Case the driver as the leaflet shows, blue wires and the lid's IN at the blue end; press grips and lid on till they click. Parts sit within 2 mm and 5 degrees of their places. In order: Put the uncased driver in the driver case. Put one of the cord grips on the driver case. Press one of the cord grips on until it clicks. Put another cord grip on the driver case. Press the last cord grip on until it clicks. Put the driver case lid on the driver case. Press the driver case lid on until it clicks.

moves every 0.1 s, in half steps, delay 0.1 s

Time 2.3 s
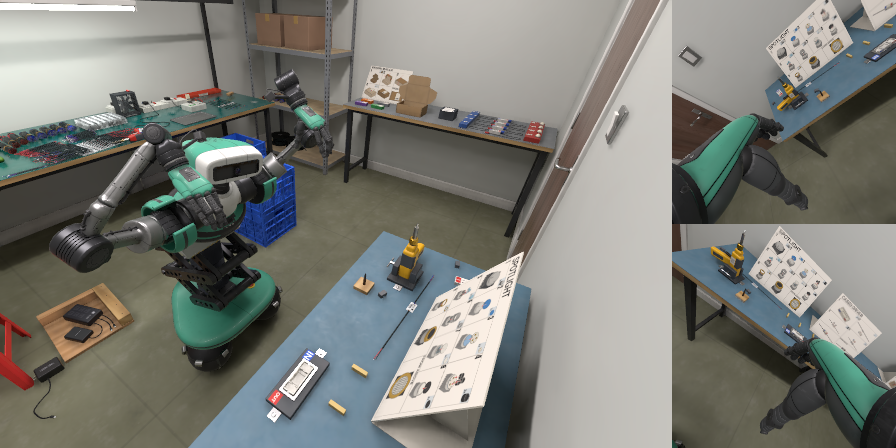C536 R417618422499600499585500447096t515488623i521606624m504606625r487607622l472604602e349627393 L480599498500600500416500554096t515512623i521394624m504394625r487393622l472396602e472611569

hold
R497494501 L497494501
R496484503e497486501 L496484503e496486503
R495472504498500499500e494474503 L494470503498500499500e494472506
R494460506e491462504 L493458505e493460508
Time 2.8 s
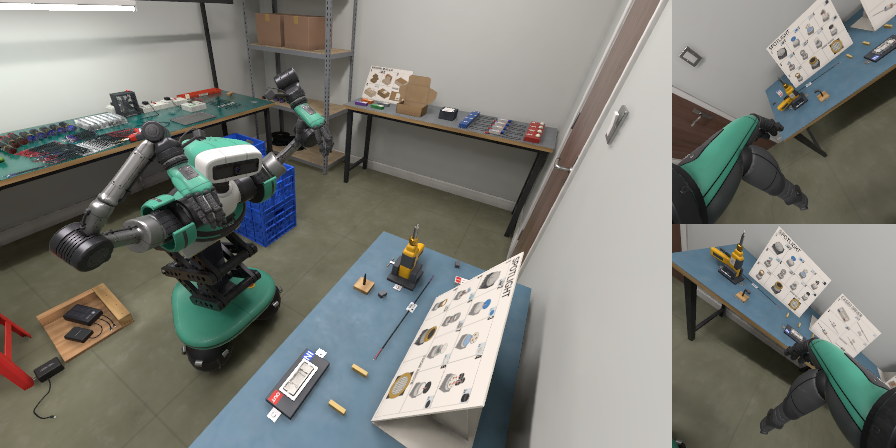C536 R417616422499600499585500447096t515488623i521606624m504606625r487607622l472604602e350626393 L480597498500600500416500554096t515512623i521394624m504394625r487393622l472396602e471610569

R494454503499500497500e494458503 L493454505499500497500e494456503
R497446501e500454504 L496446503e494452499
R500442500e503450506 L500442500e495452493
R500448500e501452507 L500450500e495454497
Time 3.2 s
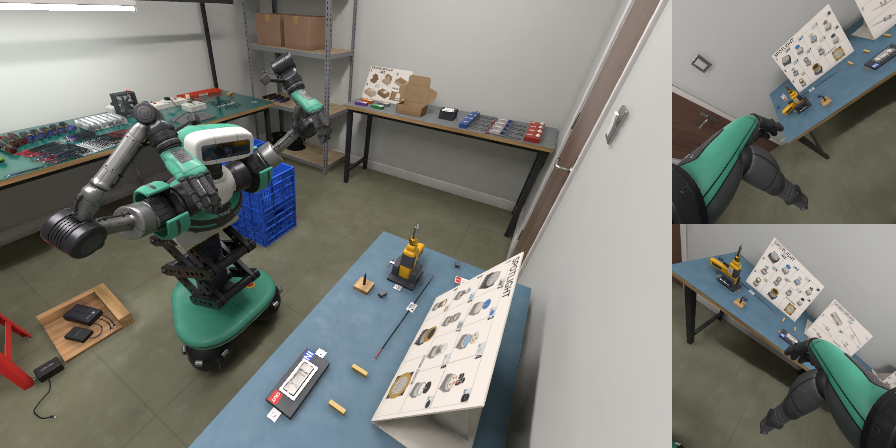C536 R416605423501600499585498447096t515488623i521606624m504606625r487607622l472604602e349617394 L478585499502600499416502554096t515512623i521394624m504394625r487393622l472396602e469600570

R500456500e494456506 L500458500e495458502
R500460500e494458506 L500458500e495460502
R500460500e493458505 L500458500e495460502
R500458500e492456507 L500458500e495460502
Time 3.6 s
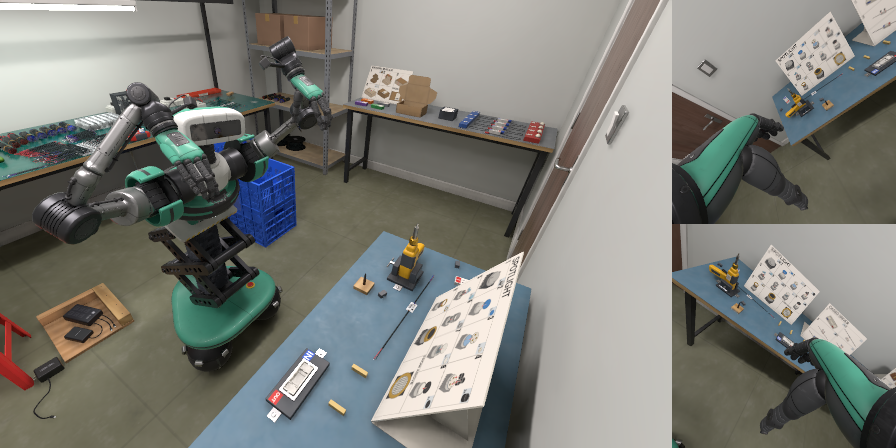C536 R416595423501600499585499447096t515488623i521606624m504606625r487607622l472604602e348607396 L478576499501600499416502554096t515512623i521394624m504394625r487393622l472396602e468591569

R500456500e492456507 L500458500e496460500
R500456500e493454508 L500456500e494460499
R501460498e492458507 L500460500e495460502
R501458498e494456506 L501458498e494460499
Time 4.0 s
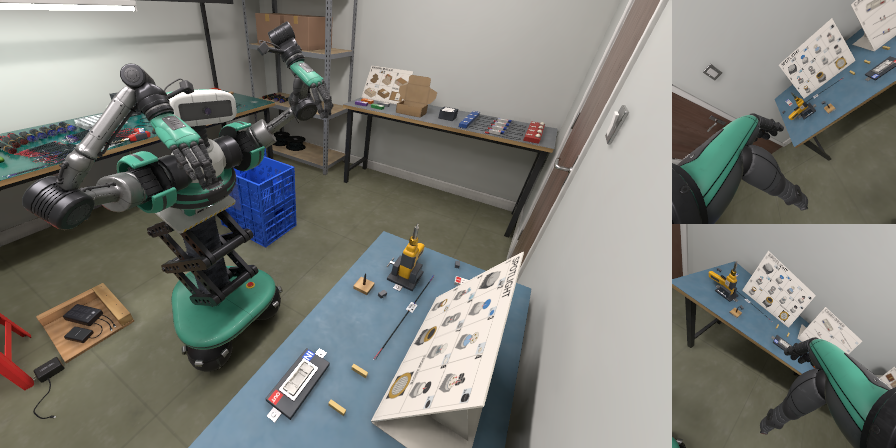C536 R416586423501600499585499447096t515488623i521606624m504606625r487607622l472604602e347597397 L478566499501600499416502554096t515512623i521394624m504394625r487393622l472396602e467582569

R500456500e493454508 L501458498e493458501
R501456498e493454508 L501458498e492458498
R503458499e496458507 L503458499e492462498
R503462499500500500500e499460506 L503462499e495464497
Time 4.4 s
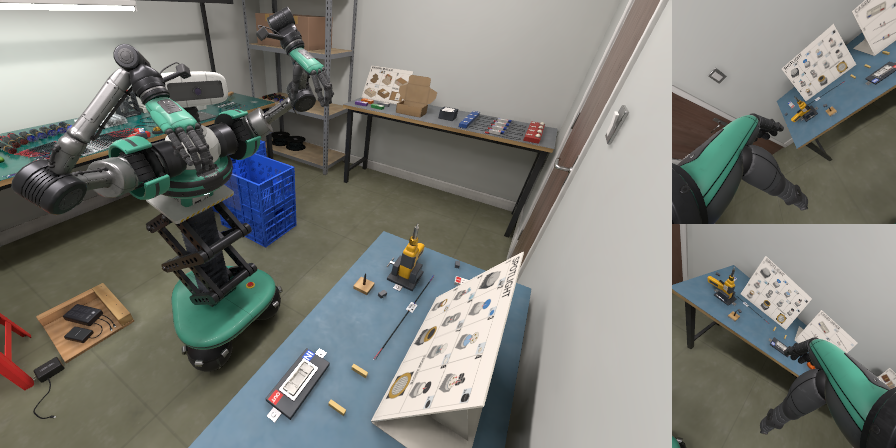C536 R416577422501600499585499447096t515488623i521606624m504606625r487607622l472604602e345588399 L478558499501600499416502554096t515512623i521394624m504394625r487393622l472396602e465573569

R503462499e499460506 L503462499e494464499
R501460498499500502500e499460506 L501460498500500500500e492462498
R501464498e499464506 L501464498501500503500e493464496
R503472499502500501500e495470504 L504474497e496470500
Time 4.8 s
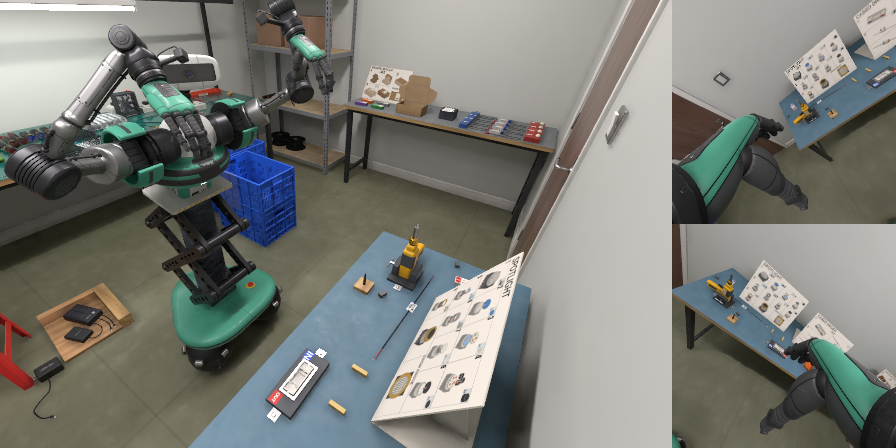C536 R417569422500600499585499447096t515488623i521606624m504606625r487607622l472604602e345580400 L479549498501600499416501554096t515512623i521394624m504394625r487393622l472396602e464565568

R504482497e496478503 L505484498e499476506
R504494497e498494499 L504496497
Re504500500
R500502500
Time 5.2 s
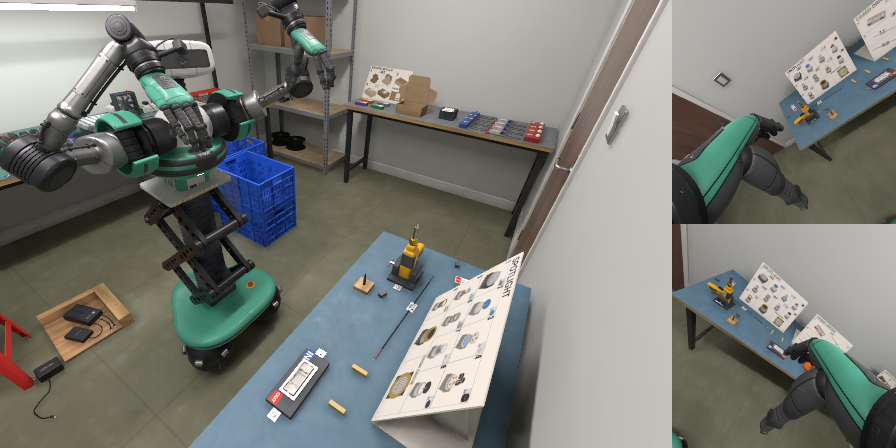C536 R417566422500600500585500447096t515488623i521606624m504606625r487607622l472604602e344575401 L480547498500600500416500554096t515512623i521394624m504394625r487393622l472396602e463560569

hold
L499494502
hold
hold
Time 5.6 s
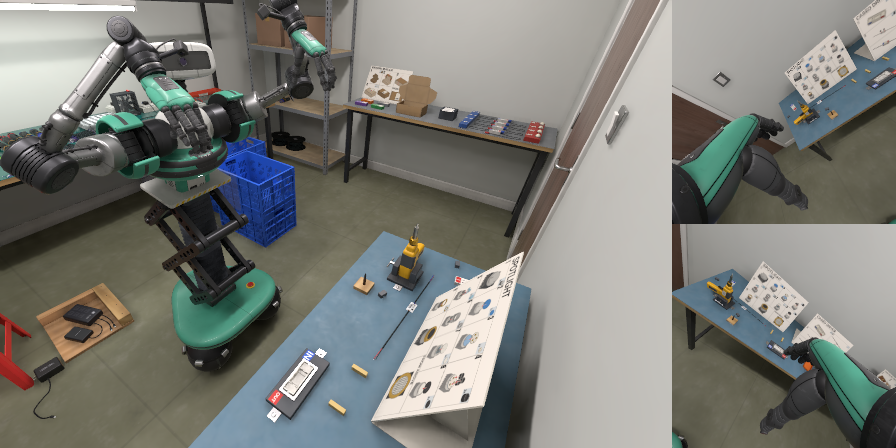C536 R418566422500600500585500447096t515488623i521606624m504606625r487607622l472604602e345576400 L480547498500600500416500554096t515512623i521394624m504394625r487393622l472396602e463561568

R500500504503502499500
R505502507507502499500
R507504513513504498500e496498500
R506504517515504497500e493496501
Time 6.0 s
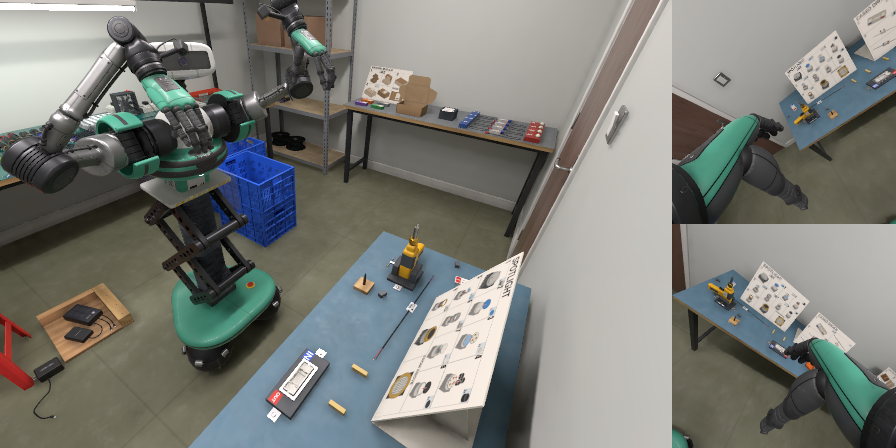C536 R418567423500600503584502446096t515488623i521606624m504606625r487607622l472604602e345576400 L480547498500600500416500554096t515512623i521394624m504394625r487393622l472396602e463561569

R506504522520506497500e493496501
R509508525525508496500e496502500
R510508531531510497500e491500500
R512506536536512497500e493496501
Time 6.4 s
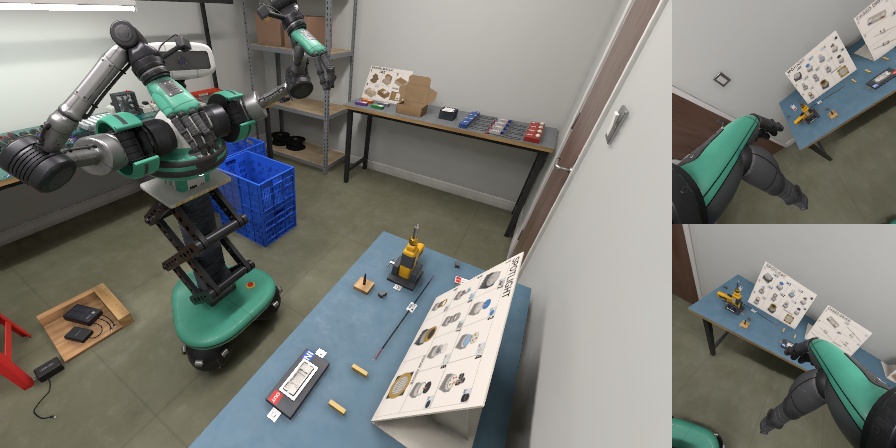C536 R420568429503598519582508443096t515488623i521606624m504606625r487607622l472604602e344575400 L480547498500600500416500554096t515512623i521394624m504394625r487393622l472396602e463561569

R512504541540514497500e491498500
R510504544546516500500e491500500
R511502547551520503500e493498501
R511496547557524504500e488500500
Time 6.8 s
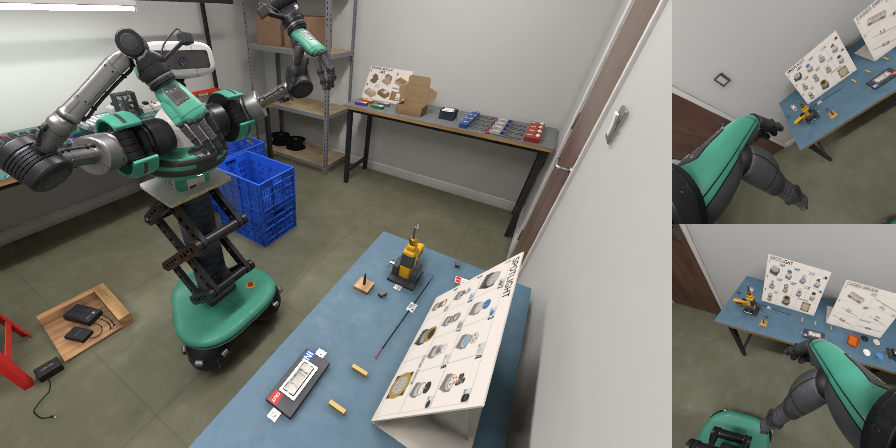C536 R422569439507588547575527440096t515488623i521606624m504606625r487607622l472604602e342575400 L480547498500600500416500554096t515512623i521394624m504394625r487393622l472396602e463561569

R510492549561526509500e487502499
R510488549566530514500e487502499
R510480549571534516500e487502499
R509474546577536522500e484500500
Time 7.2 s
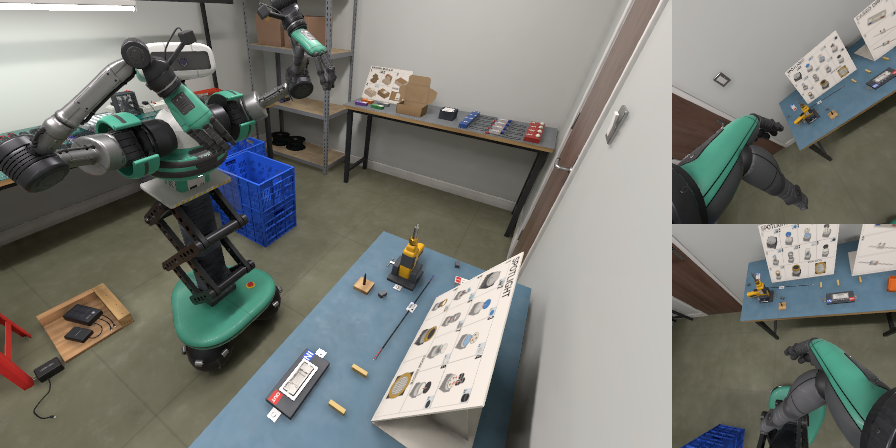C536 R425567450515559579559559445096t515488623i521606624m504606625r487607622l472604602e340575400 L480547498500600500416500554096t515512623i521394624m504394625r487393622l472396602e463561568

R508468539582538529500e482504499
R510462531584540538500e484502500
R513456521589540545500e484502500
R517452511594540550500e481502501
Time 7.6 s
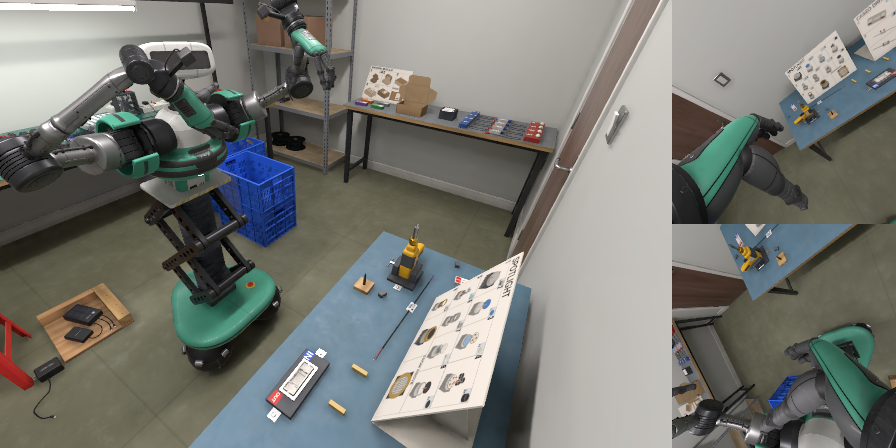C536 R428558459532512594528593478096t515488623i521606624m504606625r487607622l472604602e336576400 L480547498500600500416500554096t515512623i521394624m504394625r487393622l472396602e463561569

R518448501597540556500e481502501
R517448489599538564500e479506500
R520448477603534571500e481504501
R523454462607530575500e481506501
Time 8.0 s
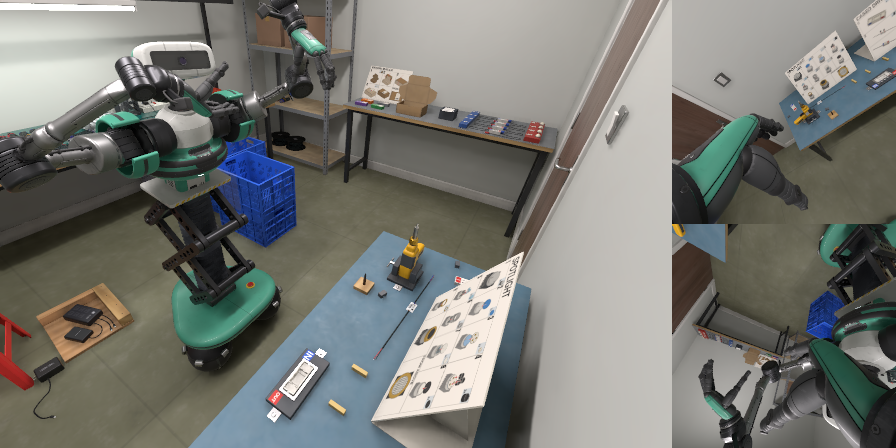C536 R433545458563472573489589544096t515488623i521606624m504606625r487607622l472604602e333576400 L480547498500600500416500554096t515512623i521394624m504394625r487393622l472396602e463561569

R525458450612524578500e481508501
R527462439617520581500e481508501
R530466430622516581500e484510500
R537476425622516577500e484510500
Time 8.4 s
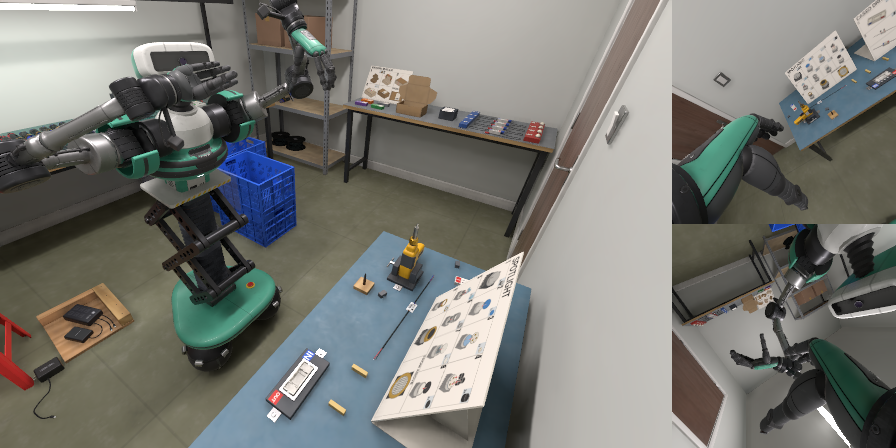C536 R440537445591475533469514594096t515488623i521606624m504606625r487607622l472604602e329577401 L480547498500600500416500554096t515512623i521394624m504394625r487393622l472396602e463561568

R547492432604526560500e483506502
R551508457560540531500e490504501
R548514483512552507500e498506499
R538508498482556492500
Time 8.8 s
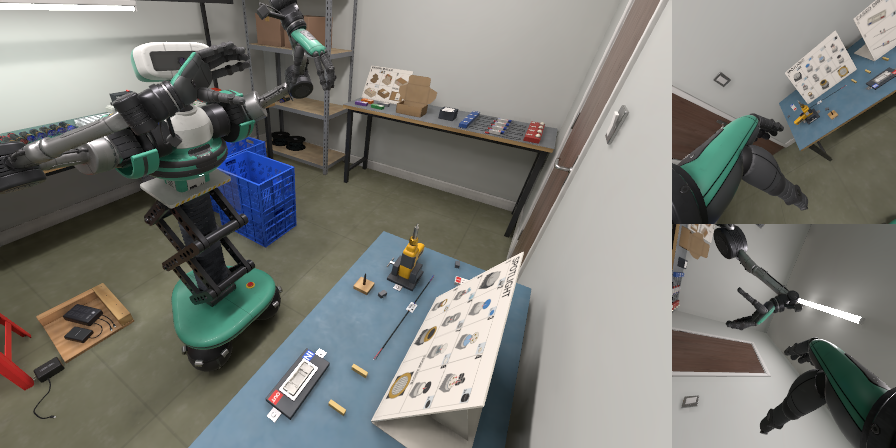C536 R450537432600497502497449586096t515488623i521606624m504606625r487607622l472604602e326578401 L480547498500600500416500554096t515512623i521394624m504394625r487393622l472396602e463561569

R522496501473558487500
R507486495480556487500
R496476486497552489500
R489472474521546496500
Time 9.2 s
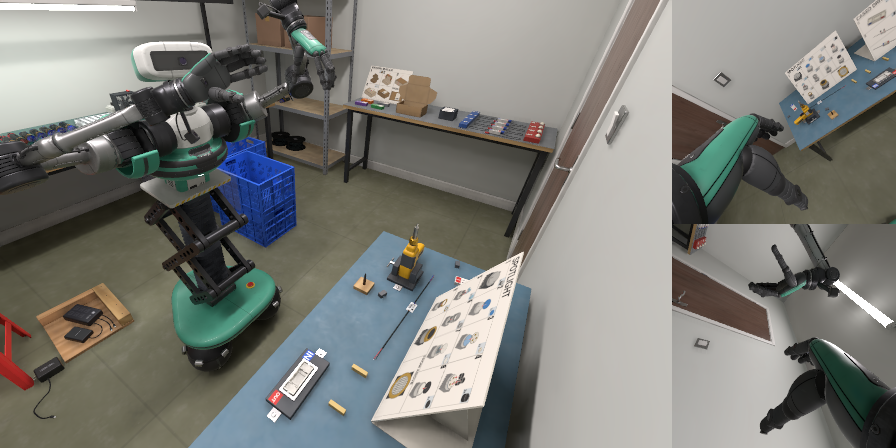C536 R454536429592487464529460587096t515488623i521606624m504606625r487607622l472604602e327578401 L480547498500600500416500554096t515512623i521394624m504394625r487393622l472396602e463561569

R485472462543538501500
R480482457559532505500e509490500
R475496459567530507500e513492501
R474512465570528509500
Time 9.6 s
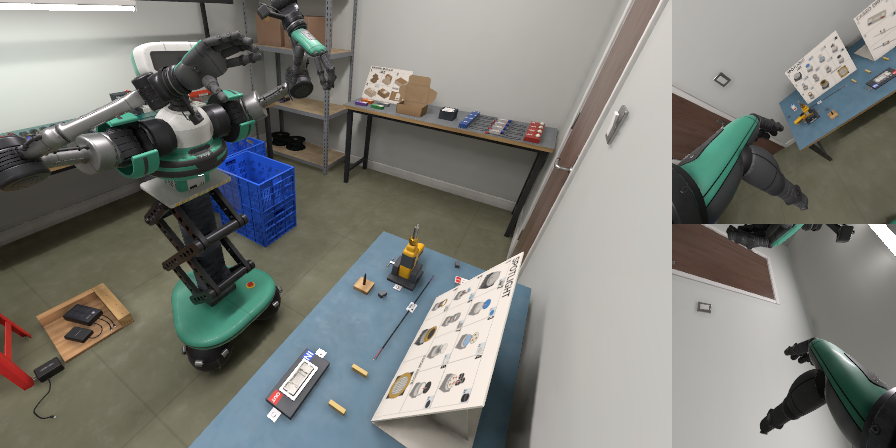C536 R450532420579506439550437559096t515488623i521606624m504606625r487607622l472604602e329576401 L480547498500600500416500554096t515512623i521394624m504394625r487393622l472396602e463561569

R470522472567528512500
R465532476565528515500
R464546482565528520500
R462558486563528526500
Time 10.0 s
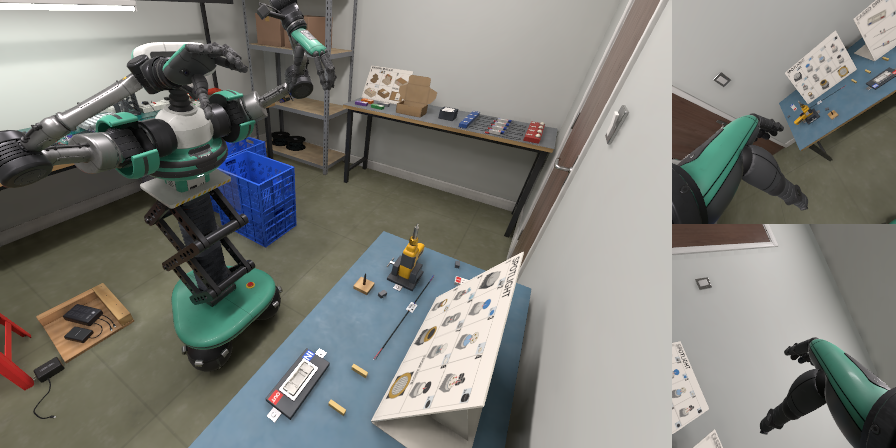C536 R443539414563544436565425513096t515488623i521606624m504606625r487607622l472604602e331573401 L480547498500600500416500554096t515512623i521394624m504394625r487393622l472396602e463561568

R465562490559524530500e503478506
R469558494552518534500e501476507
R469552499546514532500e501480507
R469546506543512530500e499482506
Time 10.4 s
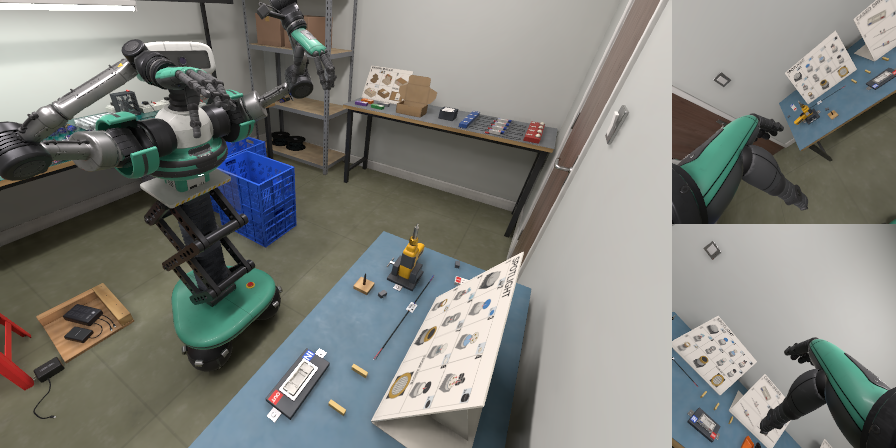C536 R435553413540579453578444473096t515488623i521606624m504606625r487607622l472604602e331570403 L480547498500600500416500554096t515512623i521394624m504394625r487393622l472396602e463561569

R470540509537510528500e498482508
R468532512534508526500e496484507
R467526514532506525500e497488505
R469520515530506521500e497488505
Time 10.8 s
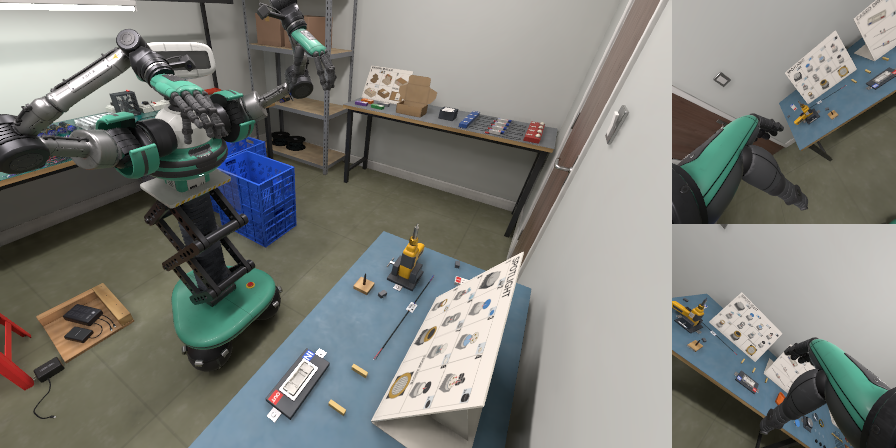C536 R428562415521594474584470456096t515488623i521606624m504606625r487607622l472604602e331566404 L480547498500600500416500554096t515512623i521394624m504394625r487393622l472396602e463561569

R472516517524506518500e497488505
R475512516520504518500e499488506
R476508514519502515500e500492504
R480506512516502513500e498494503
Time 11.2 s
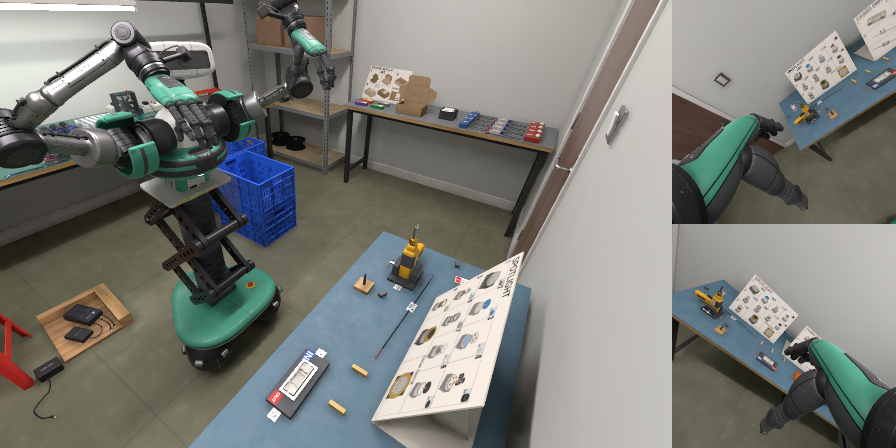C536 R421566419507599491585489449096t515488623i521606624m504606625r487607622l472604602e330564405 L480547498500600500416500554096t515512623i521394624m504394625r487393622l472396602e463561569

R483502509511502509500e498492503
R489502508508502507500
R493502505506500506500
R496500503 L500500500
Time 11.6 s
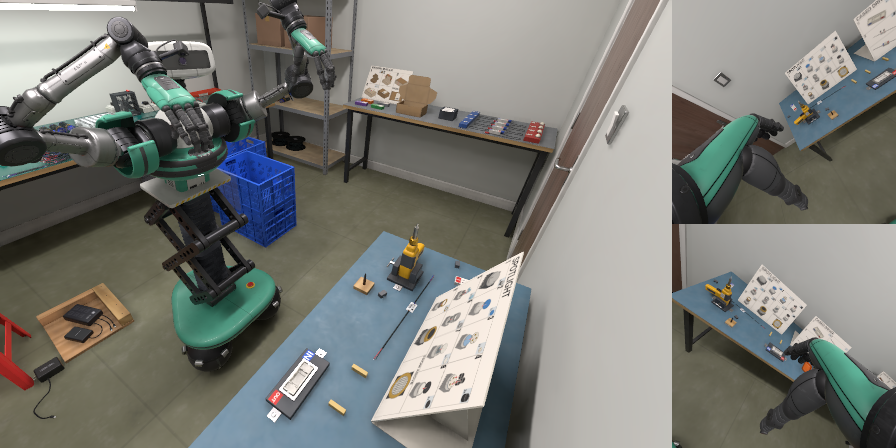C536 R418566421500600499585499447096t515488623i521606624m504606625r487607622l472604602e330563406 L480547498500600500416501554096t515512623i521394624m504394625r487393622l472396602e463561569

hold
hold
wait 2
B502500499
B505501497
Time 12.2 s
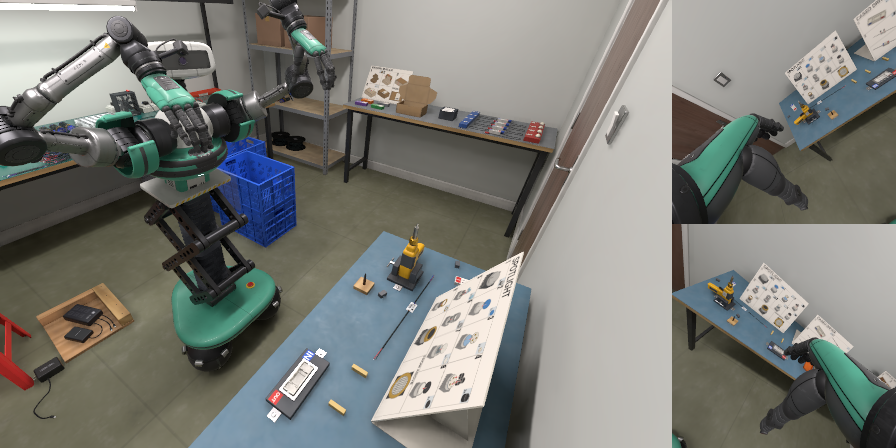C536 R418566422499600499585500448096t515488623i521606624m504606625r487607622l472604602e330563406 L480547498500600500416500554096t515512623i521394624m504394625r487393622l472396602e463561569

B509502495
B513503493
B517503491
B520504488
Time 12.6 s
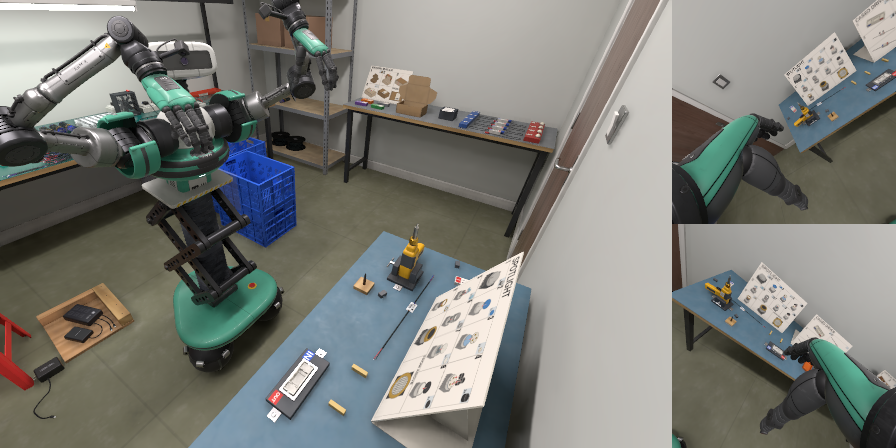C536 R419566420500600499585500447096t515488623i521606624m504606625r487607622l472604602e332563405 L482547495500600499417501555096t515512623i521394624m504394625r487393622l472396602e467561566

B524504486
B527505485
B530506483
B533506481
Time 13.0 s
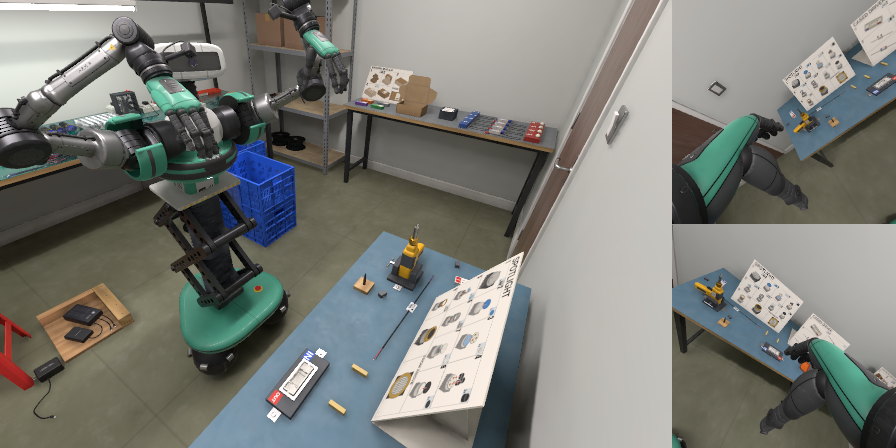C536 R424566414500600499582500443096t515488623i521606624m504606625r487607622l472604602e336563402 L490547487500600499419501558096t515512623i521394624m504394625r487393622l472396602e478561558

B536506480
B538507479
B540507478
R500500500 B541507477
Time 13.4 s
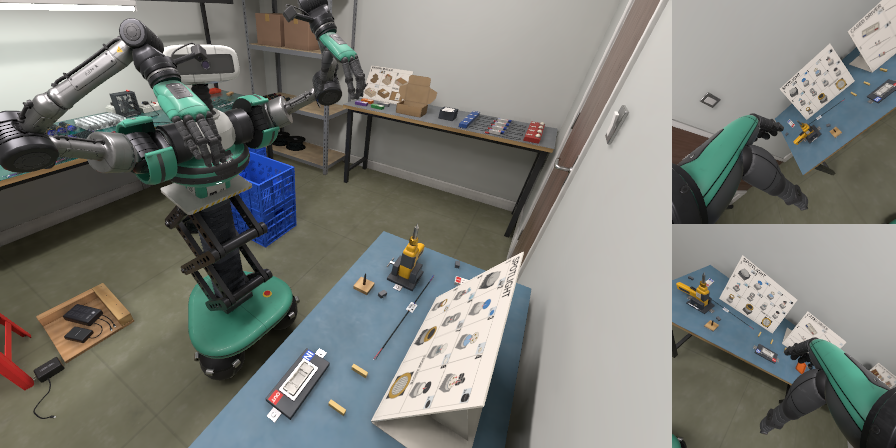C536 R432566404500600499579500439096t515488623i521606624m504606625r487607622l472604602e343563398 L502547473500600499422501563096t515512623i521394624m504394625r487393622l472396602e493561545

B542508476
B543508475
B544508475
B544508475
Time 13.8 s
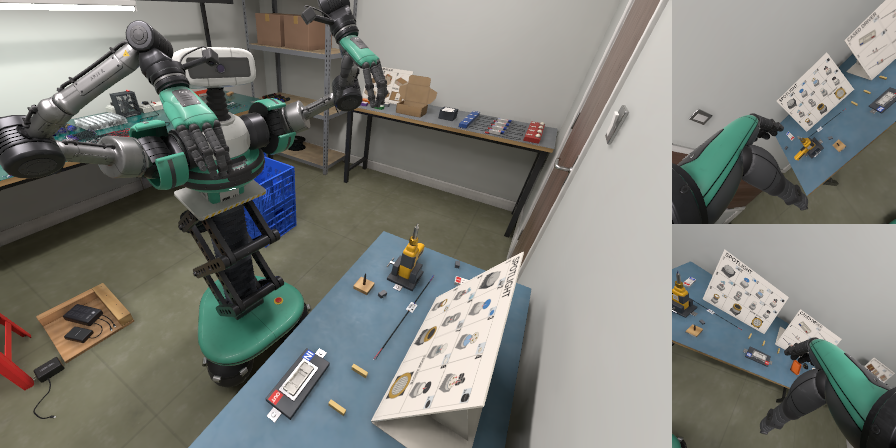C536 R440566393499600499574500433096t515488623i521606624m504606625r487607622l472604602e351563392 L515547456500600499427500568096t515512623i521394624m504394625r487393622l472396602e511561529

B544508475
B544507476
B543507476
B541507477
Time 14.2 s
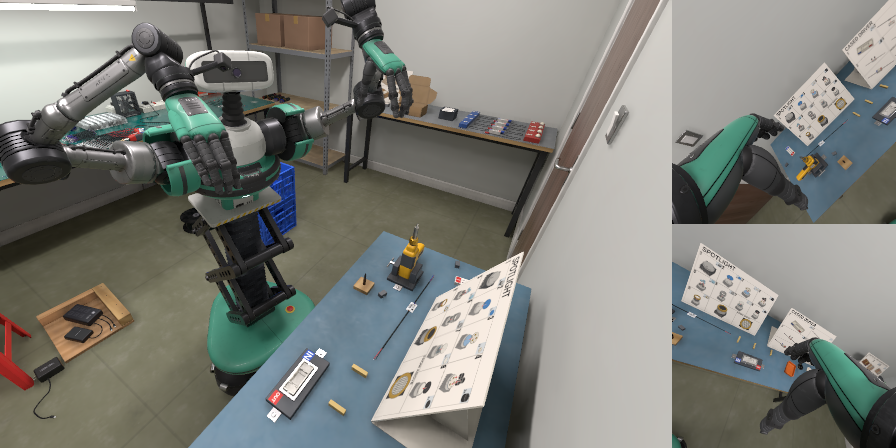C536 R447566380499600499569500428096t515488623i521606624m504606625r487607622l472604602e358563386 L527547438500600499432500573096t515512623i521394624m504394625r487393622l472396602e528561510

B539507478
B538507479
B536507480
B533506481
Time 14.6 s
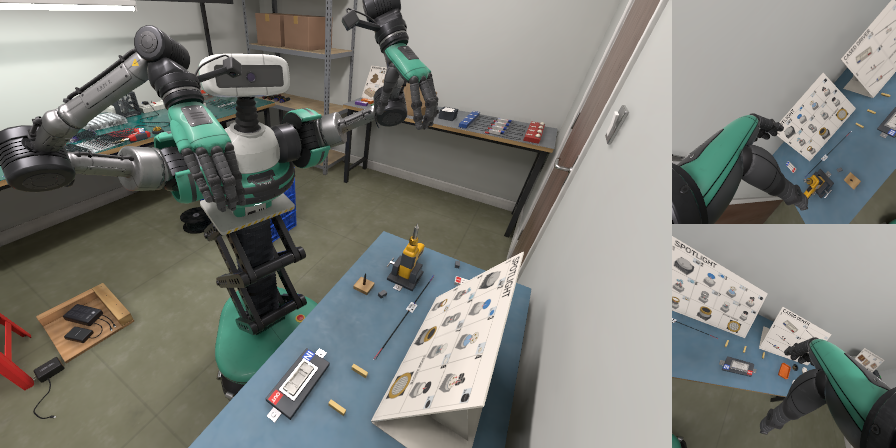C536 R453566367499600500565500424096t515488623i521606624m504606625r487607622l472604602e365563380 L536547420500600500437500578096t515512623i521394624m504394625r487393622l472396602e543561493

B529505483
B526505485
B523505487
B520504489
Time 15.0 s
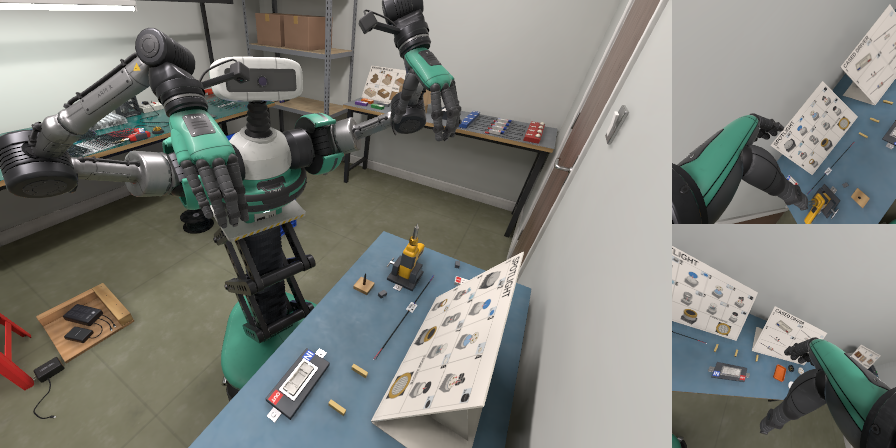C536 R457567357499600500561500420096t515488623i521606624m504606625r487607622l472604602e370563375 L543547406500600500441500581096t515512623i521394624m504394625r487393622l472396602e553561478

B517503491
B513502493
B509502495
hold
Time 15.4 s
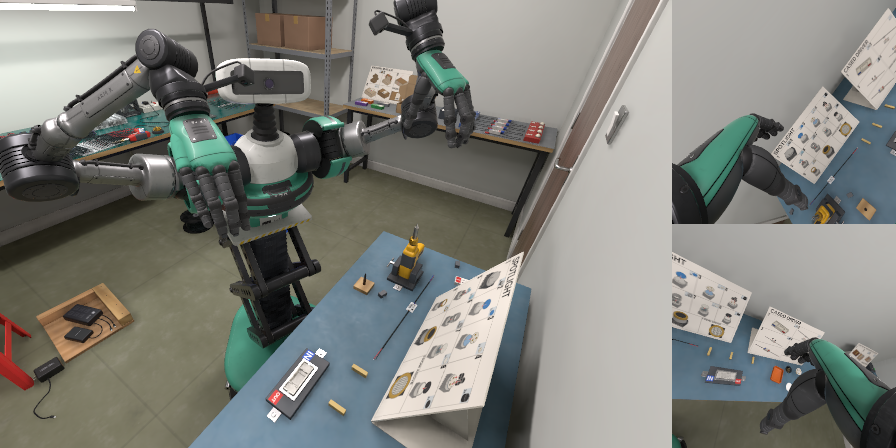C536 R460567352499600500558500419096t515488623i521606624m504606625r487607622l472604602e372563371 L547547398500600500443500582096t515512623i521394624m504394625r487393622l472396602e558561470

hold
hold
hold
hold
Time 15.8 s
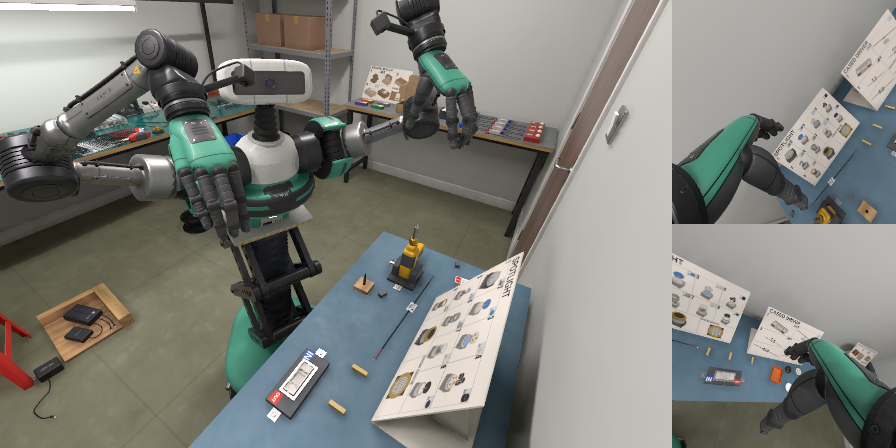C536 R460566352499600500558500419096t515488623i521606624m504606625r487607622l472604602e373563371 L547547398500600499443500582096t515512623i521394624m504394625r487393622l472396602e559561469

hold
hold
hold
hold
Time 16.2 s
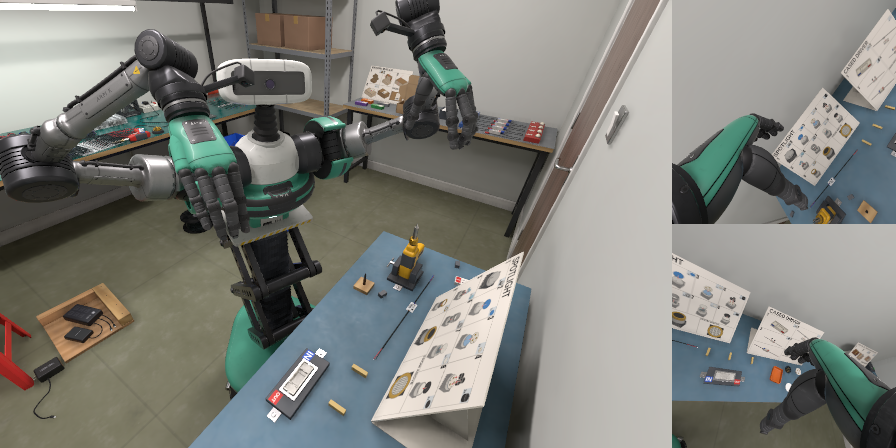C536 R460567351499600500558500419096t515488623i521606624m504606625r487607622l472604602e373563371 L547547397500600500443500582096t515512623i521394624m504394625r487393622l472396602e559561469

Rm500499500
Ri498500500m500485500r500492501l500498501
Ri496500500m500453485r500462496l502480507
Ri495500500m501444465r502437471l505448498
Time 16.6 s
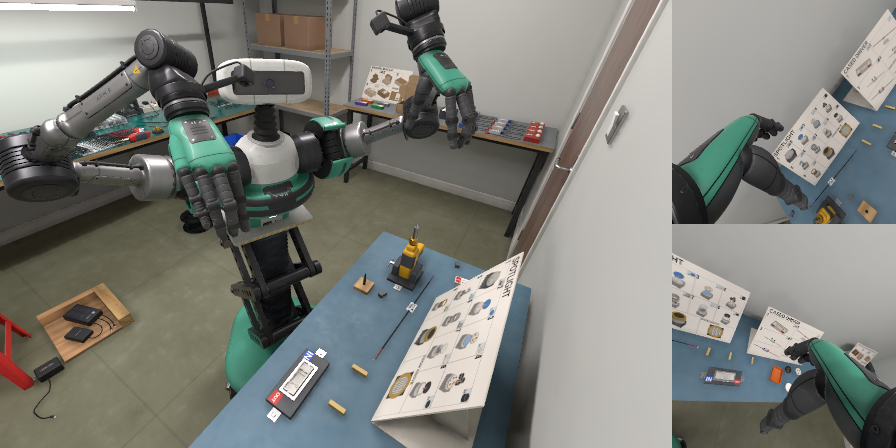C536 R460566352499600500558500419096t515488623i521606624m504603625r487605622l472604602e373563371 L547547397500600499443500582096t515512623i521394624m504394625r487393622l472396602e559561469

Rm502457453r502446450l507438471
Ri498500500m502481463r502472451l505457452
Rm501495482r501495472l502486460
Rm501499494l500500484
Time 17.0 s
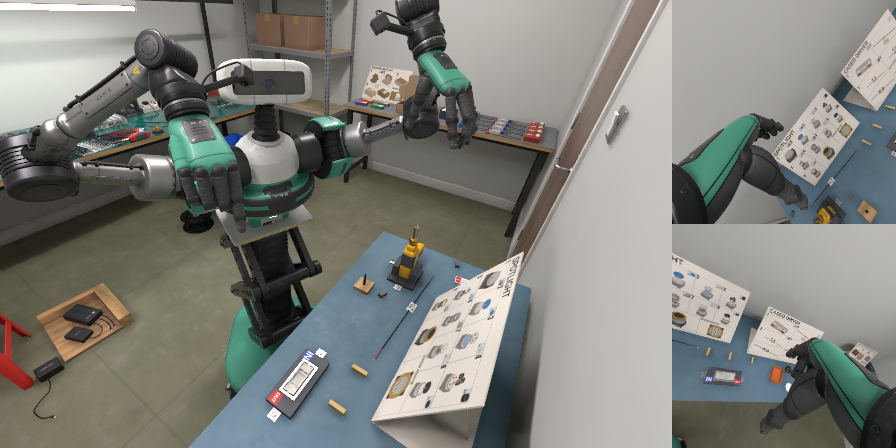C536 R460566352499600500558500419072t515488623i516604624m506545580r489540577l479539579e373563371 L547547398500600499443500582096t515512623i521394624m504394625r487393622l472396602e559561469

Rr500501497l501500498
R505504503t500505501i500495501m500500499r500500498l501500498
R513514505t500511501i500489501
R530532512500498500500t500512501i500489501
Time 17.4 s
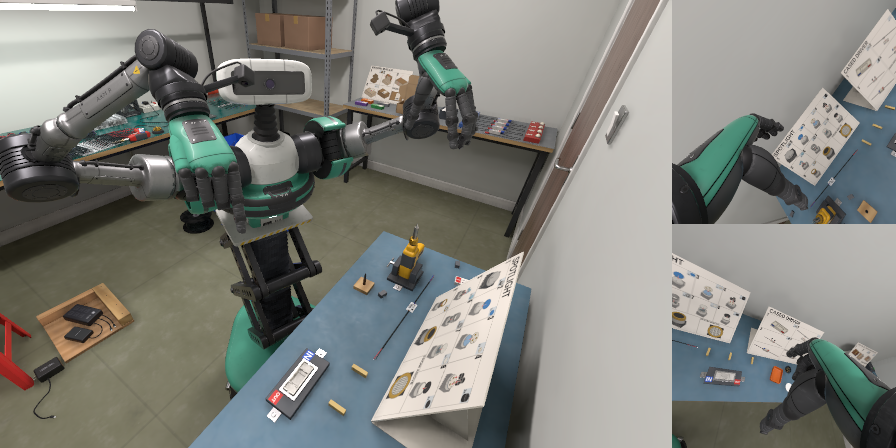C536 R460567352499600500558500419070t515489623i516604624m506544574r490541567l479538562e373563371 L547547397500600500443500582096t515512623i521394624m504394625r487393622l472396602e559561469

R548554520500496500500t500511500i499488496
R565572527500496500500t500510494i499487487
R577586531500494500500t500512487i501486483
R584594535500492500500t500512484i501489487e545496481
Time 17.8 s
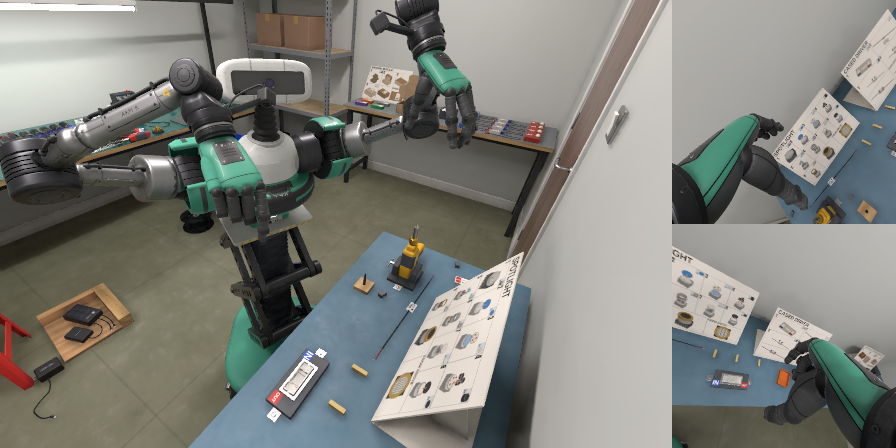C536 R469577355499600500560500420046t515504624i515586621m506544574r490540566l479539560e376563369 L547547397500600500443500582096t515512623i521394624m504394625r487393622l472396602e559561469

R586596534501492498500t501509487i502490494e554494482
R586596534501492498500t501511493i501490499e564496480
R585596536501492498500t501511497i501489500
R585596536498492499500t501512499i500495500
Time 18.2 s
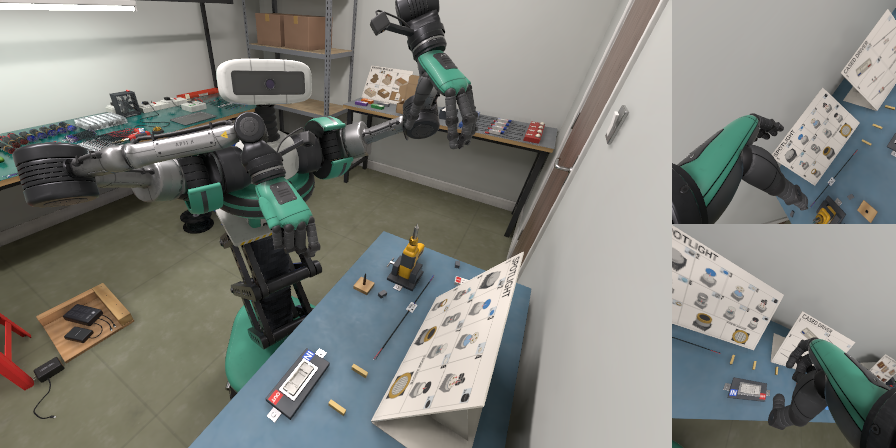C536 R487597363499600500564501423025t516518607i517572608m506544574r490540566l479539560e388562364 L547547398500600500443500582096t515512623i521394624m504394625r487393622l472396602e559561469

R586596534498490499500i501495500
R586596534501490498500t501505500e587512487
R586596534501490498500t500501500i500499499
R586596534499490497500t500502498i501492496m500500499r500500499l500500498
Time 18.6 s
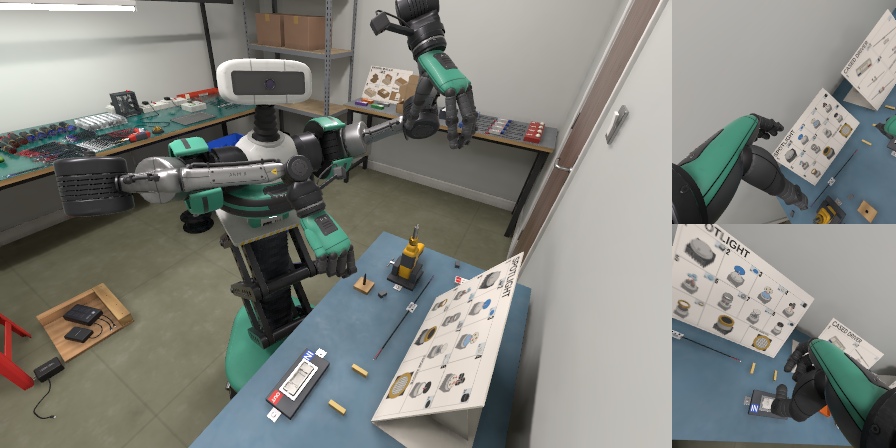C536 R505618370499600500569501428010t517530606i518565608m506544574r490540566l479539560e406564361 L547547397500600500443500582096t515512623i521394624m504394625r487393622l472396602e559561469

R586596534499490497500t500498500i500499500m500500501r501500500l500500499
R586596534499492497500t500501499i500498499m500500501r501500500e596536508
R587596532499492497500t502512495i502490496m500500498r500500498l500501499e598542518
R589592533499492497500t500501501i500501501m500500499r499500501l500500501e597546524
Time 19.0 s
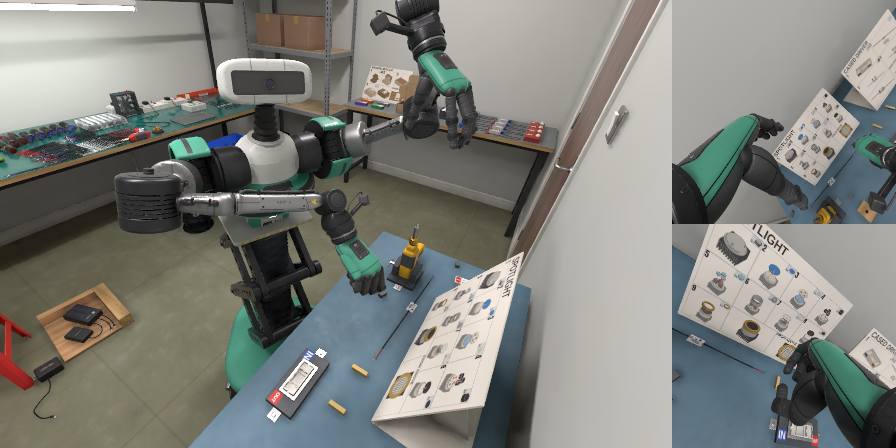C536 R522638378499600500574501433008t517530606i518562607m506543574r491540566l479539559e427571361 L547547397500600500443500582096t515512623i521394624m504394625r487393622l472396602e559561469

R591590534499492497500m500500501l500500501
R591584534499494497500t499494503m500500502
R585586536500494500500m500500501
R576572528
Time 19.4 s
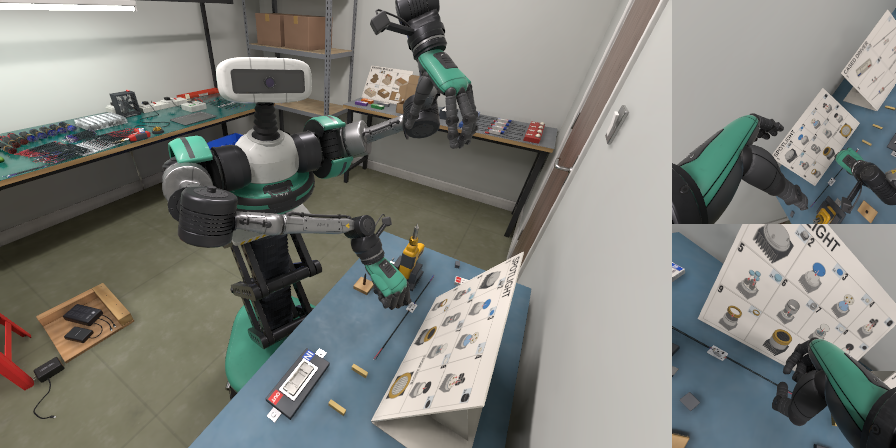C536 R541657385499600500578501438006t518532606i518562608m506543574r490540566l478539560e447582367 L547547397500600499443501582096t515512623i521394624m504394625r487393622l472396602e559560469

R556560519499498497500
R534548510e526554519
R515534502e510550508
R504522497498500499500e500536500
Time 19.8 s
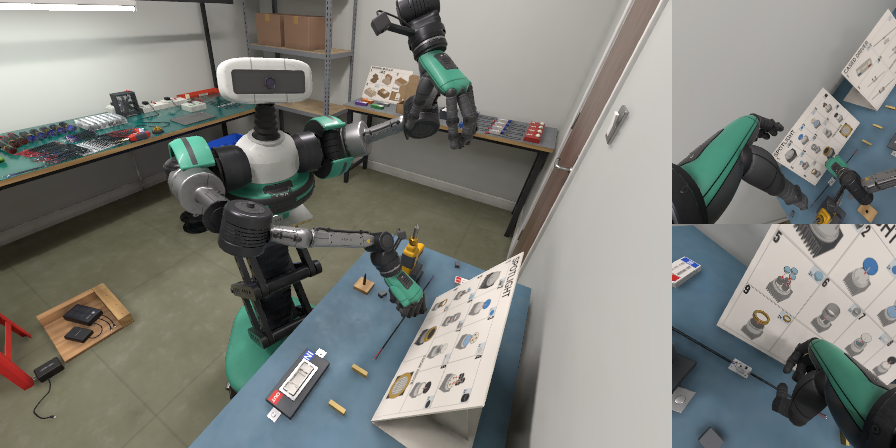C536 R553671391500600501580501440007t517531606i518563608m506543575r490540566l478539560e458594375 L547547398500600499443500582096t515512623i521394624m504394625r487393622l472396602e559560469

R502508497e498520499
R500506500e498516499
hold
hold
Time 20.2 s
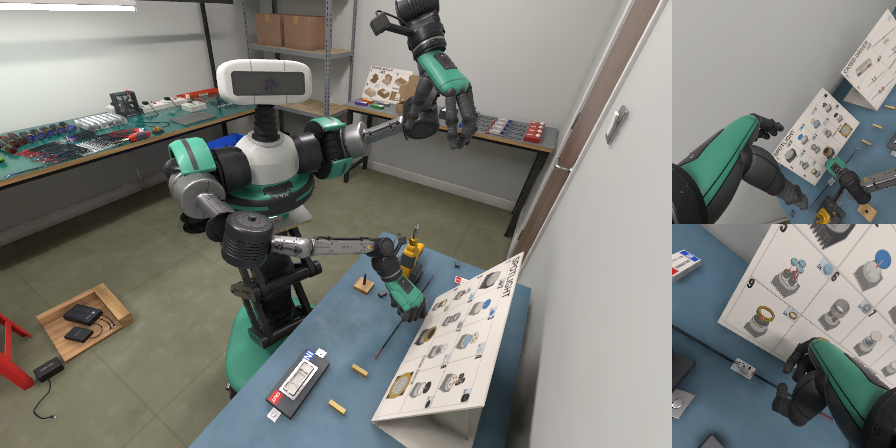C536 R554674391500600500580500440007t517531606i518563608m506543575r490540566l478539560e458600375 L547547397500600500443500582096t515512623i521394624m504394625r487393622l472396602e559561469

hold
R498500499
R497502501
R495504504500498500500
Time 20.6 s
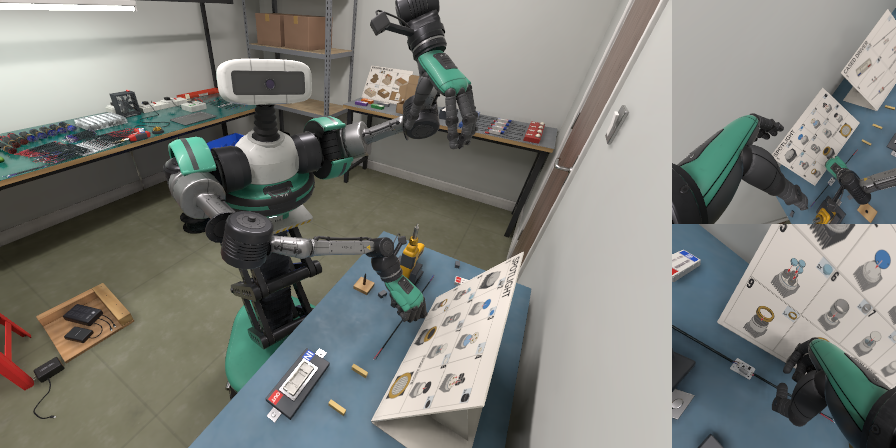C536 R554674390500600500580500440007t517531606i518563608m506543575r490540566l478539560e457600375 L547547397500600499443500582096t515512623i521394624m504394625r487393622l472396602e559561469

R493506508500496500500e493512496
R494508506e493520496
R498508503e496522500
R499512502e497522501
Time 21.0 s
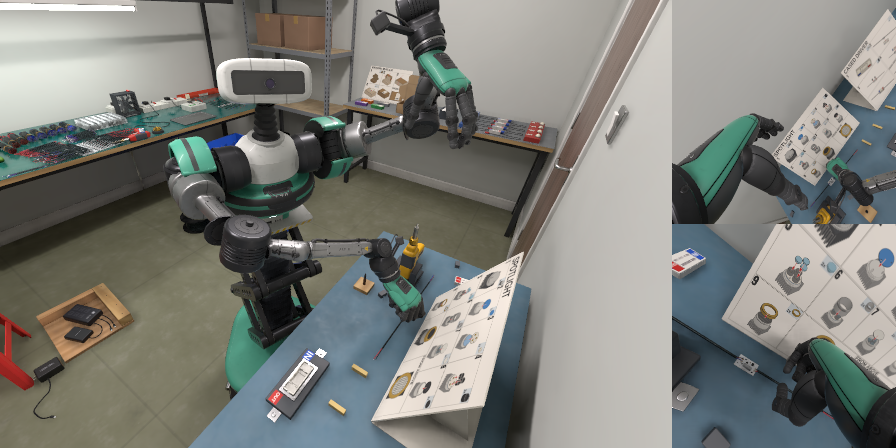C536 R553675392500600500581500441007t517531606i518563608m506543575r490540566l478539560e456602374 L547547398500600499443500582096t515512623i521394624m504394625r487393622l472396602e559561469

R501510498e497520501
R498514499e497522501
R500510500e496520503
R500512500e498516503
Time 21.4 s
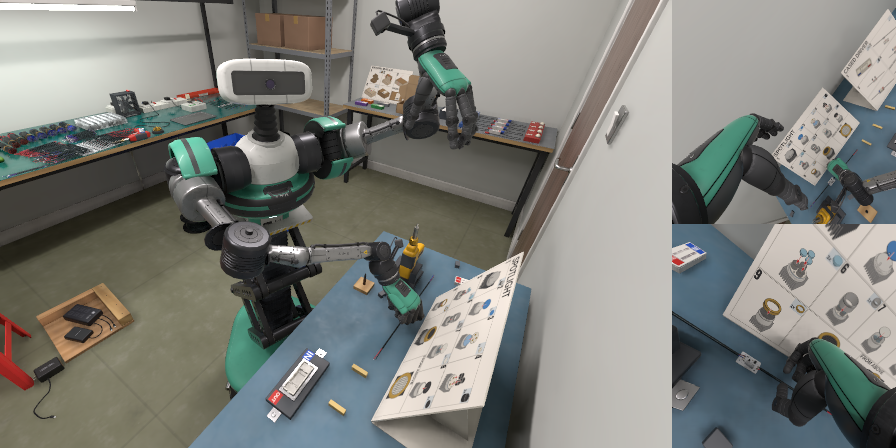C536 R553678392500600500581500441007t517531606i518563608m506543575r490540566l478539560e456607374 L547547397500600500443500582096t515512623i521394624m504394625r487393622l472396602e559561469

R500510500e499510502
R499512502
R500512500
R500512500
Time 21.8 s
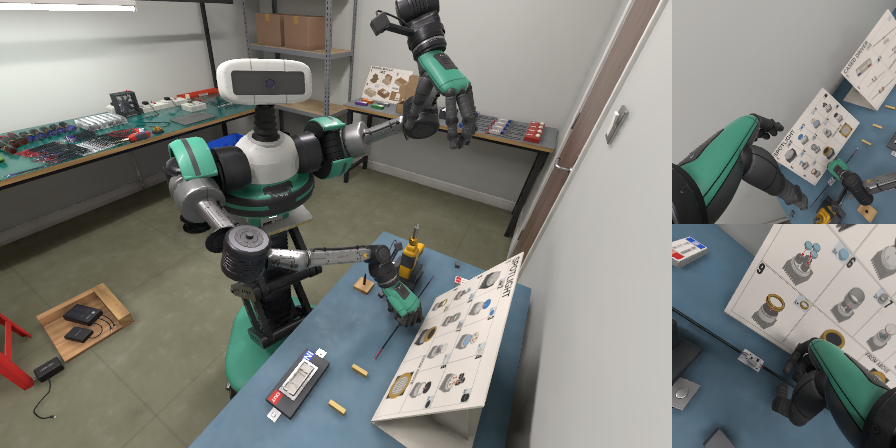C536 R553680392500600500581500441007t517531606i518563608m506543575r490540566l478539560e455609375 L547547397500600500443500582096t515512623i521394624m504394625r487393622l472396602e559561469

R500510500e498516503
R500510500e496520503
R498512499e496522503
R500498500e500498500
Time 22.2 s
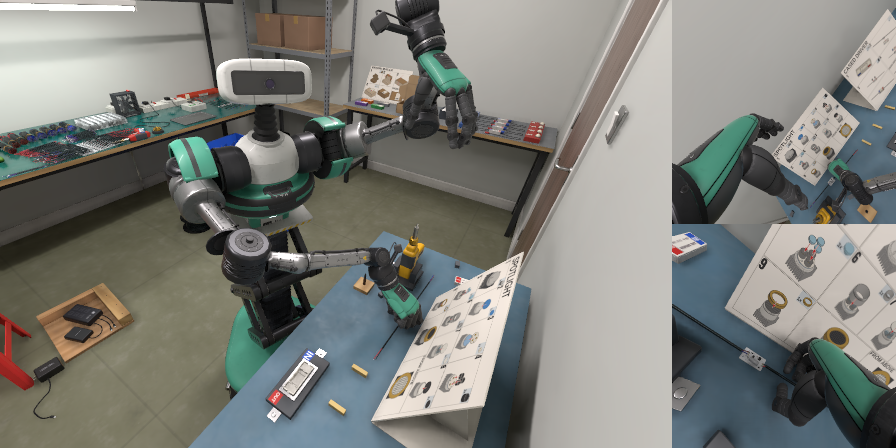C536 R553682392501600500581500441007t517531606i518562607m506543575r490540566l478539560e455612375 L547547398500600499443500582096t515512623i521394624m504394625r487393622l472396602e559561469

Ri499501501
R500500500
hold
hold
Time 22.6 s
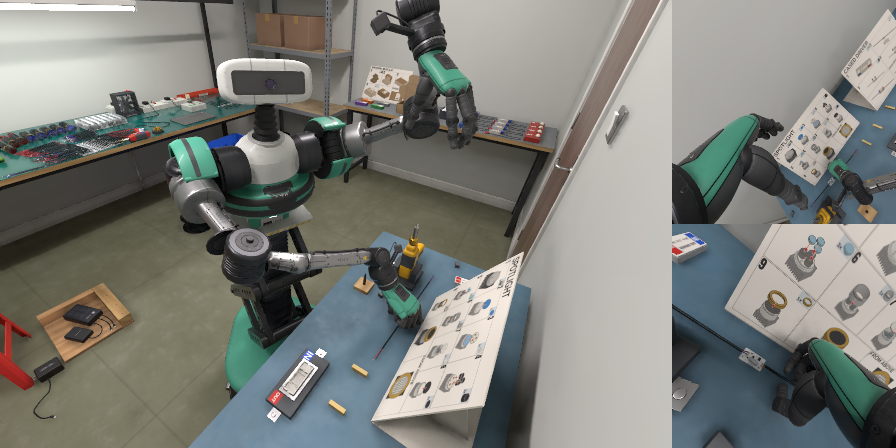C536 R553682392500600500581500441007t517531606i518563608m506543575r490540566l478539560e455612375 L547547397500600499443500582096t515512623i521394624m504394625r487393622l472396602e559561469

hold
Rt500503500i500497500
Rt500505500i500495500
hold
Ri500495500
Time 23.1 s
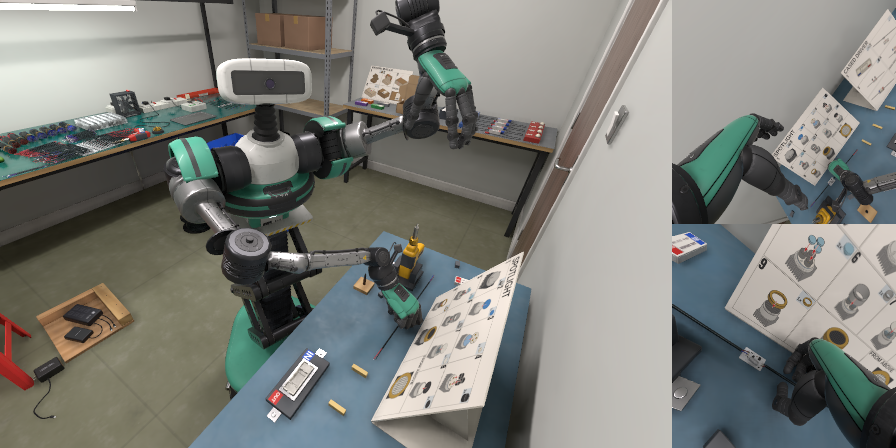C536 R553682392500600500581500441004t517533606i518561608m506543574r490540566l478539560e455612375 L547547397500600499443500582096t515512623i521394624m504394625r487393622l472396602e559561469

Ri500495500
Rt500501500
Rt500502500i500495500
Rt500503500i500495500
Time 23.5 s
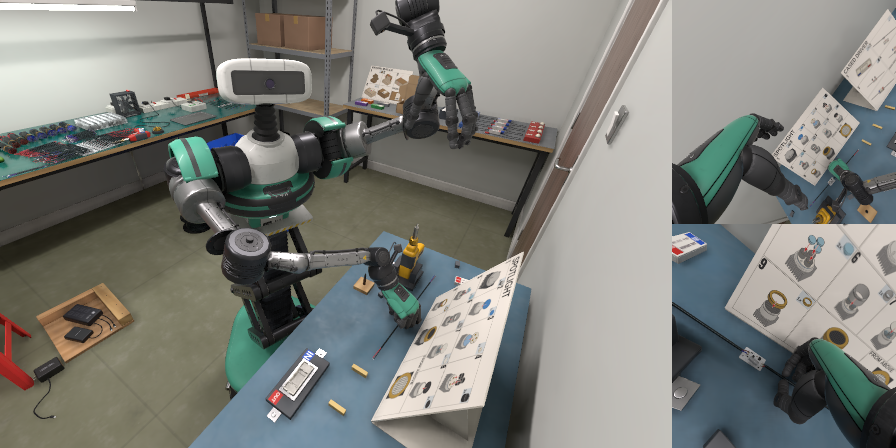C536 R553682392500600500581500441000t517536606i519556608m506543574r490540566l478539560e455612375 L547547398500600499443500582096t515512623i521394624m504394625r487393622l472396602e559561469

Rt500503500
Rt500501500i500500501
Rt501503498i501497498m500500499r500500499l500500499
Rm500500498r500500498l501500498
Rt501504498i501495498m500500497r500500497
Rl501501498
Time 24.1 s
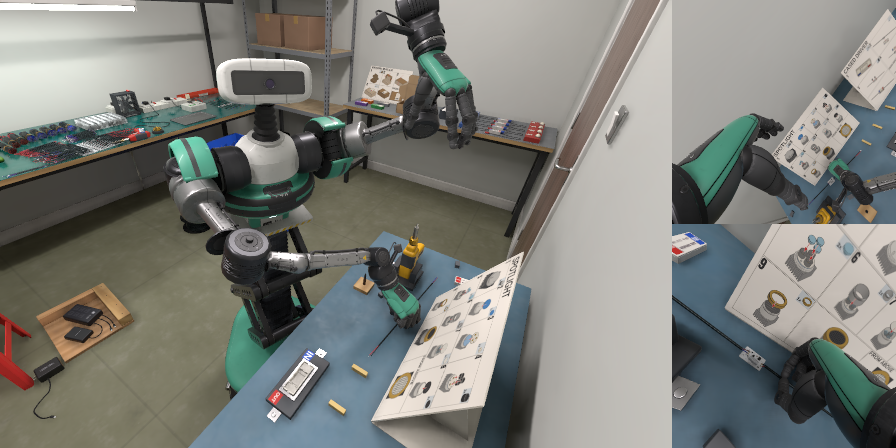C536 R553682392500600500581500441000t518538606i519553608m506543573r490540565l479539559e455612375 L547547397500600499443500582096t515512623i521394624m504394625r487393622l472396602e559561469

Rr500501498
Rm500500499
hold
R500498500
R500494500
R497486501504500497500
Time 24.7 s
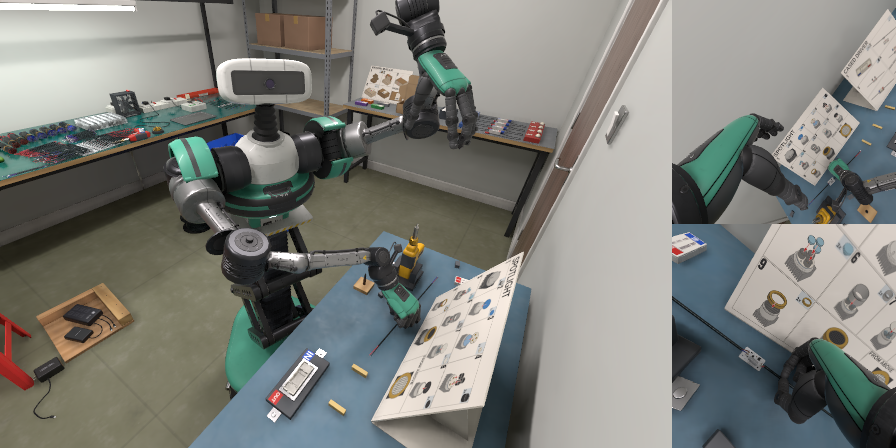C536 R553682392500600500581500441000t518538606i519552608m506543571r490541563l479540557e455612375 L547547397500600500443500582096t515512623i521394624m504394625r487393622l472396602e559561469

R498472499508500493500
R497462496512500491500t500506497i501494496m500500499r500500499l500500499
R497452496515500485500
R497450496518500485500t500507496i501493495
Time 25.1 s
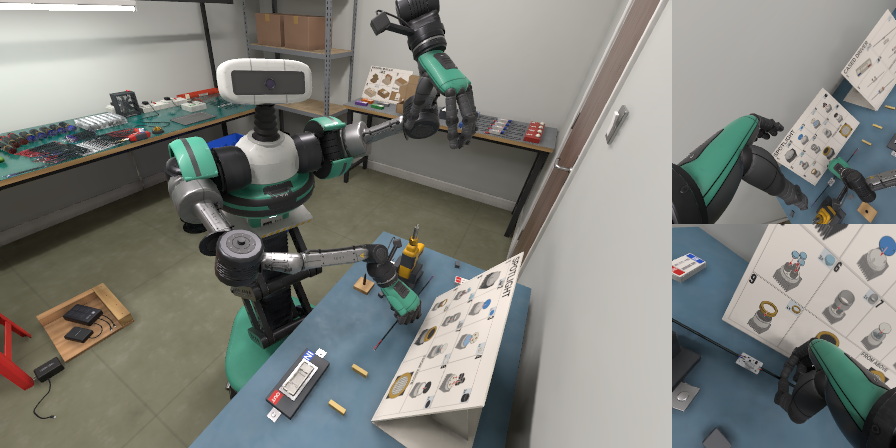C536 R553676392505600507581500441000t518538606i520552608m506543570r490541563l479540557e452611372 L547547398500600499443500582096t515512623i521394624m504394625r487393622l472396602e559561469

R499458497513500489500
R500474500507500495500t501508496i501492495m500500499r500500499l500500499
hold
R500496500t501510495i502491494m500501498r500501498l500500499
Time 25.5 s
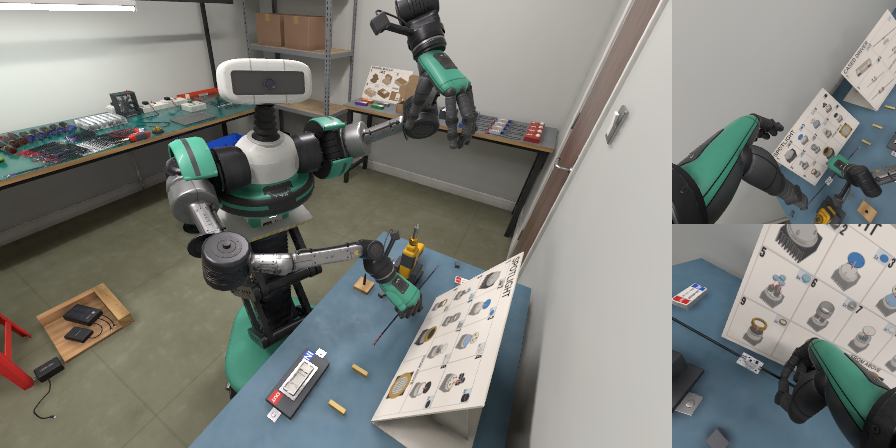C536 R553668392512598515581499441000t518538606i520552608m506543569r490541562l478540556e447610368 L547547397500600499443500582096t515512623i521394624m504394625r487393622l472396602e559561469

Re501492498
Rt501511494i502490493l501500499
hold
R499498502t502512493i503488492m500500499r500500499
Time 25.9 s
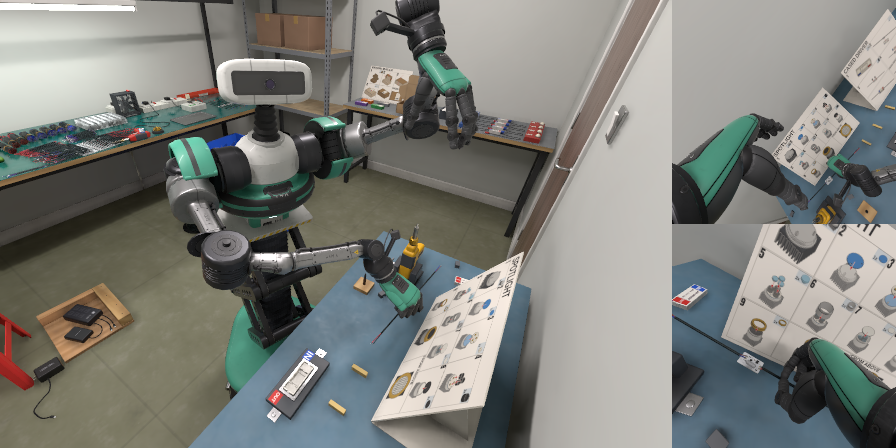C536 R553668391512598515581499441000t518539606i519552608m507544568r490542560l479540555e447609368 L547547397500600500443500582096t515512623i521394624m504394625r487393622l472396602e559561469

R497486501
R492476493t502513493i503487491m500500499l500501499
R470468476500498500500
R445470456t502514492i503486490m500500499r500501499l500501499
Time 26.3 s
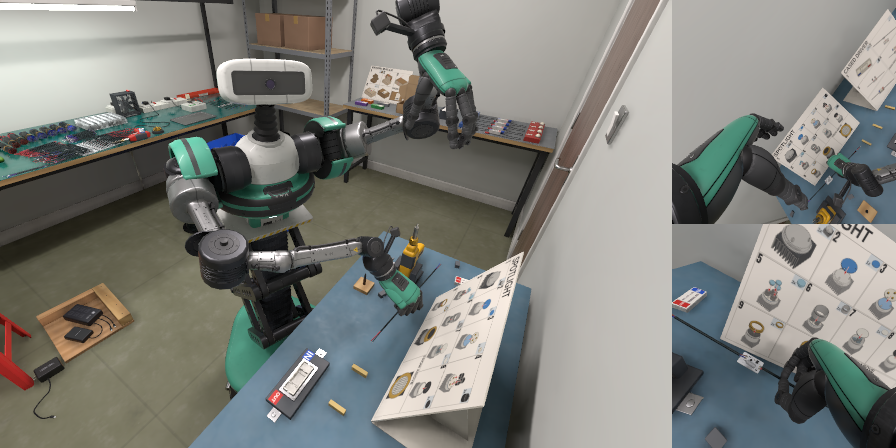C536 R552665391512598514581499441000t518539607i519552608m507544567r490541559l479541554e447608367 L547547398500600499443500582096t515512623i521394624m504394625r487393622l472396602e559561469

R428476428500498500500e417482456
R424486410500496500500t502515491i503485489m500500498r500501499l500500499e410482459
R435492395500494500500e415484469
R446498388t502516490i503484488r500500499l500500499e425490479
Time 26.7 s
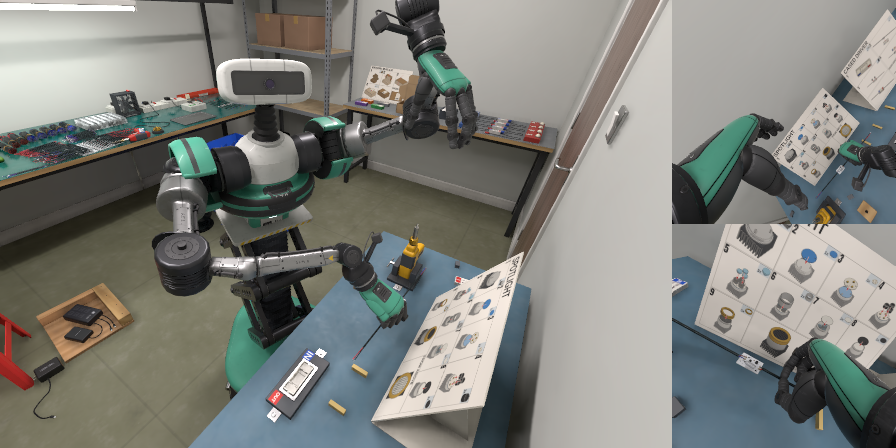C536 R537661375512598515582498443000t518539607i519552608m507544565r490542558l478541553e431604359 L547547397500600499443500583096t515512623i521394624m504394625r487393622l472396602e559561469

R447498386500496500500e433492485
R438500393500494500500t503517489i504483487m500500499r500500499e432494487
R418500413500494500500e416492490
R398498437499494502500t503518488i504482486r499501499l500500499
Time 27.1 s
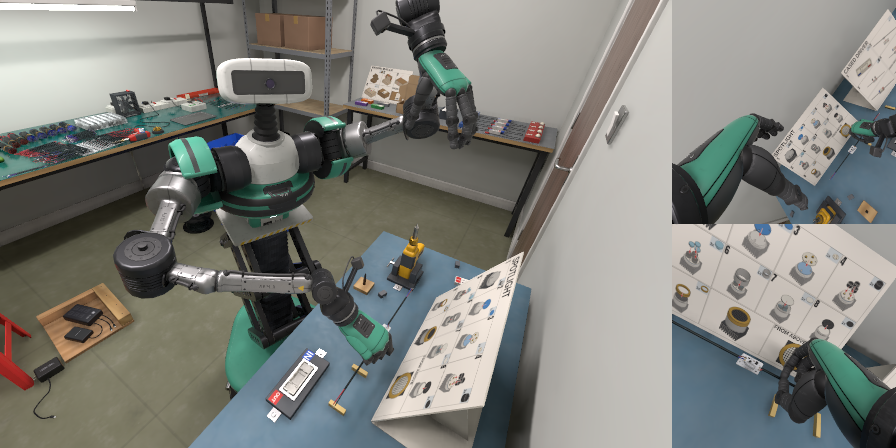C536 R525661352512598515584499446000t518539607i519552608m507544564r490542558l478541552e416602355 L547547398500600499443500582096t515512623i521394624m504394625r487393622l472396602e559561469

R383498463
R376502479500496500500
R376508479500494500500
R382514469e399490529
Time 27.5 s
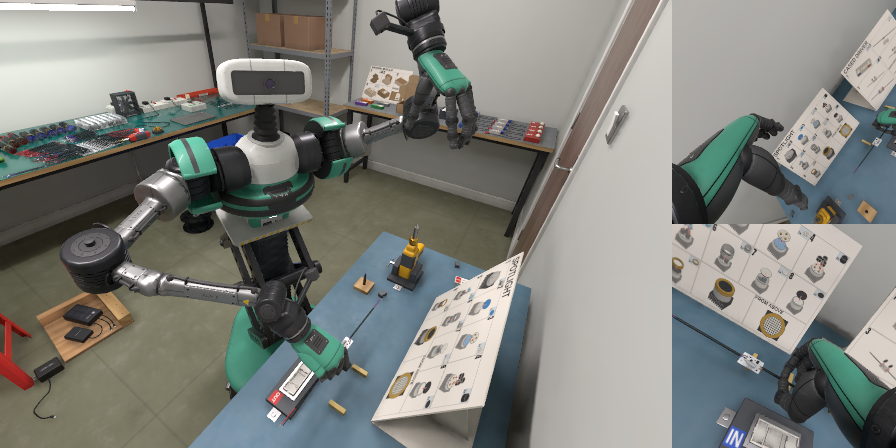C536 R501661344511598515586498449000t518539607i519552608m507544564r489543557l478541551e393601356 L547547397500600499443500583096t515512623i521394624m504394625r487393622l472396602e559561469

R398524457501496503500i504482485m500501499r500500499l501501499
R417530452
R441536458
R464534471502498501500
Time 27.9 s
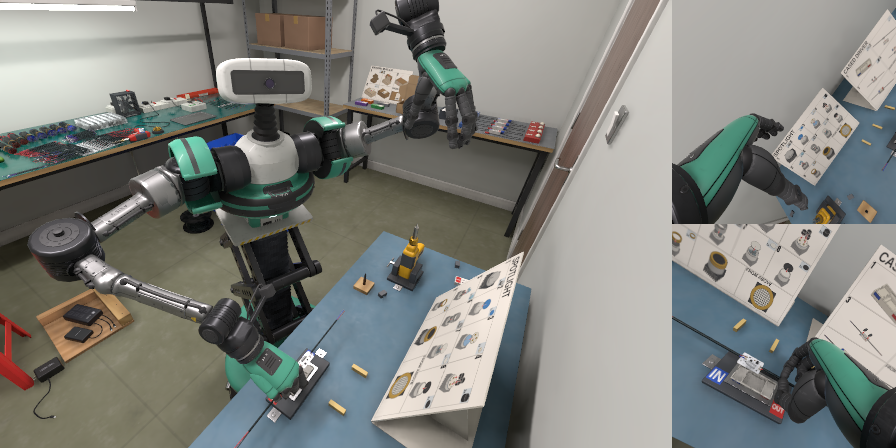C536 R481666335510598516587499451000t518539607i519552608m507545563r490543556l478542551e376600362 L547547397500600499443500582096t515512623i521394624m504394625r487393622l472396602e559561469

R483528486
R494520494
R497512501
R499506502
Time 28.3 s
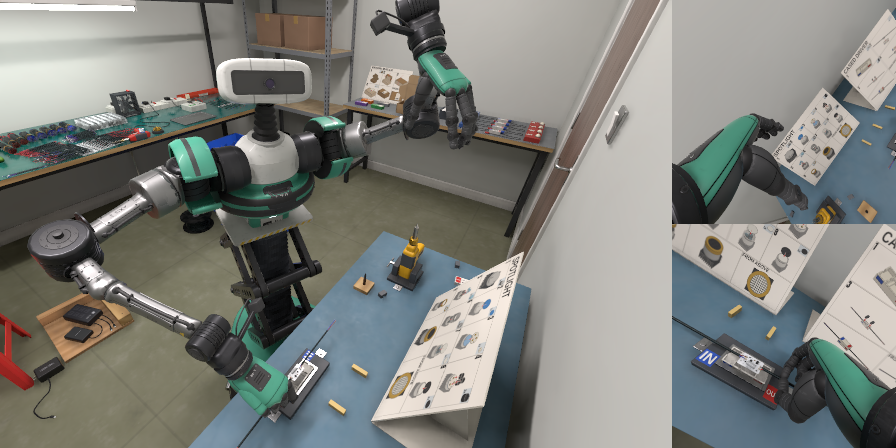C536 R477672333509598517588500452000t518539607i519552608m507545563r490543556l478542551e374602363 L547547397500600500443500582096t515512623i521394624m504394625r487393622l472396602e559561469

R500502500
R500500500498500499500
hold
hold
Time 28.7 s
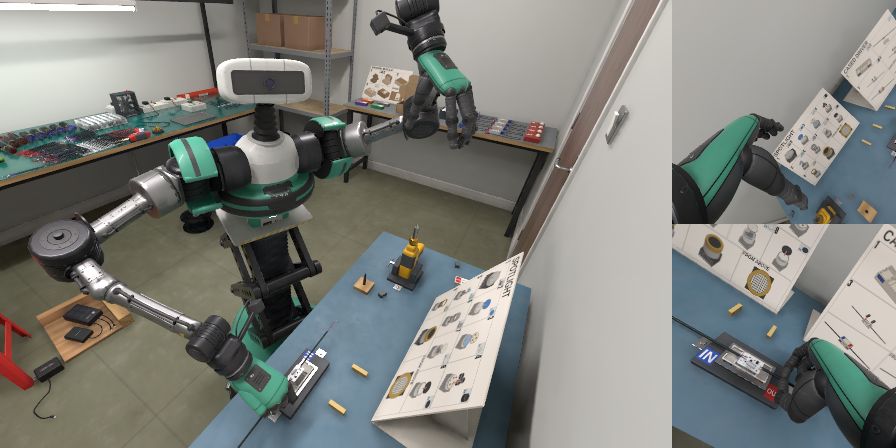C536 R477672333510598516588499452000t518539607i519552608m507545563r490543556l478542551e374602363 L547547397500600500443500582096t515512623i521394624m504394625r487393622l472396602e559561469

R502500501502500501500
R504504500503500506500
R507508499505502512500
R507510499507502513500
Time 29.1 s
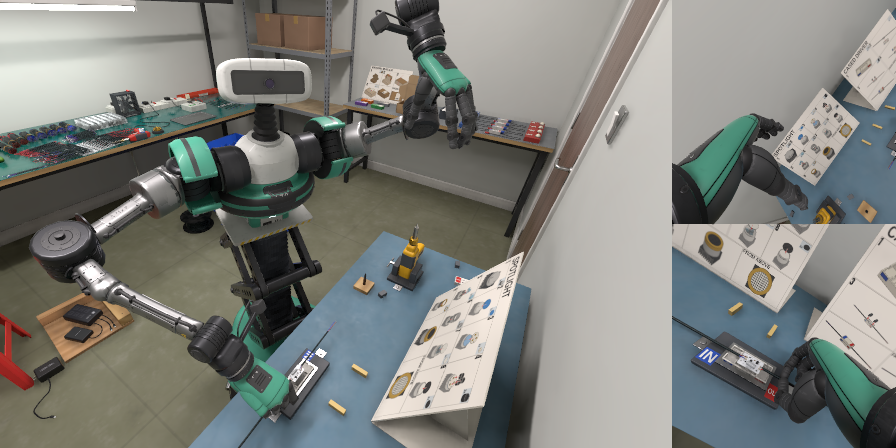C536 R478673333507598517588502452000t518539607i519552608m507545563r490543556l478542551e375602362 L547547397500600499443500582096t515512623i521394624m504394625r487393622l472396602e559561469

R506510501507502513500
R506510501507502513500
R504508500504500509500
hold
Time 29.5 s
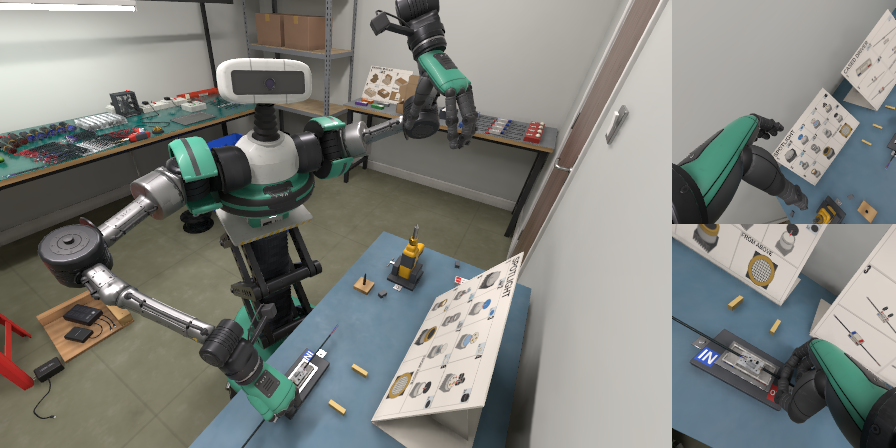C536 R479675333498598522586513451000t518539607i519552608m507545563r490543556l478542551e380603360 L547547397500600500443500582096t515512623i521394624m504394625r487393622l472396602e559561469

R500504500
R499506502
R499508502
R500510500
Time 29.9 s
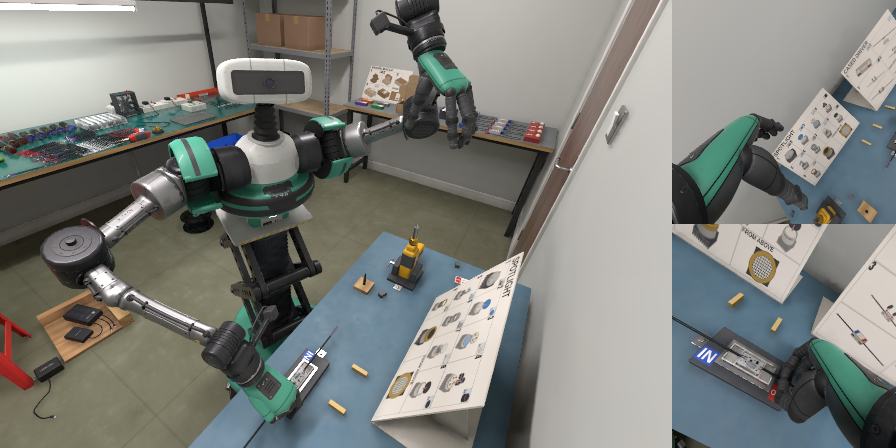C536 R479676333497598522586513451000t518539607i519552608m507545563r490543556l478542551e381603360 L547547397500600499443500582096t515512623i521394624m504394625r487393622l472396602e559561469

R500510500
R500510500
hold
R500504500
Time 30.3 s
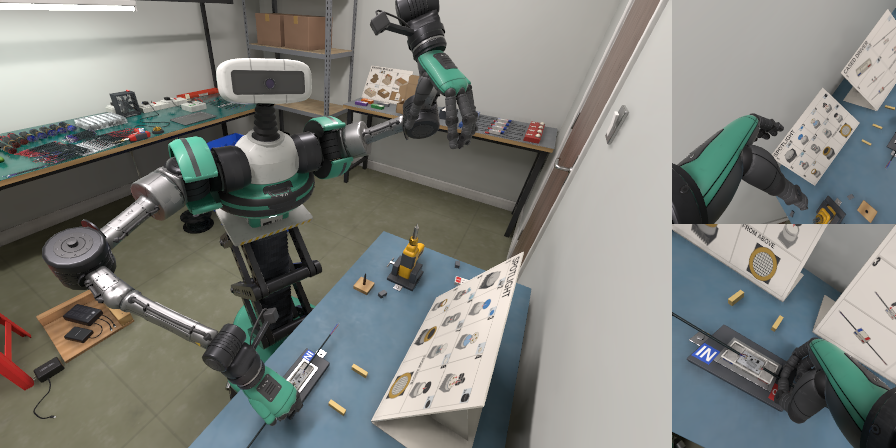C536 R479678333498598522586513451000t518539606i519552608m507545563r490543556l478542551e381604360 L547547398500600499443500582096t515512623i521394624m504394625r487393622l472396602e559561469

R500500500
hold
hold
hold
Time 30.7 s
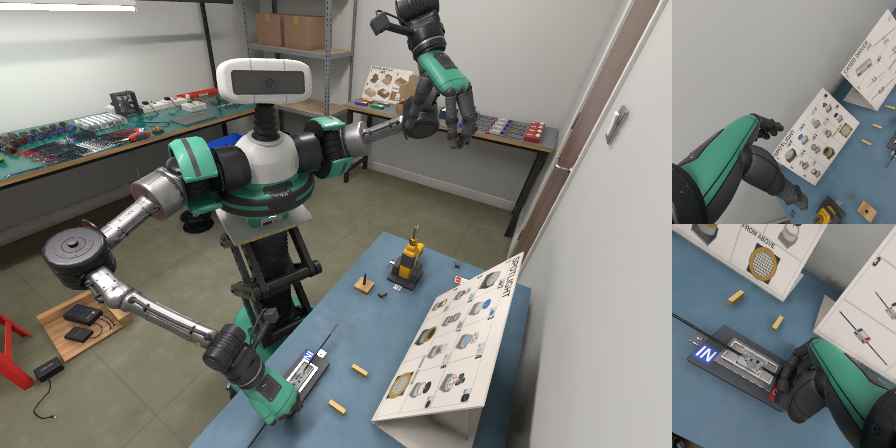C536 R479678333498598522586513451000t518539606i519552608m507545563r490543556l478542551e382604360 L547547397500600500443500582096t515512623i521394624m504394625r487393622l472396602e559561469

hold
hold
R499498502499500502500
R499492502495502504500
R499488502493502505500
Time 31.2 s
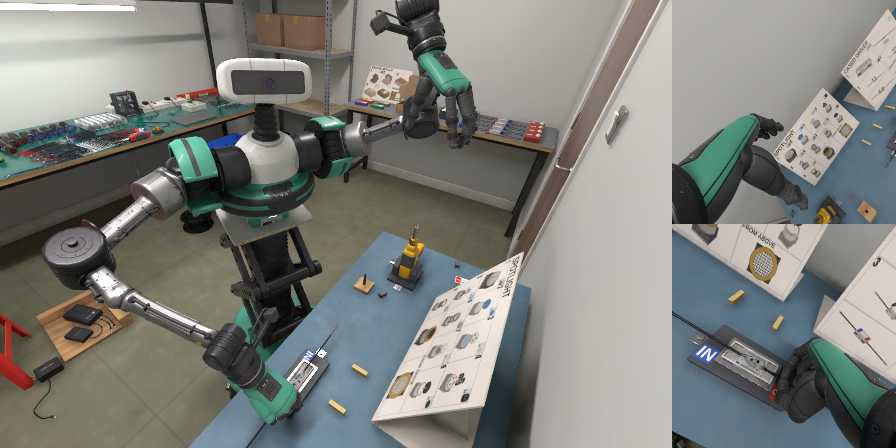C536 R478678333497598522586514451000t518539606i519552608m507545563r490543556l478542551e381604360 L547547397500600499443500582096t515512623i521394624m504394625r487393622l472396602e559561469

R499488502492502507500
R498488503492502507500
R499490502493502505500
hold
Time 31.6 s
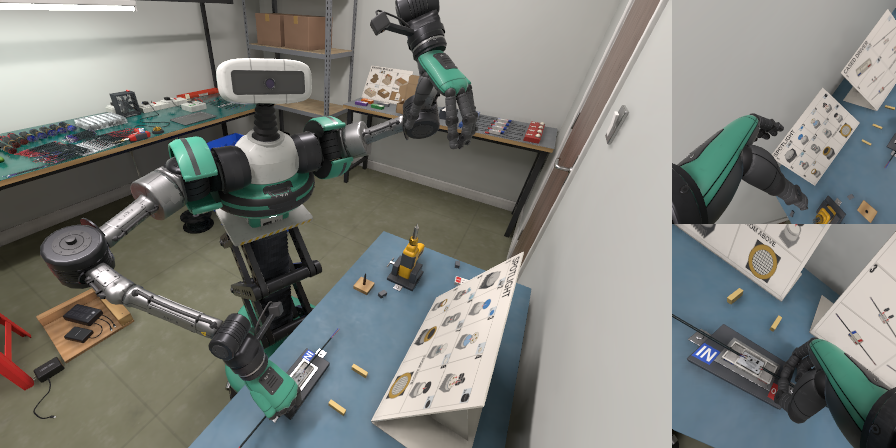C536 R478675333493599516585514449000t518539606i519552608m507545563r490543556l478542551e381603360 L547547397500600500443500582096t515512623i521394624m504394625r487393622l472396602e559561469

R500500500
R500504500
R500508500
R500510500
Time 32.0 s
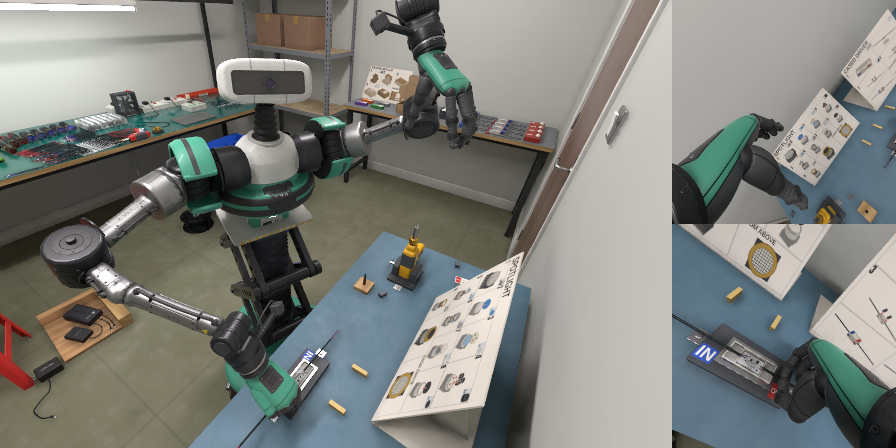C536 R478676333492599515584514448000t518539606i519552608m507545563r490543556l478542551e381602360 L547547397500600500443500582096t515512623i521394624m504394625r487393622l472396602e559561469

R500508500
hold
Rt501518489i504482484
hold
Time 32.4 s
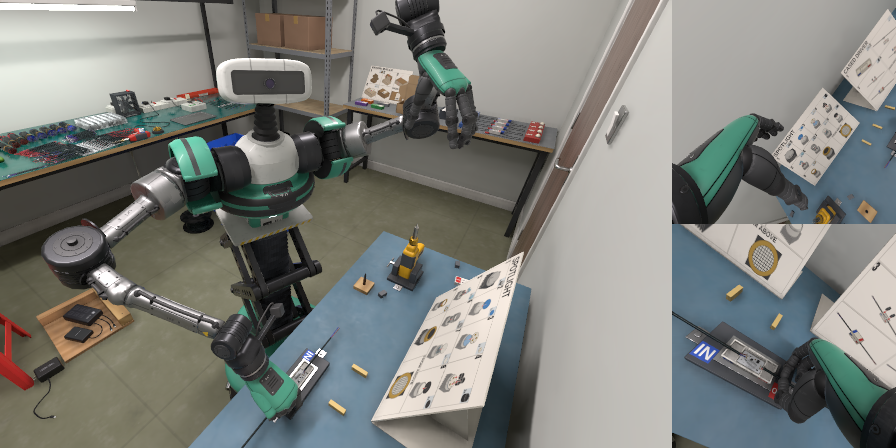C536 R478677333493599515584514448000t518539606i519552608m507545563r490543556l478542551e382603360 L547547397500600499443500582096t515512623i521394624m504394625r487393622l472396602e559561469

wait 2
Li498500500m500512501r500507501l500501500
Li496500500m500543488r500533498l502518507
Li495500500m501559464r502562474l505549500
Lm502545454r502556453l507563475
Li498500500m502521465r503532451l505545455
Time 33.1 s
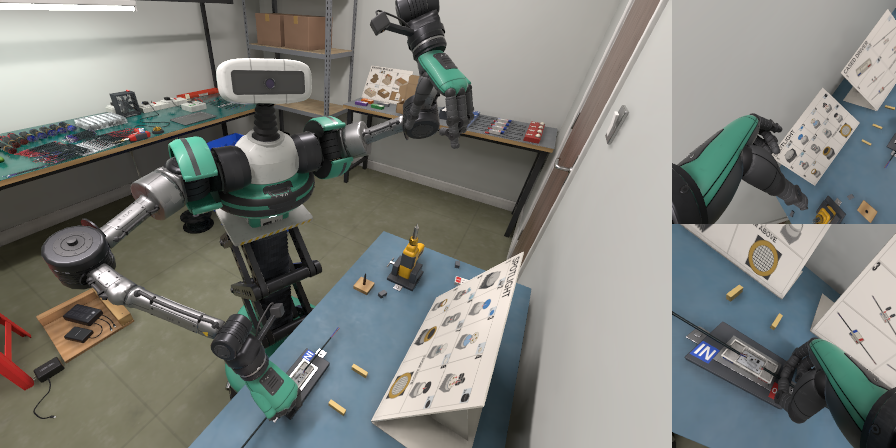C536 R478677333492599515584514448000t518539606i519552608m507545563r490543556l478542551e382603360 L547547397500600499443500582076t515512623i517395624m505446603r487443610l474430608e559561469

Ll503517458
Lm501502493r500501490l500501479
Lm500500495l501500496
Rt500510495i502489492 Lt500495501i499505501r500499496l501500497
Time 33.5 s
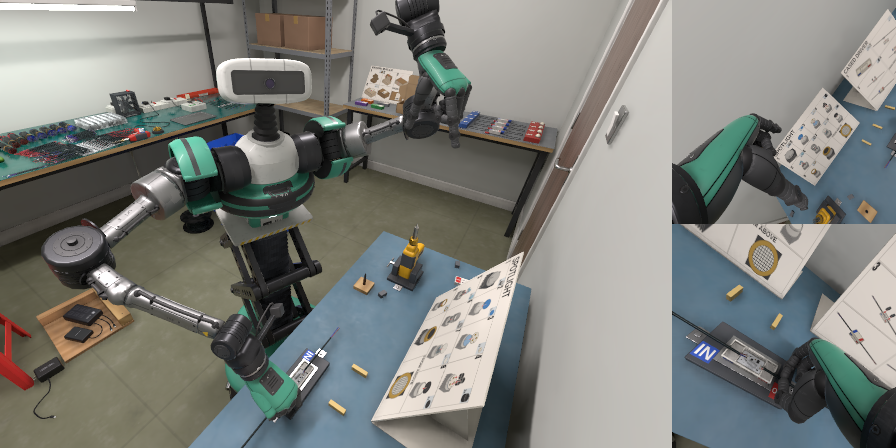C536 R478677333492599515584514448000t518539606i519552608m507545563r490543556l478542551e382603359 L547547397500600499443500582071t515512623i516395624m506457577r490461570l478462562e559561469

Rt500501499i500499499 Lt500490501i499510501
Rt500499500i500501500 Lt500488501i500512501
Rt500498500i500502500 Lt500487500i500513500
Rt500498500i500502500 Lt500488500i500513500
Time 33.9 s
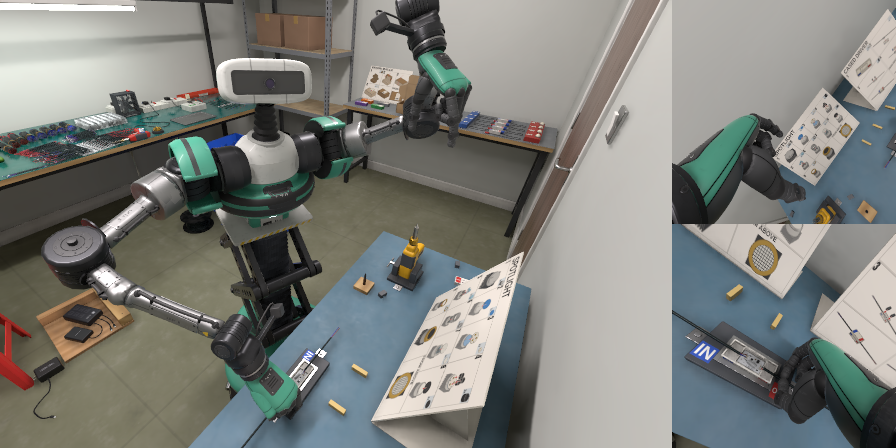C536 R478677333492599515584514448000t518538607i519553608m507545563r490543556l478542551e382603360 L547547397500600500443500582055t515501624i515406625m506456574r490460566l479461559e559561469

Rt500496500i499505500m500500501r500500501l500500501 Lt500487500i500513500
Rt500491500i499510500m500499505r500498503l500498504 Lt500486500i500513500
Rt500492501i499510500m500498507l501497504 Lt500488500i500507500
Rt500496500m500498508r500498506l500499504 Lt500489499i501511499m500500499r500500499
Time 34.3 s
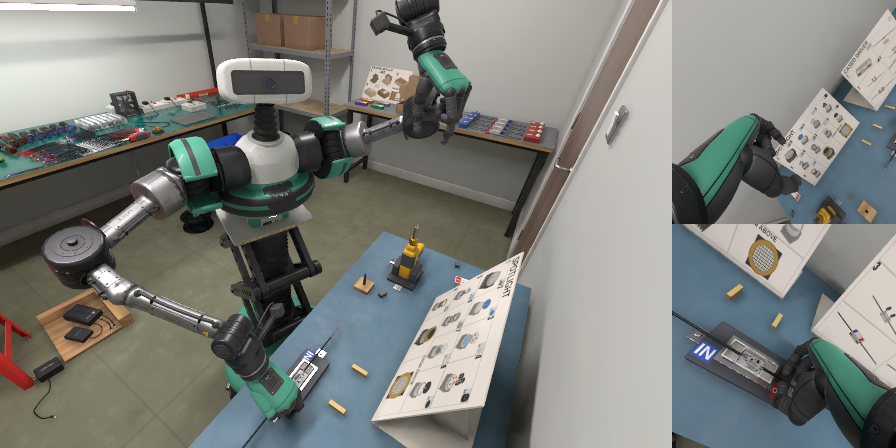C536 R478677333492599515584514448006t518532607i518560608m507545566r490542558l478541553e382603360 L547547397500600499443500582031t515486624i515422625m506456574r490460566l479461559e559561469

Rm500500506r500500504l500500502 Lt500502500i500501500m500501500r501500500
Ri499501499m500500504r500500504l500500502 Lt500499500i500502500
Lt501487497i501514497m500500499r500500499l500499499
Rr500500502l501500502 Lt500499500i500501500m500499500r499500500l500499500
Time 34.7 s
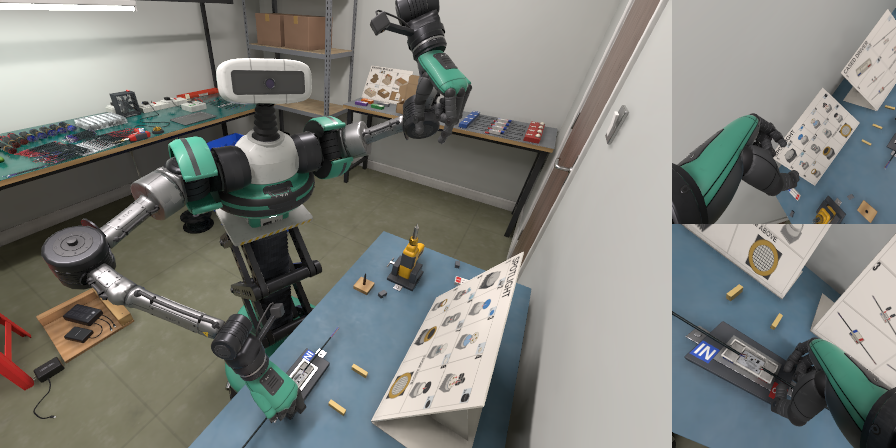C536 R478677333492599515584514448009t518530607i518565608m507543573r490541563l478540556e382603359 L547547397500600499443500582024t515481624i515427625m506457574r491460566l479461559e559561469

Rr500500502 Lt500491499i500508499m500499499
Rl501500502 Lt499506502i499492502m500500501r500500501l500500501
Rm500500501
R500494500r500499501 L503504504
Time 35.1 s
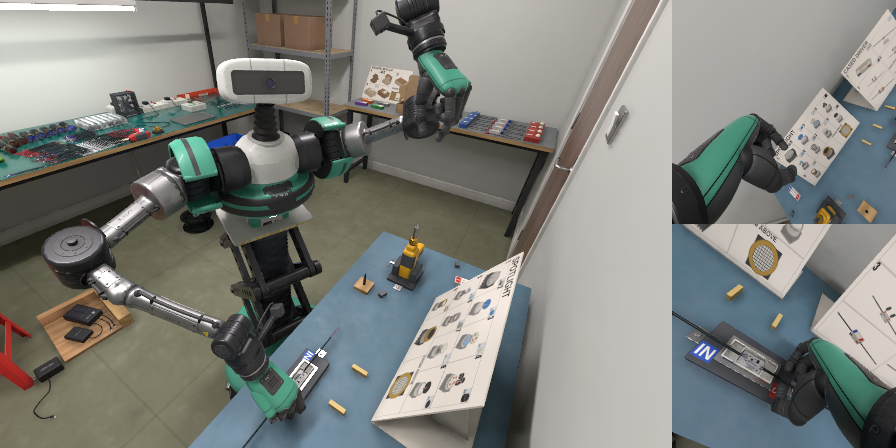C536 R478677333492599515584514448010t518530607i518565608m507543574r490541565l479540558e382603359 L547547397500600499443500582017t515476624i515431625m506456574r490460566l479461559e559561469

R500484500l500499501 L510514508500502500500e510508519
R499464502498500499500 L520534518500506500500e522522535
R499442502495500497500 L535556531500512500500
R501428503490500494500 L550578542500516500500
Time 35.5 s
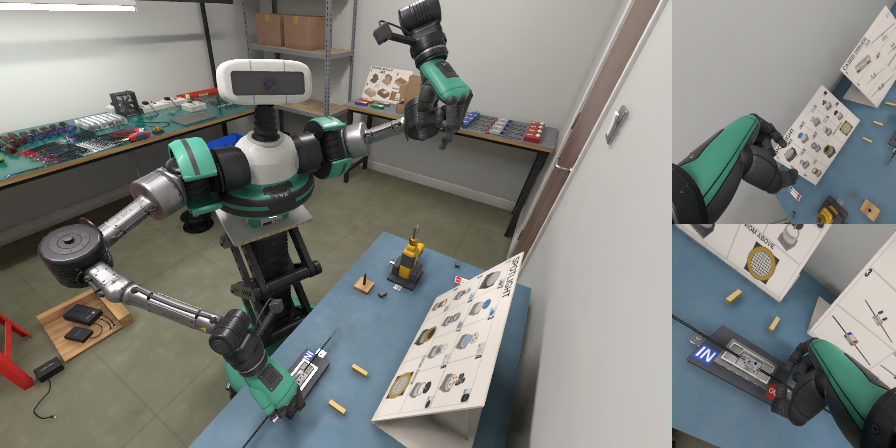C536 R478672333493599514584513448010t518530607i518565608m507543574r490540566l478539559e381602360 L550552400500600500446501584022t515479625i515427626m506457574r490460566l479461560e561563473

R500432504482498492500 L560594549499522502500
R497444505480498491500 L563602551499526502500
R498462503486500492500 L564604554502530501500
R500478500493500496500 L564604554502532501500e500560615
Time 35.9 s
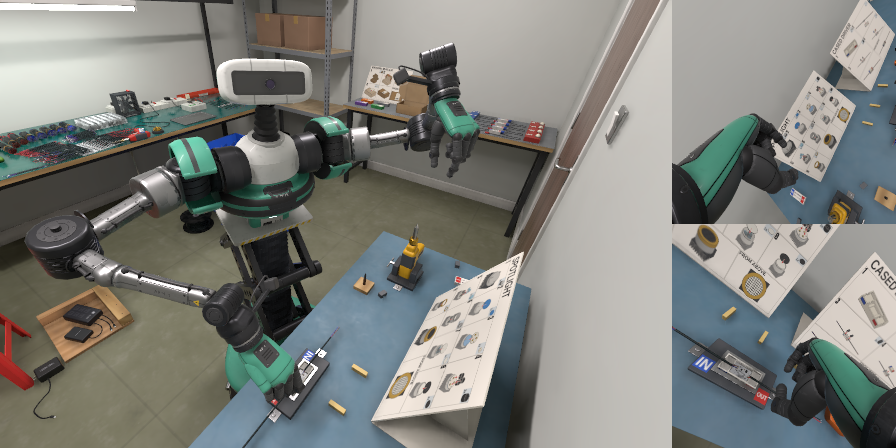C536 R478659333499600502585502448010t518530607i518565608m507543574r490540566l478539559e375599362 L562572410500600499461501592022t515479625i515427626m506457574r490460566l479461560e569578490

L565604552500534500500
L565604552500536500500
L564606554500536500500
L564604554500536500500
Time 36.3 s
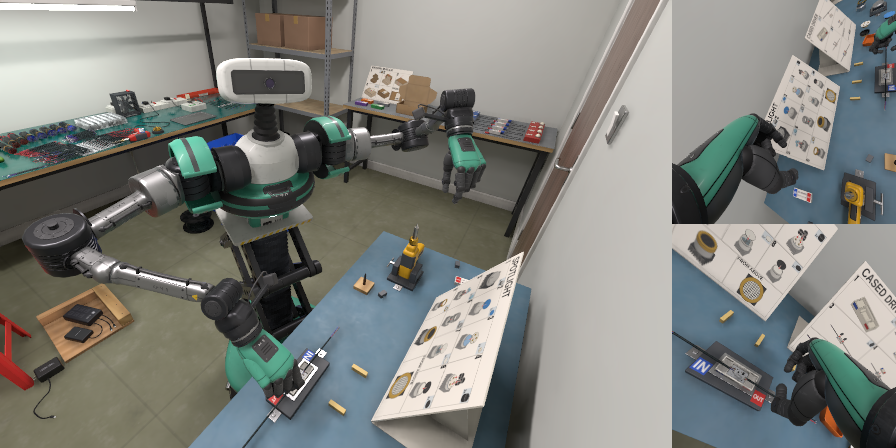C536 R478657333500600500585500448010t518530607i518565608m507543574r490540566l478539559e374598362 L575594421500600500485500599022t515479625i515427626m506457574r490460566l479461560e568589513

L565604552500538500500
L565604552500536500500
L565606552500536500500
L564606554501534498500
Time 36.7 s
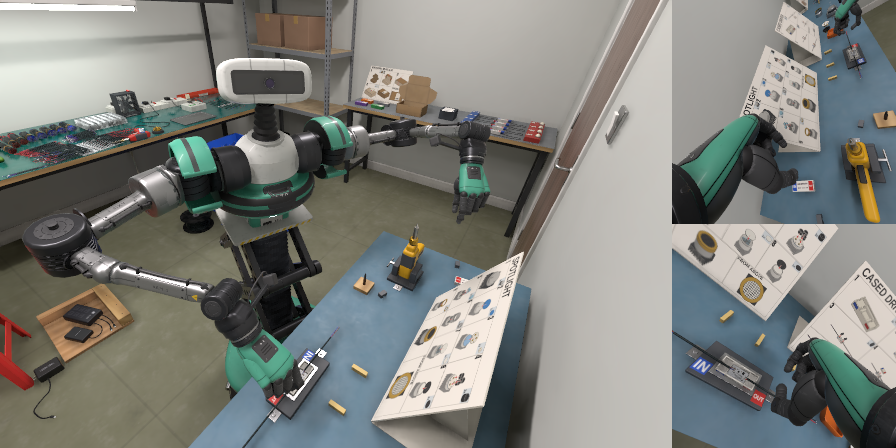C536 R478658333500600500585500448010t518530607i518565608m507543574r490540566l478539559e374598362 L589616432500600500511501599022t515479625i515427626m506457574r490460566l479461560e562592527

L562606553501532498500
L563606551500530500500
L561606550500526500500
L554608546501522498500
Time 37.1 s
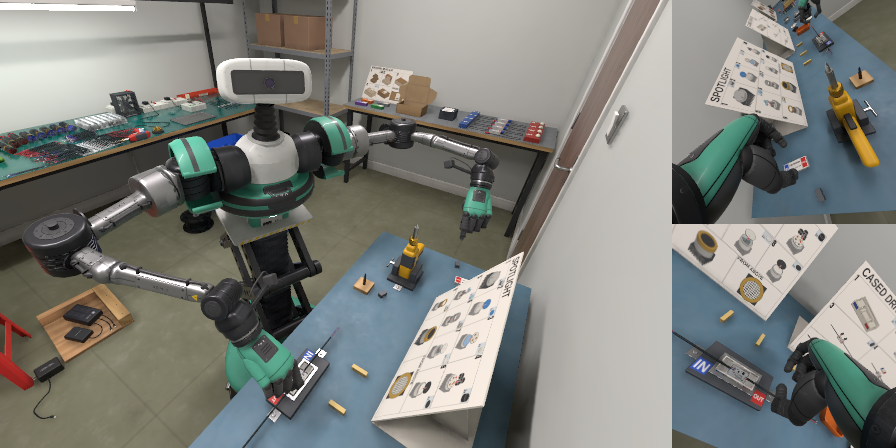C536 R478658333500600500585500448010t518530607i518565608m507543574r490540566l478539559e374598362 L602639443499600500533501594022t515479625i515427626m506457574r490460566l479461560e561593528

L545610539501516498500
L531602526
L516584513501504498500
L504562505
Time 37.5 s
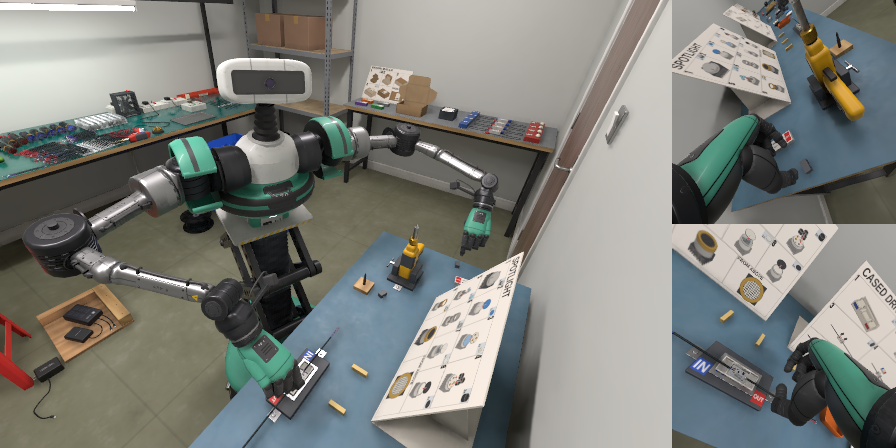C536 R478658333500600500585500448010t518530607i518565608m507543574r490540566l478539559e374598362 L611660450499600500541500591022t515479625i515427626m506457574r490460566l479461560e563597524

L498540499
L497524501
L500512500
L500504500
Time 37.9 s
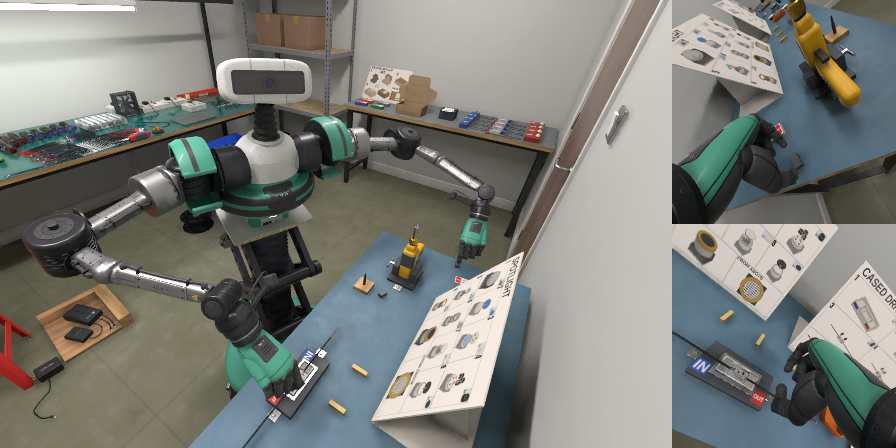C536 R478658333500600500585500448010t518530607i518565608m507543574r490540566l478539559e374598362 L611669450500600500542500591022t515479625i515427626m506457574r490460566l479461560e564599522

hold
hold
L500500500500498500500
L500502500500490500500
L500506500500480500500
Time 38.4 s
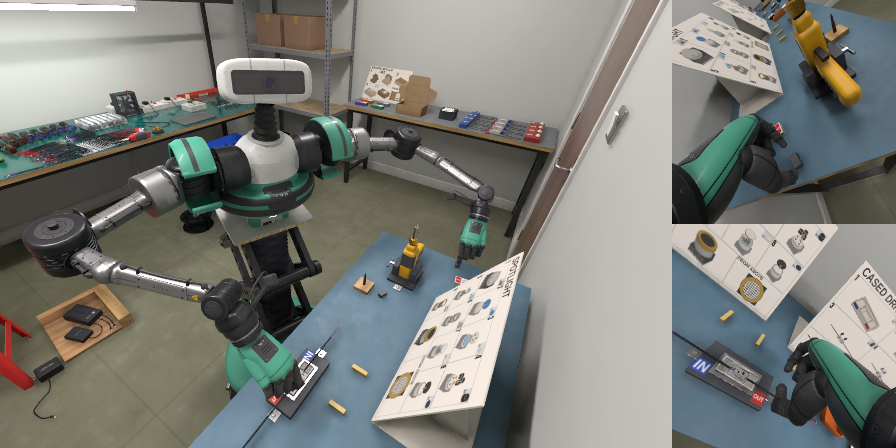C536 R478658333500600500585500448010t518530607i518565608m507543574r490540566l478539559e374598362 L611669450500600500542500591022t515479625i515427626m506457574r490460566l479461560e564599522

L500510500500482500500
L499510502
L500510500
L500512500
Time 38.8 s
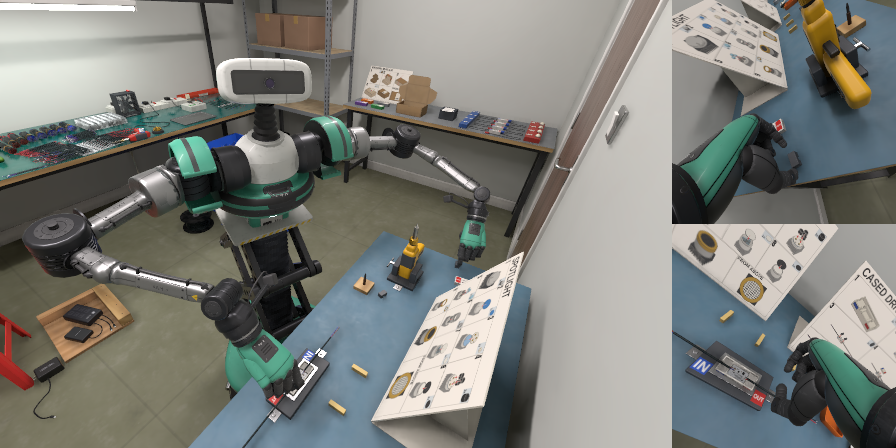C536 R478658333500600500585500448010t518530607i518565608m507543574r490540566l478539559e374598362 L611671450500600500532500595022t515479625i515427626m506457574r490460566l479461560e563599524

L500512500
L500512500
L500510500
L500510500
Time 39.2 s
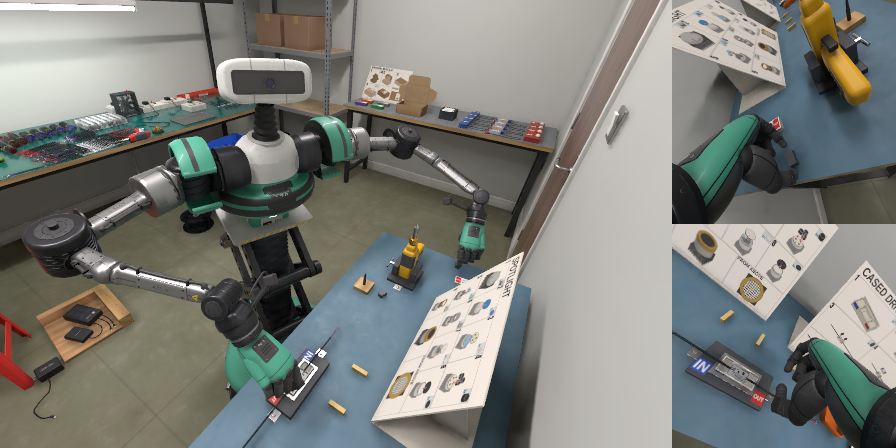C536 R478658333500600500585500448010t518530607i518565608m507543574r490540566l478539559e374598362 L611673450500600500532500595022t515479625i515427626m506457574r490460566l479461560e563599523

L500512500
L499512502
L499512502
L500500500
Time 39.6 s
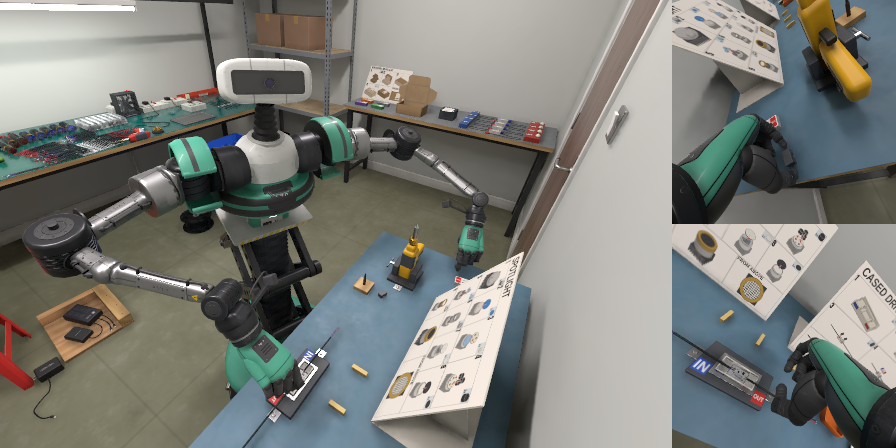C536 R478658333500600500585500448010t518530607i518565608m507543574r490540566l478539559e374598362 L611676450500600500532500595022t515479625i515427626m506457574r490460566l479461560e564600523

hold
L500500500
hold
hold
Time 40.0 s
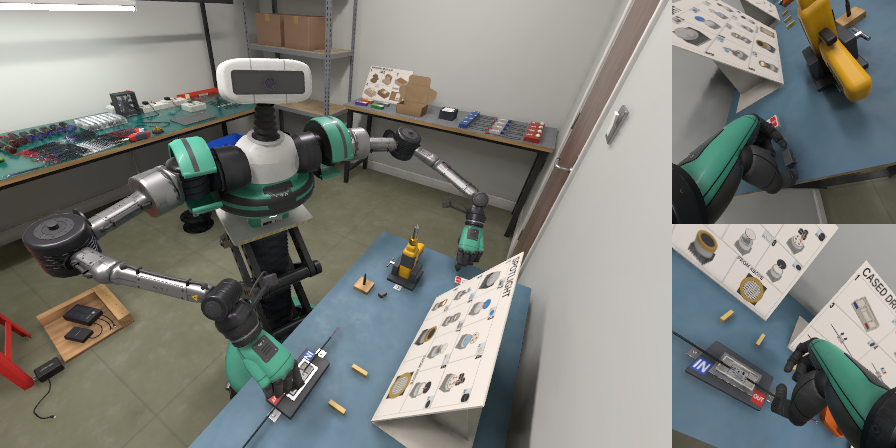C536 R478658333500600500585500448010t518530607i518565608m507543574r490540566l478539559e374598362 L611676450500600500532500595022t515479625i515427626m506457574r490460566l479461560e564600523

hold
L499498502t500495500i500503500
L500496504t500493500i500506500
Lt500493500
Lt500494500i500506500
Lt500494500i500506500
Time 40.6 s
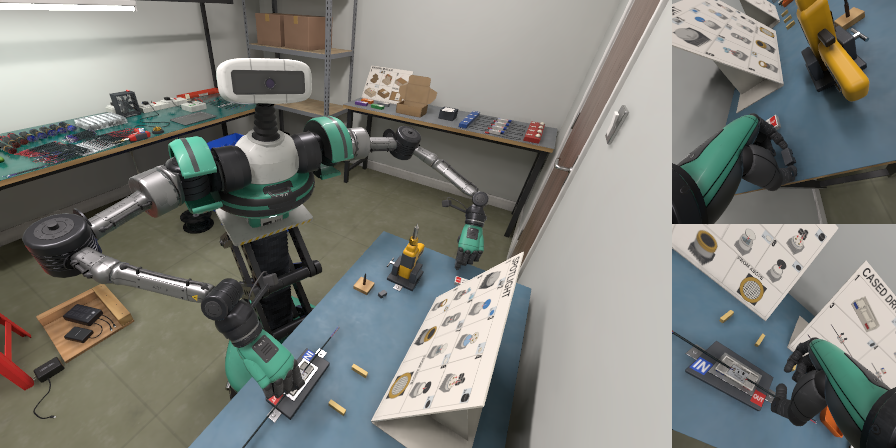C536 R478658333500600500585500448010t518530607i518565608m507543574r490540566l478539559e374598362 L611675450500600500532500595014t515473625i515431626m506457574r490460566l479461560e563600523

Li500506500
Lt500497499i500504499
Lt501492497i501509497m500500498r500500498l500500499
Lt501486495i502514495m500500497r500500497l501500497
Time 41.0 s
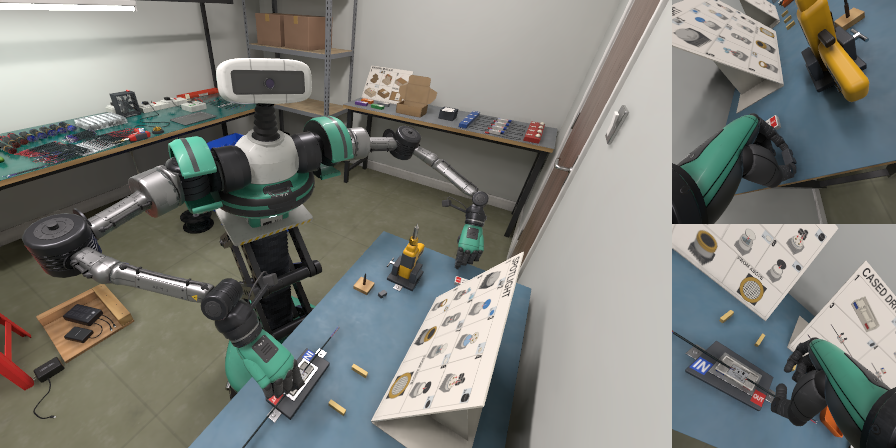C536 R478658333500600500585500448010t518530607i518565608m507543574r490540566l478539559e374598362 L611675450500600500532500595010t515471625i515435626m506457574r490460566l479461560e563600523

Lt501484495i502514495m500500497
Li502514496m500500497r500500497
Lm500500497r500500497l501500498
R500498500 L498496499t502485496m500500497l500500498
R498488499 L498486499m500500497r500500497l500500498
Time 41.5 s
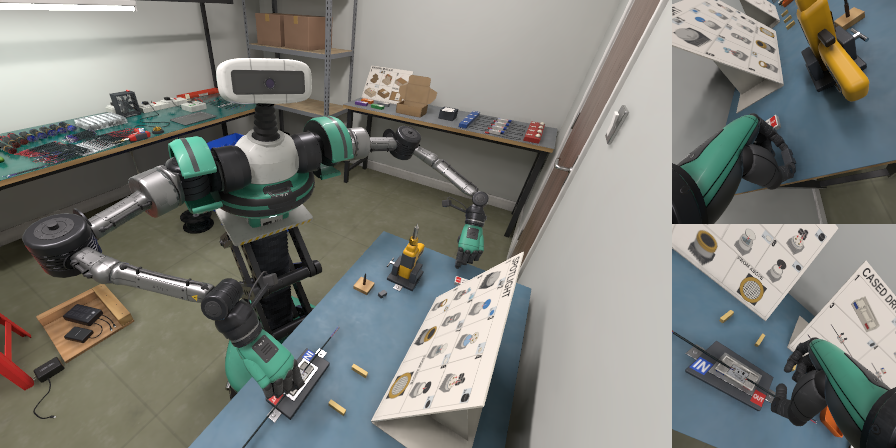C536 R478658333500600500585500448010t518530607i518565608m507543574r490540566l478539559e374598362 L611675450500600500532500595009t515470624i515436625m506456570r490460562l479461556e563600523

R492476498 L497468498m500500497r500500497l500500498
R462474490 L488440489500496500500
R431476480 L475416479500492500500m500500497r500499497l500499498
R402480471 L464394473500488500500
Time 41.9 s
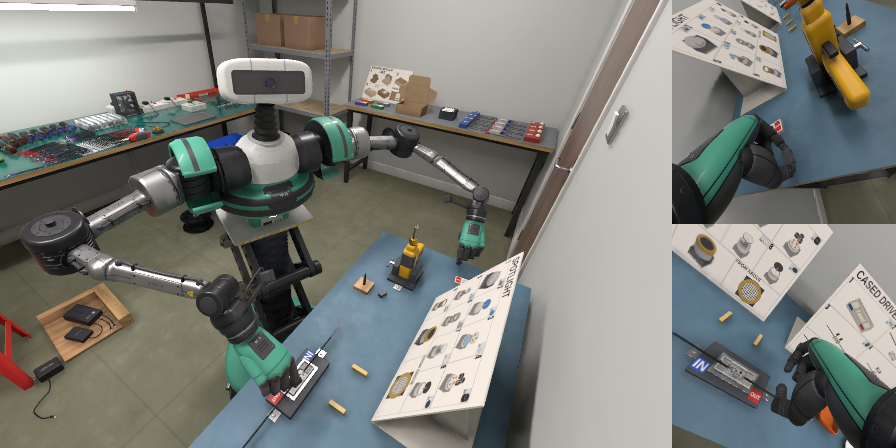C536 R475654332499600500585500448010t518530607i518565608m507543574r490540566l478539559e371597364 L610669449500600500531500595009t515470624i515435625m507456567r490460559l479461554e563598525

R386482466 L458384465500484500500
R385484468 L453384453501482503500m500499498r499499499l500499499
R396484470 L453392440501480503500
R414486473 L452410421501478503500
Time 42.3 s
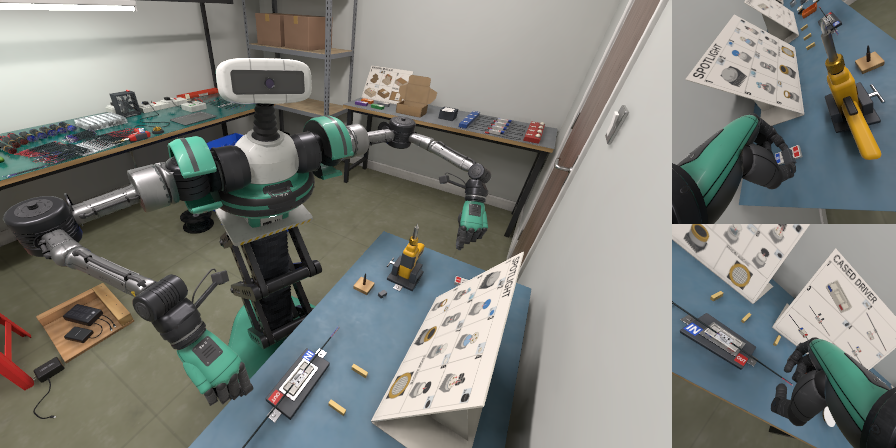C536 R453650326500600500585500448010t518530607i518565608m507543574r490540566l478539559e356595375 L601646442500600501521499598009t515470624i515435625m507456564r490459557l478459552e560592530

R434488479 L451430402502476501500t501486496r500499499l500499499
R455492486 L453454387502474501500
R473496492 L455472379501472503500
R489498496 L458486374501472503500e533526404
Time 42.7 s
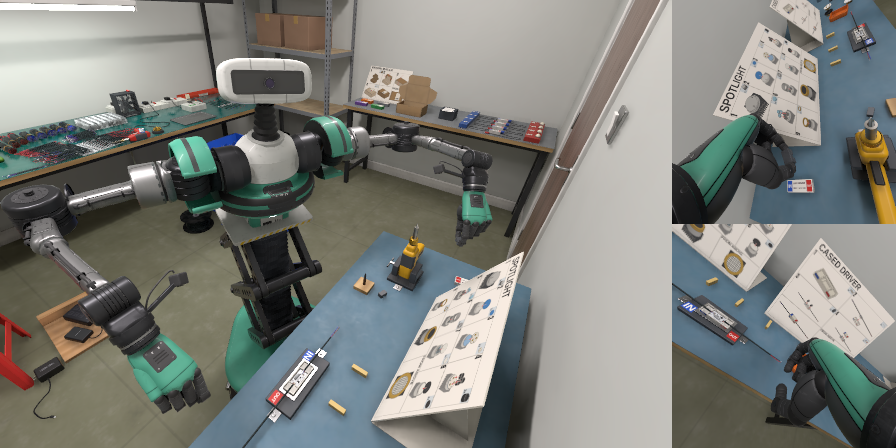C536 R439648321500600500585500448010t518530607i518565608m507543574r490540566l478539559e350594382 L592630423499600502504498600009t515470624i515435625m507455563r490458556l478458551e564596522

L461494373501472503500
L458498374502470501500
R500500500 L450502376502470501500
L436500384500470500500
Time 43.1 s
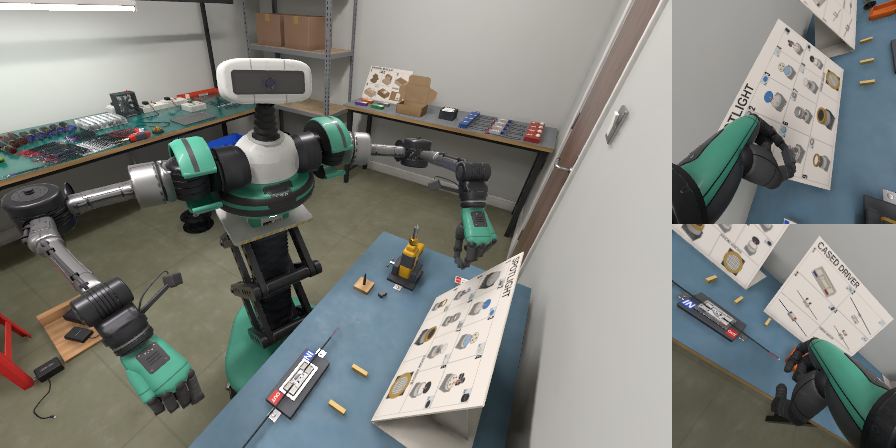C536 R437648320500600500585500448010t518530607i518565608m507543574r490540566l478539559e349594383 L583629396496600503484496599009t515470624i515435625m507455563r490458556l478458551e570601499

L423502396499468502500
L403502414499468502500e489498409
L388500433499470502500e484494418
L378500455500470500500e481496428
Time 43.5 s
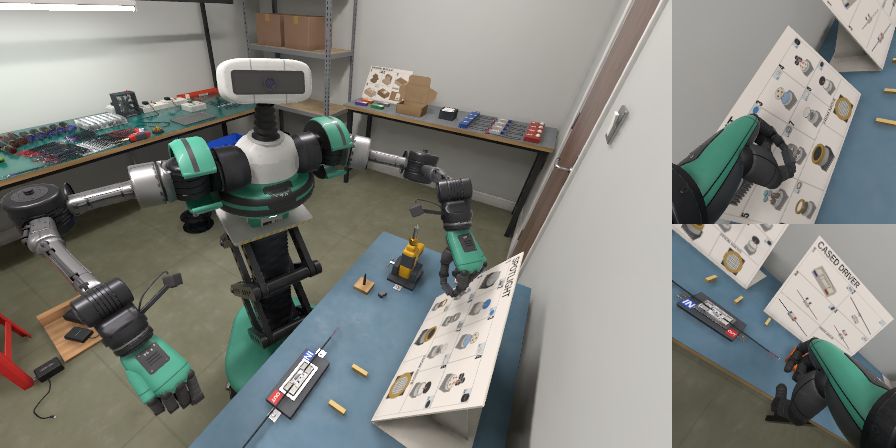C536 R437648320500600500585500448010t518530607i518565608m507543574r490540566l478539559e349594383 L567629374494600502462496593009t515470624i515435625m507455563r490458556l478458551e569602477

L371500472501470503500e477498430
L367500484501470503500e474498428
L367500488501472503500e467498424
L369504489501472503500e456500418
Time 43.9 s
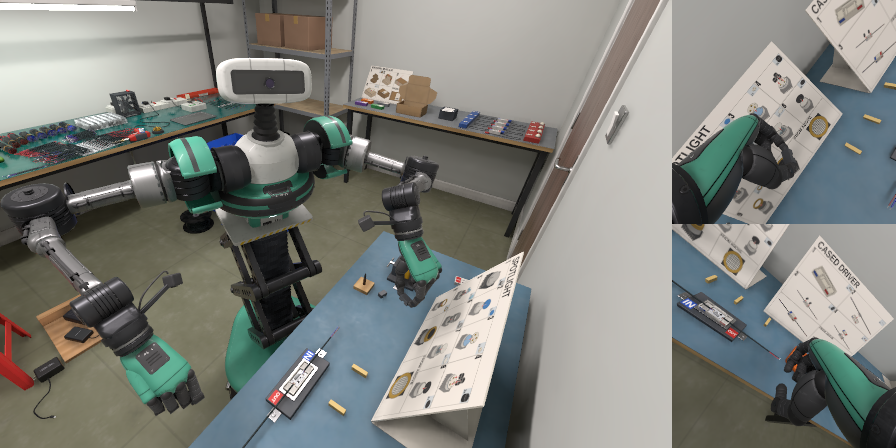C536 R437648320500600500585500448010t518530607i518565608m507543574r490540566l478539559e349594383 L541629367493600501443495582009t515470624i515435625m507455563r490458556l478458551e565601462

L370510487501474503500e446502415
L373528482501476503500e436506414
L381546475501476503500
L396568470499478502500e429510431
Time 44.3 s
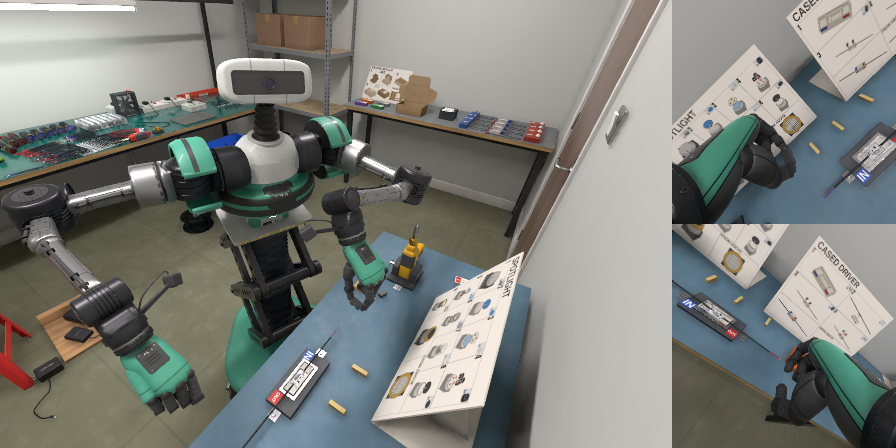C536 R437648320500600500585500448010t518530607i518565608m507543574r490540566l478539559e349594383 L513632364491600500429494570009t515470624i515435625m507455563r490458556l478458551e554602445

L412586465499480502500e432510442
L435596461499482502500e436524455
L449598465499486502500e439538466
L464584473499490502500e453536478
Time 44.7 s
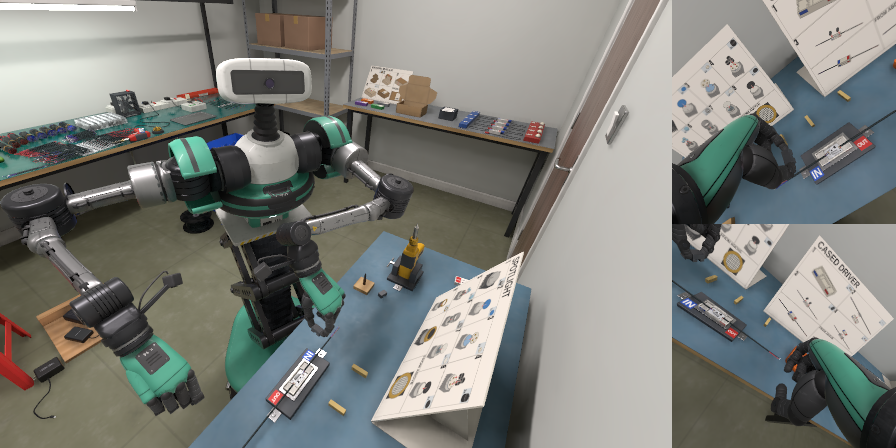C536 R437648320500600500585500448010t518530607i518565608m507543574r490540566l478539559e349594383 L495649356491600499419493558009t515470624i515435625m507455563r490458556l478458551e539606432

L476566482499494502500
L488546489
L496530495
L500518500
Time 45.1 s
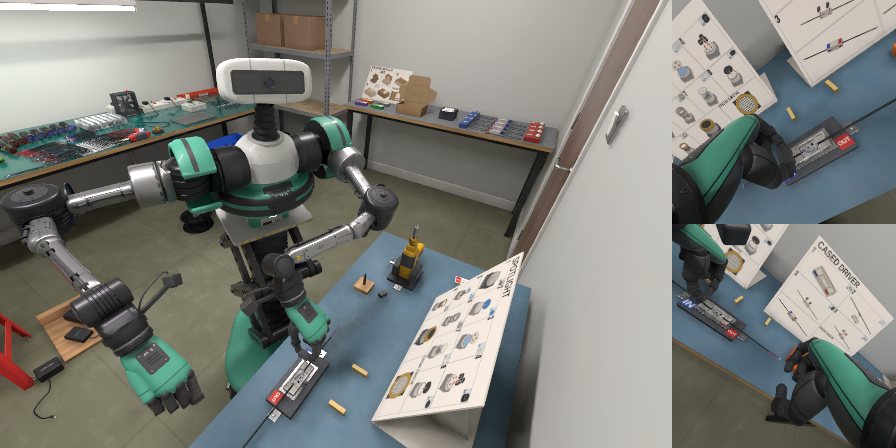C536 R437648320500600500585500448010t518530607i518565608m507543574r490540566l478539559e349594383 L489663352490599498416493554009t515470624i515435625m507455563r490458556l478458551e531612428

hold
L500502500
hold
hold
hold
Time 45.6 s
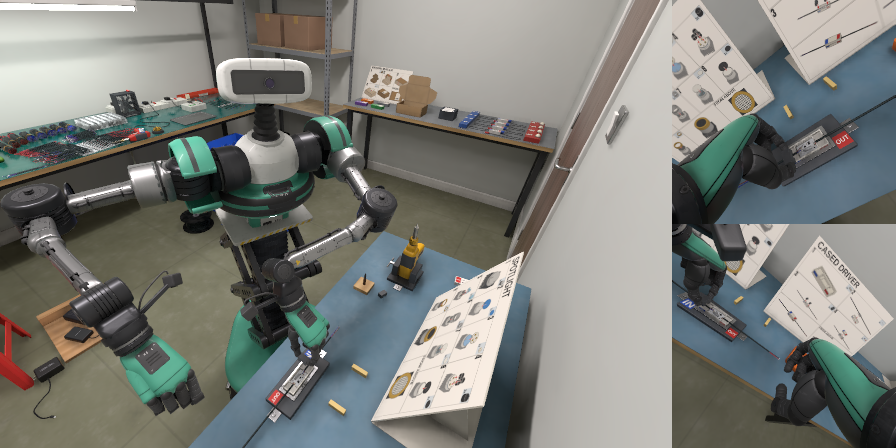C536 R437648320500600500585500448010t518530607i518565608m507543574r490540566l478539559e349594383 L489666351490599498416493554009t515470624i515435625m507455563r490458556l478458551e531613429

L503502495
L504506489
L503510490
L503510495
L504508500
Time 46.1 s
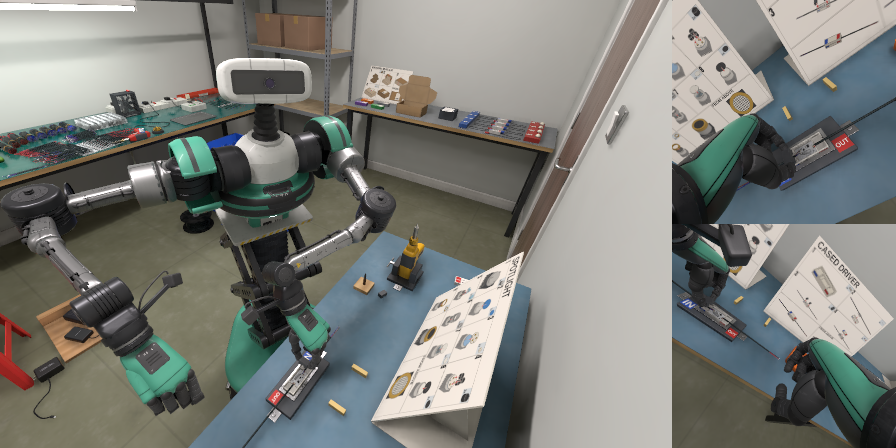C536 R437648320500600500585500448010t518530607i518565608m507543574r490540566l478539559e349594383 L489667350490599498416493554009t515470624i515435625m507455563r490458556l478458551e530614428

L505506503
L503506502
L503506502
L503506502
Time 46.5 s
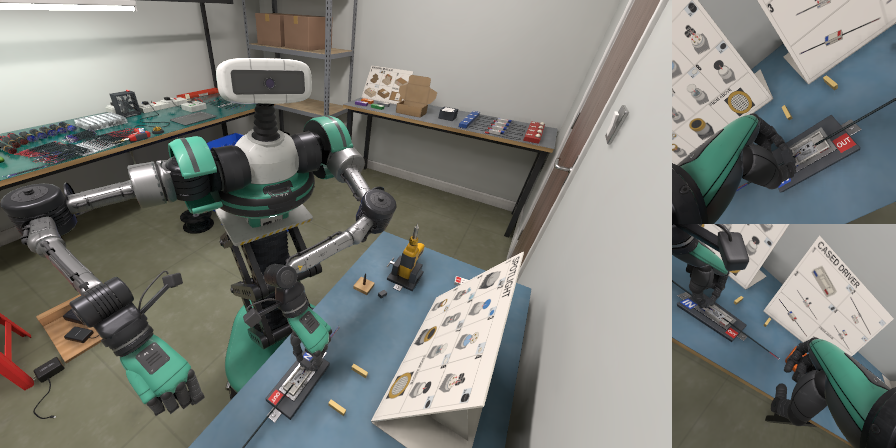C536 R437648320500600500585500448010t518530607i518565608m507543574r490540566l478539559e349594383 L490669350490599498416493554009t515470624i515435625m507455563r490458556l478458551e530614429

L503504502500500496500
L502504501502500492500
L500502500501500489500
L497502498501500489500t500486496r500499500
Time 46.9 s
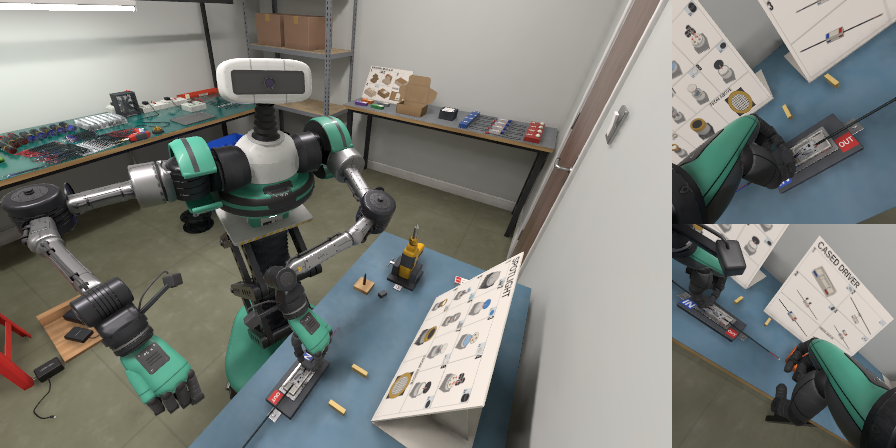C536 R437648320500600500585500448010t518530607i518565608m507543574r490540566l478539559e349594383 L491670350493600499416495554009t515470624i515435625m507455563r490458556l478458551e530614428

L496502500501500489500
L496502500
hold
hold
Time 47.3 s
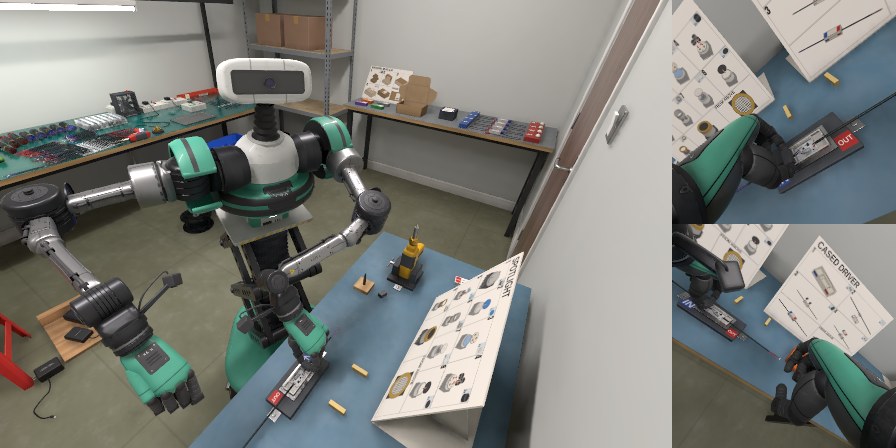C536 R437648320500600500585500448010t518530607i518565608m507543574r490540566l478539559e349594383 L490671350499600500416500554009t514470624i515435625m507455563r490457556l478458551e527614427

hold
Lt500493498i501508498
L500496500t501500500i500501500
L500494500t500501500i500499500
L502492501t500501500i500498500
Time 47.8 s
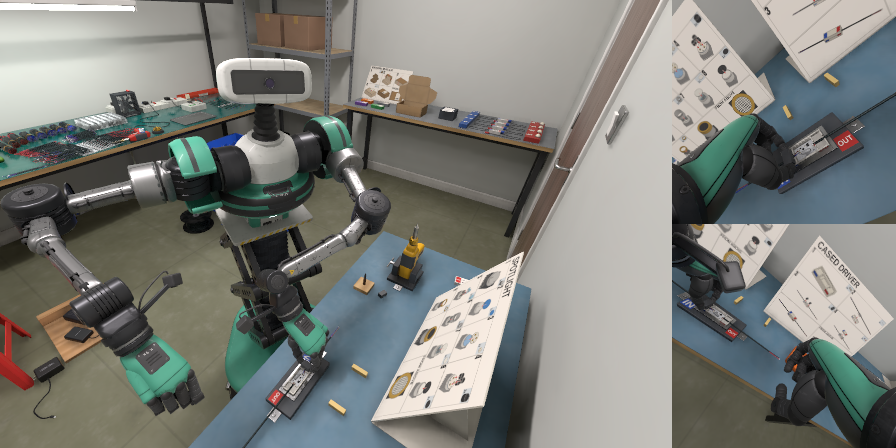C536 R437648320500600500585500448010t518530607i518565608m507543574r490540566l478539559e349594383 L490670350499600500416500554011t514471624i515435626m507455563r490457556l478458551e527614427

L501490503t500502500i500498500
L502486501t500503500i500497500
L507482495t500506500i500495500m500501504r500502503l501502502
L517482491t501505500i500497500m500502507r500503504l500501503
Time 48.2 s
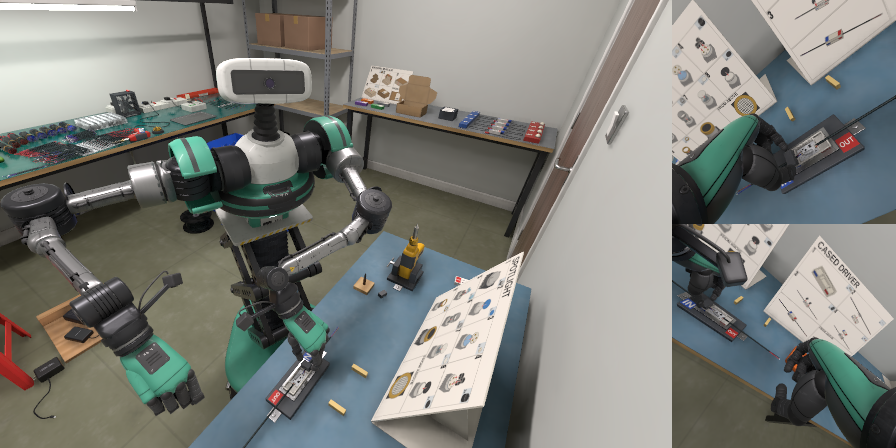C536 R437648320500600500585500448010t518530607i518565608m507543574r490540566l478539559e349594383 L490668350499600499416500554015t514473624i515431626m507455563r490457556l478458551e527613427

L527490485501498498500t501503500m500501509r500502506l501502506e505486498
L530498483l500500504e504488497
L519504486m500500502l500500502
L507510495m500500502r500500502l500500502
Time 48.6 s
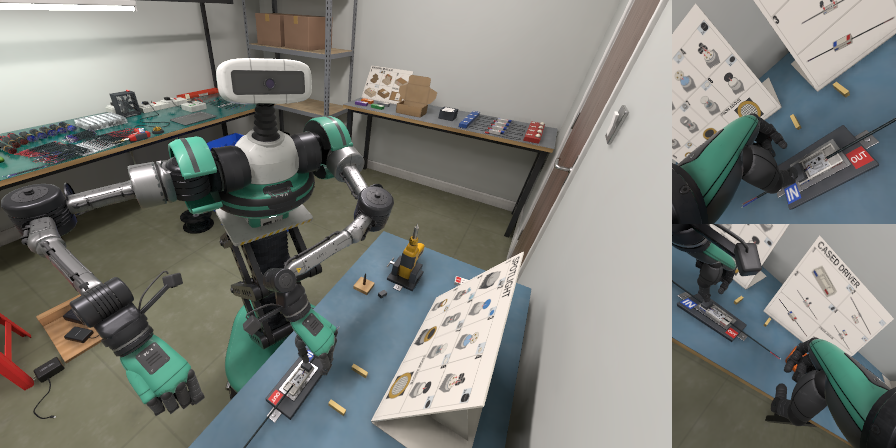C536 R437648320500600500585500448010t518530607i518565608m507543574r490540566l478539559e349594383 L496666347500600500415500553019t515477624i515429626m507457572r490460562l478460556e528611426

L499514502r500500502
L499514502r500500502
L500514500m500499501r500500502l500500501
L500520500r500500502
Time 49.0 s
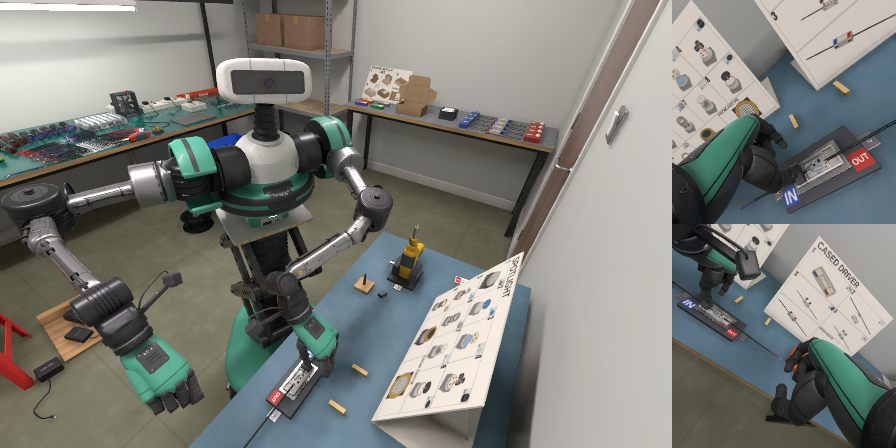C536 R437647321500600500585500448010t518530607i518565608m507543574r490540566l478539559e349594383 L496668346500600500416500554019t515477624i515429626m507457573r490460564l478460558e528612427

L502522501
L502524501l501501501
Lt501502501
hold
L503524502
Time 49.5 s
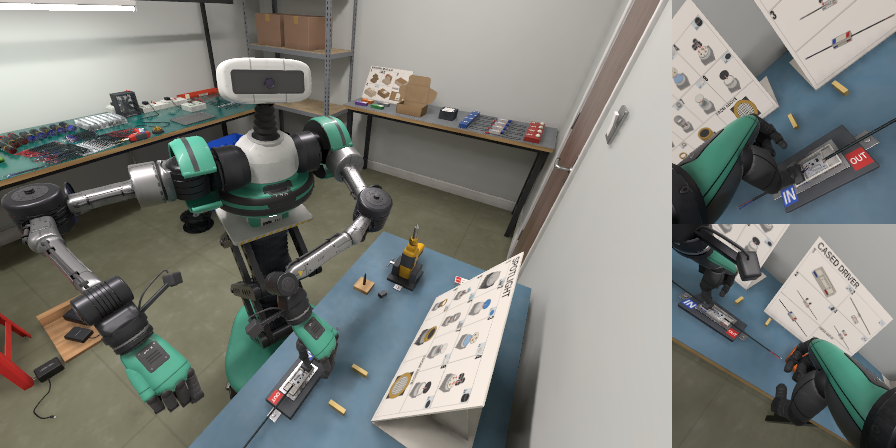C536 R437647321500600500585500448010t518530607i518565608m507543574r490540566l478539559e349594383 L496668346498600500416499554018t514476624i515429626m507456574r490460566l479461559e528612427

Lt502503501
Ri500500501
Rt500497504i499504506
Rt500486513i498516515
Rt499471517i498531516 Lt502503502
Rt500465513i499534509
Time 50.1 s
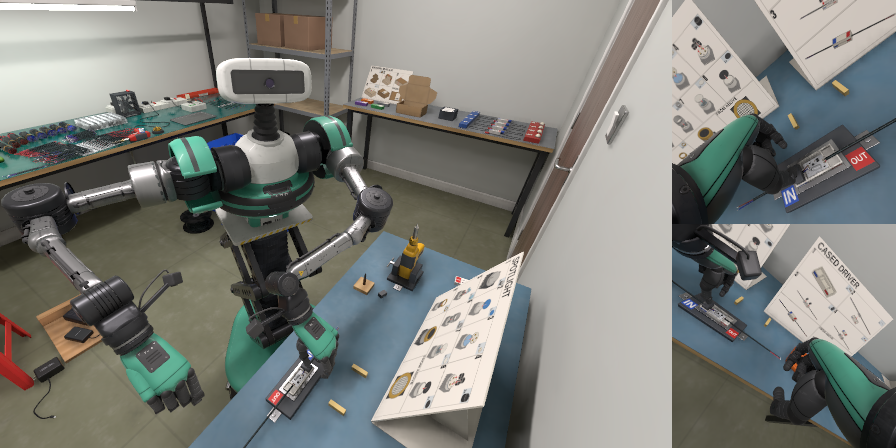C536 R437647321500600500585500448023t518522615i516575619m507543574r490540566l478539559e349594383 L496669346498600500416499554019t515476624i515429626m507456574r490460566l479461559e528612427

Rt499472504 Lt502504502
Rt497485499i500510498
hold
Rt498498499
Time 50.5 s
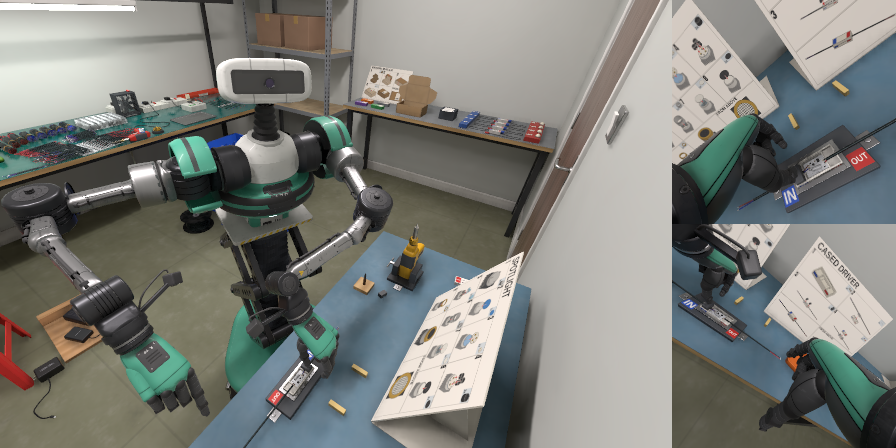C536 R437647321500600500585500448070t516489623i515604624m507543574r490540566l478539559e349594383 L496668346498600500416499554019t515476625i515429626m507456574r490460566l479461559e528612427

R504502497t500503501i500498501 L502522501t502505501
R512502502500498500500t500509501i500493501 L502512501
R529504509500496500500t500514501i500488500 L505494503
R556506522500490500500t500513500i500488500 L519466515
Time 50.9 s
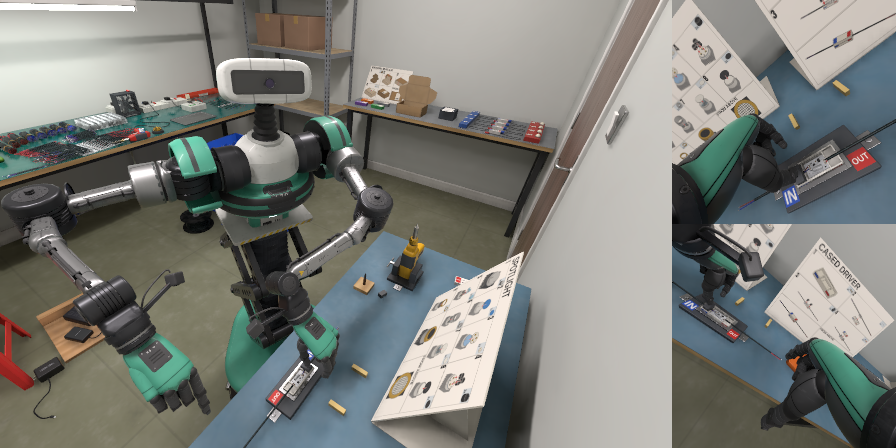C536 R438648321500600500586500449061t515494624i515598626m507543574r490540566l478539559e349594383 L496668347499600500416499554019t516477625i515429626m507456574r490460566l479461559e528612427

R583508537500484500500t500511500i500490500 L537436532t500502500
R604508551500478500500t500512500i500489500 L564426554t499498499e578464541
R618510556500472500500t500514500i500488500 L582434571t498497499e592466558
R622512556500468500500t500512500i500489500e572504440 L595446580t499497499e596474574
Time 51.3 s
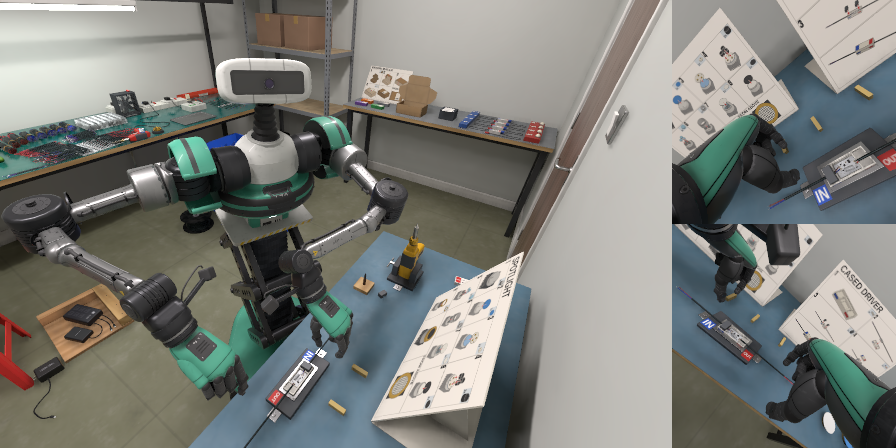C536 R456649330500600500592500460038t515510625i515583626m507543574r490540566l478539559e356595375 L505656354500600499416500554022t516480625i515429626m507456574r490460566l479461559e538608431

R622514556500466500500t500504500i500497500e583502441 L599458582e590482584
R621510558498464499500t501514498i501486498m500500497r500501498l501501498 L600462583t500499500e582482596
R618512563500462500500t500501500i500497500m499500500r500501500l501500500 L599464585e572482602
R612512571501460498500t500501500i500496500 L600468588e564482611
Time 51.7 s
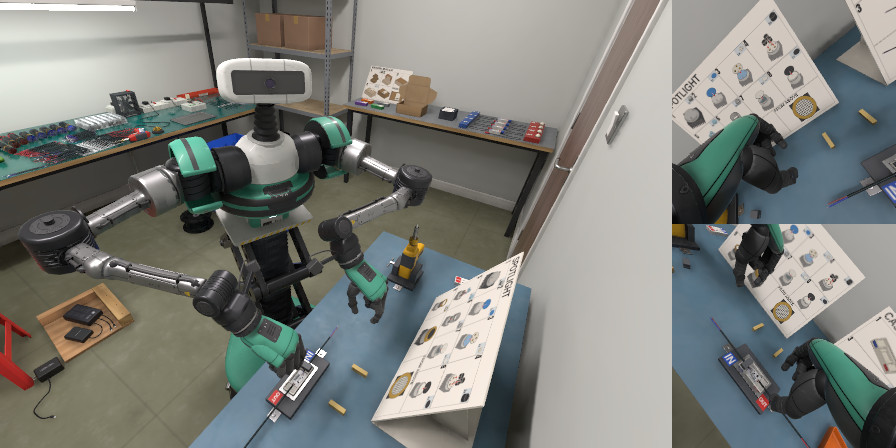C536 R482652342499600500599501485019t515523624i515571625m507543573r490540565l479539558e373596363 L526647372500600499416501554020t515478624i515429626m507456574r490460566l479461559e557603449

R607514580501458498500i499504501r500500501l500500501 L600472588e557484621
R600514588499458497500 L601472586e542482622
R593516595498458499500 L601472586e530482627
R581516605500460500500 L601470586
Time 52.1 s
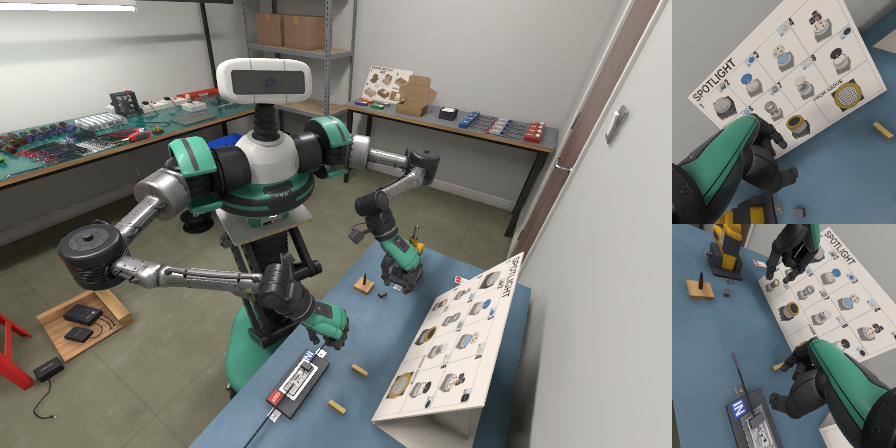C536 R504655359499600500599501515023t515520624i515573626m506543574r490541566l479539559e394599356 L546641390500600499416500554020t515477624i515429626m507456574r490460566l479461559e569600474

R573514611501460498500 L599470585
R567516615501462498500 L599472585
R564516616501464498500 L598472584
R566518612500466500500e596514517 L594474582
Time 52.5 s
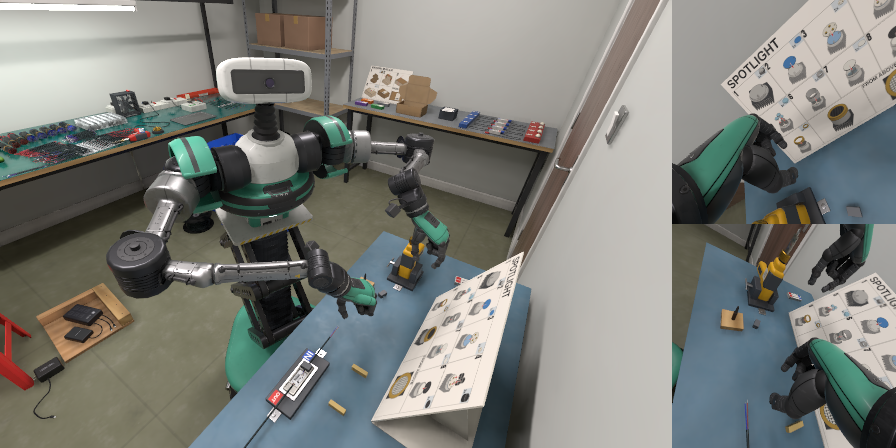C536 R519658382499600500590501543023t515520624i515573626m506543574r490541566l479539559e413602355 L567635408500600499416500554020t515477624i515429626m507456574r490460566l479461559e570597500

R570520610500468500500e600512526 L588476576
R574522601501472498500e601516536 L574478564
R577524588501478498500 L560480549
R564530565501486498500 L539488533
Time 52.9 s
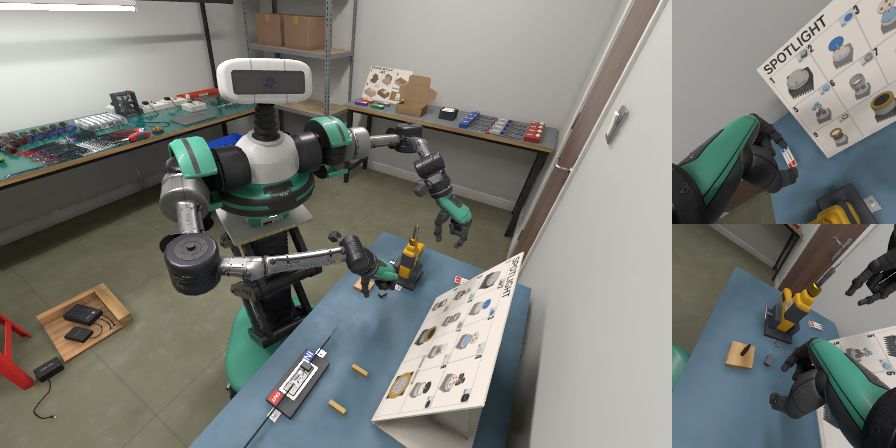C536 R534663404499600500579501562023t515520624i515573626m506543574r490541566l479539559e434605361 L584630423500600499416500554020t515477624i515429626m507456574r490460566l479461559e565594520

R547532542501492498500 L523494520
R523530520 L510496508
R508526507 L503498502
R500516500498500499500
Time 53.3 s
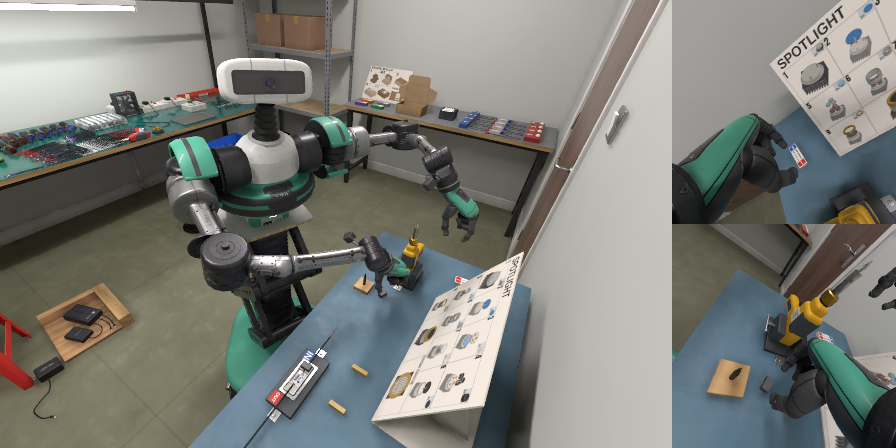C536 R542669413499600501575500566023t515520624i515573626m506543574r490541566l479539559e447610368 L589629427500600499416500554020t515477624i515429626m507456574r490460566l479461559e563593525

R500508500
hold
hold
hold
R498500499
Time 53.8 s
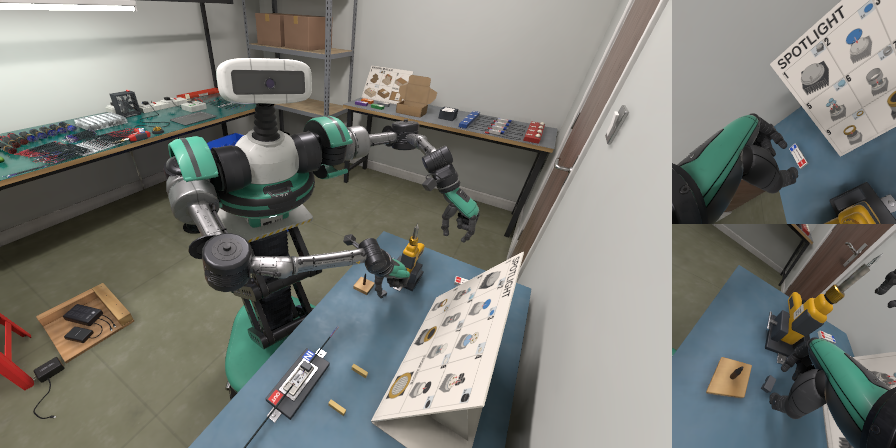C536 R542671413500600500575500566023t515520624i515573626m506543574r490541566l479539559e447611369 L589629427500600500416500554020t515477624i515429626m507456574r490460566l479461559e563593525

R496502500500504500500
R492504502500510500500
R491504504500512500500
R493506505500510500500
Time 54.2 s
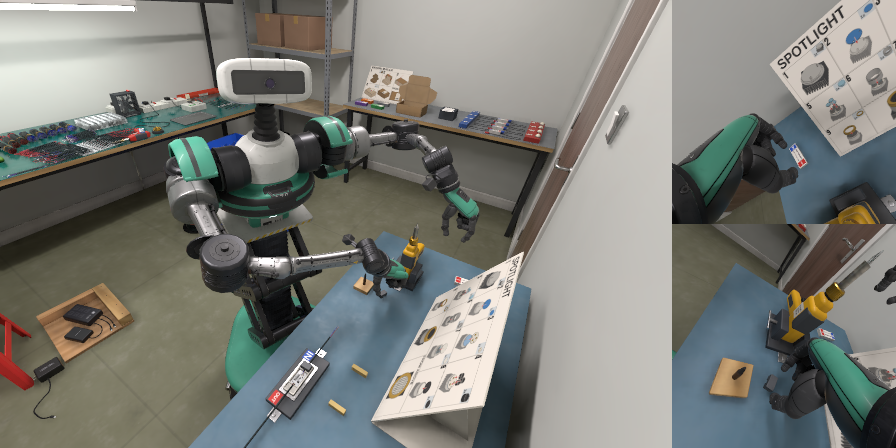C536 R541671413500600500578500563023t515520624i515573626m506543574r490541566l479539559e446611368 L589629427500600500416500554020t515477624i515429626m507456574r490460566l479461559e563593525

R496510503
R500512500
R500512500
R500512500
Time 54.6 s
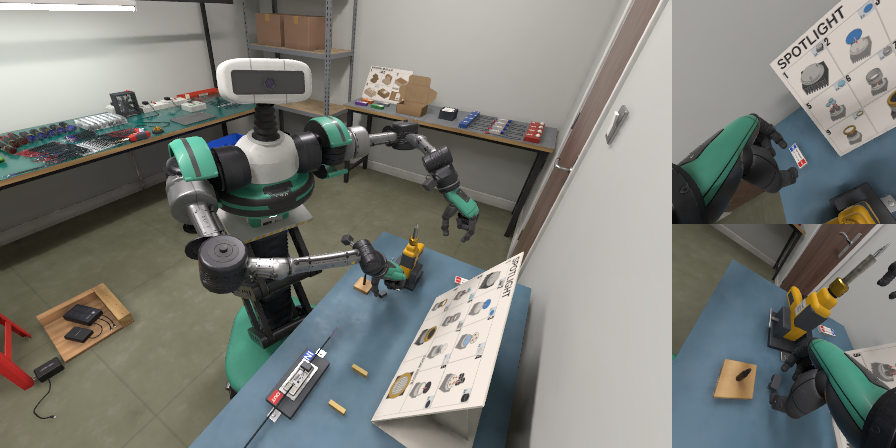C536 R541674413500600500580500560023t515520624i515573626m506543574r490541566l479539559e445611368 L589629427500600500416500554020t515477624i515429626m507456574r490460566l479461559e563593525

R500510500
R498510499e500498500
R497512501
R500512500
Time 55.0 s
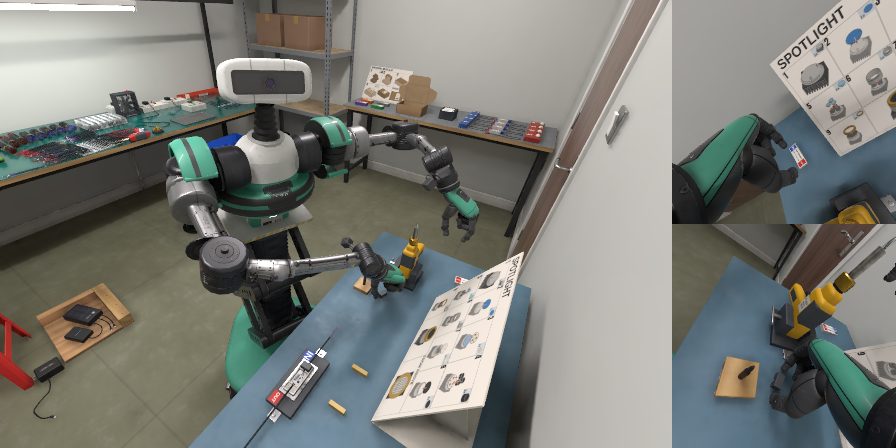C536 R541676413500600500580500560023t515520624i515573626m506543574r490541566l479539559e446612368 L589629427500600500416500554020t515477624i515429626m507456574r490460566l479461559e563593525

R500512500
R500510500
R498498499i500501500
hold
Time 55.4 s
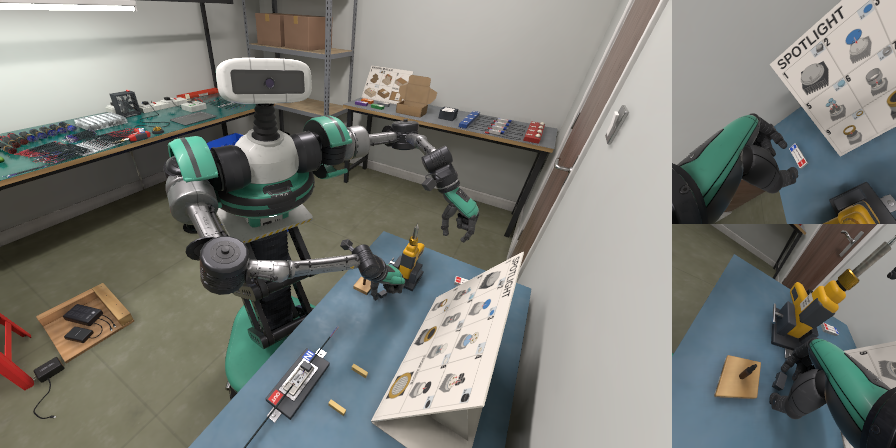C536 R541677414500600500580500560023t515520624i515572625m506543574r490541566l479539559e446613368 L589629427500600500416500554020t515477624i515429626m507456574r490460566l479461559e563593525

Ri500501500
R500500500
hold
hold
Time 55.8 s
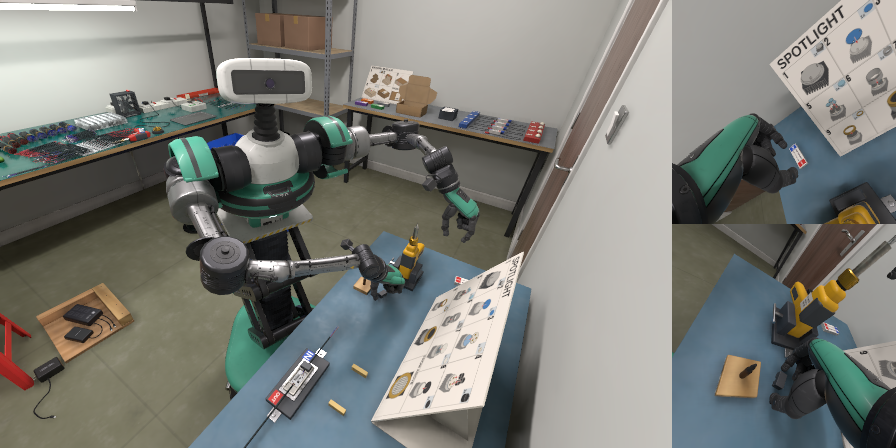C536 R541677413500600500580500560023t515520624i515573626m506543574r490541566l479539559e445613368 L589629427500600500416500554020t515477624i515429626m507456574r490460566l479461559e563593525

R502498501t500505500i500495500
R502496501
Rt500505500i500494500
Rt500504500i500494500
Rt500504500i500494500
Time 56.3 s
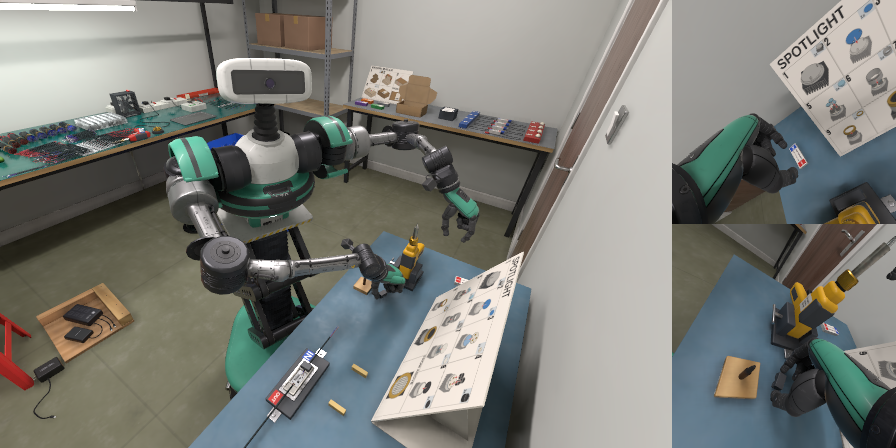C536 R541677414500600500580500560017t515525624i515569626m506543574r490541566l479539559e446613368 L589629427500600500416500554020t515477624i515429626m507456574r490460566l479461559e563593525

Rt500504500i500494500
Rt500504500i500494500
Rt500503499i500495498
Rt500508498i501491497m500500498r500500498l500500499
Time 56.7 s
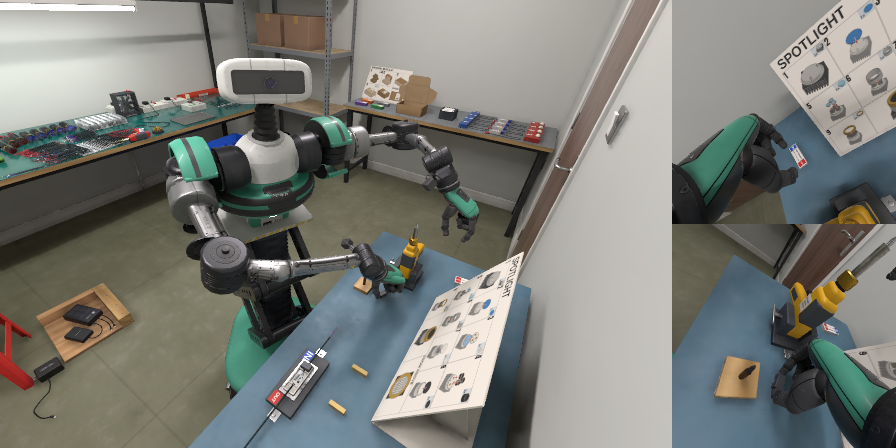C536 R541677414500600500580500560011t515527625i515564626m506543574r490541566l479539559e446613368 L589629427500600500416500554020t515477624i515429626m507456574r490460566l479461559e563593525

R500500500t501514496i502486495m501500497r500500497l501500497
Rt501515496
Rt501515496i502486496m500500497r500500497
R500496500m500500497r500500497l501500498
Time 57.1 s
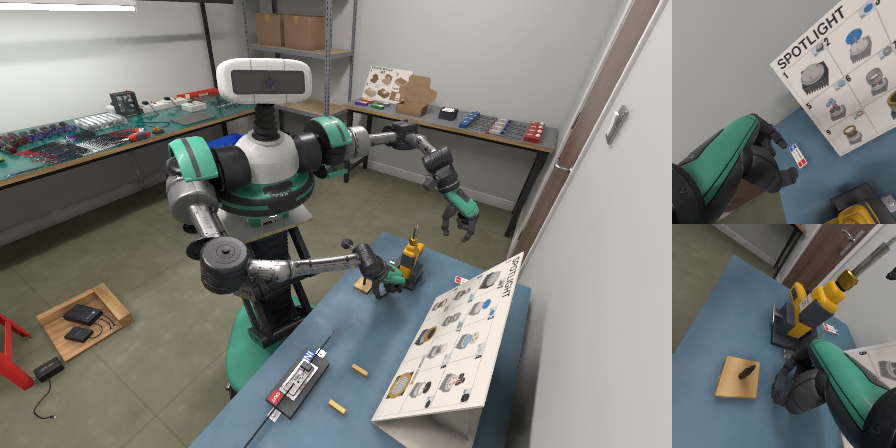C536 R541677413500600500580500560010t515528624i515562625m507543572r490541564l479539557e446613368 L589629427500600500416500554020t515477624i515429626m507456574r490460566l479461559e563593525

R498486499m500500497l500500498
R495472493t502515496m500500497r500500497l500500498
R479456472500508500500m500500497l500500498
R457446449502518501500
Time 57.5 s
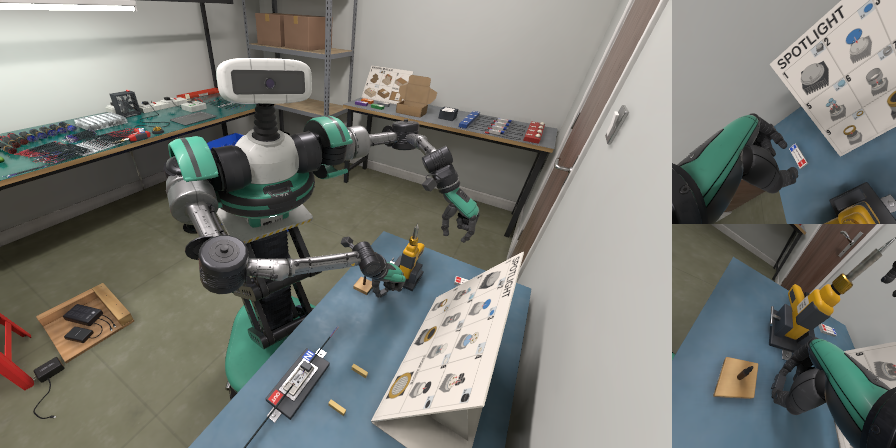C536 R541674413500600500580500560010t515528624i515562625m507544568r490540561l479539555e445611368 L589629427500600500416500554020t515477624i515429626m507456574r490460566l479461559e563593525

R439448425501528503500m500500497r500501497l500501498e422460455
R427458409501538503500e408460456
R421470399503548504500e397466463
R419482398503554506500m500501498r500501499l500501499
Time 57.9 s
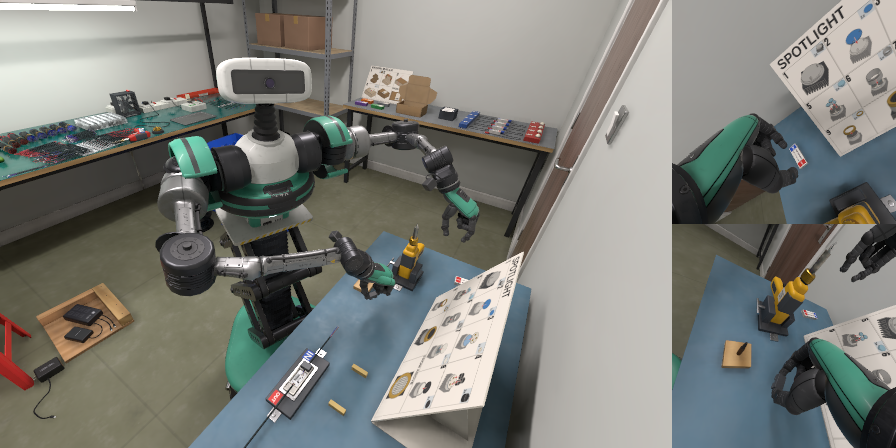C536 R529664399499600500590501544010t515528624i515562626m507544565r490541558l479540552e430604359 L589629426500600499416500554020t515477624i515429626m507456574r490460566l479461559e563593525

R419490395503556506500
R416496396503558506500
R417498394504558505500r499501499l500501499e402488498
R419500395503558504500e410488505
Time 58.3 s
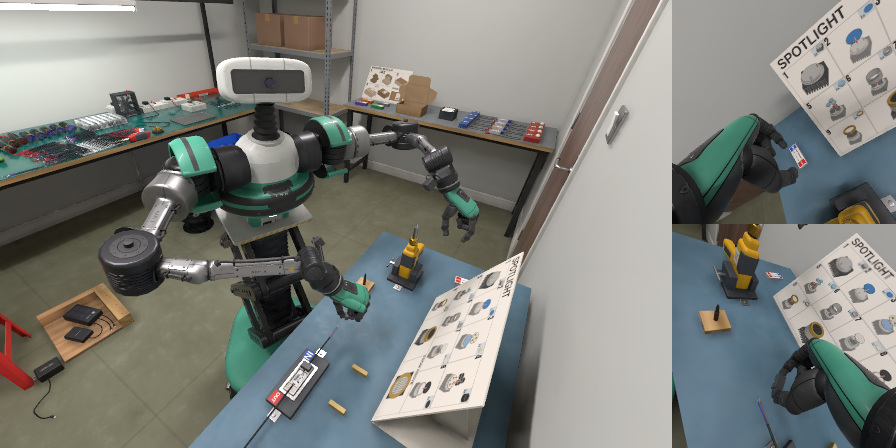C536 R512661377496600504600503505011t515528624i515562626m507545563r490542557l478541551e408600355 L589629427500600500416500554020t515477624i515429626m507456574r490460566l479461559e563593525

R419502395503556504500e416492511
R418502397503552504500e423494515
R420504401503544502500e431494517
R427508409503534502500
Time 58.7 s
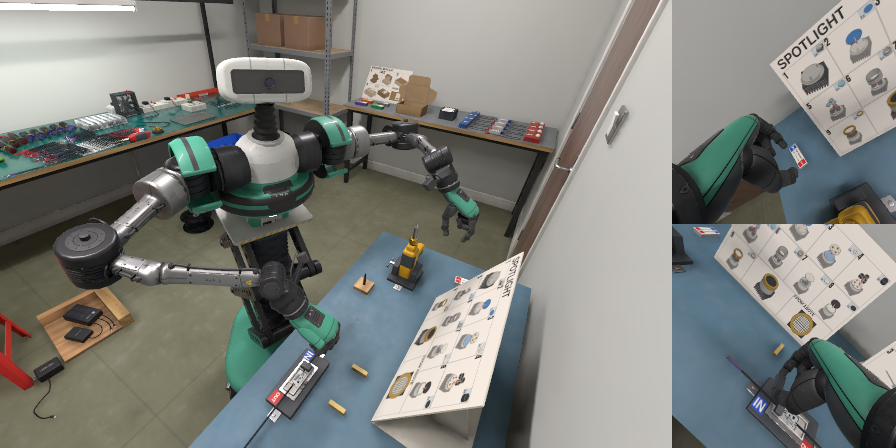C536 R495661355497600508593506465011t515528624i515562626m507545563r490543556l478542551e389599357 L589629427500600499416500554020t515477624i515429626m507456574r490460566l479461559e563593525

R441514429502524501500
R459522450501514503500
R479524472499506502500
R492522489
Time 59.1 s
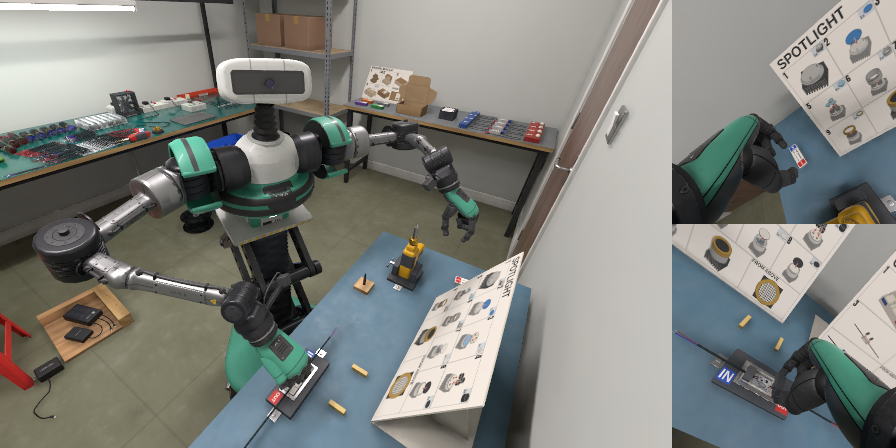C536 R483664340498599510585507448010t515528624i515562626m507545563r490543556l478542551e380599360 L589629426500600500416500554020t515477624i515429626m507456574r490460566l479461559e563593525

R498516499
R502508501
hold
R500500500
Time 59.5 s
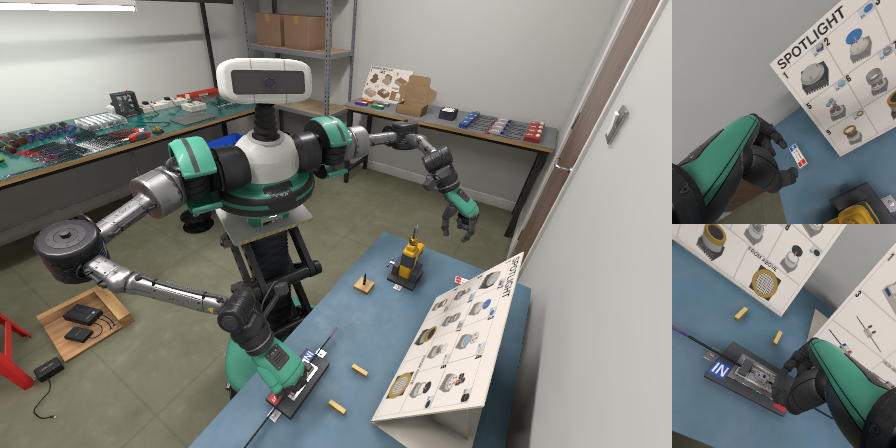C536 R482668338498599510585507447010t515528624i515562626m507545563r490543556l478542551e380600360 L589629427500600500416500554020t515477624i515429626m507456574r490460566l479461559e563593525

hold
hold
R500506504500498500500
R500510509
R500512504
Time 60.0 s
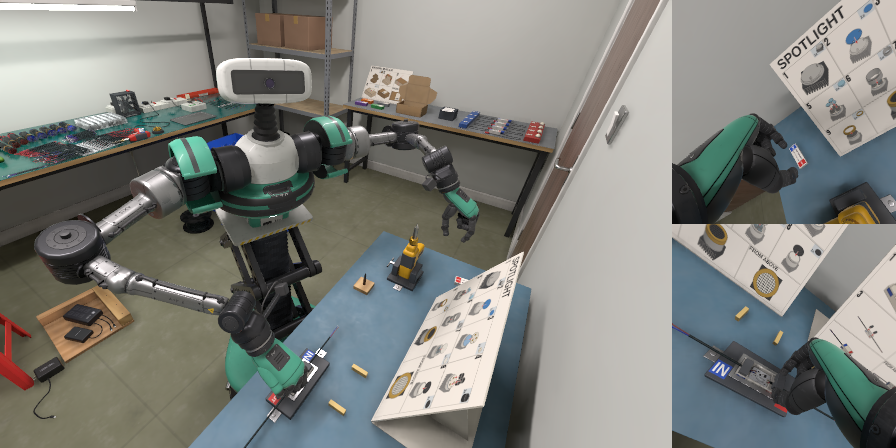C536 R482669339498599510585507448010t515528624i515562626m507545563r490543556l478542551e380600360 L589629427500600500416500554020t515477624i515429626m507456574r490460566l479461559e563593525

R500508500
R500506496
R500504496
R502504497
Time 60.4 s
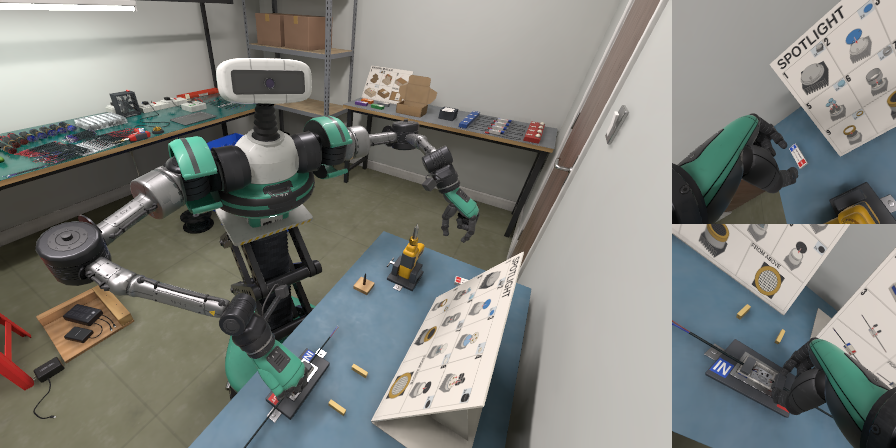C536 R482670339498599510585507448010t515528624i515562626m507545563r490543556l478542551e380601360 L589629427500600500416500554020t515477624i515429626m507456574r490460566l479461559e563593525

R501504498497500501500
R500504500493500501500
R499504502489500499500
R498504503489500496500
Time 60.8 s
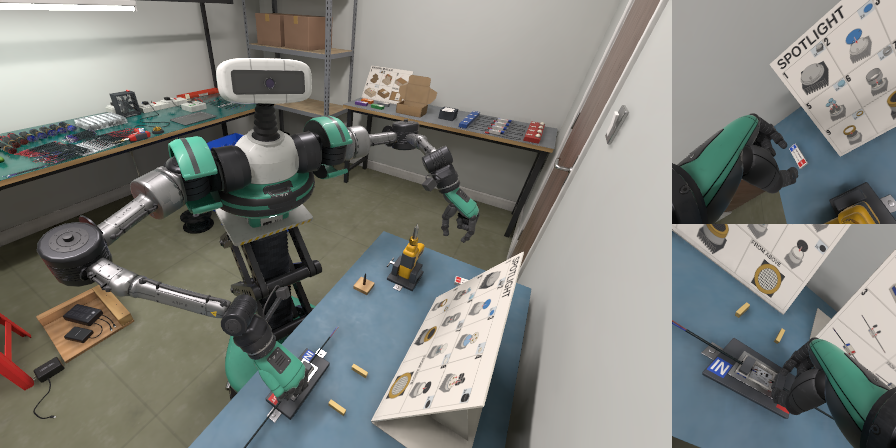C536 R482671338498600507585506448010t515528624i515562626m507545563r490543556l478542551e381601360 L589629426500600500416500554020t515477624i515429626m507456574r490460566l479461559e563593525

R498504503489500496500
R498502503
hold
hold
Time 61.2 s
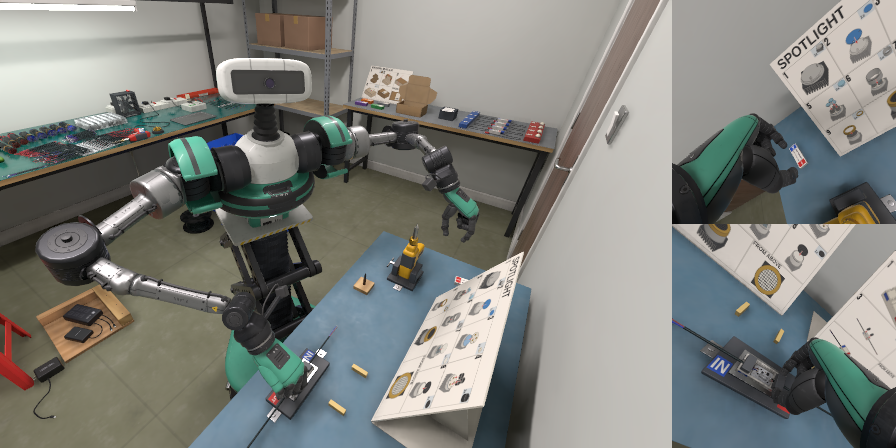C536 R482672339500600501585500447011t515528624i515562626m507545563r490543556l478542551e379602361 L589629427500600500416500554020t515477624i515429626m507456574r490460566l479461559e563593525

hold
Rt500508498i501493498
Rt500501500i500499500
R500498500t500499500i500501500
R500494500t500498500i500501500
R500488500t500498500i500502500
R501484498t500497500i500503500
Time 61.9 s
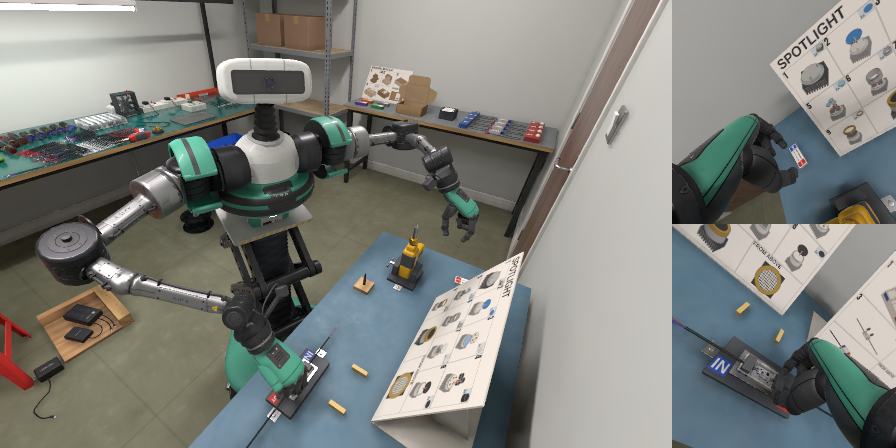C536 R482672339500600501585501447013t515526624i515564626m507545563r490543556l478542551e379602361 L589629427500600500416500554020t515477624i515429626m507456574r490460566l479461559e563593525

R506482497t500495500i500507500m500500502r500500503l500499503
R514482492t500497500m500499507r500499504
R524488486498500499500t500499500i500504500m500498508r500498507l501498506
R528496483m500499507l501499503e526494489
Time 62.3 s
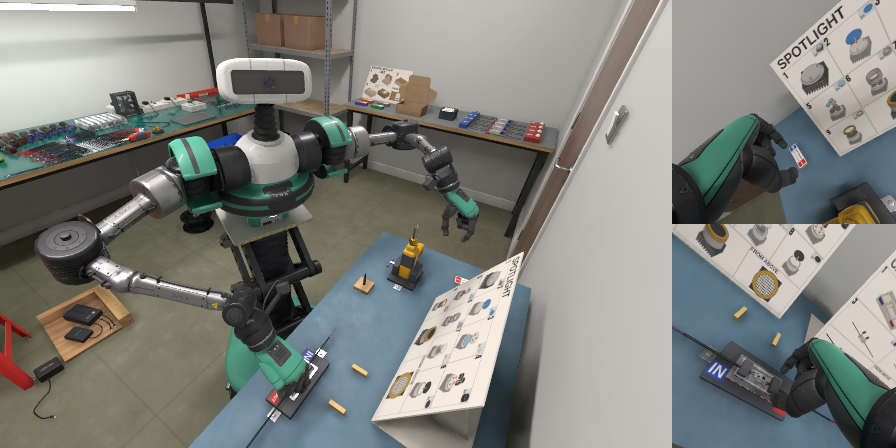C536 R483668338500600501585501448020t515522624i515570626m507544566r490542558l478541553e380601360 L589629427500600500416500554020t515477624i515429626m507456574r490460566l479461559e563593525

R519506490m500500505r500501504
R507510495m500500502r500500502l500500502
R500514500m499501502r500500502
R497514501
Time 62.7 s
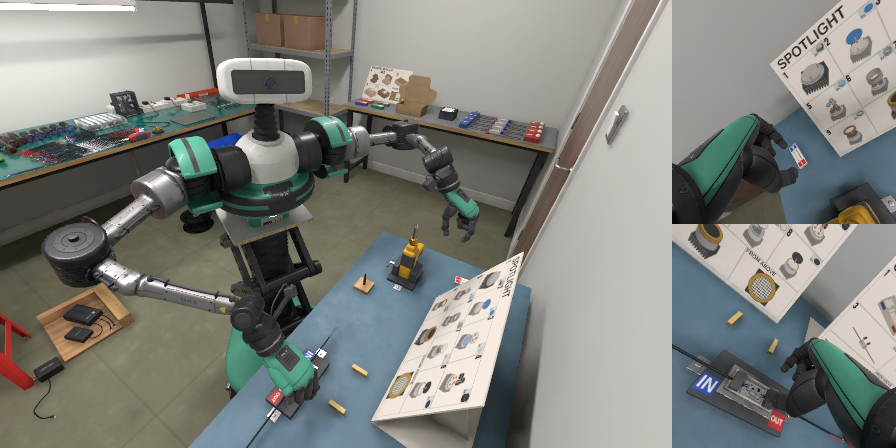C536 R487669335500600500585500448020t515523624i515572626m507543573r490541564l478540556e384601359 L589629426500600500416500554020t515477624i515429626m507456574r490460566l479461559e563593525

R497518501l501500501
R498524499r500499501l501500501
R498528499
R496530500
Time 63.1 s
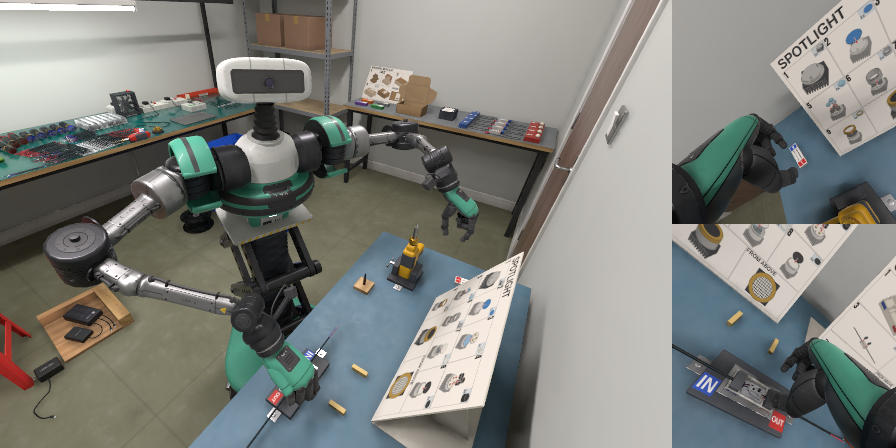C536 R488669335500600500585500448020t515523624i515572626m506544574r490541565l479540558e384601358 L589629427500600499416500554020t515477624i515429626m507456574r490460566l479461559e563593525

Rl500499501
hold
Rt502500501
hold
Rt502499501
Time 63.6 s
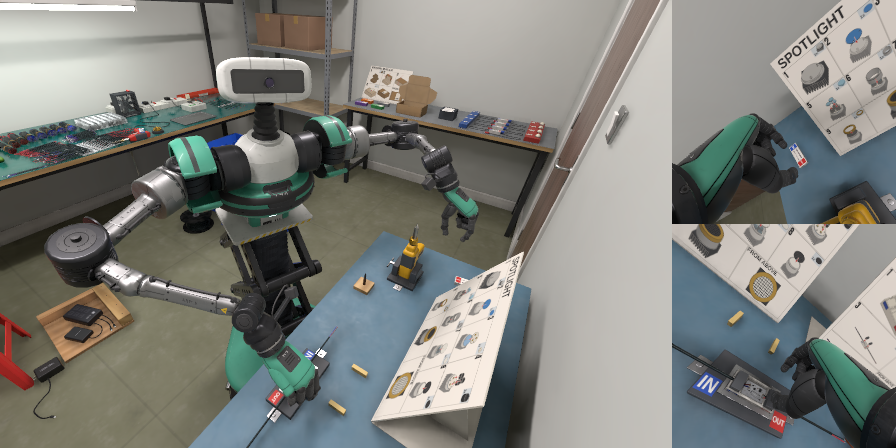C536 R488670336500600500585500448020t514523624i515572626m506544574r490540566l478539559e385601358 L589629427500600499416500554020t515477624i515429626m507456574r490460566l479461559e563593525

Lt500504501i501495501m499500505
Lt499514502i500483502m499497521
Rt503499502 Lt500526500i503474500m497476542
Lt500529497i506475498m499451545
Lt500522497i508481497m499450530
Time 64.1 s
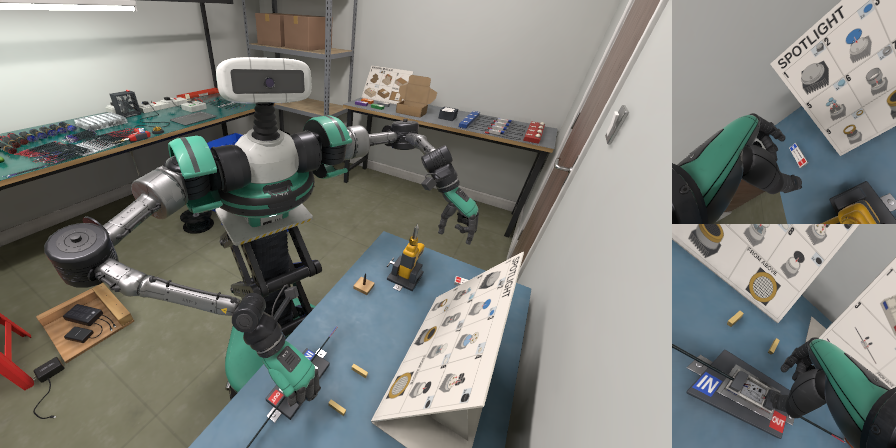C536 R488669336500600500585500448020t514523624i515572626m506544574r490540566l478539559e385601358 L589629427500600499416500554053t515495626i516408627m504446607r490460566l479461559e563593525

Lm503459510
Lm502478500
hold
Rt503499500
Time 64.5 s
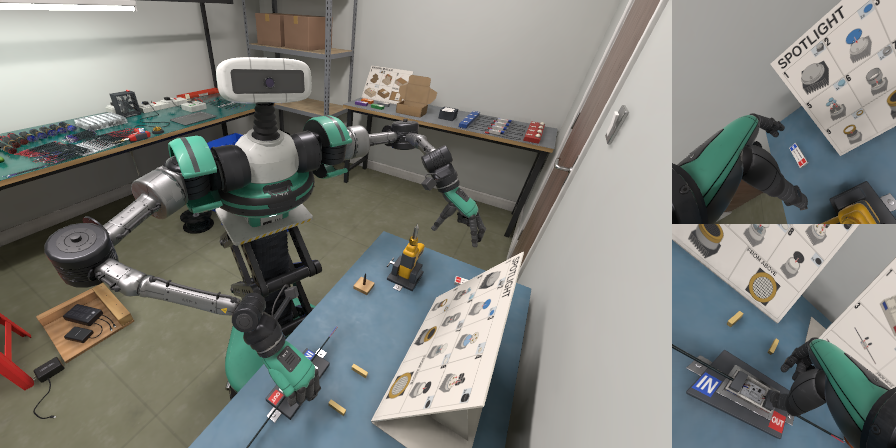C536 R488669336500600500585500448020t514523625i515572626m506544574r490540566l478539559e385601358 L589629427500600499416500554096t515512623i523394624m506396626r490460566l479461559e563593525

R496528500 L503502495500502500500t500493501i500507501m500504500
R496520500 L509510496500506500500t500487501i500512501m500510500
R496508500 L515522497500514500500t500485501i500514501m500513500
R496484500 L524534497500530500500t500487500i500512500m500512500
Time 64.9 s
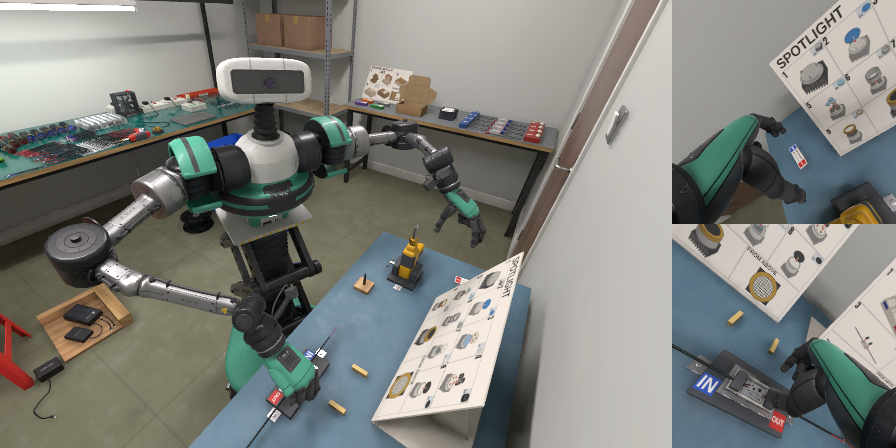C536 R487669335499600500585501448020t515523624i515572626m506544574r490540566l478539559e385601358 L590630427500600499417500556085t515503624i523404625m506401625r490460566l479461559e563593525

R497460501t503499501 L530542499500542500500t500488500i500512500m500512500
R500446500t500499500 L534546501500554500500t500486500i500511500m500512500
R499450502t498501500 L533548502500562500500t500493500i500511500m500512500
R499466502t498501499 L534548501498566499500t500495500i500505500m500510500
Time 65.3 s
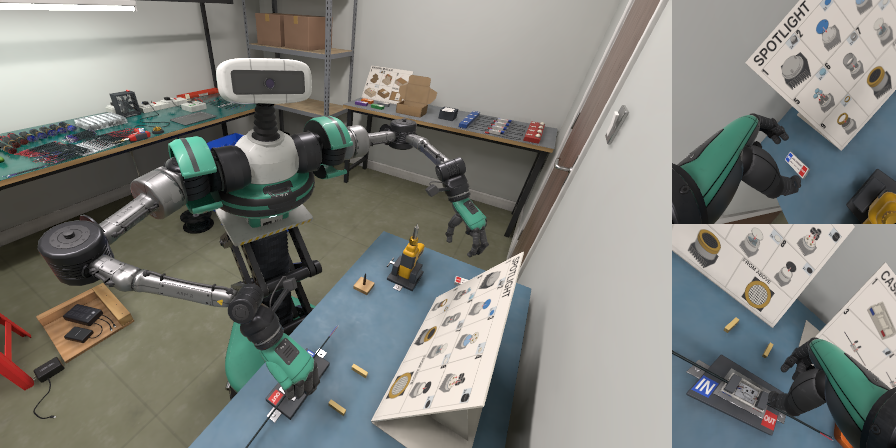C536 R487662335500600500585500447021t517522625i515572626m506544574r490540566l478539559e383599359 L596639426500600500440500580055t515487624i523418625m506416625r490460566l479461559e561593528

R500480500 L532548500498566499500t500497500i500504500m500505500
L532546500498566499500m500503500
L532546500500568500500i500503500
R500500500 L532548500500568500500t501493499i500505499m500504499r500500498l500500499
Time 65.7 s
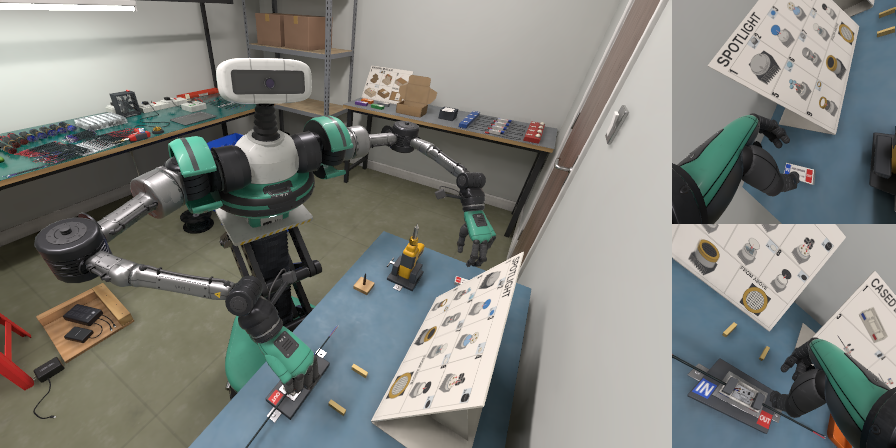C536 R487658335500600500585500447020t516523624i515572626m506544574r490540566l478539559e382598359 L603649426500600500484500599045t515483624i523424626m506423625r490460566l479461559e562595525

L530552499500566500500t500498500i500501500m500501500r500500499l500500501
L530556500498562499500t500501500i500499500r500500501
L527556501498554499500r500500501l500500501
L521552500499536497500t500502500m500499500e514518446
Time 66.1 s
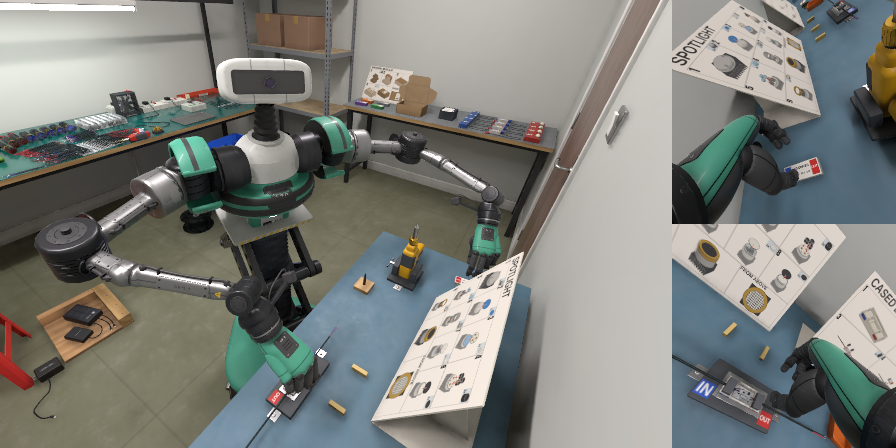C536 R487658335500600500585500447020t516523624i515572626m506544574r490540566l478539559e382598359 L609660426499600499529501596041t515481624i523425625m506425625r490460566l479461560e567600513

L514546499501520498500
L507532499
L502524501
L501512503500500500500
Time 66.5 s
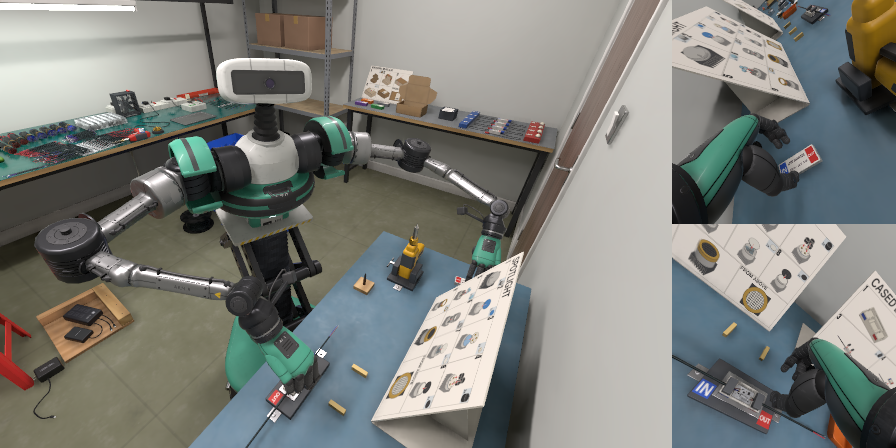C536 R487658335500600500585500447020t516523624i515572626m506544574r490540566l478539559e382598359 L612668426500600500542500591043t515482624i523425625m506424625r490460566l479461560e569603505

L499506502
hold
hold
hold
L501502503
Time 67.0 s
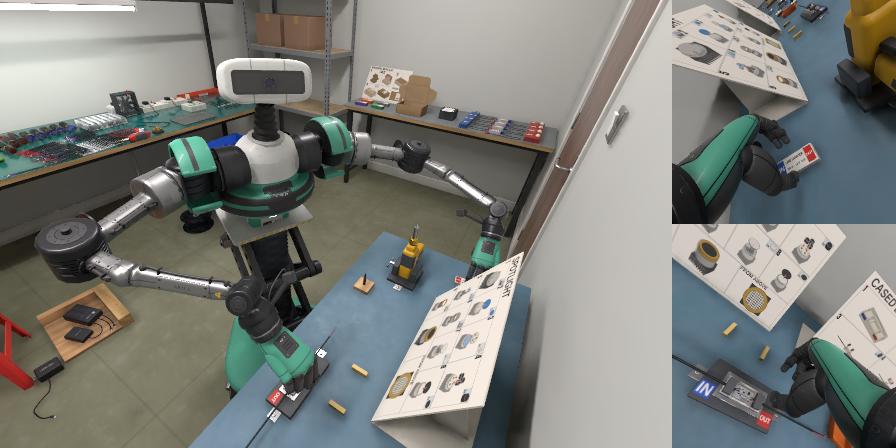C536 R487658335500600500585500447020t516523624i515572626m506544574r490540566l478539559e382598359 L612670426500600500542501591043t515482624i523425625m506424625r490460566l479461560e569604504

L502504505
L501506507
L502508505
L501510503
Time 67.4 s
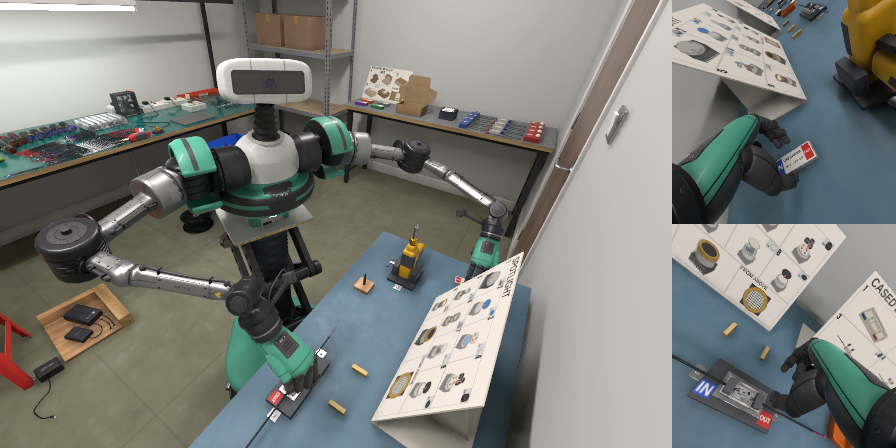C536 R487658335500600500585500447020t516523624i515572626m506544574r490540566l478539559e382598359 L612671427500600500542500591043t515482624i523425625m506424625r490460566l479461560e569604505

L500512500
L498512499
L500512500
L499512502
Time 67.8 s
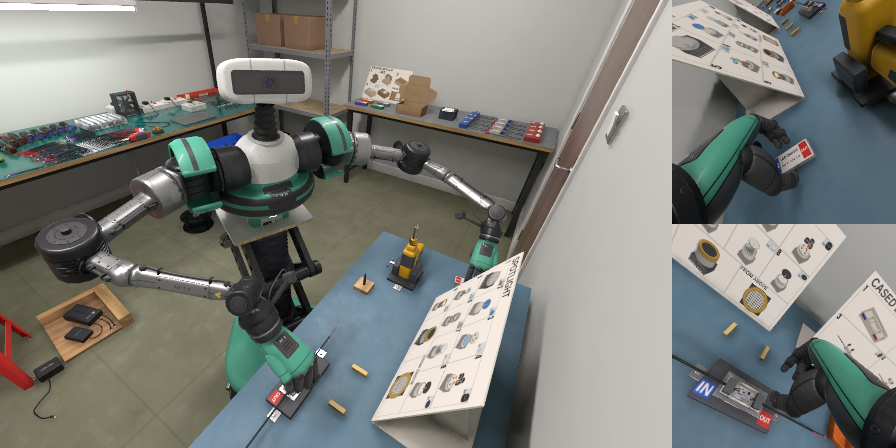C536 R487658335500600500585500447020t516523624i515572626m506544574r490540566l478539559e382598359 L612673427500600500542500591043t515482624i523425625m506424625r490460566l479461560e569605504

L499512502
L500510500
L500510500
L500510500
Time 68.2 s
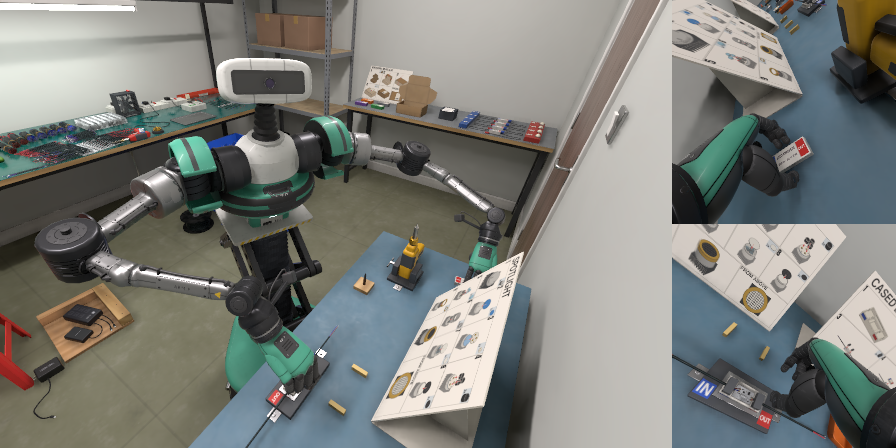C536 R487658335500600500585500447020t516523624i515572626m506544574r490540566l478539559e382598359 L612676427500600500542500591043t515482624i523425625m506424625r490460566l479461560e569606504

L500500500
Li500499500
L500500500
hold
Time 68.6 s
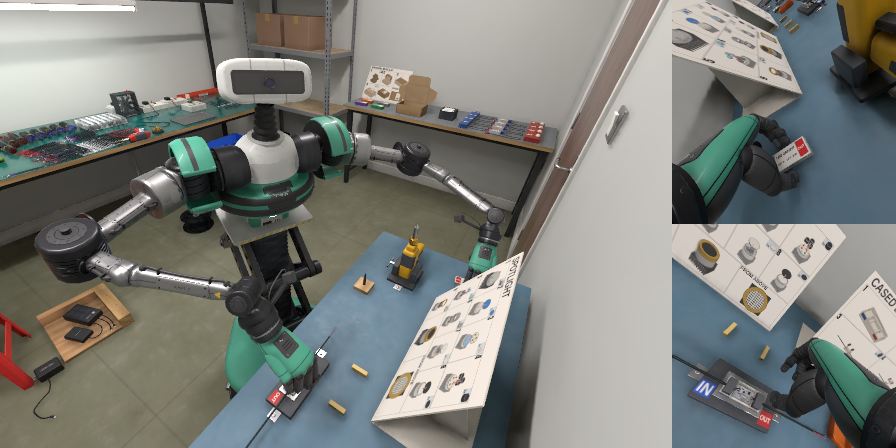C536 R487658335500600500585500447020t516523624i515572626m506544574r490540566l478539559e382598359 L612676427500600500542500591043t515483624i523425625m506424625r490460566l479461560e569606503

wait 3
L500498500t500495500i500505500m500504500
hold
Lm500504500
L500498500t500496500i500505500m500504500
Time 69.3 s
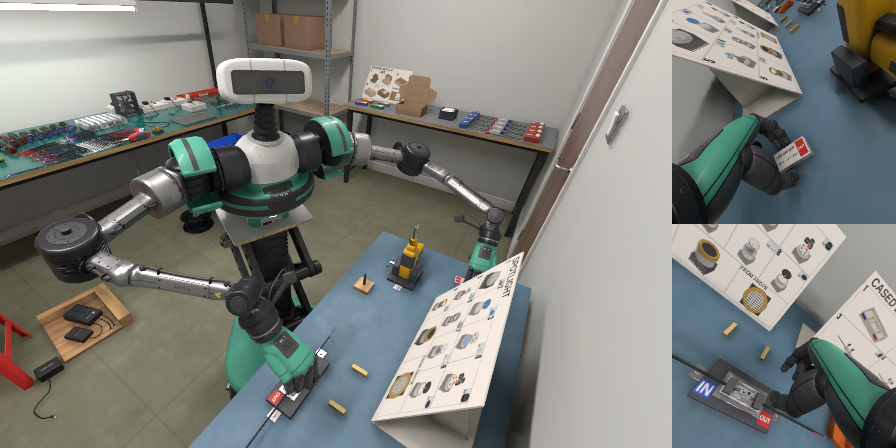C536 R487658335500600500585500447020t516523624i515572626m506544574r490540566l478539559e382598359 L612676427500600500542500591037t515479624i523428625m506427625r490460566l479461560e569606504

Lm500504500
Lt500497500i500504500m500504500
Lt500496500i500505500m500504500
Lm500504500
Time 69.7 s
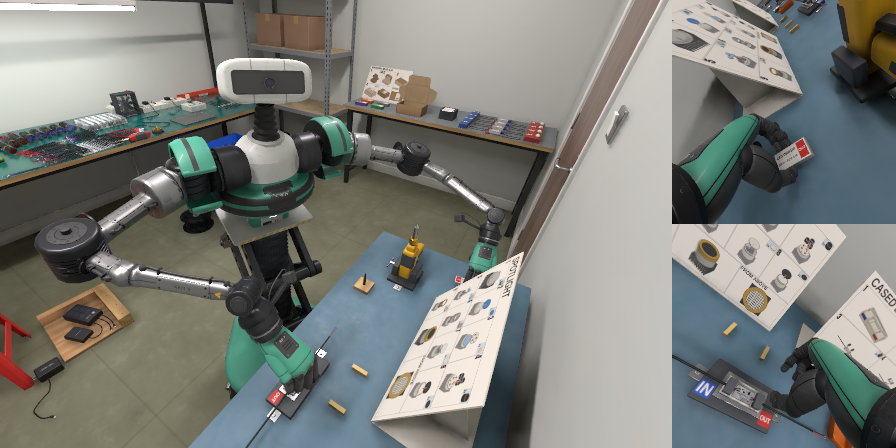C536 R487658335500600500585500447020t516523624i515572626m506544574r490540566l478539559e382598359 L612676427500600500542500591029t515476624i523432625m506431625r490460566l479461560e569606504

Lt500501500i501500500m500501500
Lt500495499i500502499m500501499r500500499l500500499
Lt501489497i499504498m500503498r500500497l501500497
Lt501484496i499507498m500505498
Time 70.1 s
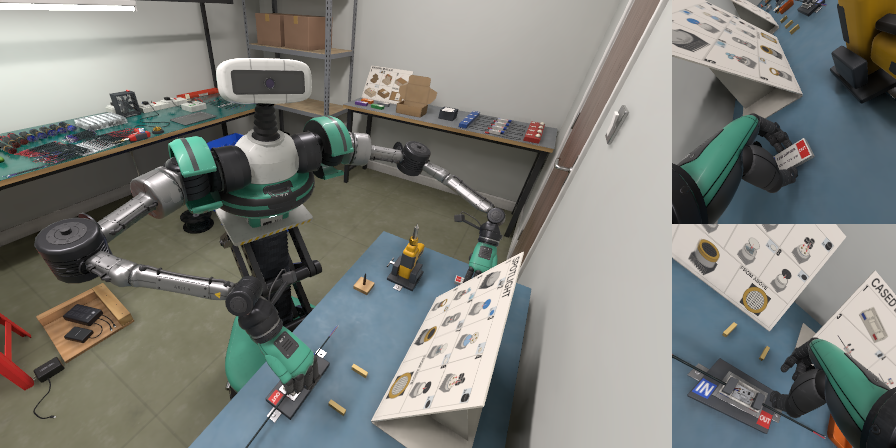C536 R487658335500600500585500447020t516523624i515572626m506544574r490540566l478539559e382598359 L612675427500600500542500591027t515476624i524434625m506433625r490460566l478461560e569606504

Lm500506498r500500497
Lt501487497r500500497l501500497
hold
Lr500500497
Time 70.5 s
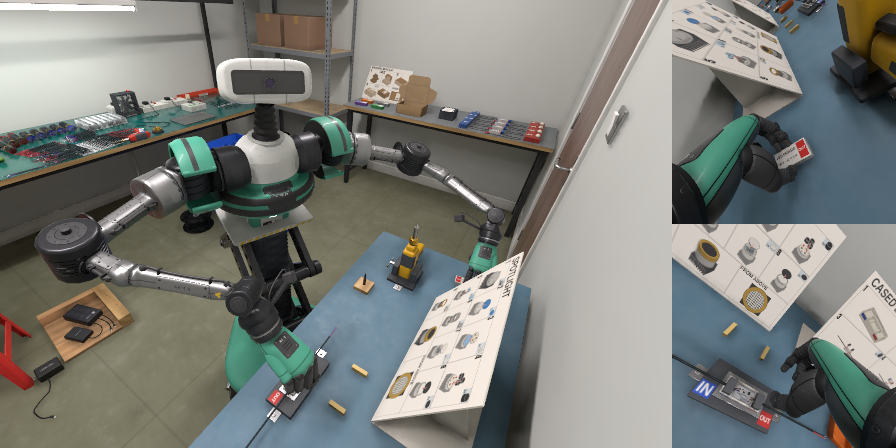C536 R487658335500600500585500447020t516523624i515572626m506544574r490540566l478539559e382598359 L612676427500600500542500591025t515474624i524434625m506433625r490460562l479461556e569606504

Lr500500497l500500498
hold
Lr500499497l500500498
R498498499 L500496500
R493490496 L498486499
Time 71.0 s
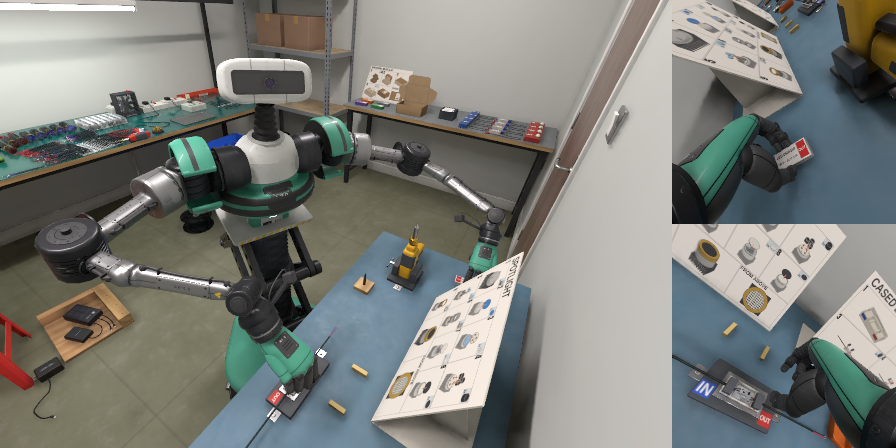C536 R487658335500600500585500447020t516523624i515572626m506544574r490540566l478539559e382598359 L612676427500600500542500591025t515474624i524434625m506433625r491460558l479461553e569606504

R485480490 L497470498t502487497r499499499l500499499
R468462480 L486444492500496500500
R453446469 L476420485500490500500
R440426460 L464400478500486500500r500498499l500499499
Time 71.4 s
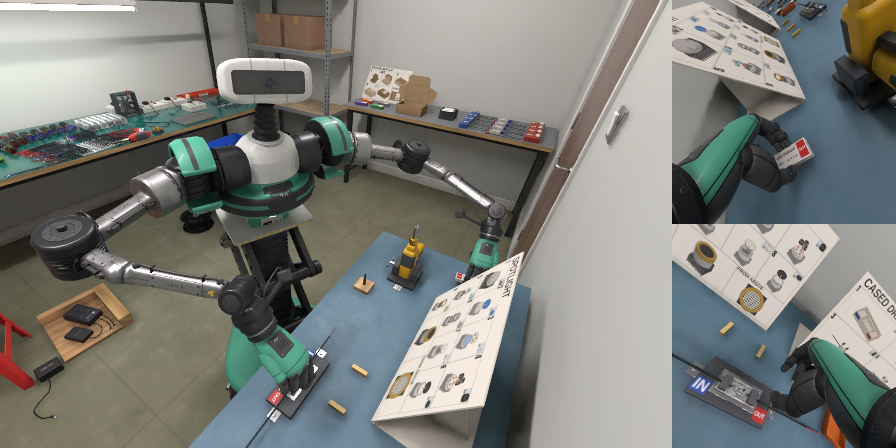C536 R484654333500600500585500448020t516523624i515572626m506544574r490540566l478539559e379597360 L611670426500600500541500591025t515474624i524434625m506433625r490459557l479460552e569604506

R431416455 L456388473500482500500
R426412452 L448388466500478500500
R426412452 L442394461500474500500
R429412451 L429408454500472500500
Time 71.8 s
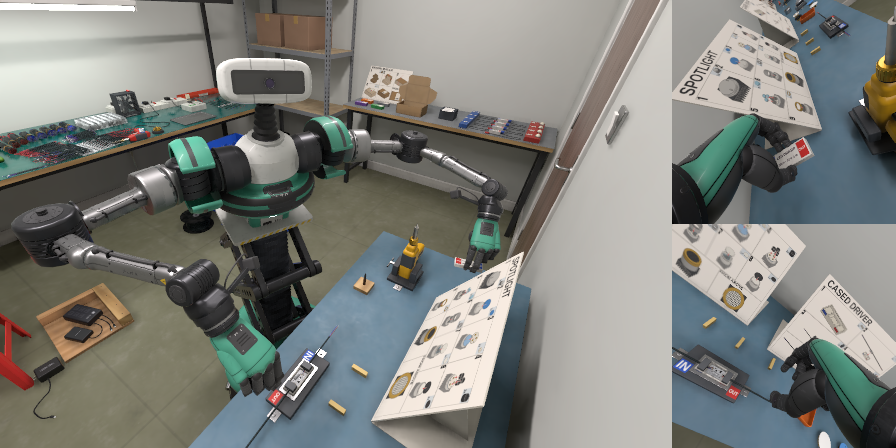C536 R470637324500600500585500447020t516523624i515572626m506544574r490540566l478539559e369593365 L602648421500600500529500596025t516474624i524434625m506433625r490457556l478459551e568598513

R429414451 L415424446500470500500
R431420455 L404446438499468502500
R438426459 L397462434499468502500e507488479
R450438466 L394480432499466502500
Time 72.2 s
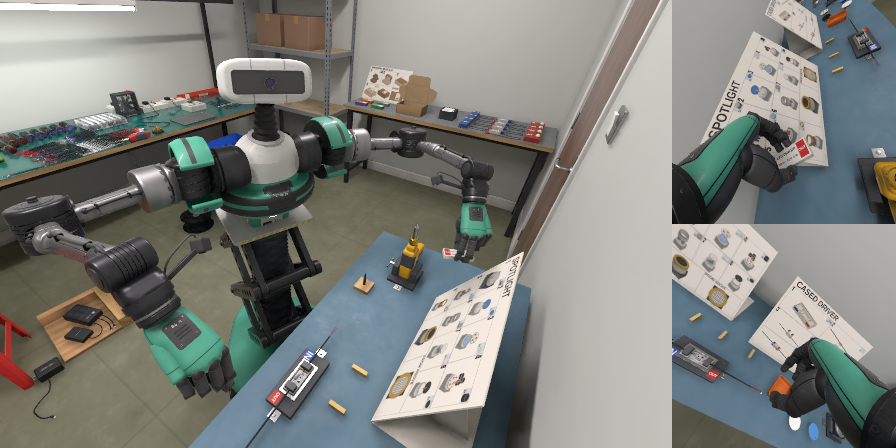C536 R456620314500600500585500447020t516523624i515572626m506544574r490540566l478539559e364590368 L586632410501600500508500600025t516474624i524434625m506433625r490457556l478459551e568595513

R460452473 L390490430499466502500
R474468481500500500500 L390500430499464502500
R483480489 L392500431500464500500
L392500431500462500500e507494396
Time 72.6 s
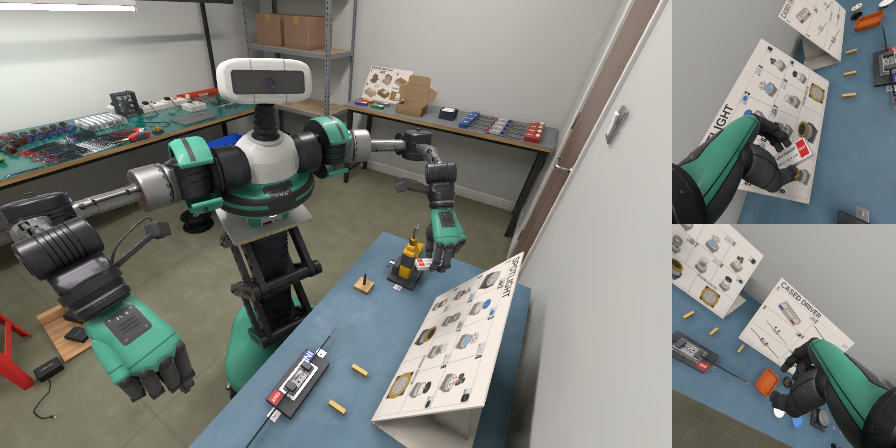C536 R447609308500600500585500448020t516523624i515572626m506544574r490540566l478539559e364589369 L563629395500600500484500599025t516474624i524434625m506433625r490457556l478459551e570594502

R498496499e499492502 L390498430497462501500e497488382
L390498430497464501500e486486373
R500498500 L392498431499464502500
L391502433500464500500
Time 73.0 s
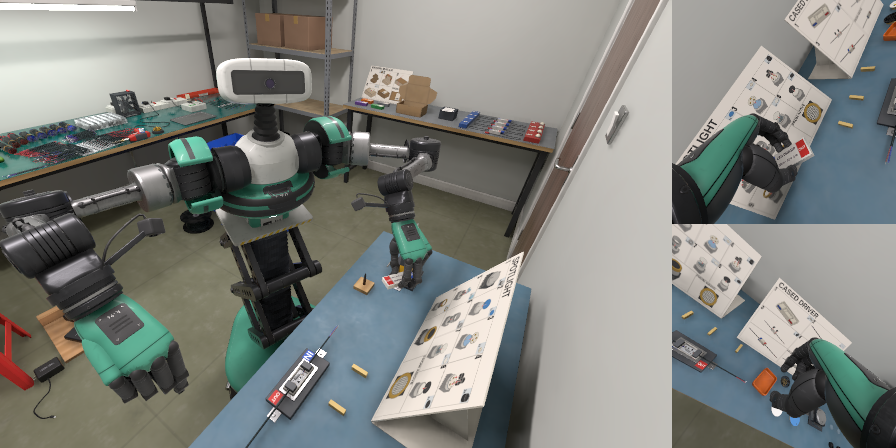C536 R446607307500600500585500448020t516523624i515572626m506544574r490540566l478539559e364588369 L540629380500600499458501591025t516474624i524434625m506433625r490457556l478459551e570592478

L389502432500464500500
L390510430500466500500e423490366
L393520434500468500500e412494378
L396534436498470499500e404506392
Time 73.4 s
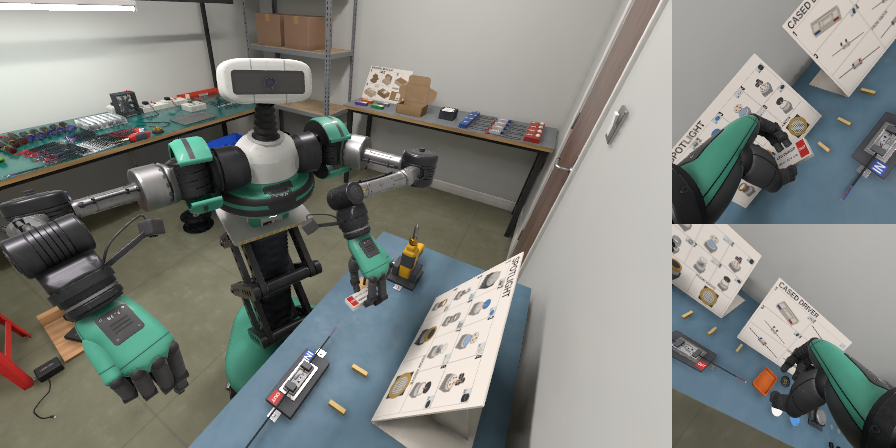C536 R446608307500600500585500447020t516523624i515572626m506544574r490540566l478539559e364588369 L518630366500600500436500577025t516474624i524434625m506433625r490457556l478459551e558591450

L401550440497472501500e400520408
L413572447499474502500e404532426
L426590457500476500500e408542442
L440598464500480500500e419548457
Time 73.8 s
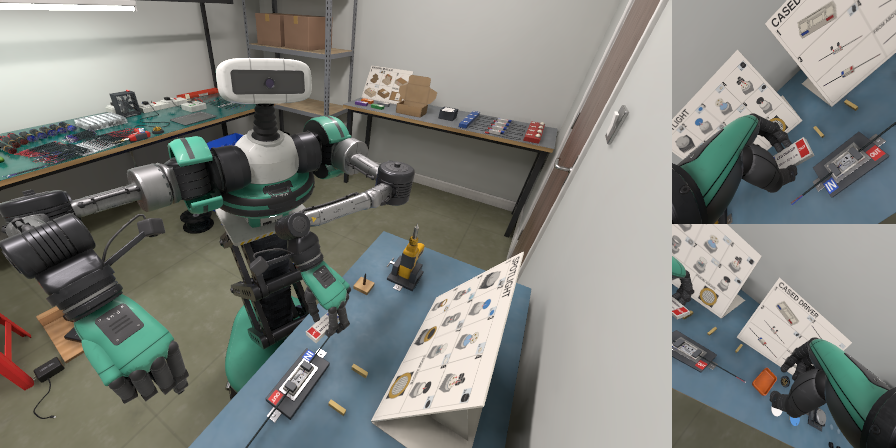C536 R446608307500600500585500447020t516523624i515572626m506544574r490540566l478539559e364588369 L498640353500600500421500562025t516474624i524434625m506433625r490457556l478459551e538594430

L450594470498484499500e427546471
L464580478497490501500
L476560485497494501500
L490542494e479534497
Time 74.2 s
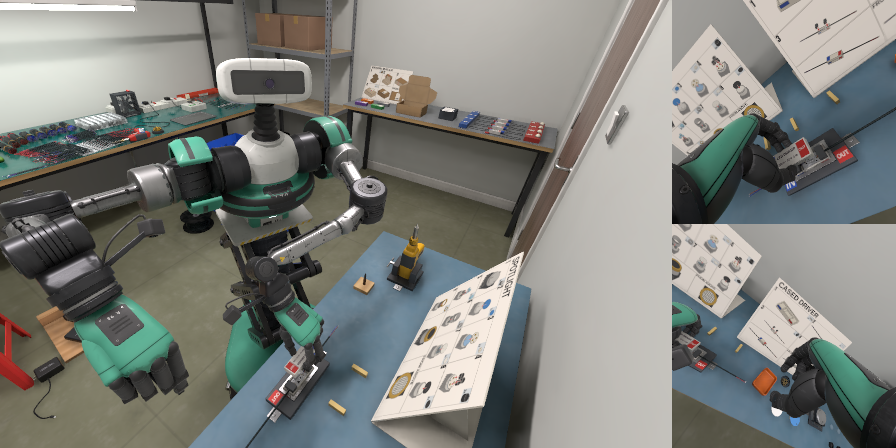C536 R446608307500600500585500447020t516523624i515572626m506544574r490540566l478539559e364588369 L487659346501600500414501552025t516474624i524434625m506433625r490457556l478459551e522603423

L497528498e490532501
L500516500
L500508500
hold
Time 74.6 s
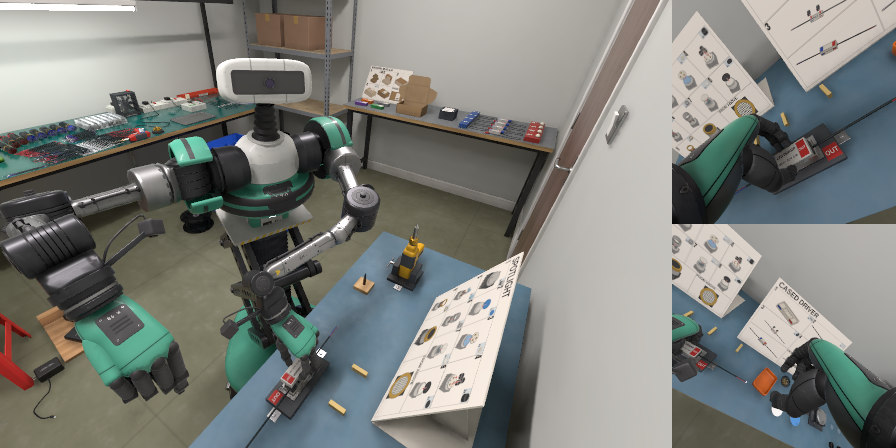C536 R446608307500600500585500448020t516523624i515572626m506544574r490540566l478539559e364588369 L485666345501600499414501551025t516474624i524434625m506433625r490457556l478459551e519609423

hold
hold
L500498500500500496500
L497498496498502487500
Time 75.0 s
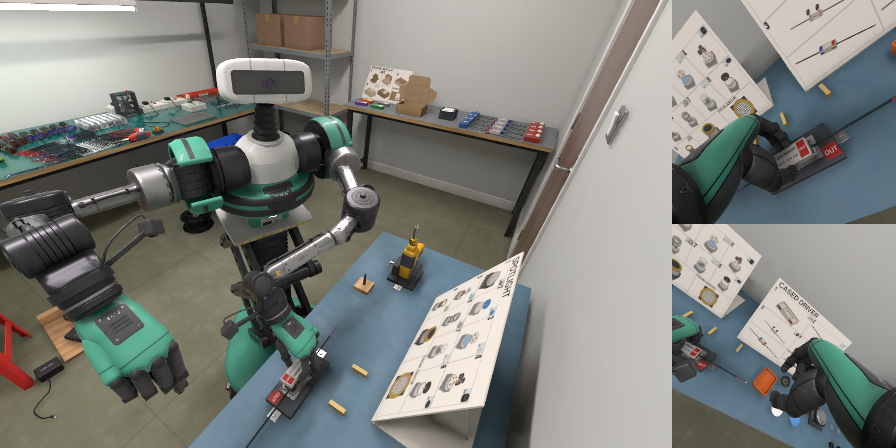C536 R446608307500600500585500447020t516523624i515572626m506544574r490540566l478539559e364588369 L485667345501600499414501551025t516474624i524434625m506433625r490457556l478459551e519609423

L497500494496504482500e475510495
L495500493496506479500e472520496
L497502496498504483500e478522499
L500504500
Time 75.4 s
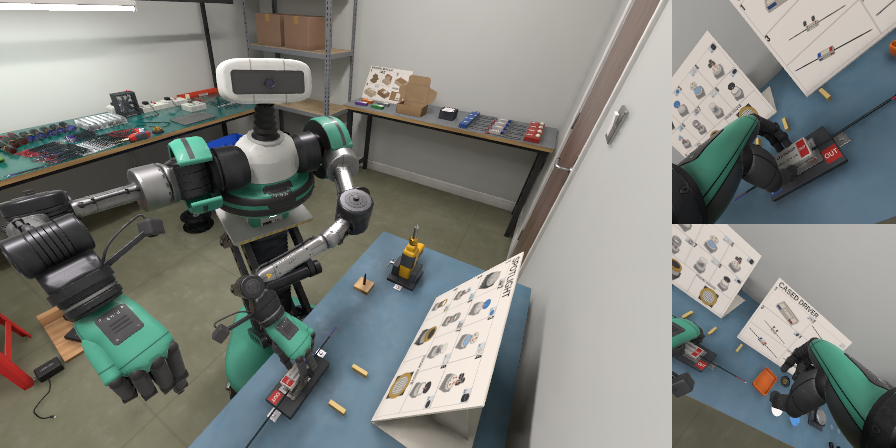C536 R446608307500600500585500447020t516523624i515572626m506544574r490540566l478539559e364588369 L485667344514599497416513553025t516474624i524434625m506433625r490457556l478459551e515611422

L503504502499500497500
L503506502
L503504504
L503502506
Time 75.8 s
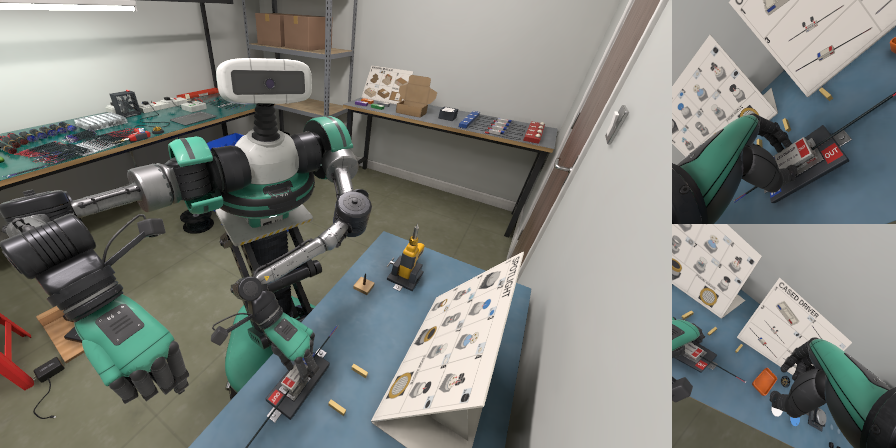C536 R446608307500600500585500447020t516523624i515572626m506544574r490540566l478539559e364588369 L486668344516599497417515553025t516474624i524434625m506433625r490457556l478459551e514613422

L504502509496500503500
L505502507493500505500
L505502503493500505500
L506500497t499487497i499508498m500505499l500499500
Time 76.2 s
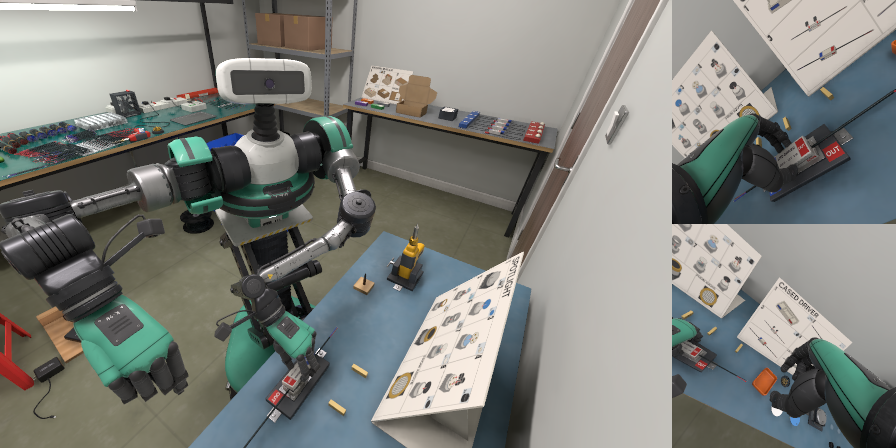C536 R446608307500600500585500447020t516523624i515572626m506544574r490540566l478539559e364588369 L486668345514599493416515553025t517474624i524434625m506434624r490457556l478459551e516614423

L506500494499500502500
L506502494501500503500
L505502496503500506500
L502504497507500513500
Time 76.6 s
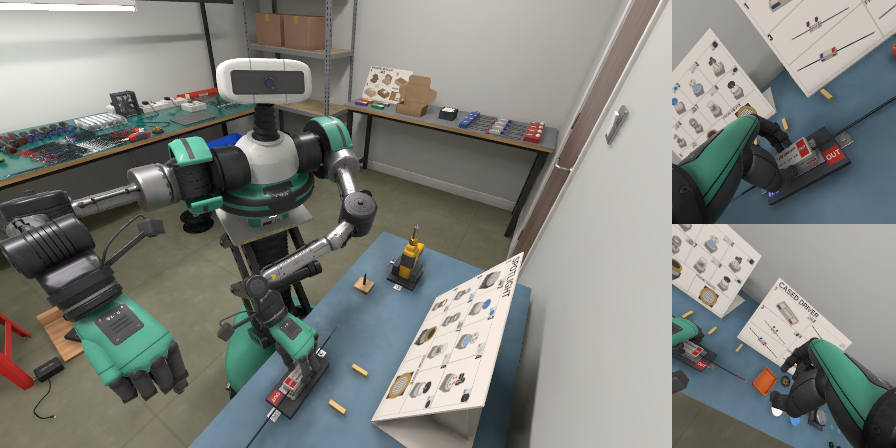C536 R446608307500600500585500447020t516523624i515572626m506544574r490540566l478539559e364588369 L487669344512599493416514553025t516475624i524434625m506434625r490457556l478458551e517614423

L501506498510500515500
L501508498508500514500
L500506500506500510500
hold
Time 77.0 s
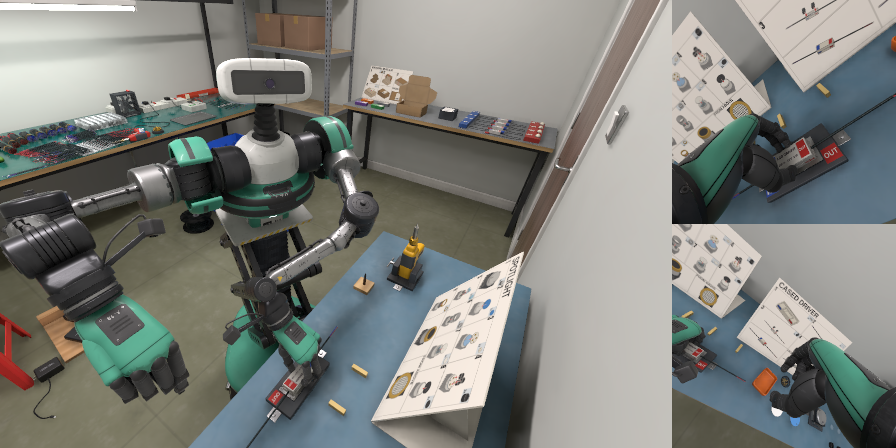C536 R446608307500600500585500448020t516523624i515572626m506544574r490540566l478539559e364588369 L487670344502600499415502553025t515474624i524434625m506434625r490457556l478458551e518615424

L499502502
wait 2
L499500502t500493498i499503499m500503499
L499496502t500499500i500500501m500501500
Lt500501500i500499500m500499500
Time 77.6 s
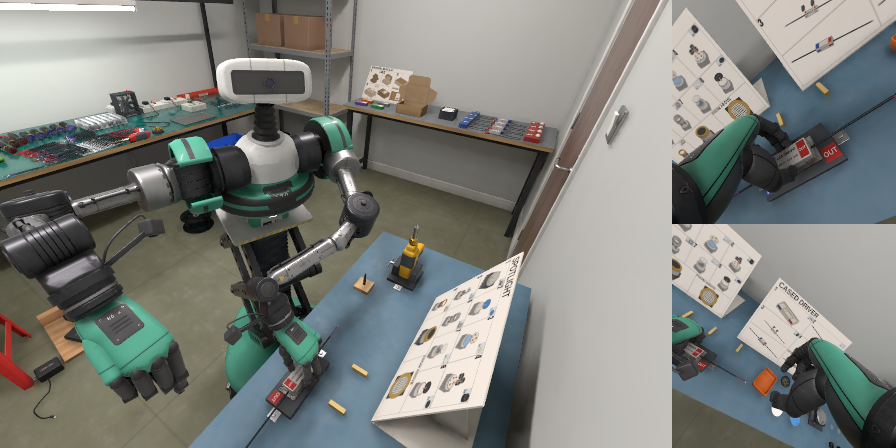C536 R446608307500600500585500447020t516523624i515572626m506544574r490540566l478539559e364588369 L487670344501600499415501553026t515475624i524434625m506433625r490457556l478458551e519615424

L500496500t500502500i500499500m500498500
L500490500t500502500i500498499m500498500
L501484498t500503500i500497500m500497500
L507482495t500504500i500495500m500495500r500502503l501502502
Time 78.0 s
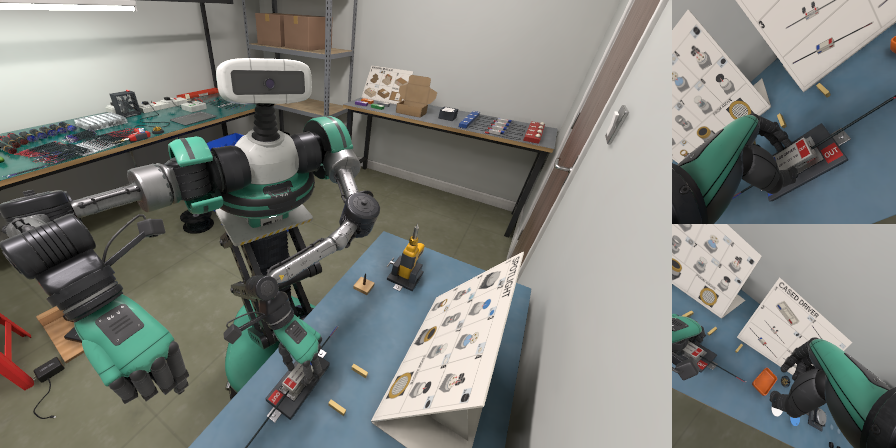C536 R446608307500600500585500447020t516523624i515572626m506544574r490540566l478539559e364588369 L487668344501600499415501553030t515477624i524432625m507431625r490457556l478458551e519615424

L515482490t500503500i500495500r500503504l500501503
L525490484502500501500m500497500r500502506l501502506
L529498482502502501500l500500504
L521506487r500500503l500500502
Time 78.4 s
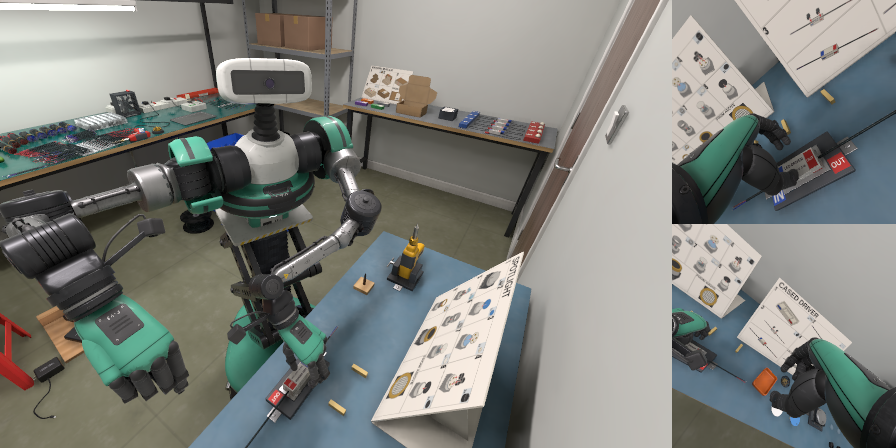C536 R446608307500600500585500447020t516523624i515572626m506544574r490540566l478539559e364588369 L491666341500600500415500553038t515480624i524427625m507427625r490460561l478460555e519613424

L509508496r500500502l500500502
L500512500r500500502
L500514500r500500502
L500520500r500500502l501500501
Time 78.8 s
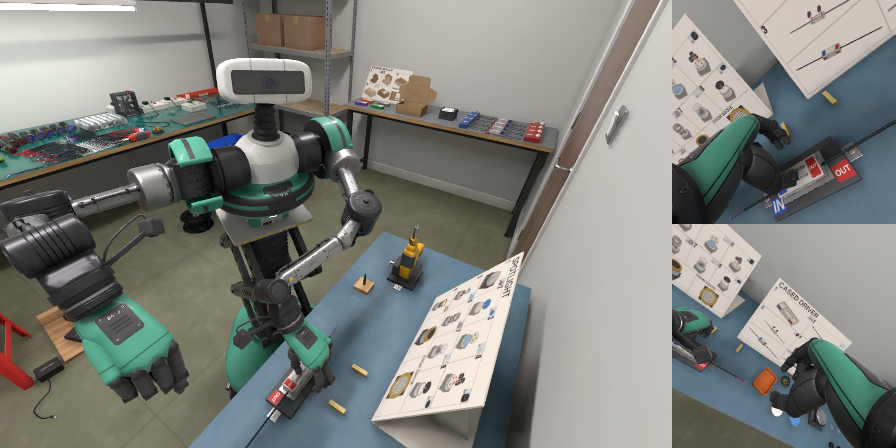C536 R446608307500600500585500447020t516523624i515572626m506544574r490540566l478539559e364588369 L492667340500600500416500554039t515480624i524426625m507427625r490460564l478460558e520613424

L502524501r500500502
L501526503l500500501
L502528501t501500501l500501501
L502528501
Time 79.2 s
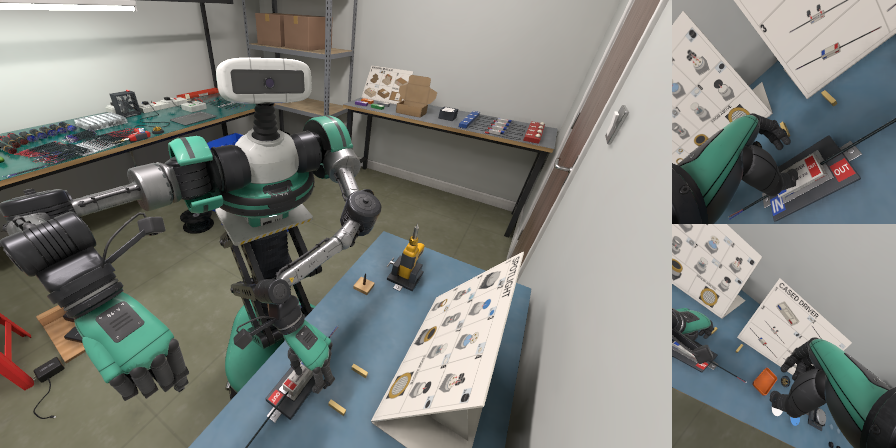C536 R446608308500600500585500448020t516523624i515572626m506544574r490540566l478539559e364588369 L492668340499600500416499554038t514480623i524426625m507427625r490460566l479460559e520614424

hold
L502528501
hold
L502526501t502505502i500496500m500496500
L502516501t502513501i500491500m500491500
L503500502t502521501i500486500m500486500
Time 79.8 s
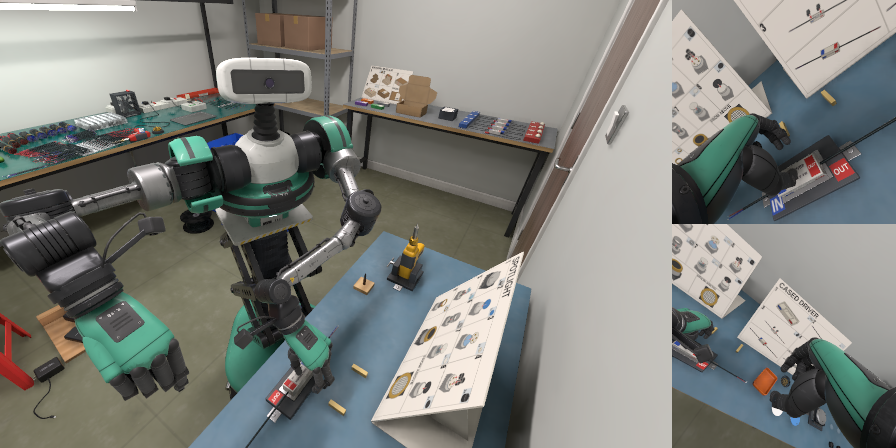C536 R446608308500600500585500447020t516523624i515572626m506544574r490540566l478539559e364588369 L492668340498600500416499554038t514479624i524426625m507426625r490460566l479461559e520614424

L507470508t502524500i500488500m500488500
L514436517t501521499e533462502
L535414536t499504499e561444513
L551412553t498495500e578450528
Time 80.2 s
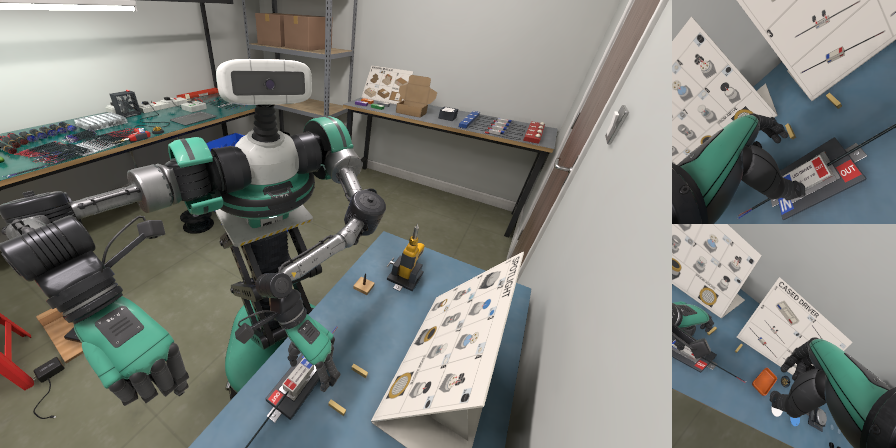C536 R446608307500600500585500447020t516523624i515572626m506544574r490540566l478539559e364588369 L494661341500600500416500554075t517502625i524411625m507412625r490460566l479461559e523611424

L560420561t498492500e582464538
L561434559
L554448551
L543462542e548476533
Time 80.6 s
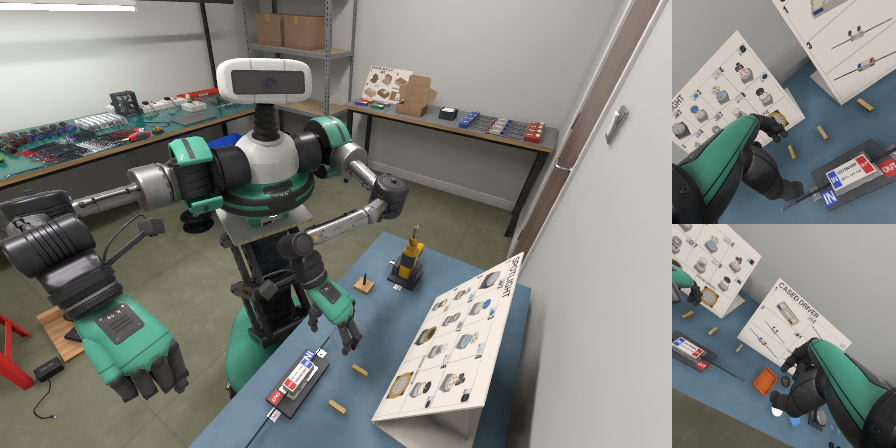C536 R446608307500600500585500448020t516523624i515572626m506544574r490540566l478539559e364588369 L505645353500600499416501554070t515497624i524411625m507411625r490460566l479461559e539603432

L527474529e534470526
L517484519e519474515
L507492508e508486507
hold
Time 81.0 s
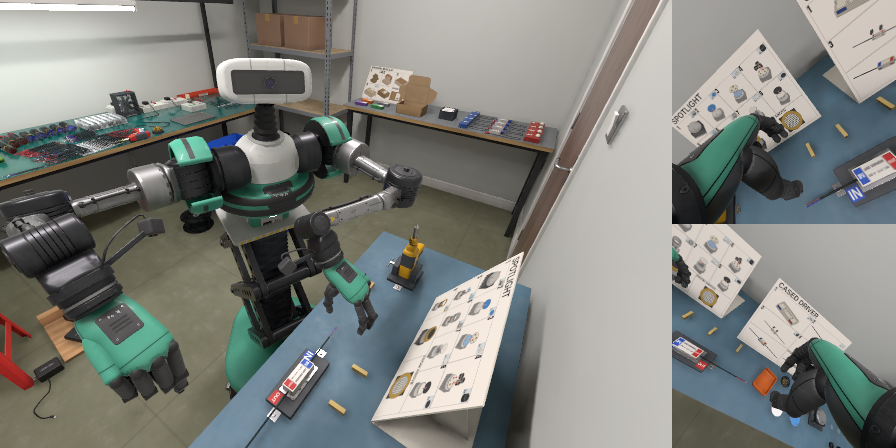C536 R446608307500600500585500447020t516523624i515572626m506544574r490540566l478539559e364588369 L512639360500600499416501554070t515496624i524411625m507411625r490460566l479461559e547598437

L500500500
hold
hold
hold
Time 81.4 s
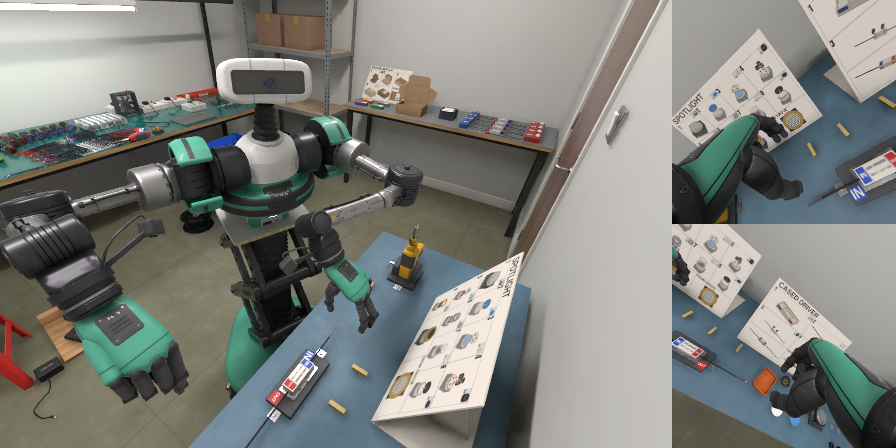C536 R446608307500600500585500447020t516523624i515572626m506544574r490540566l478539559e364588369 L512639360500600500416500554070t515496624i524411625m507411625r490460566l479461559e547597437

hold
hold
hold
hold
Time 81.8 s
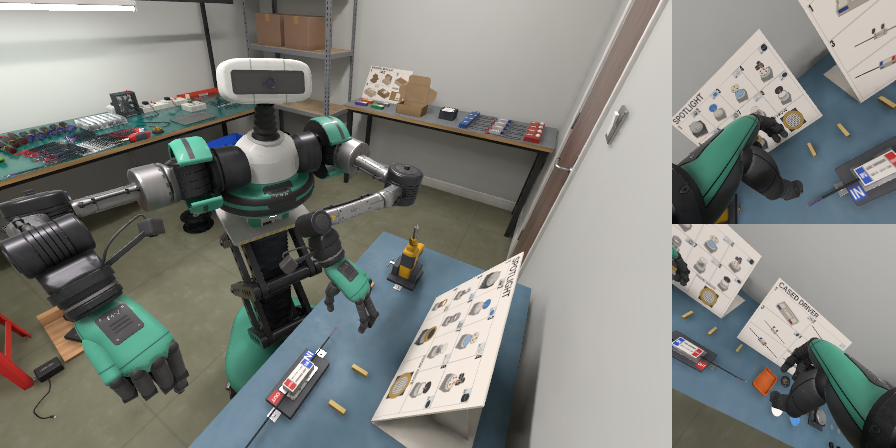C536 R446608307500600500585500447020t516523624i515572626m506544574r490540566l478539559e364588369 L512639360500600500416500554070t515496624i524411625m507411625r490460566l479461559e547597437

done
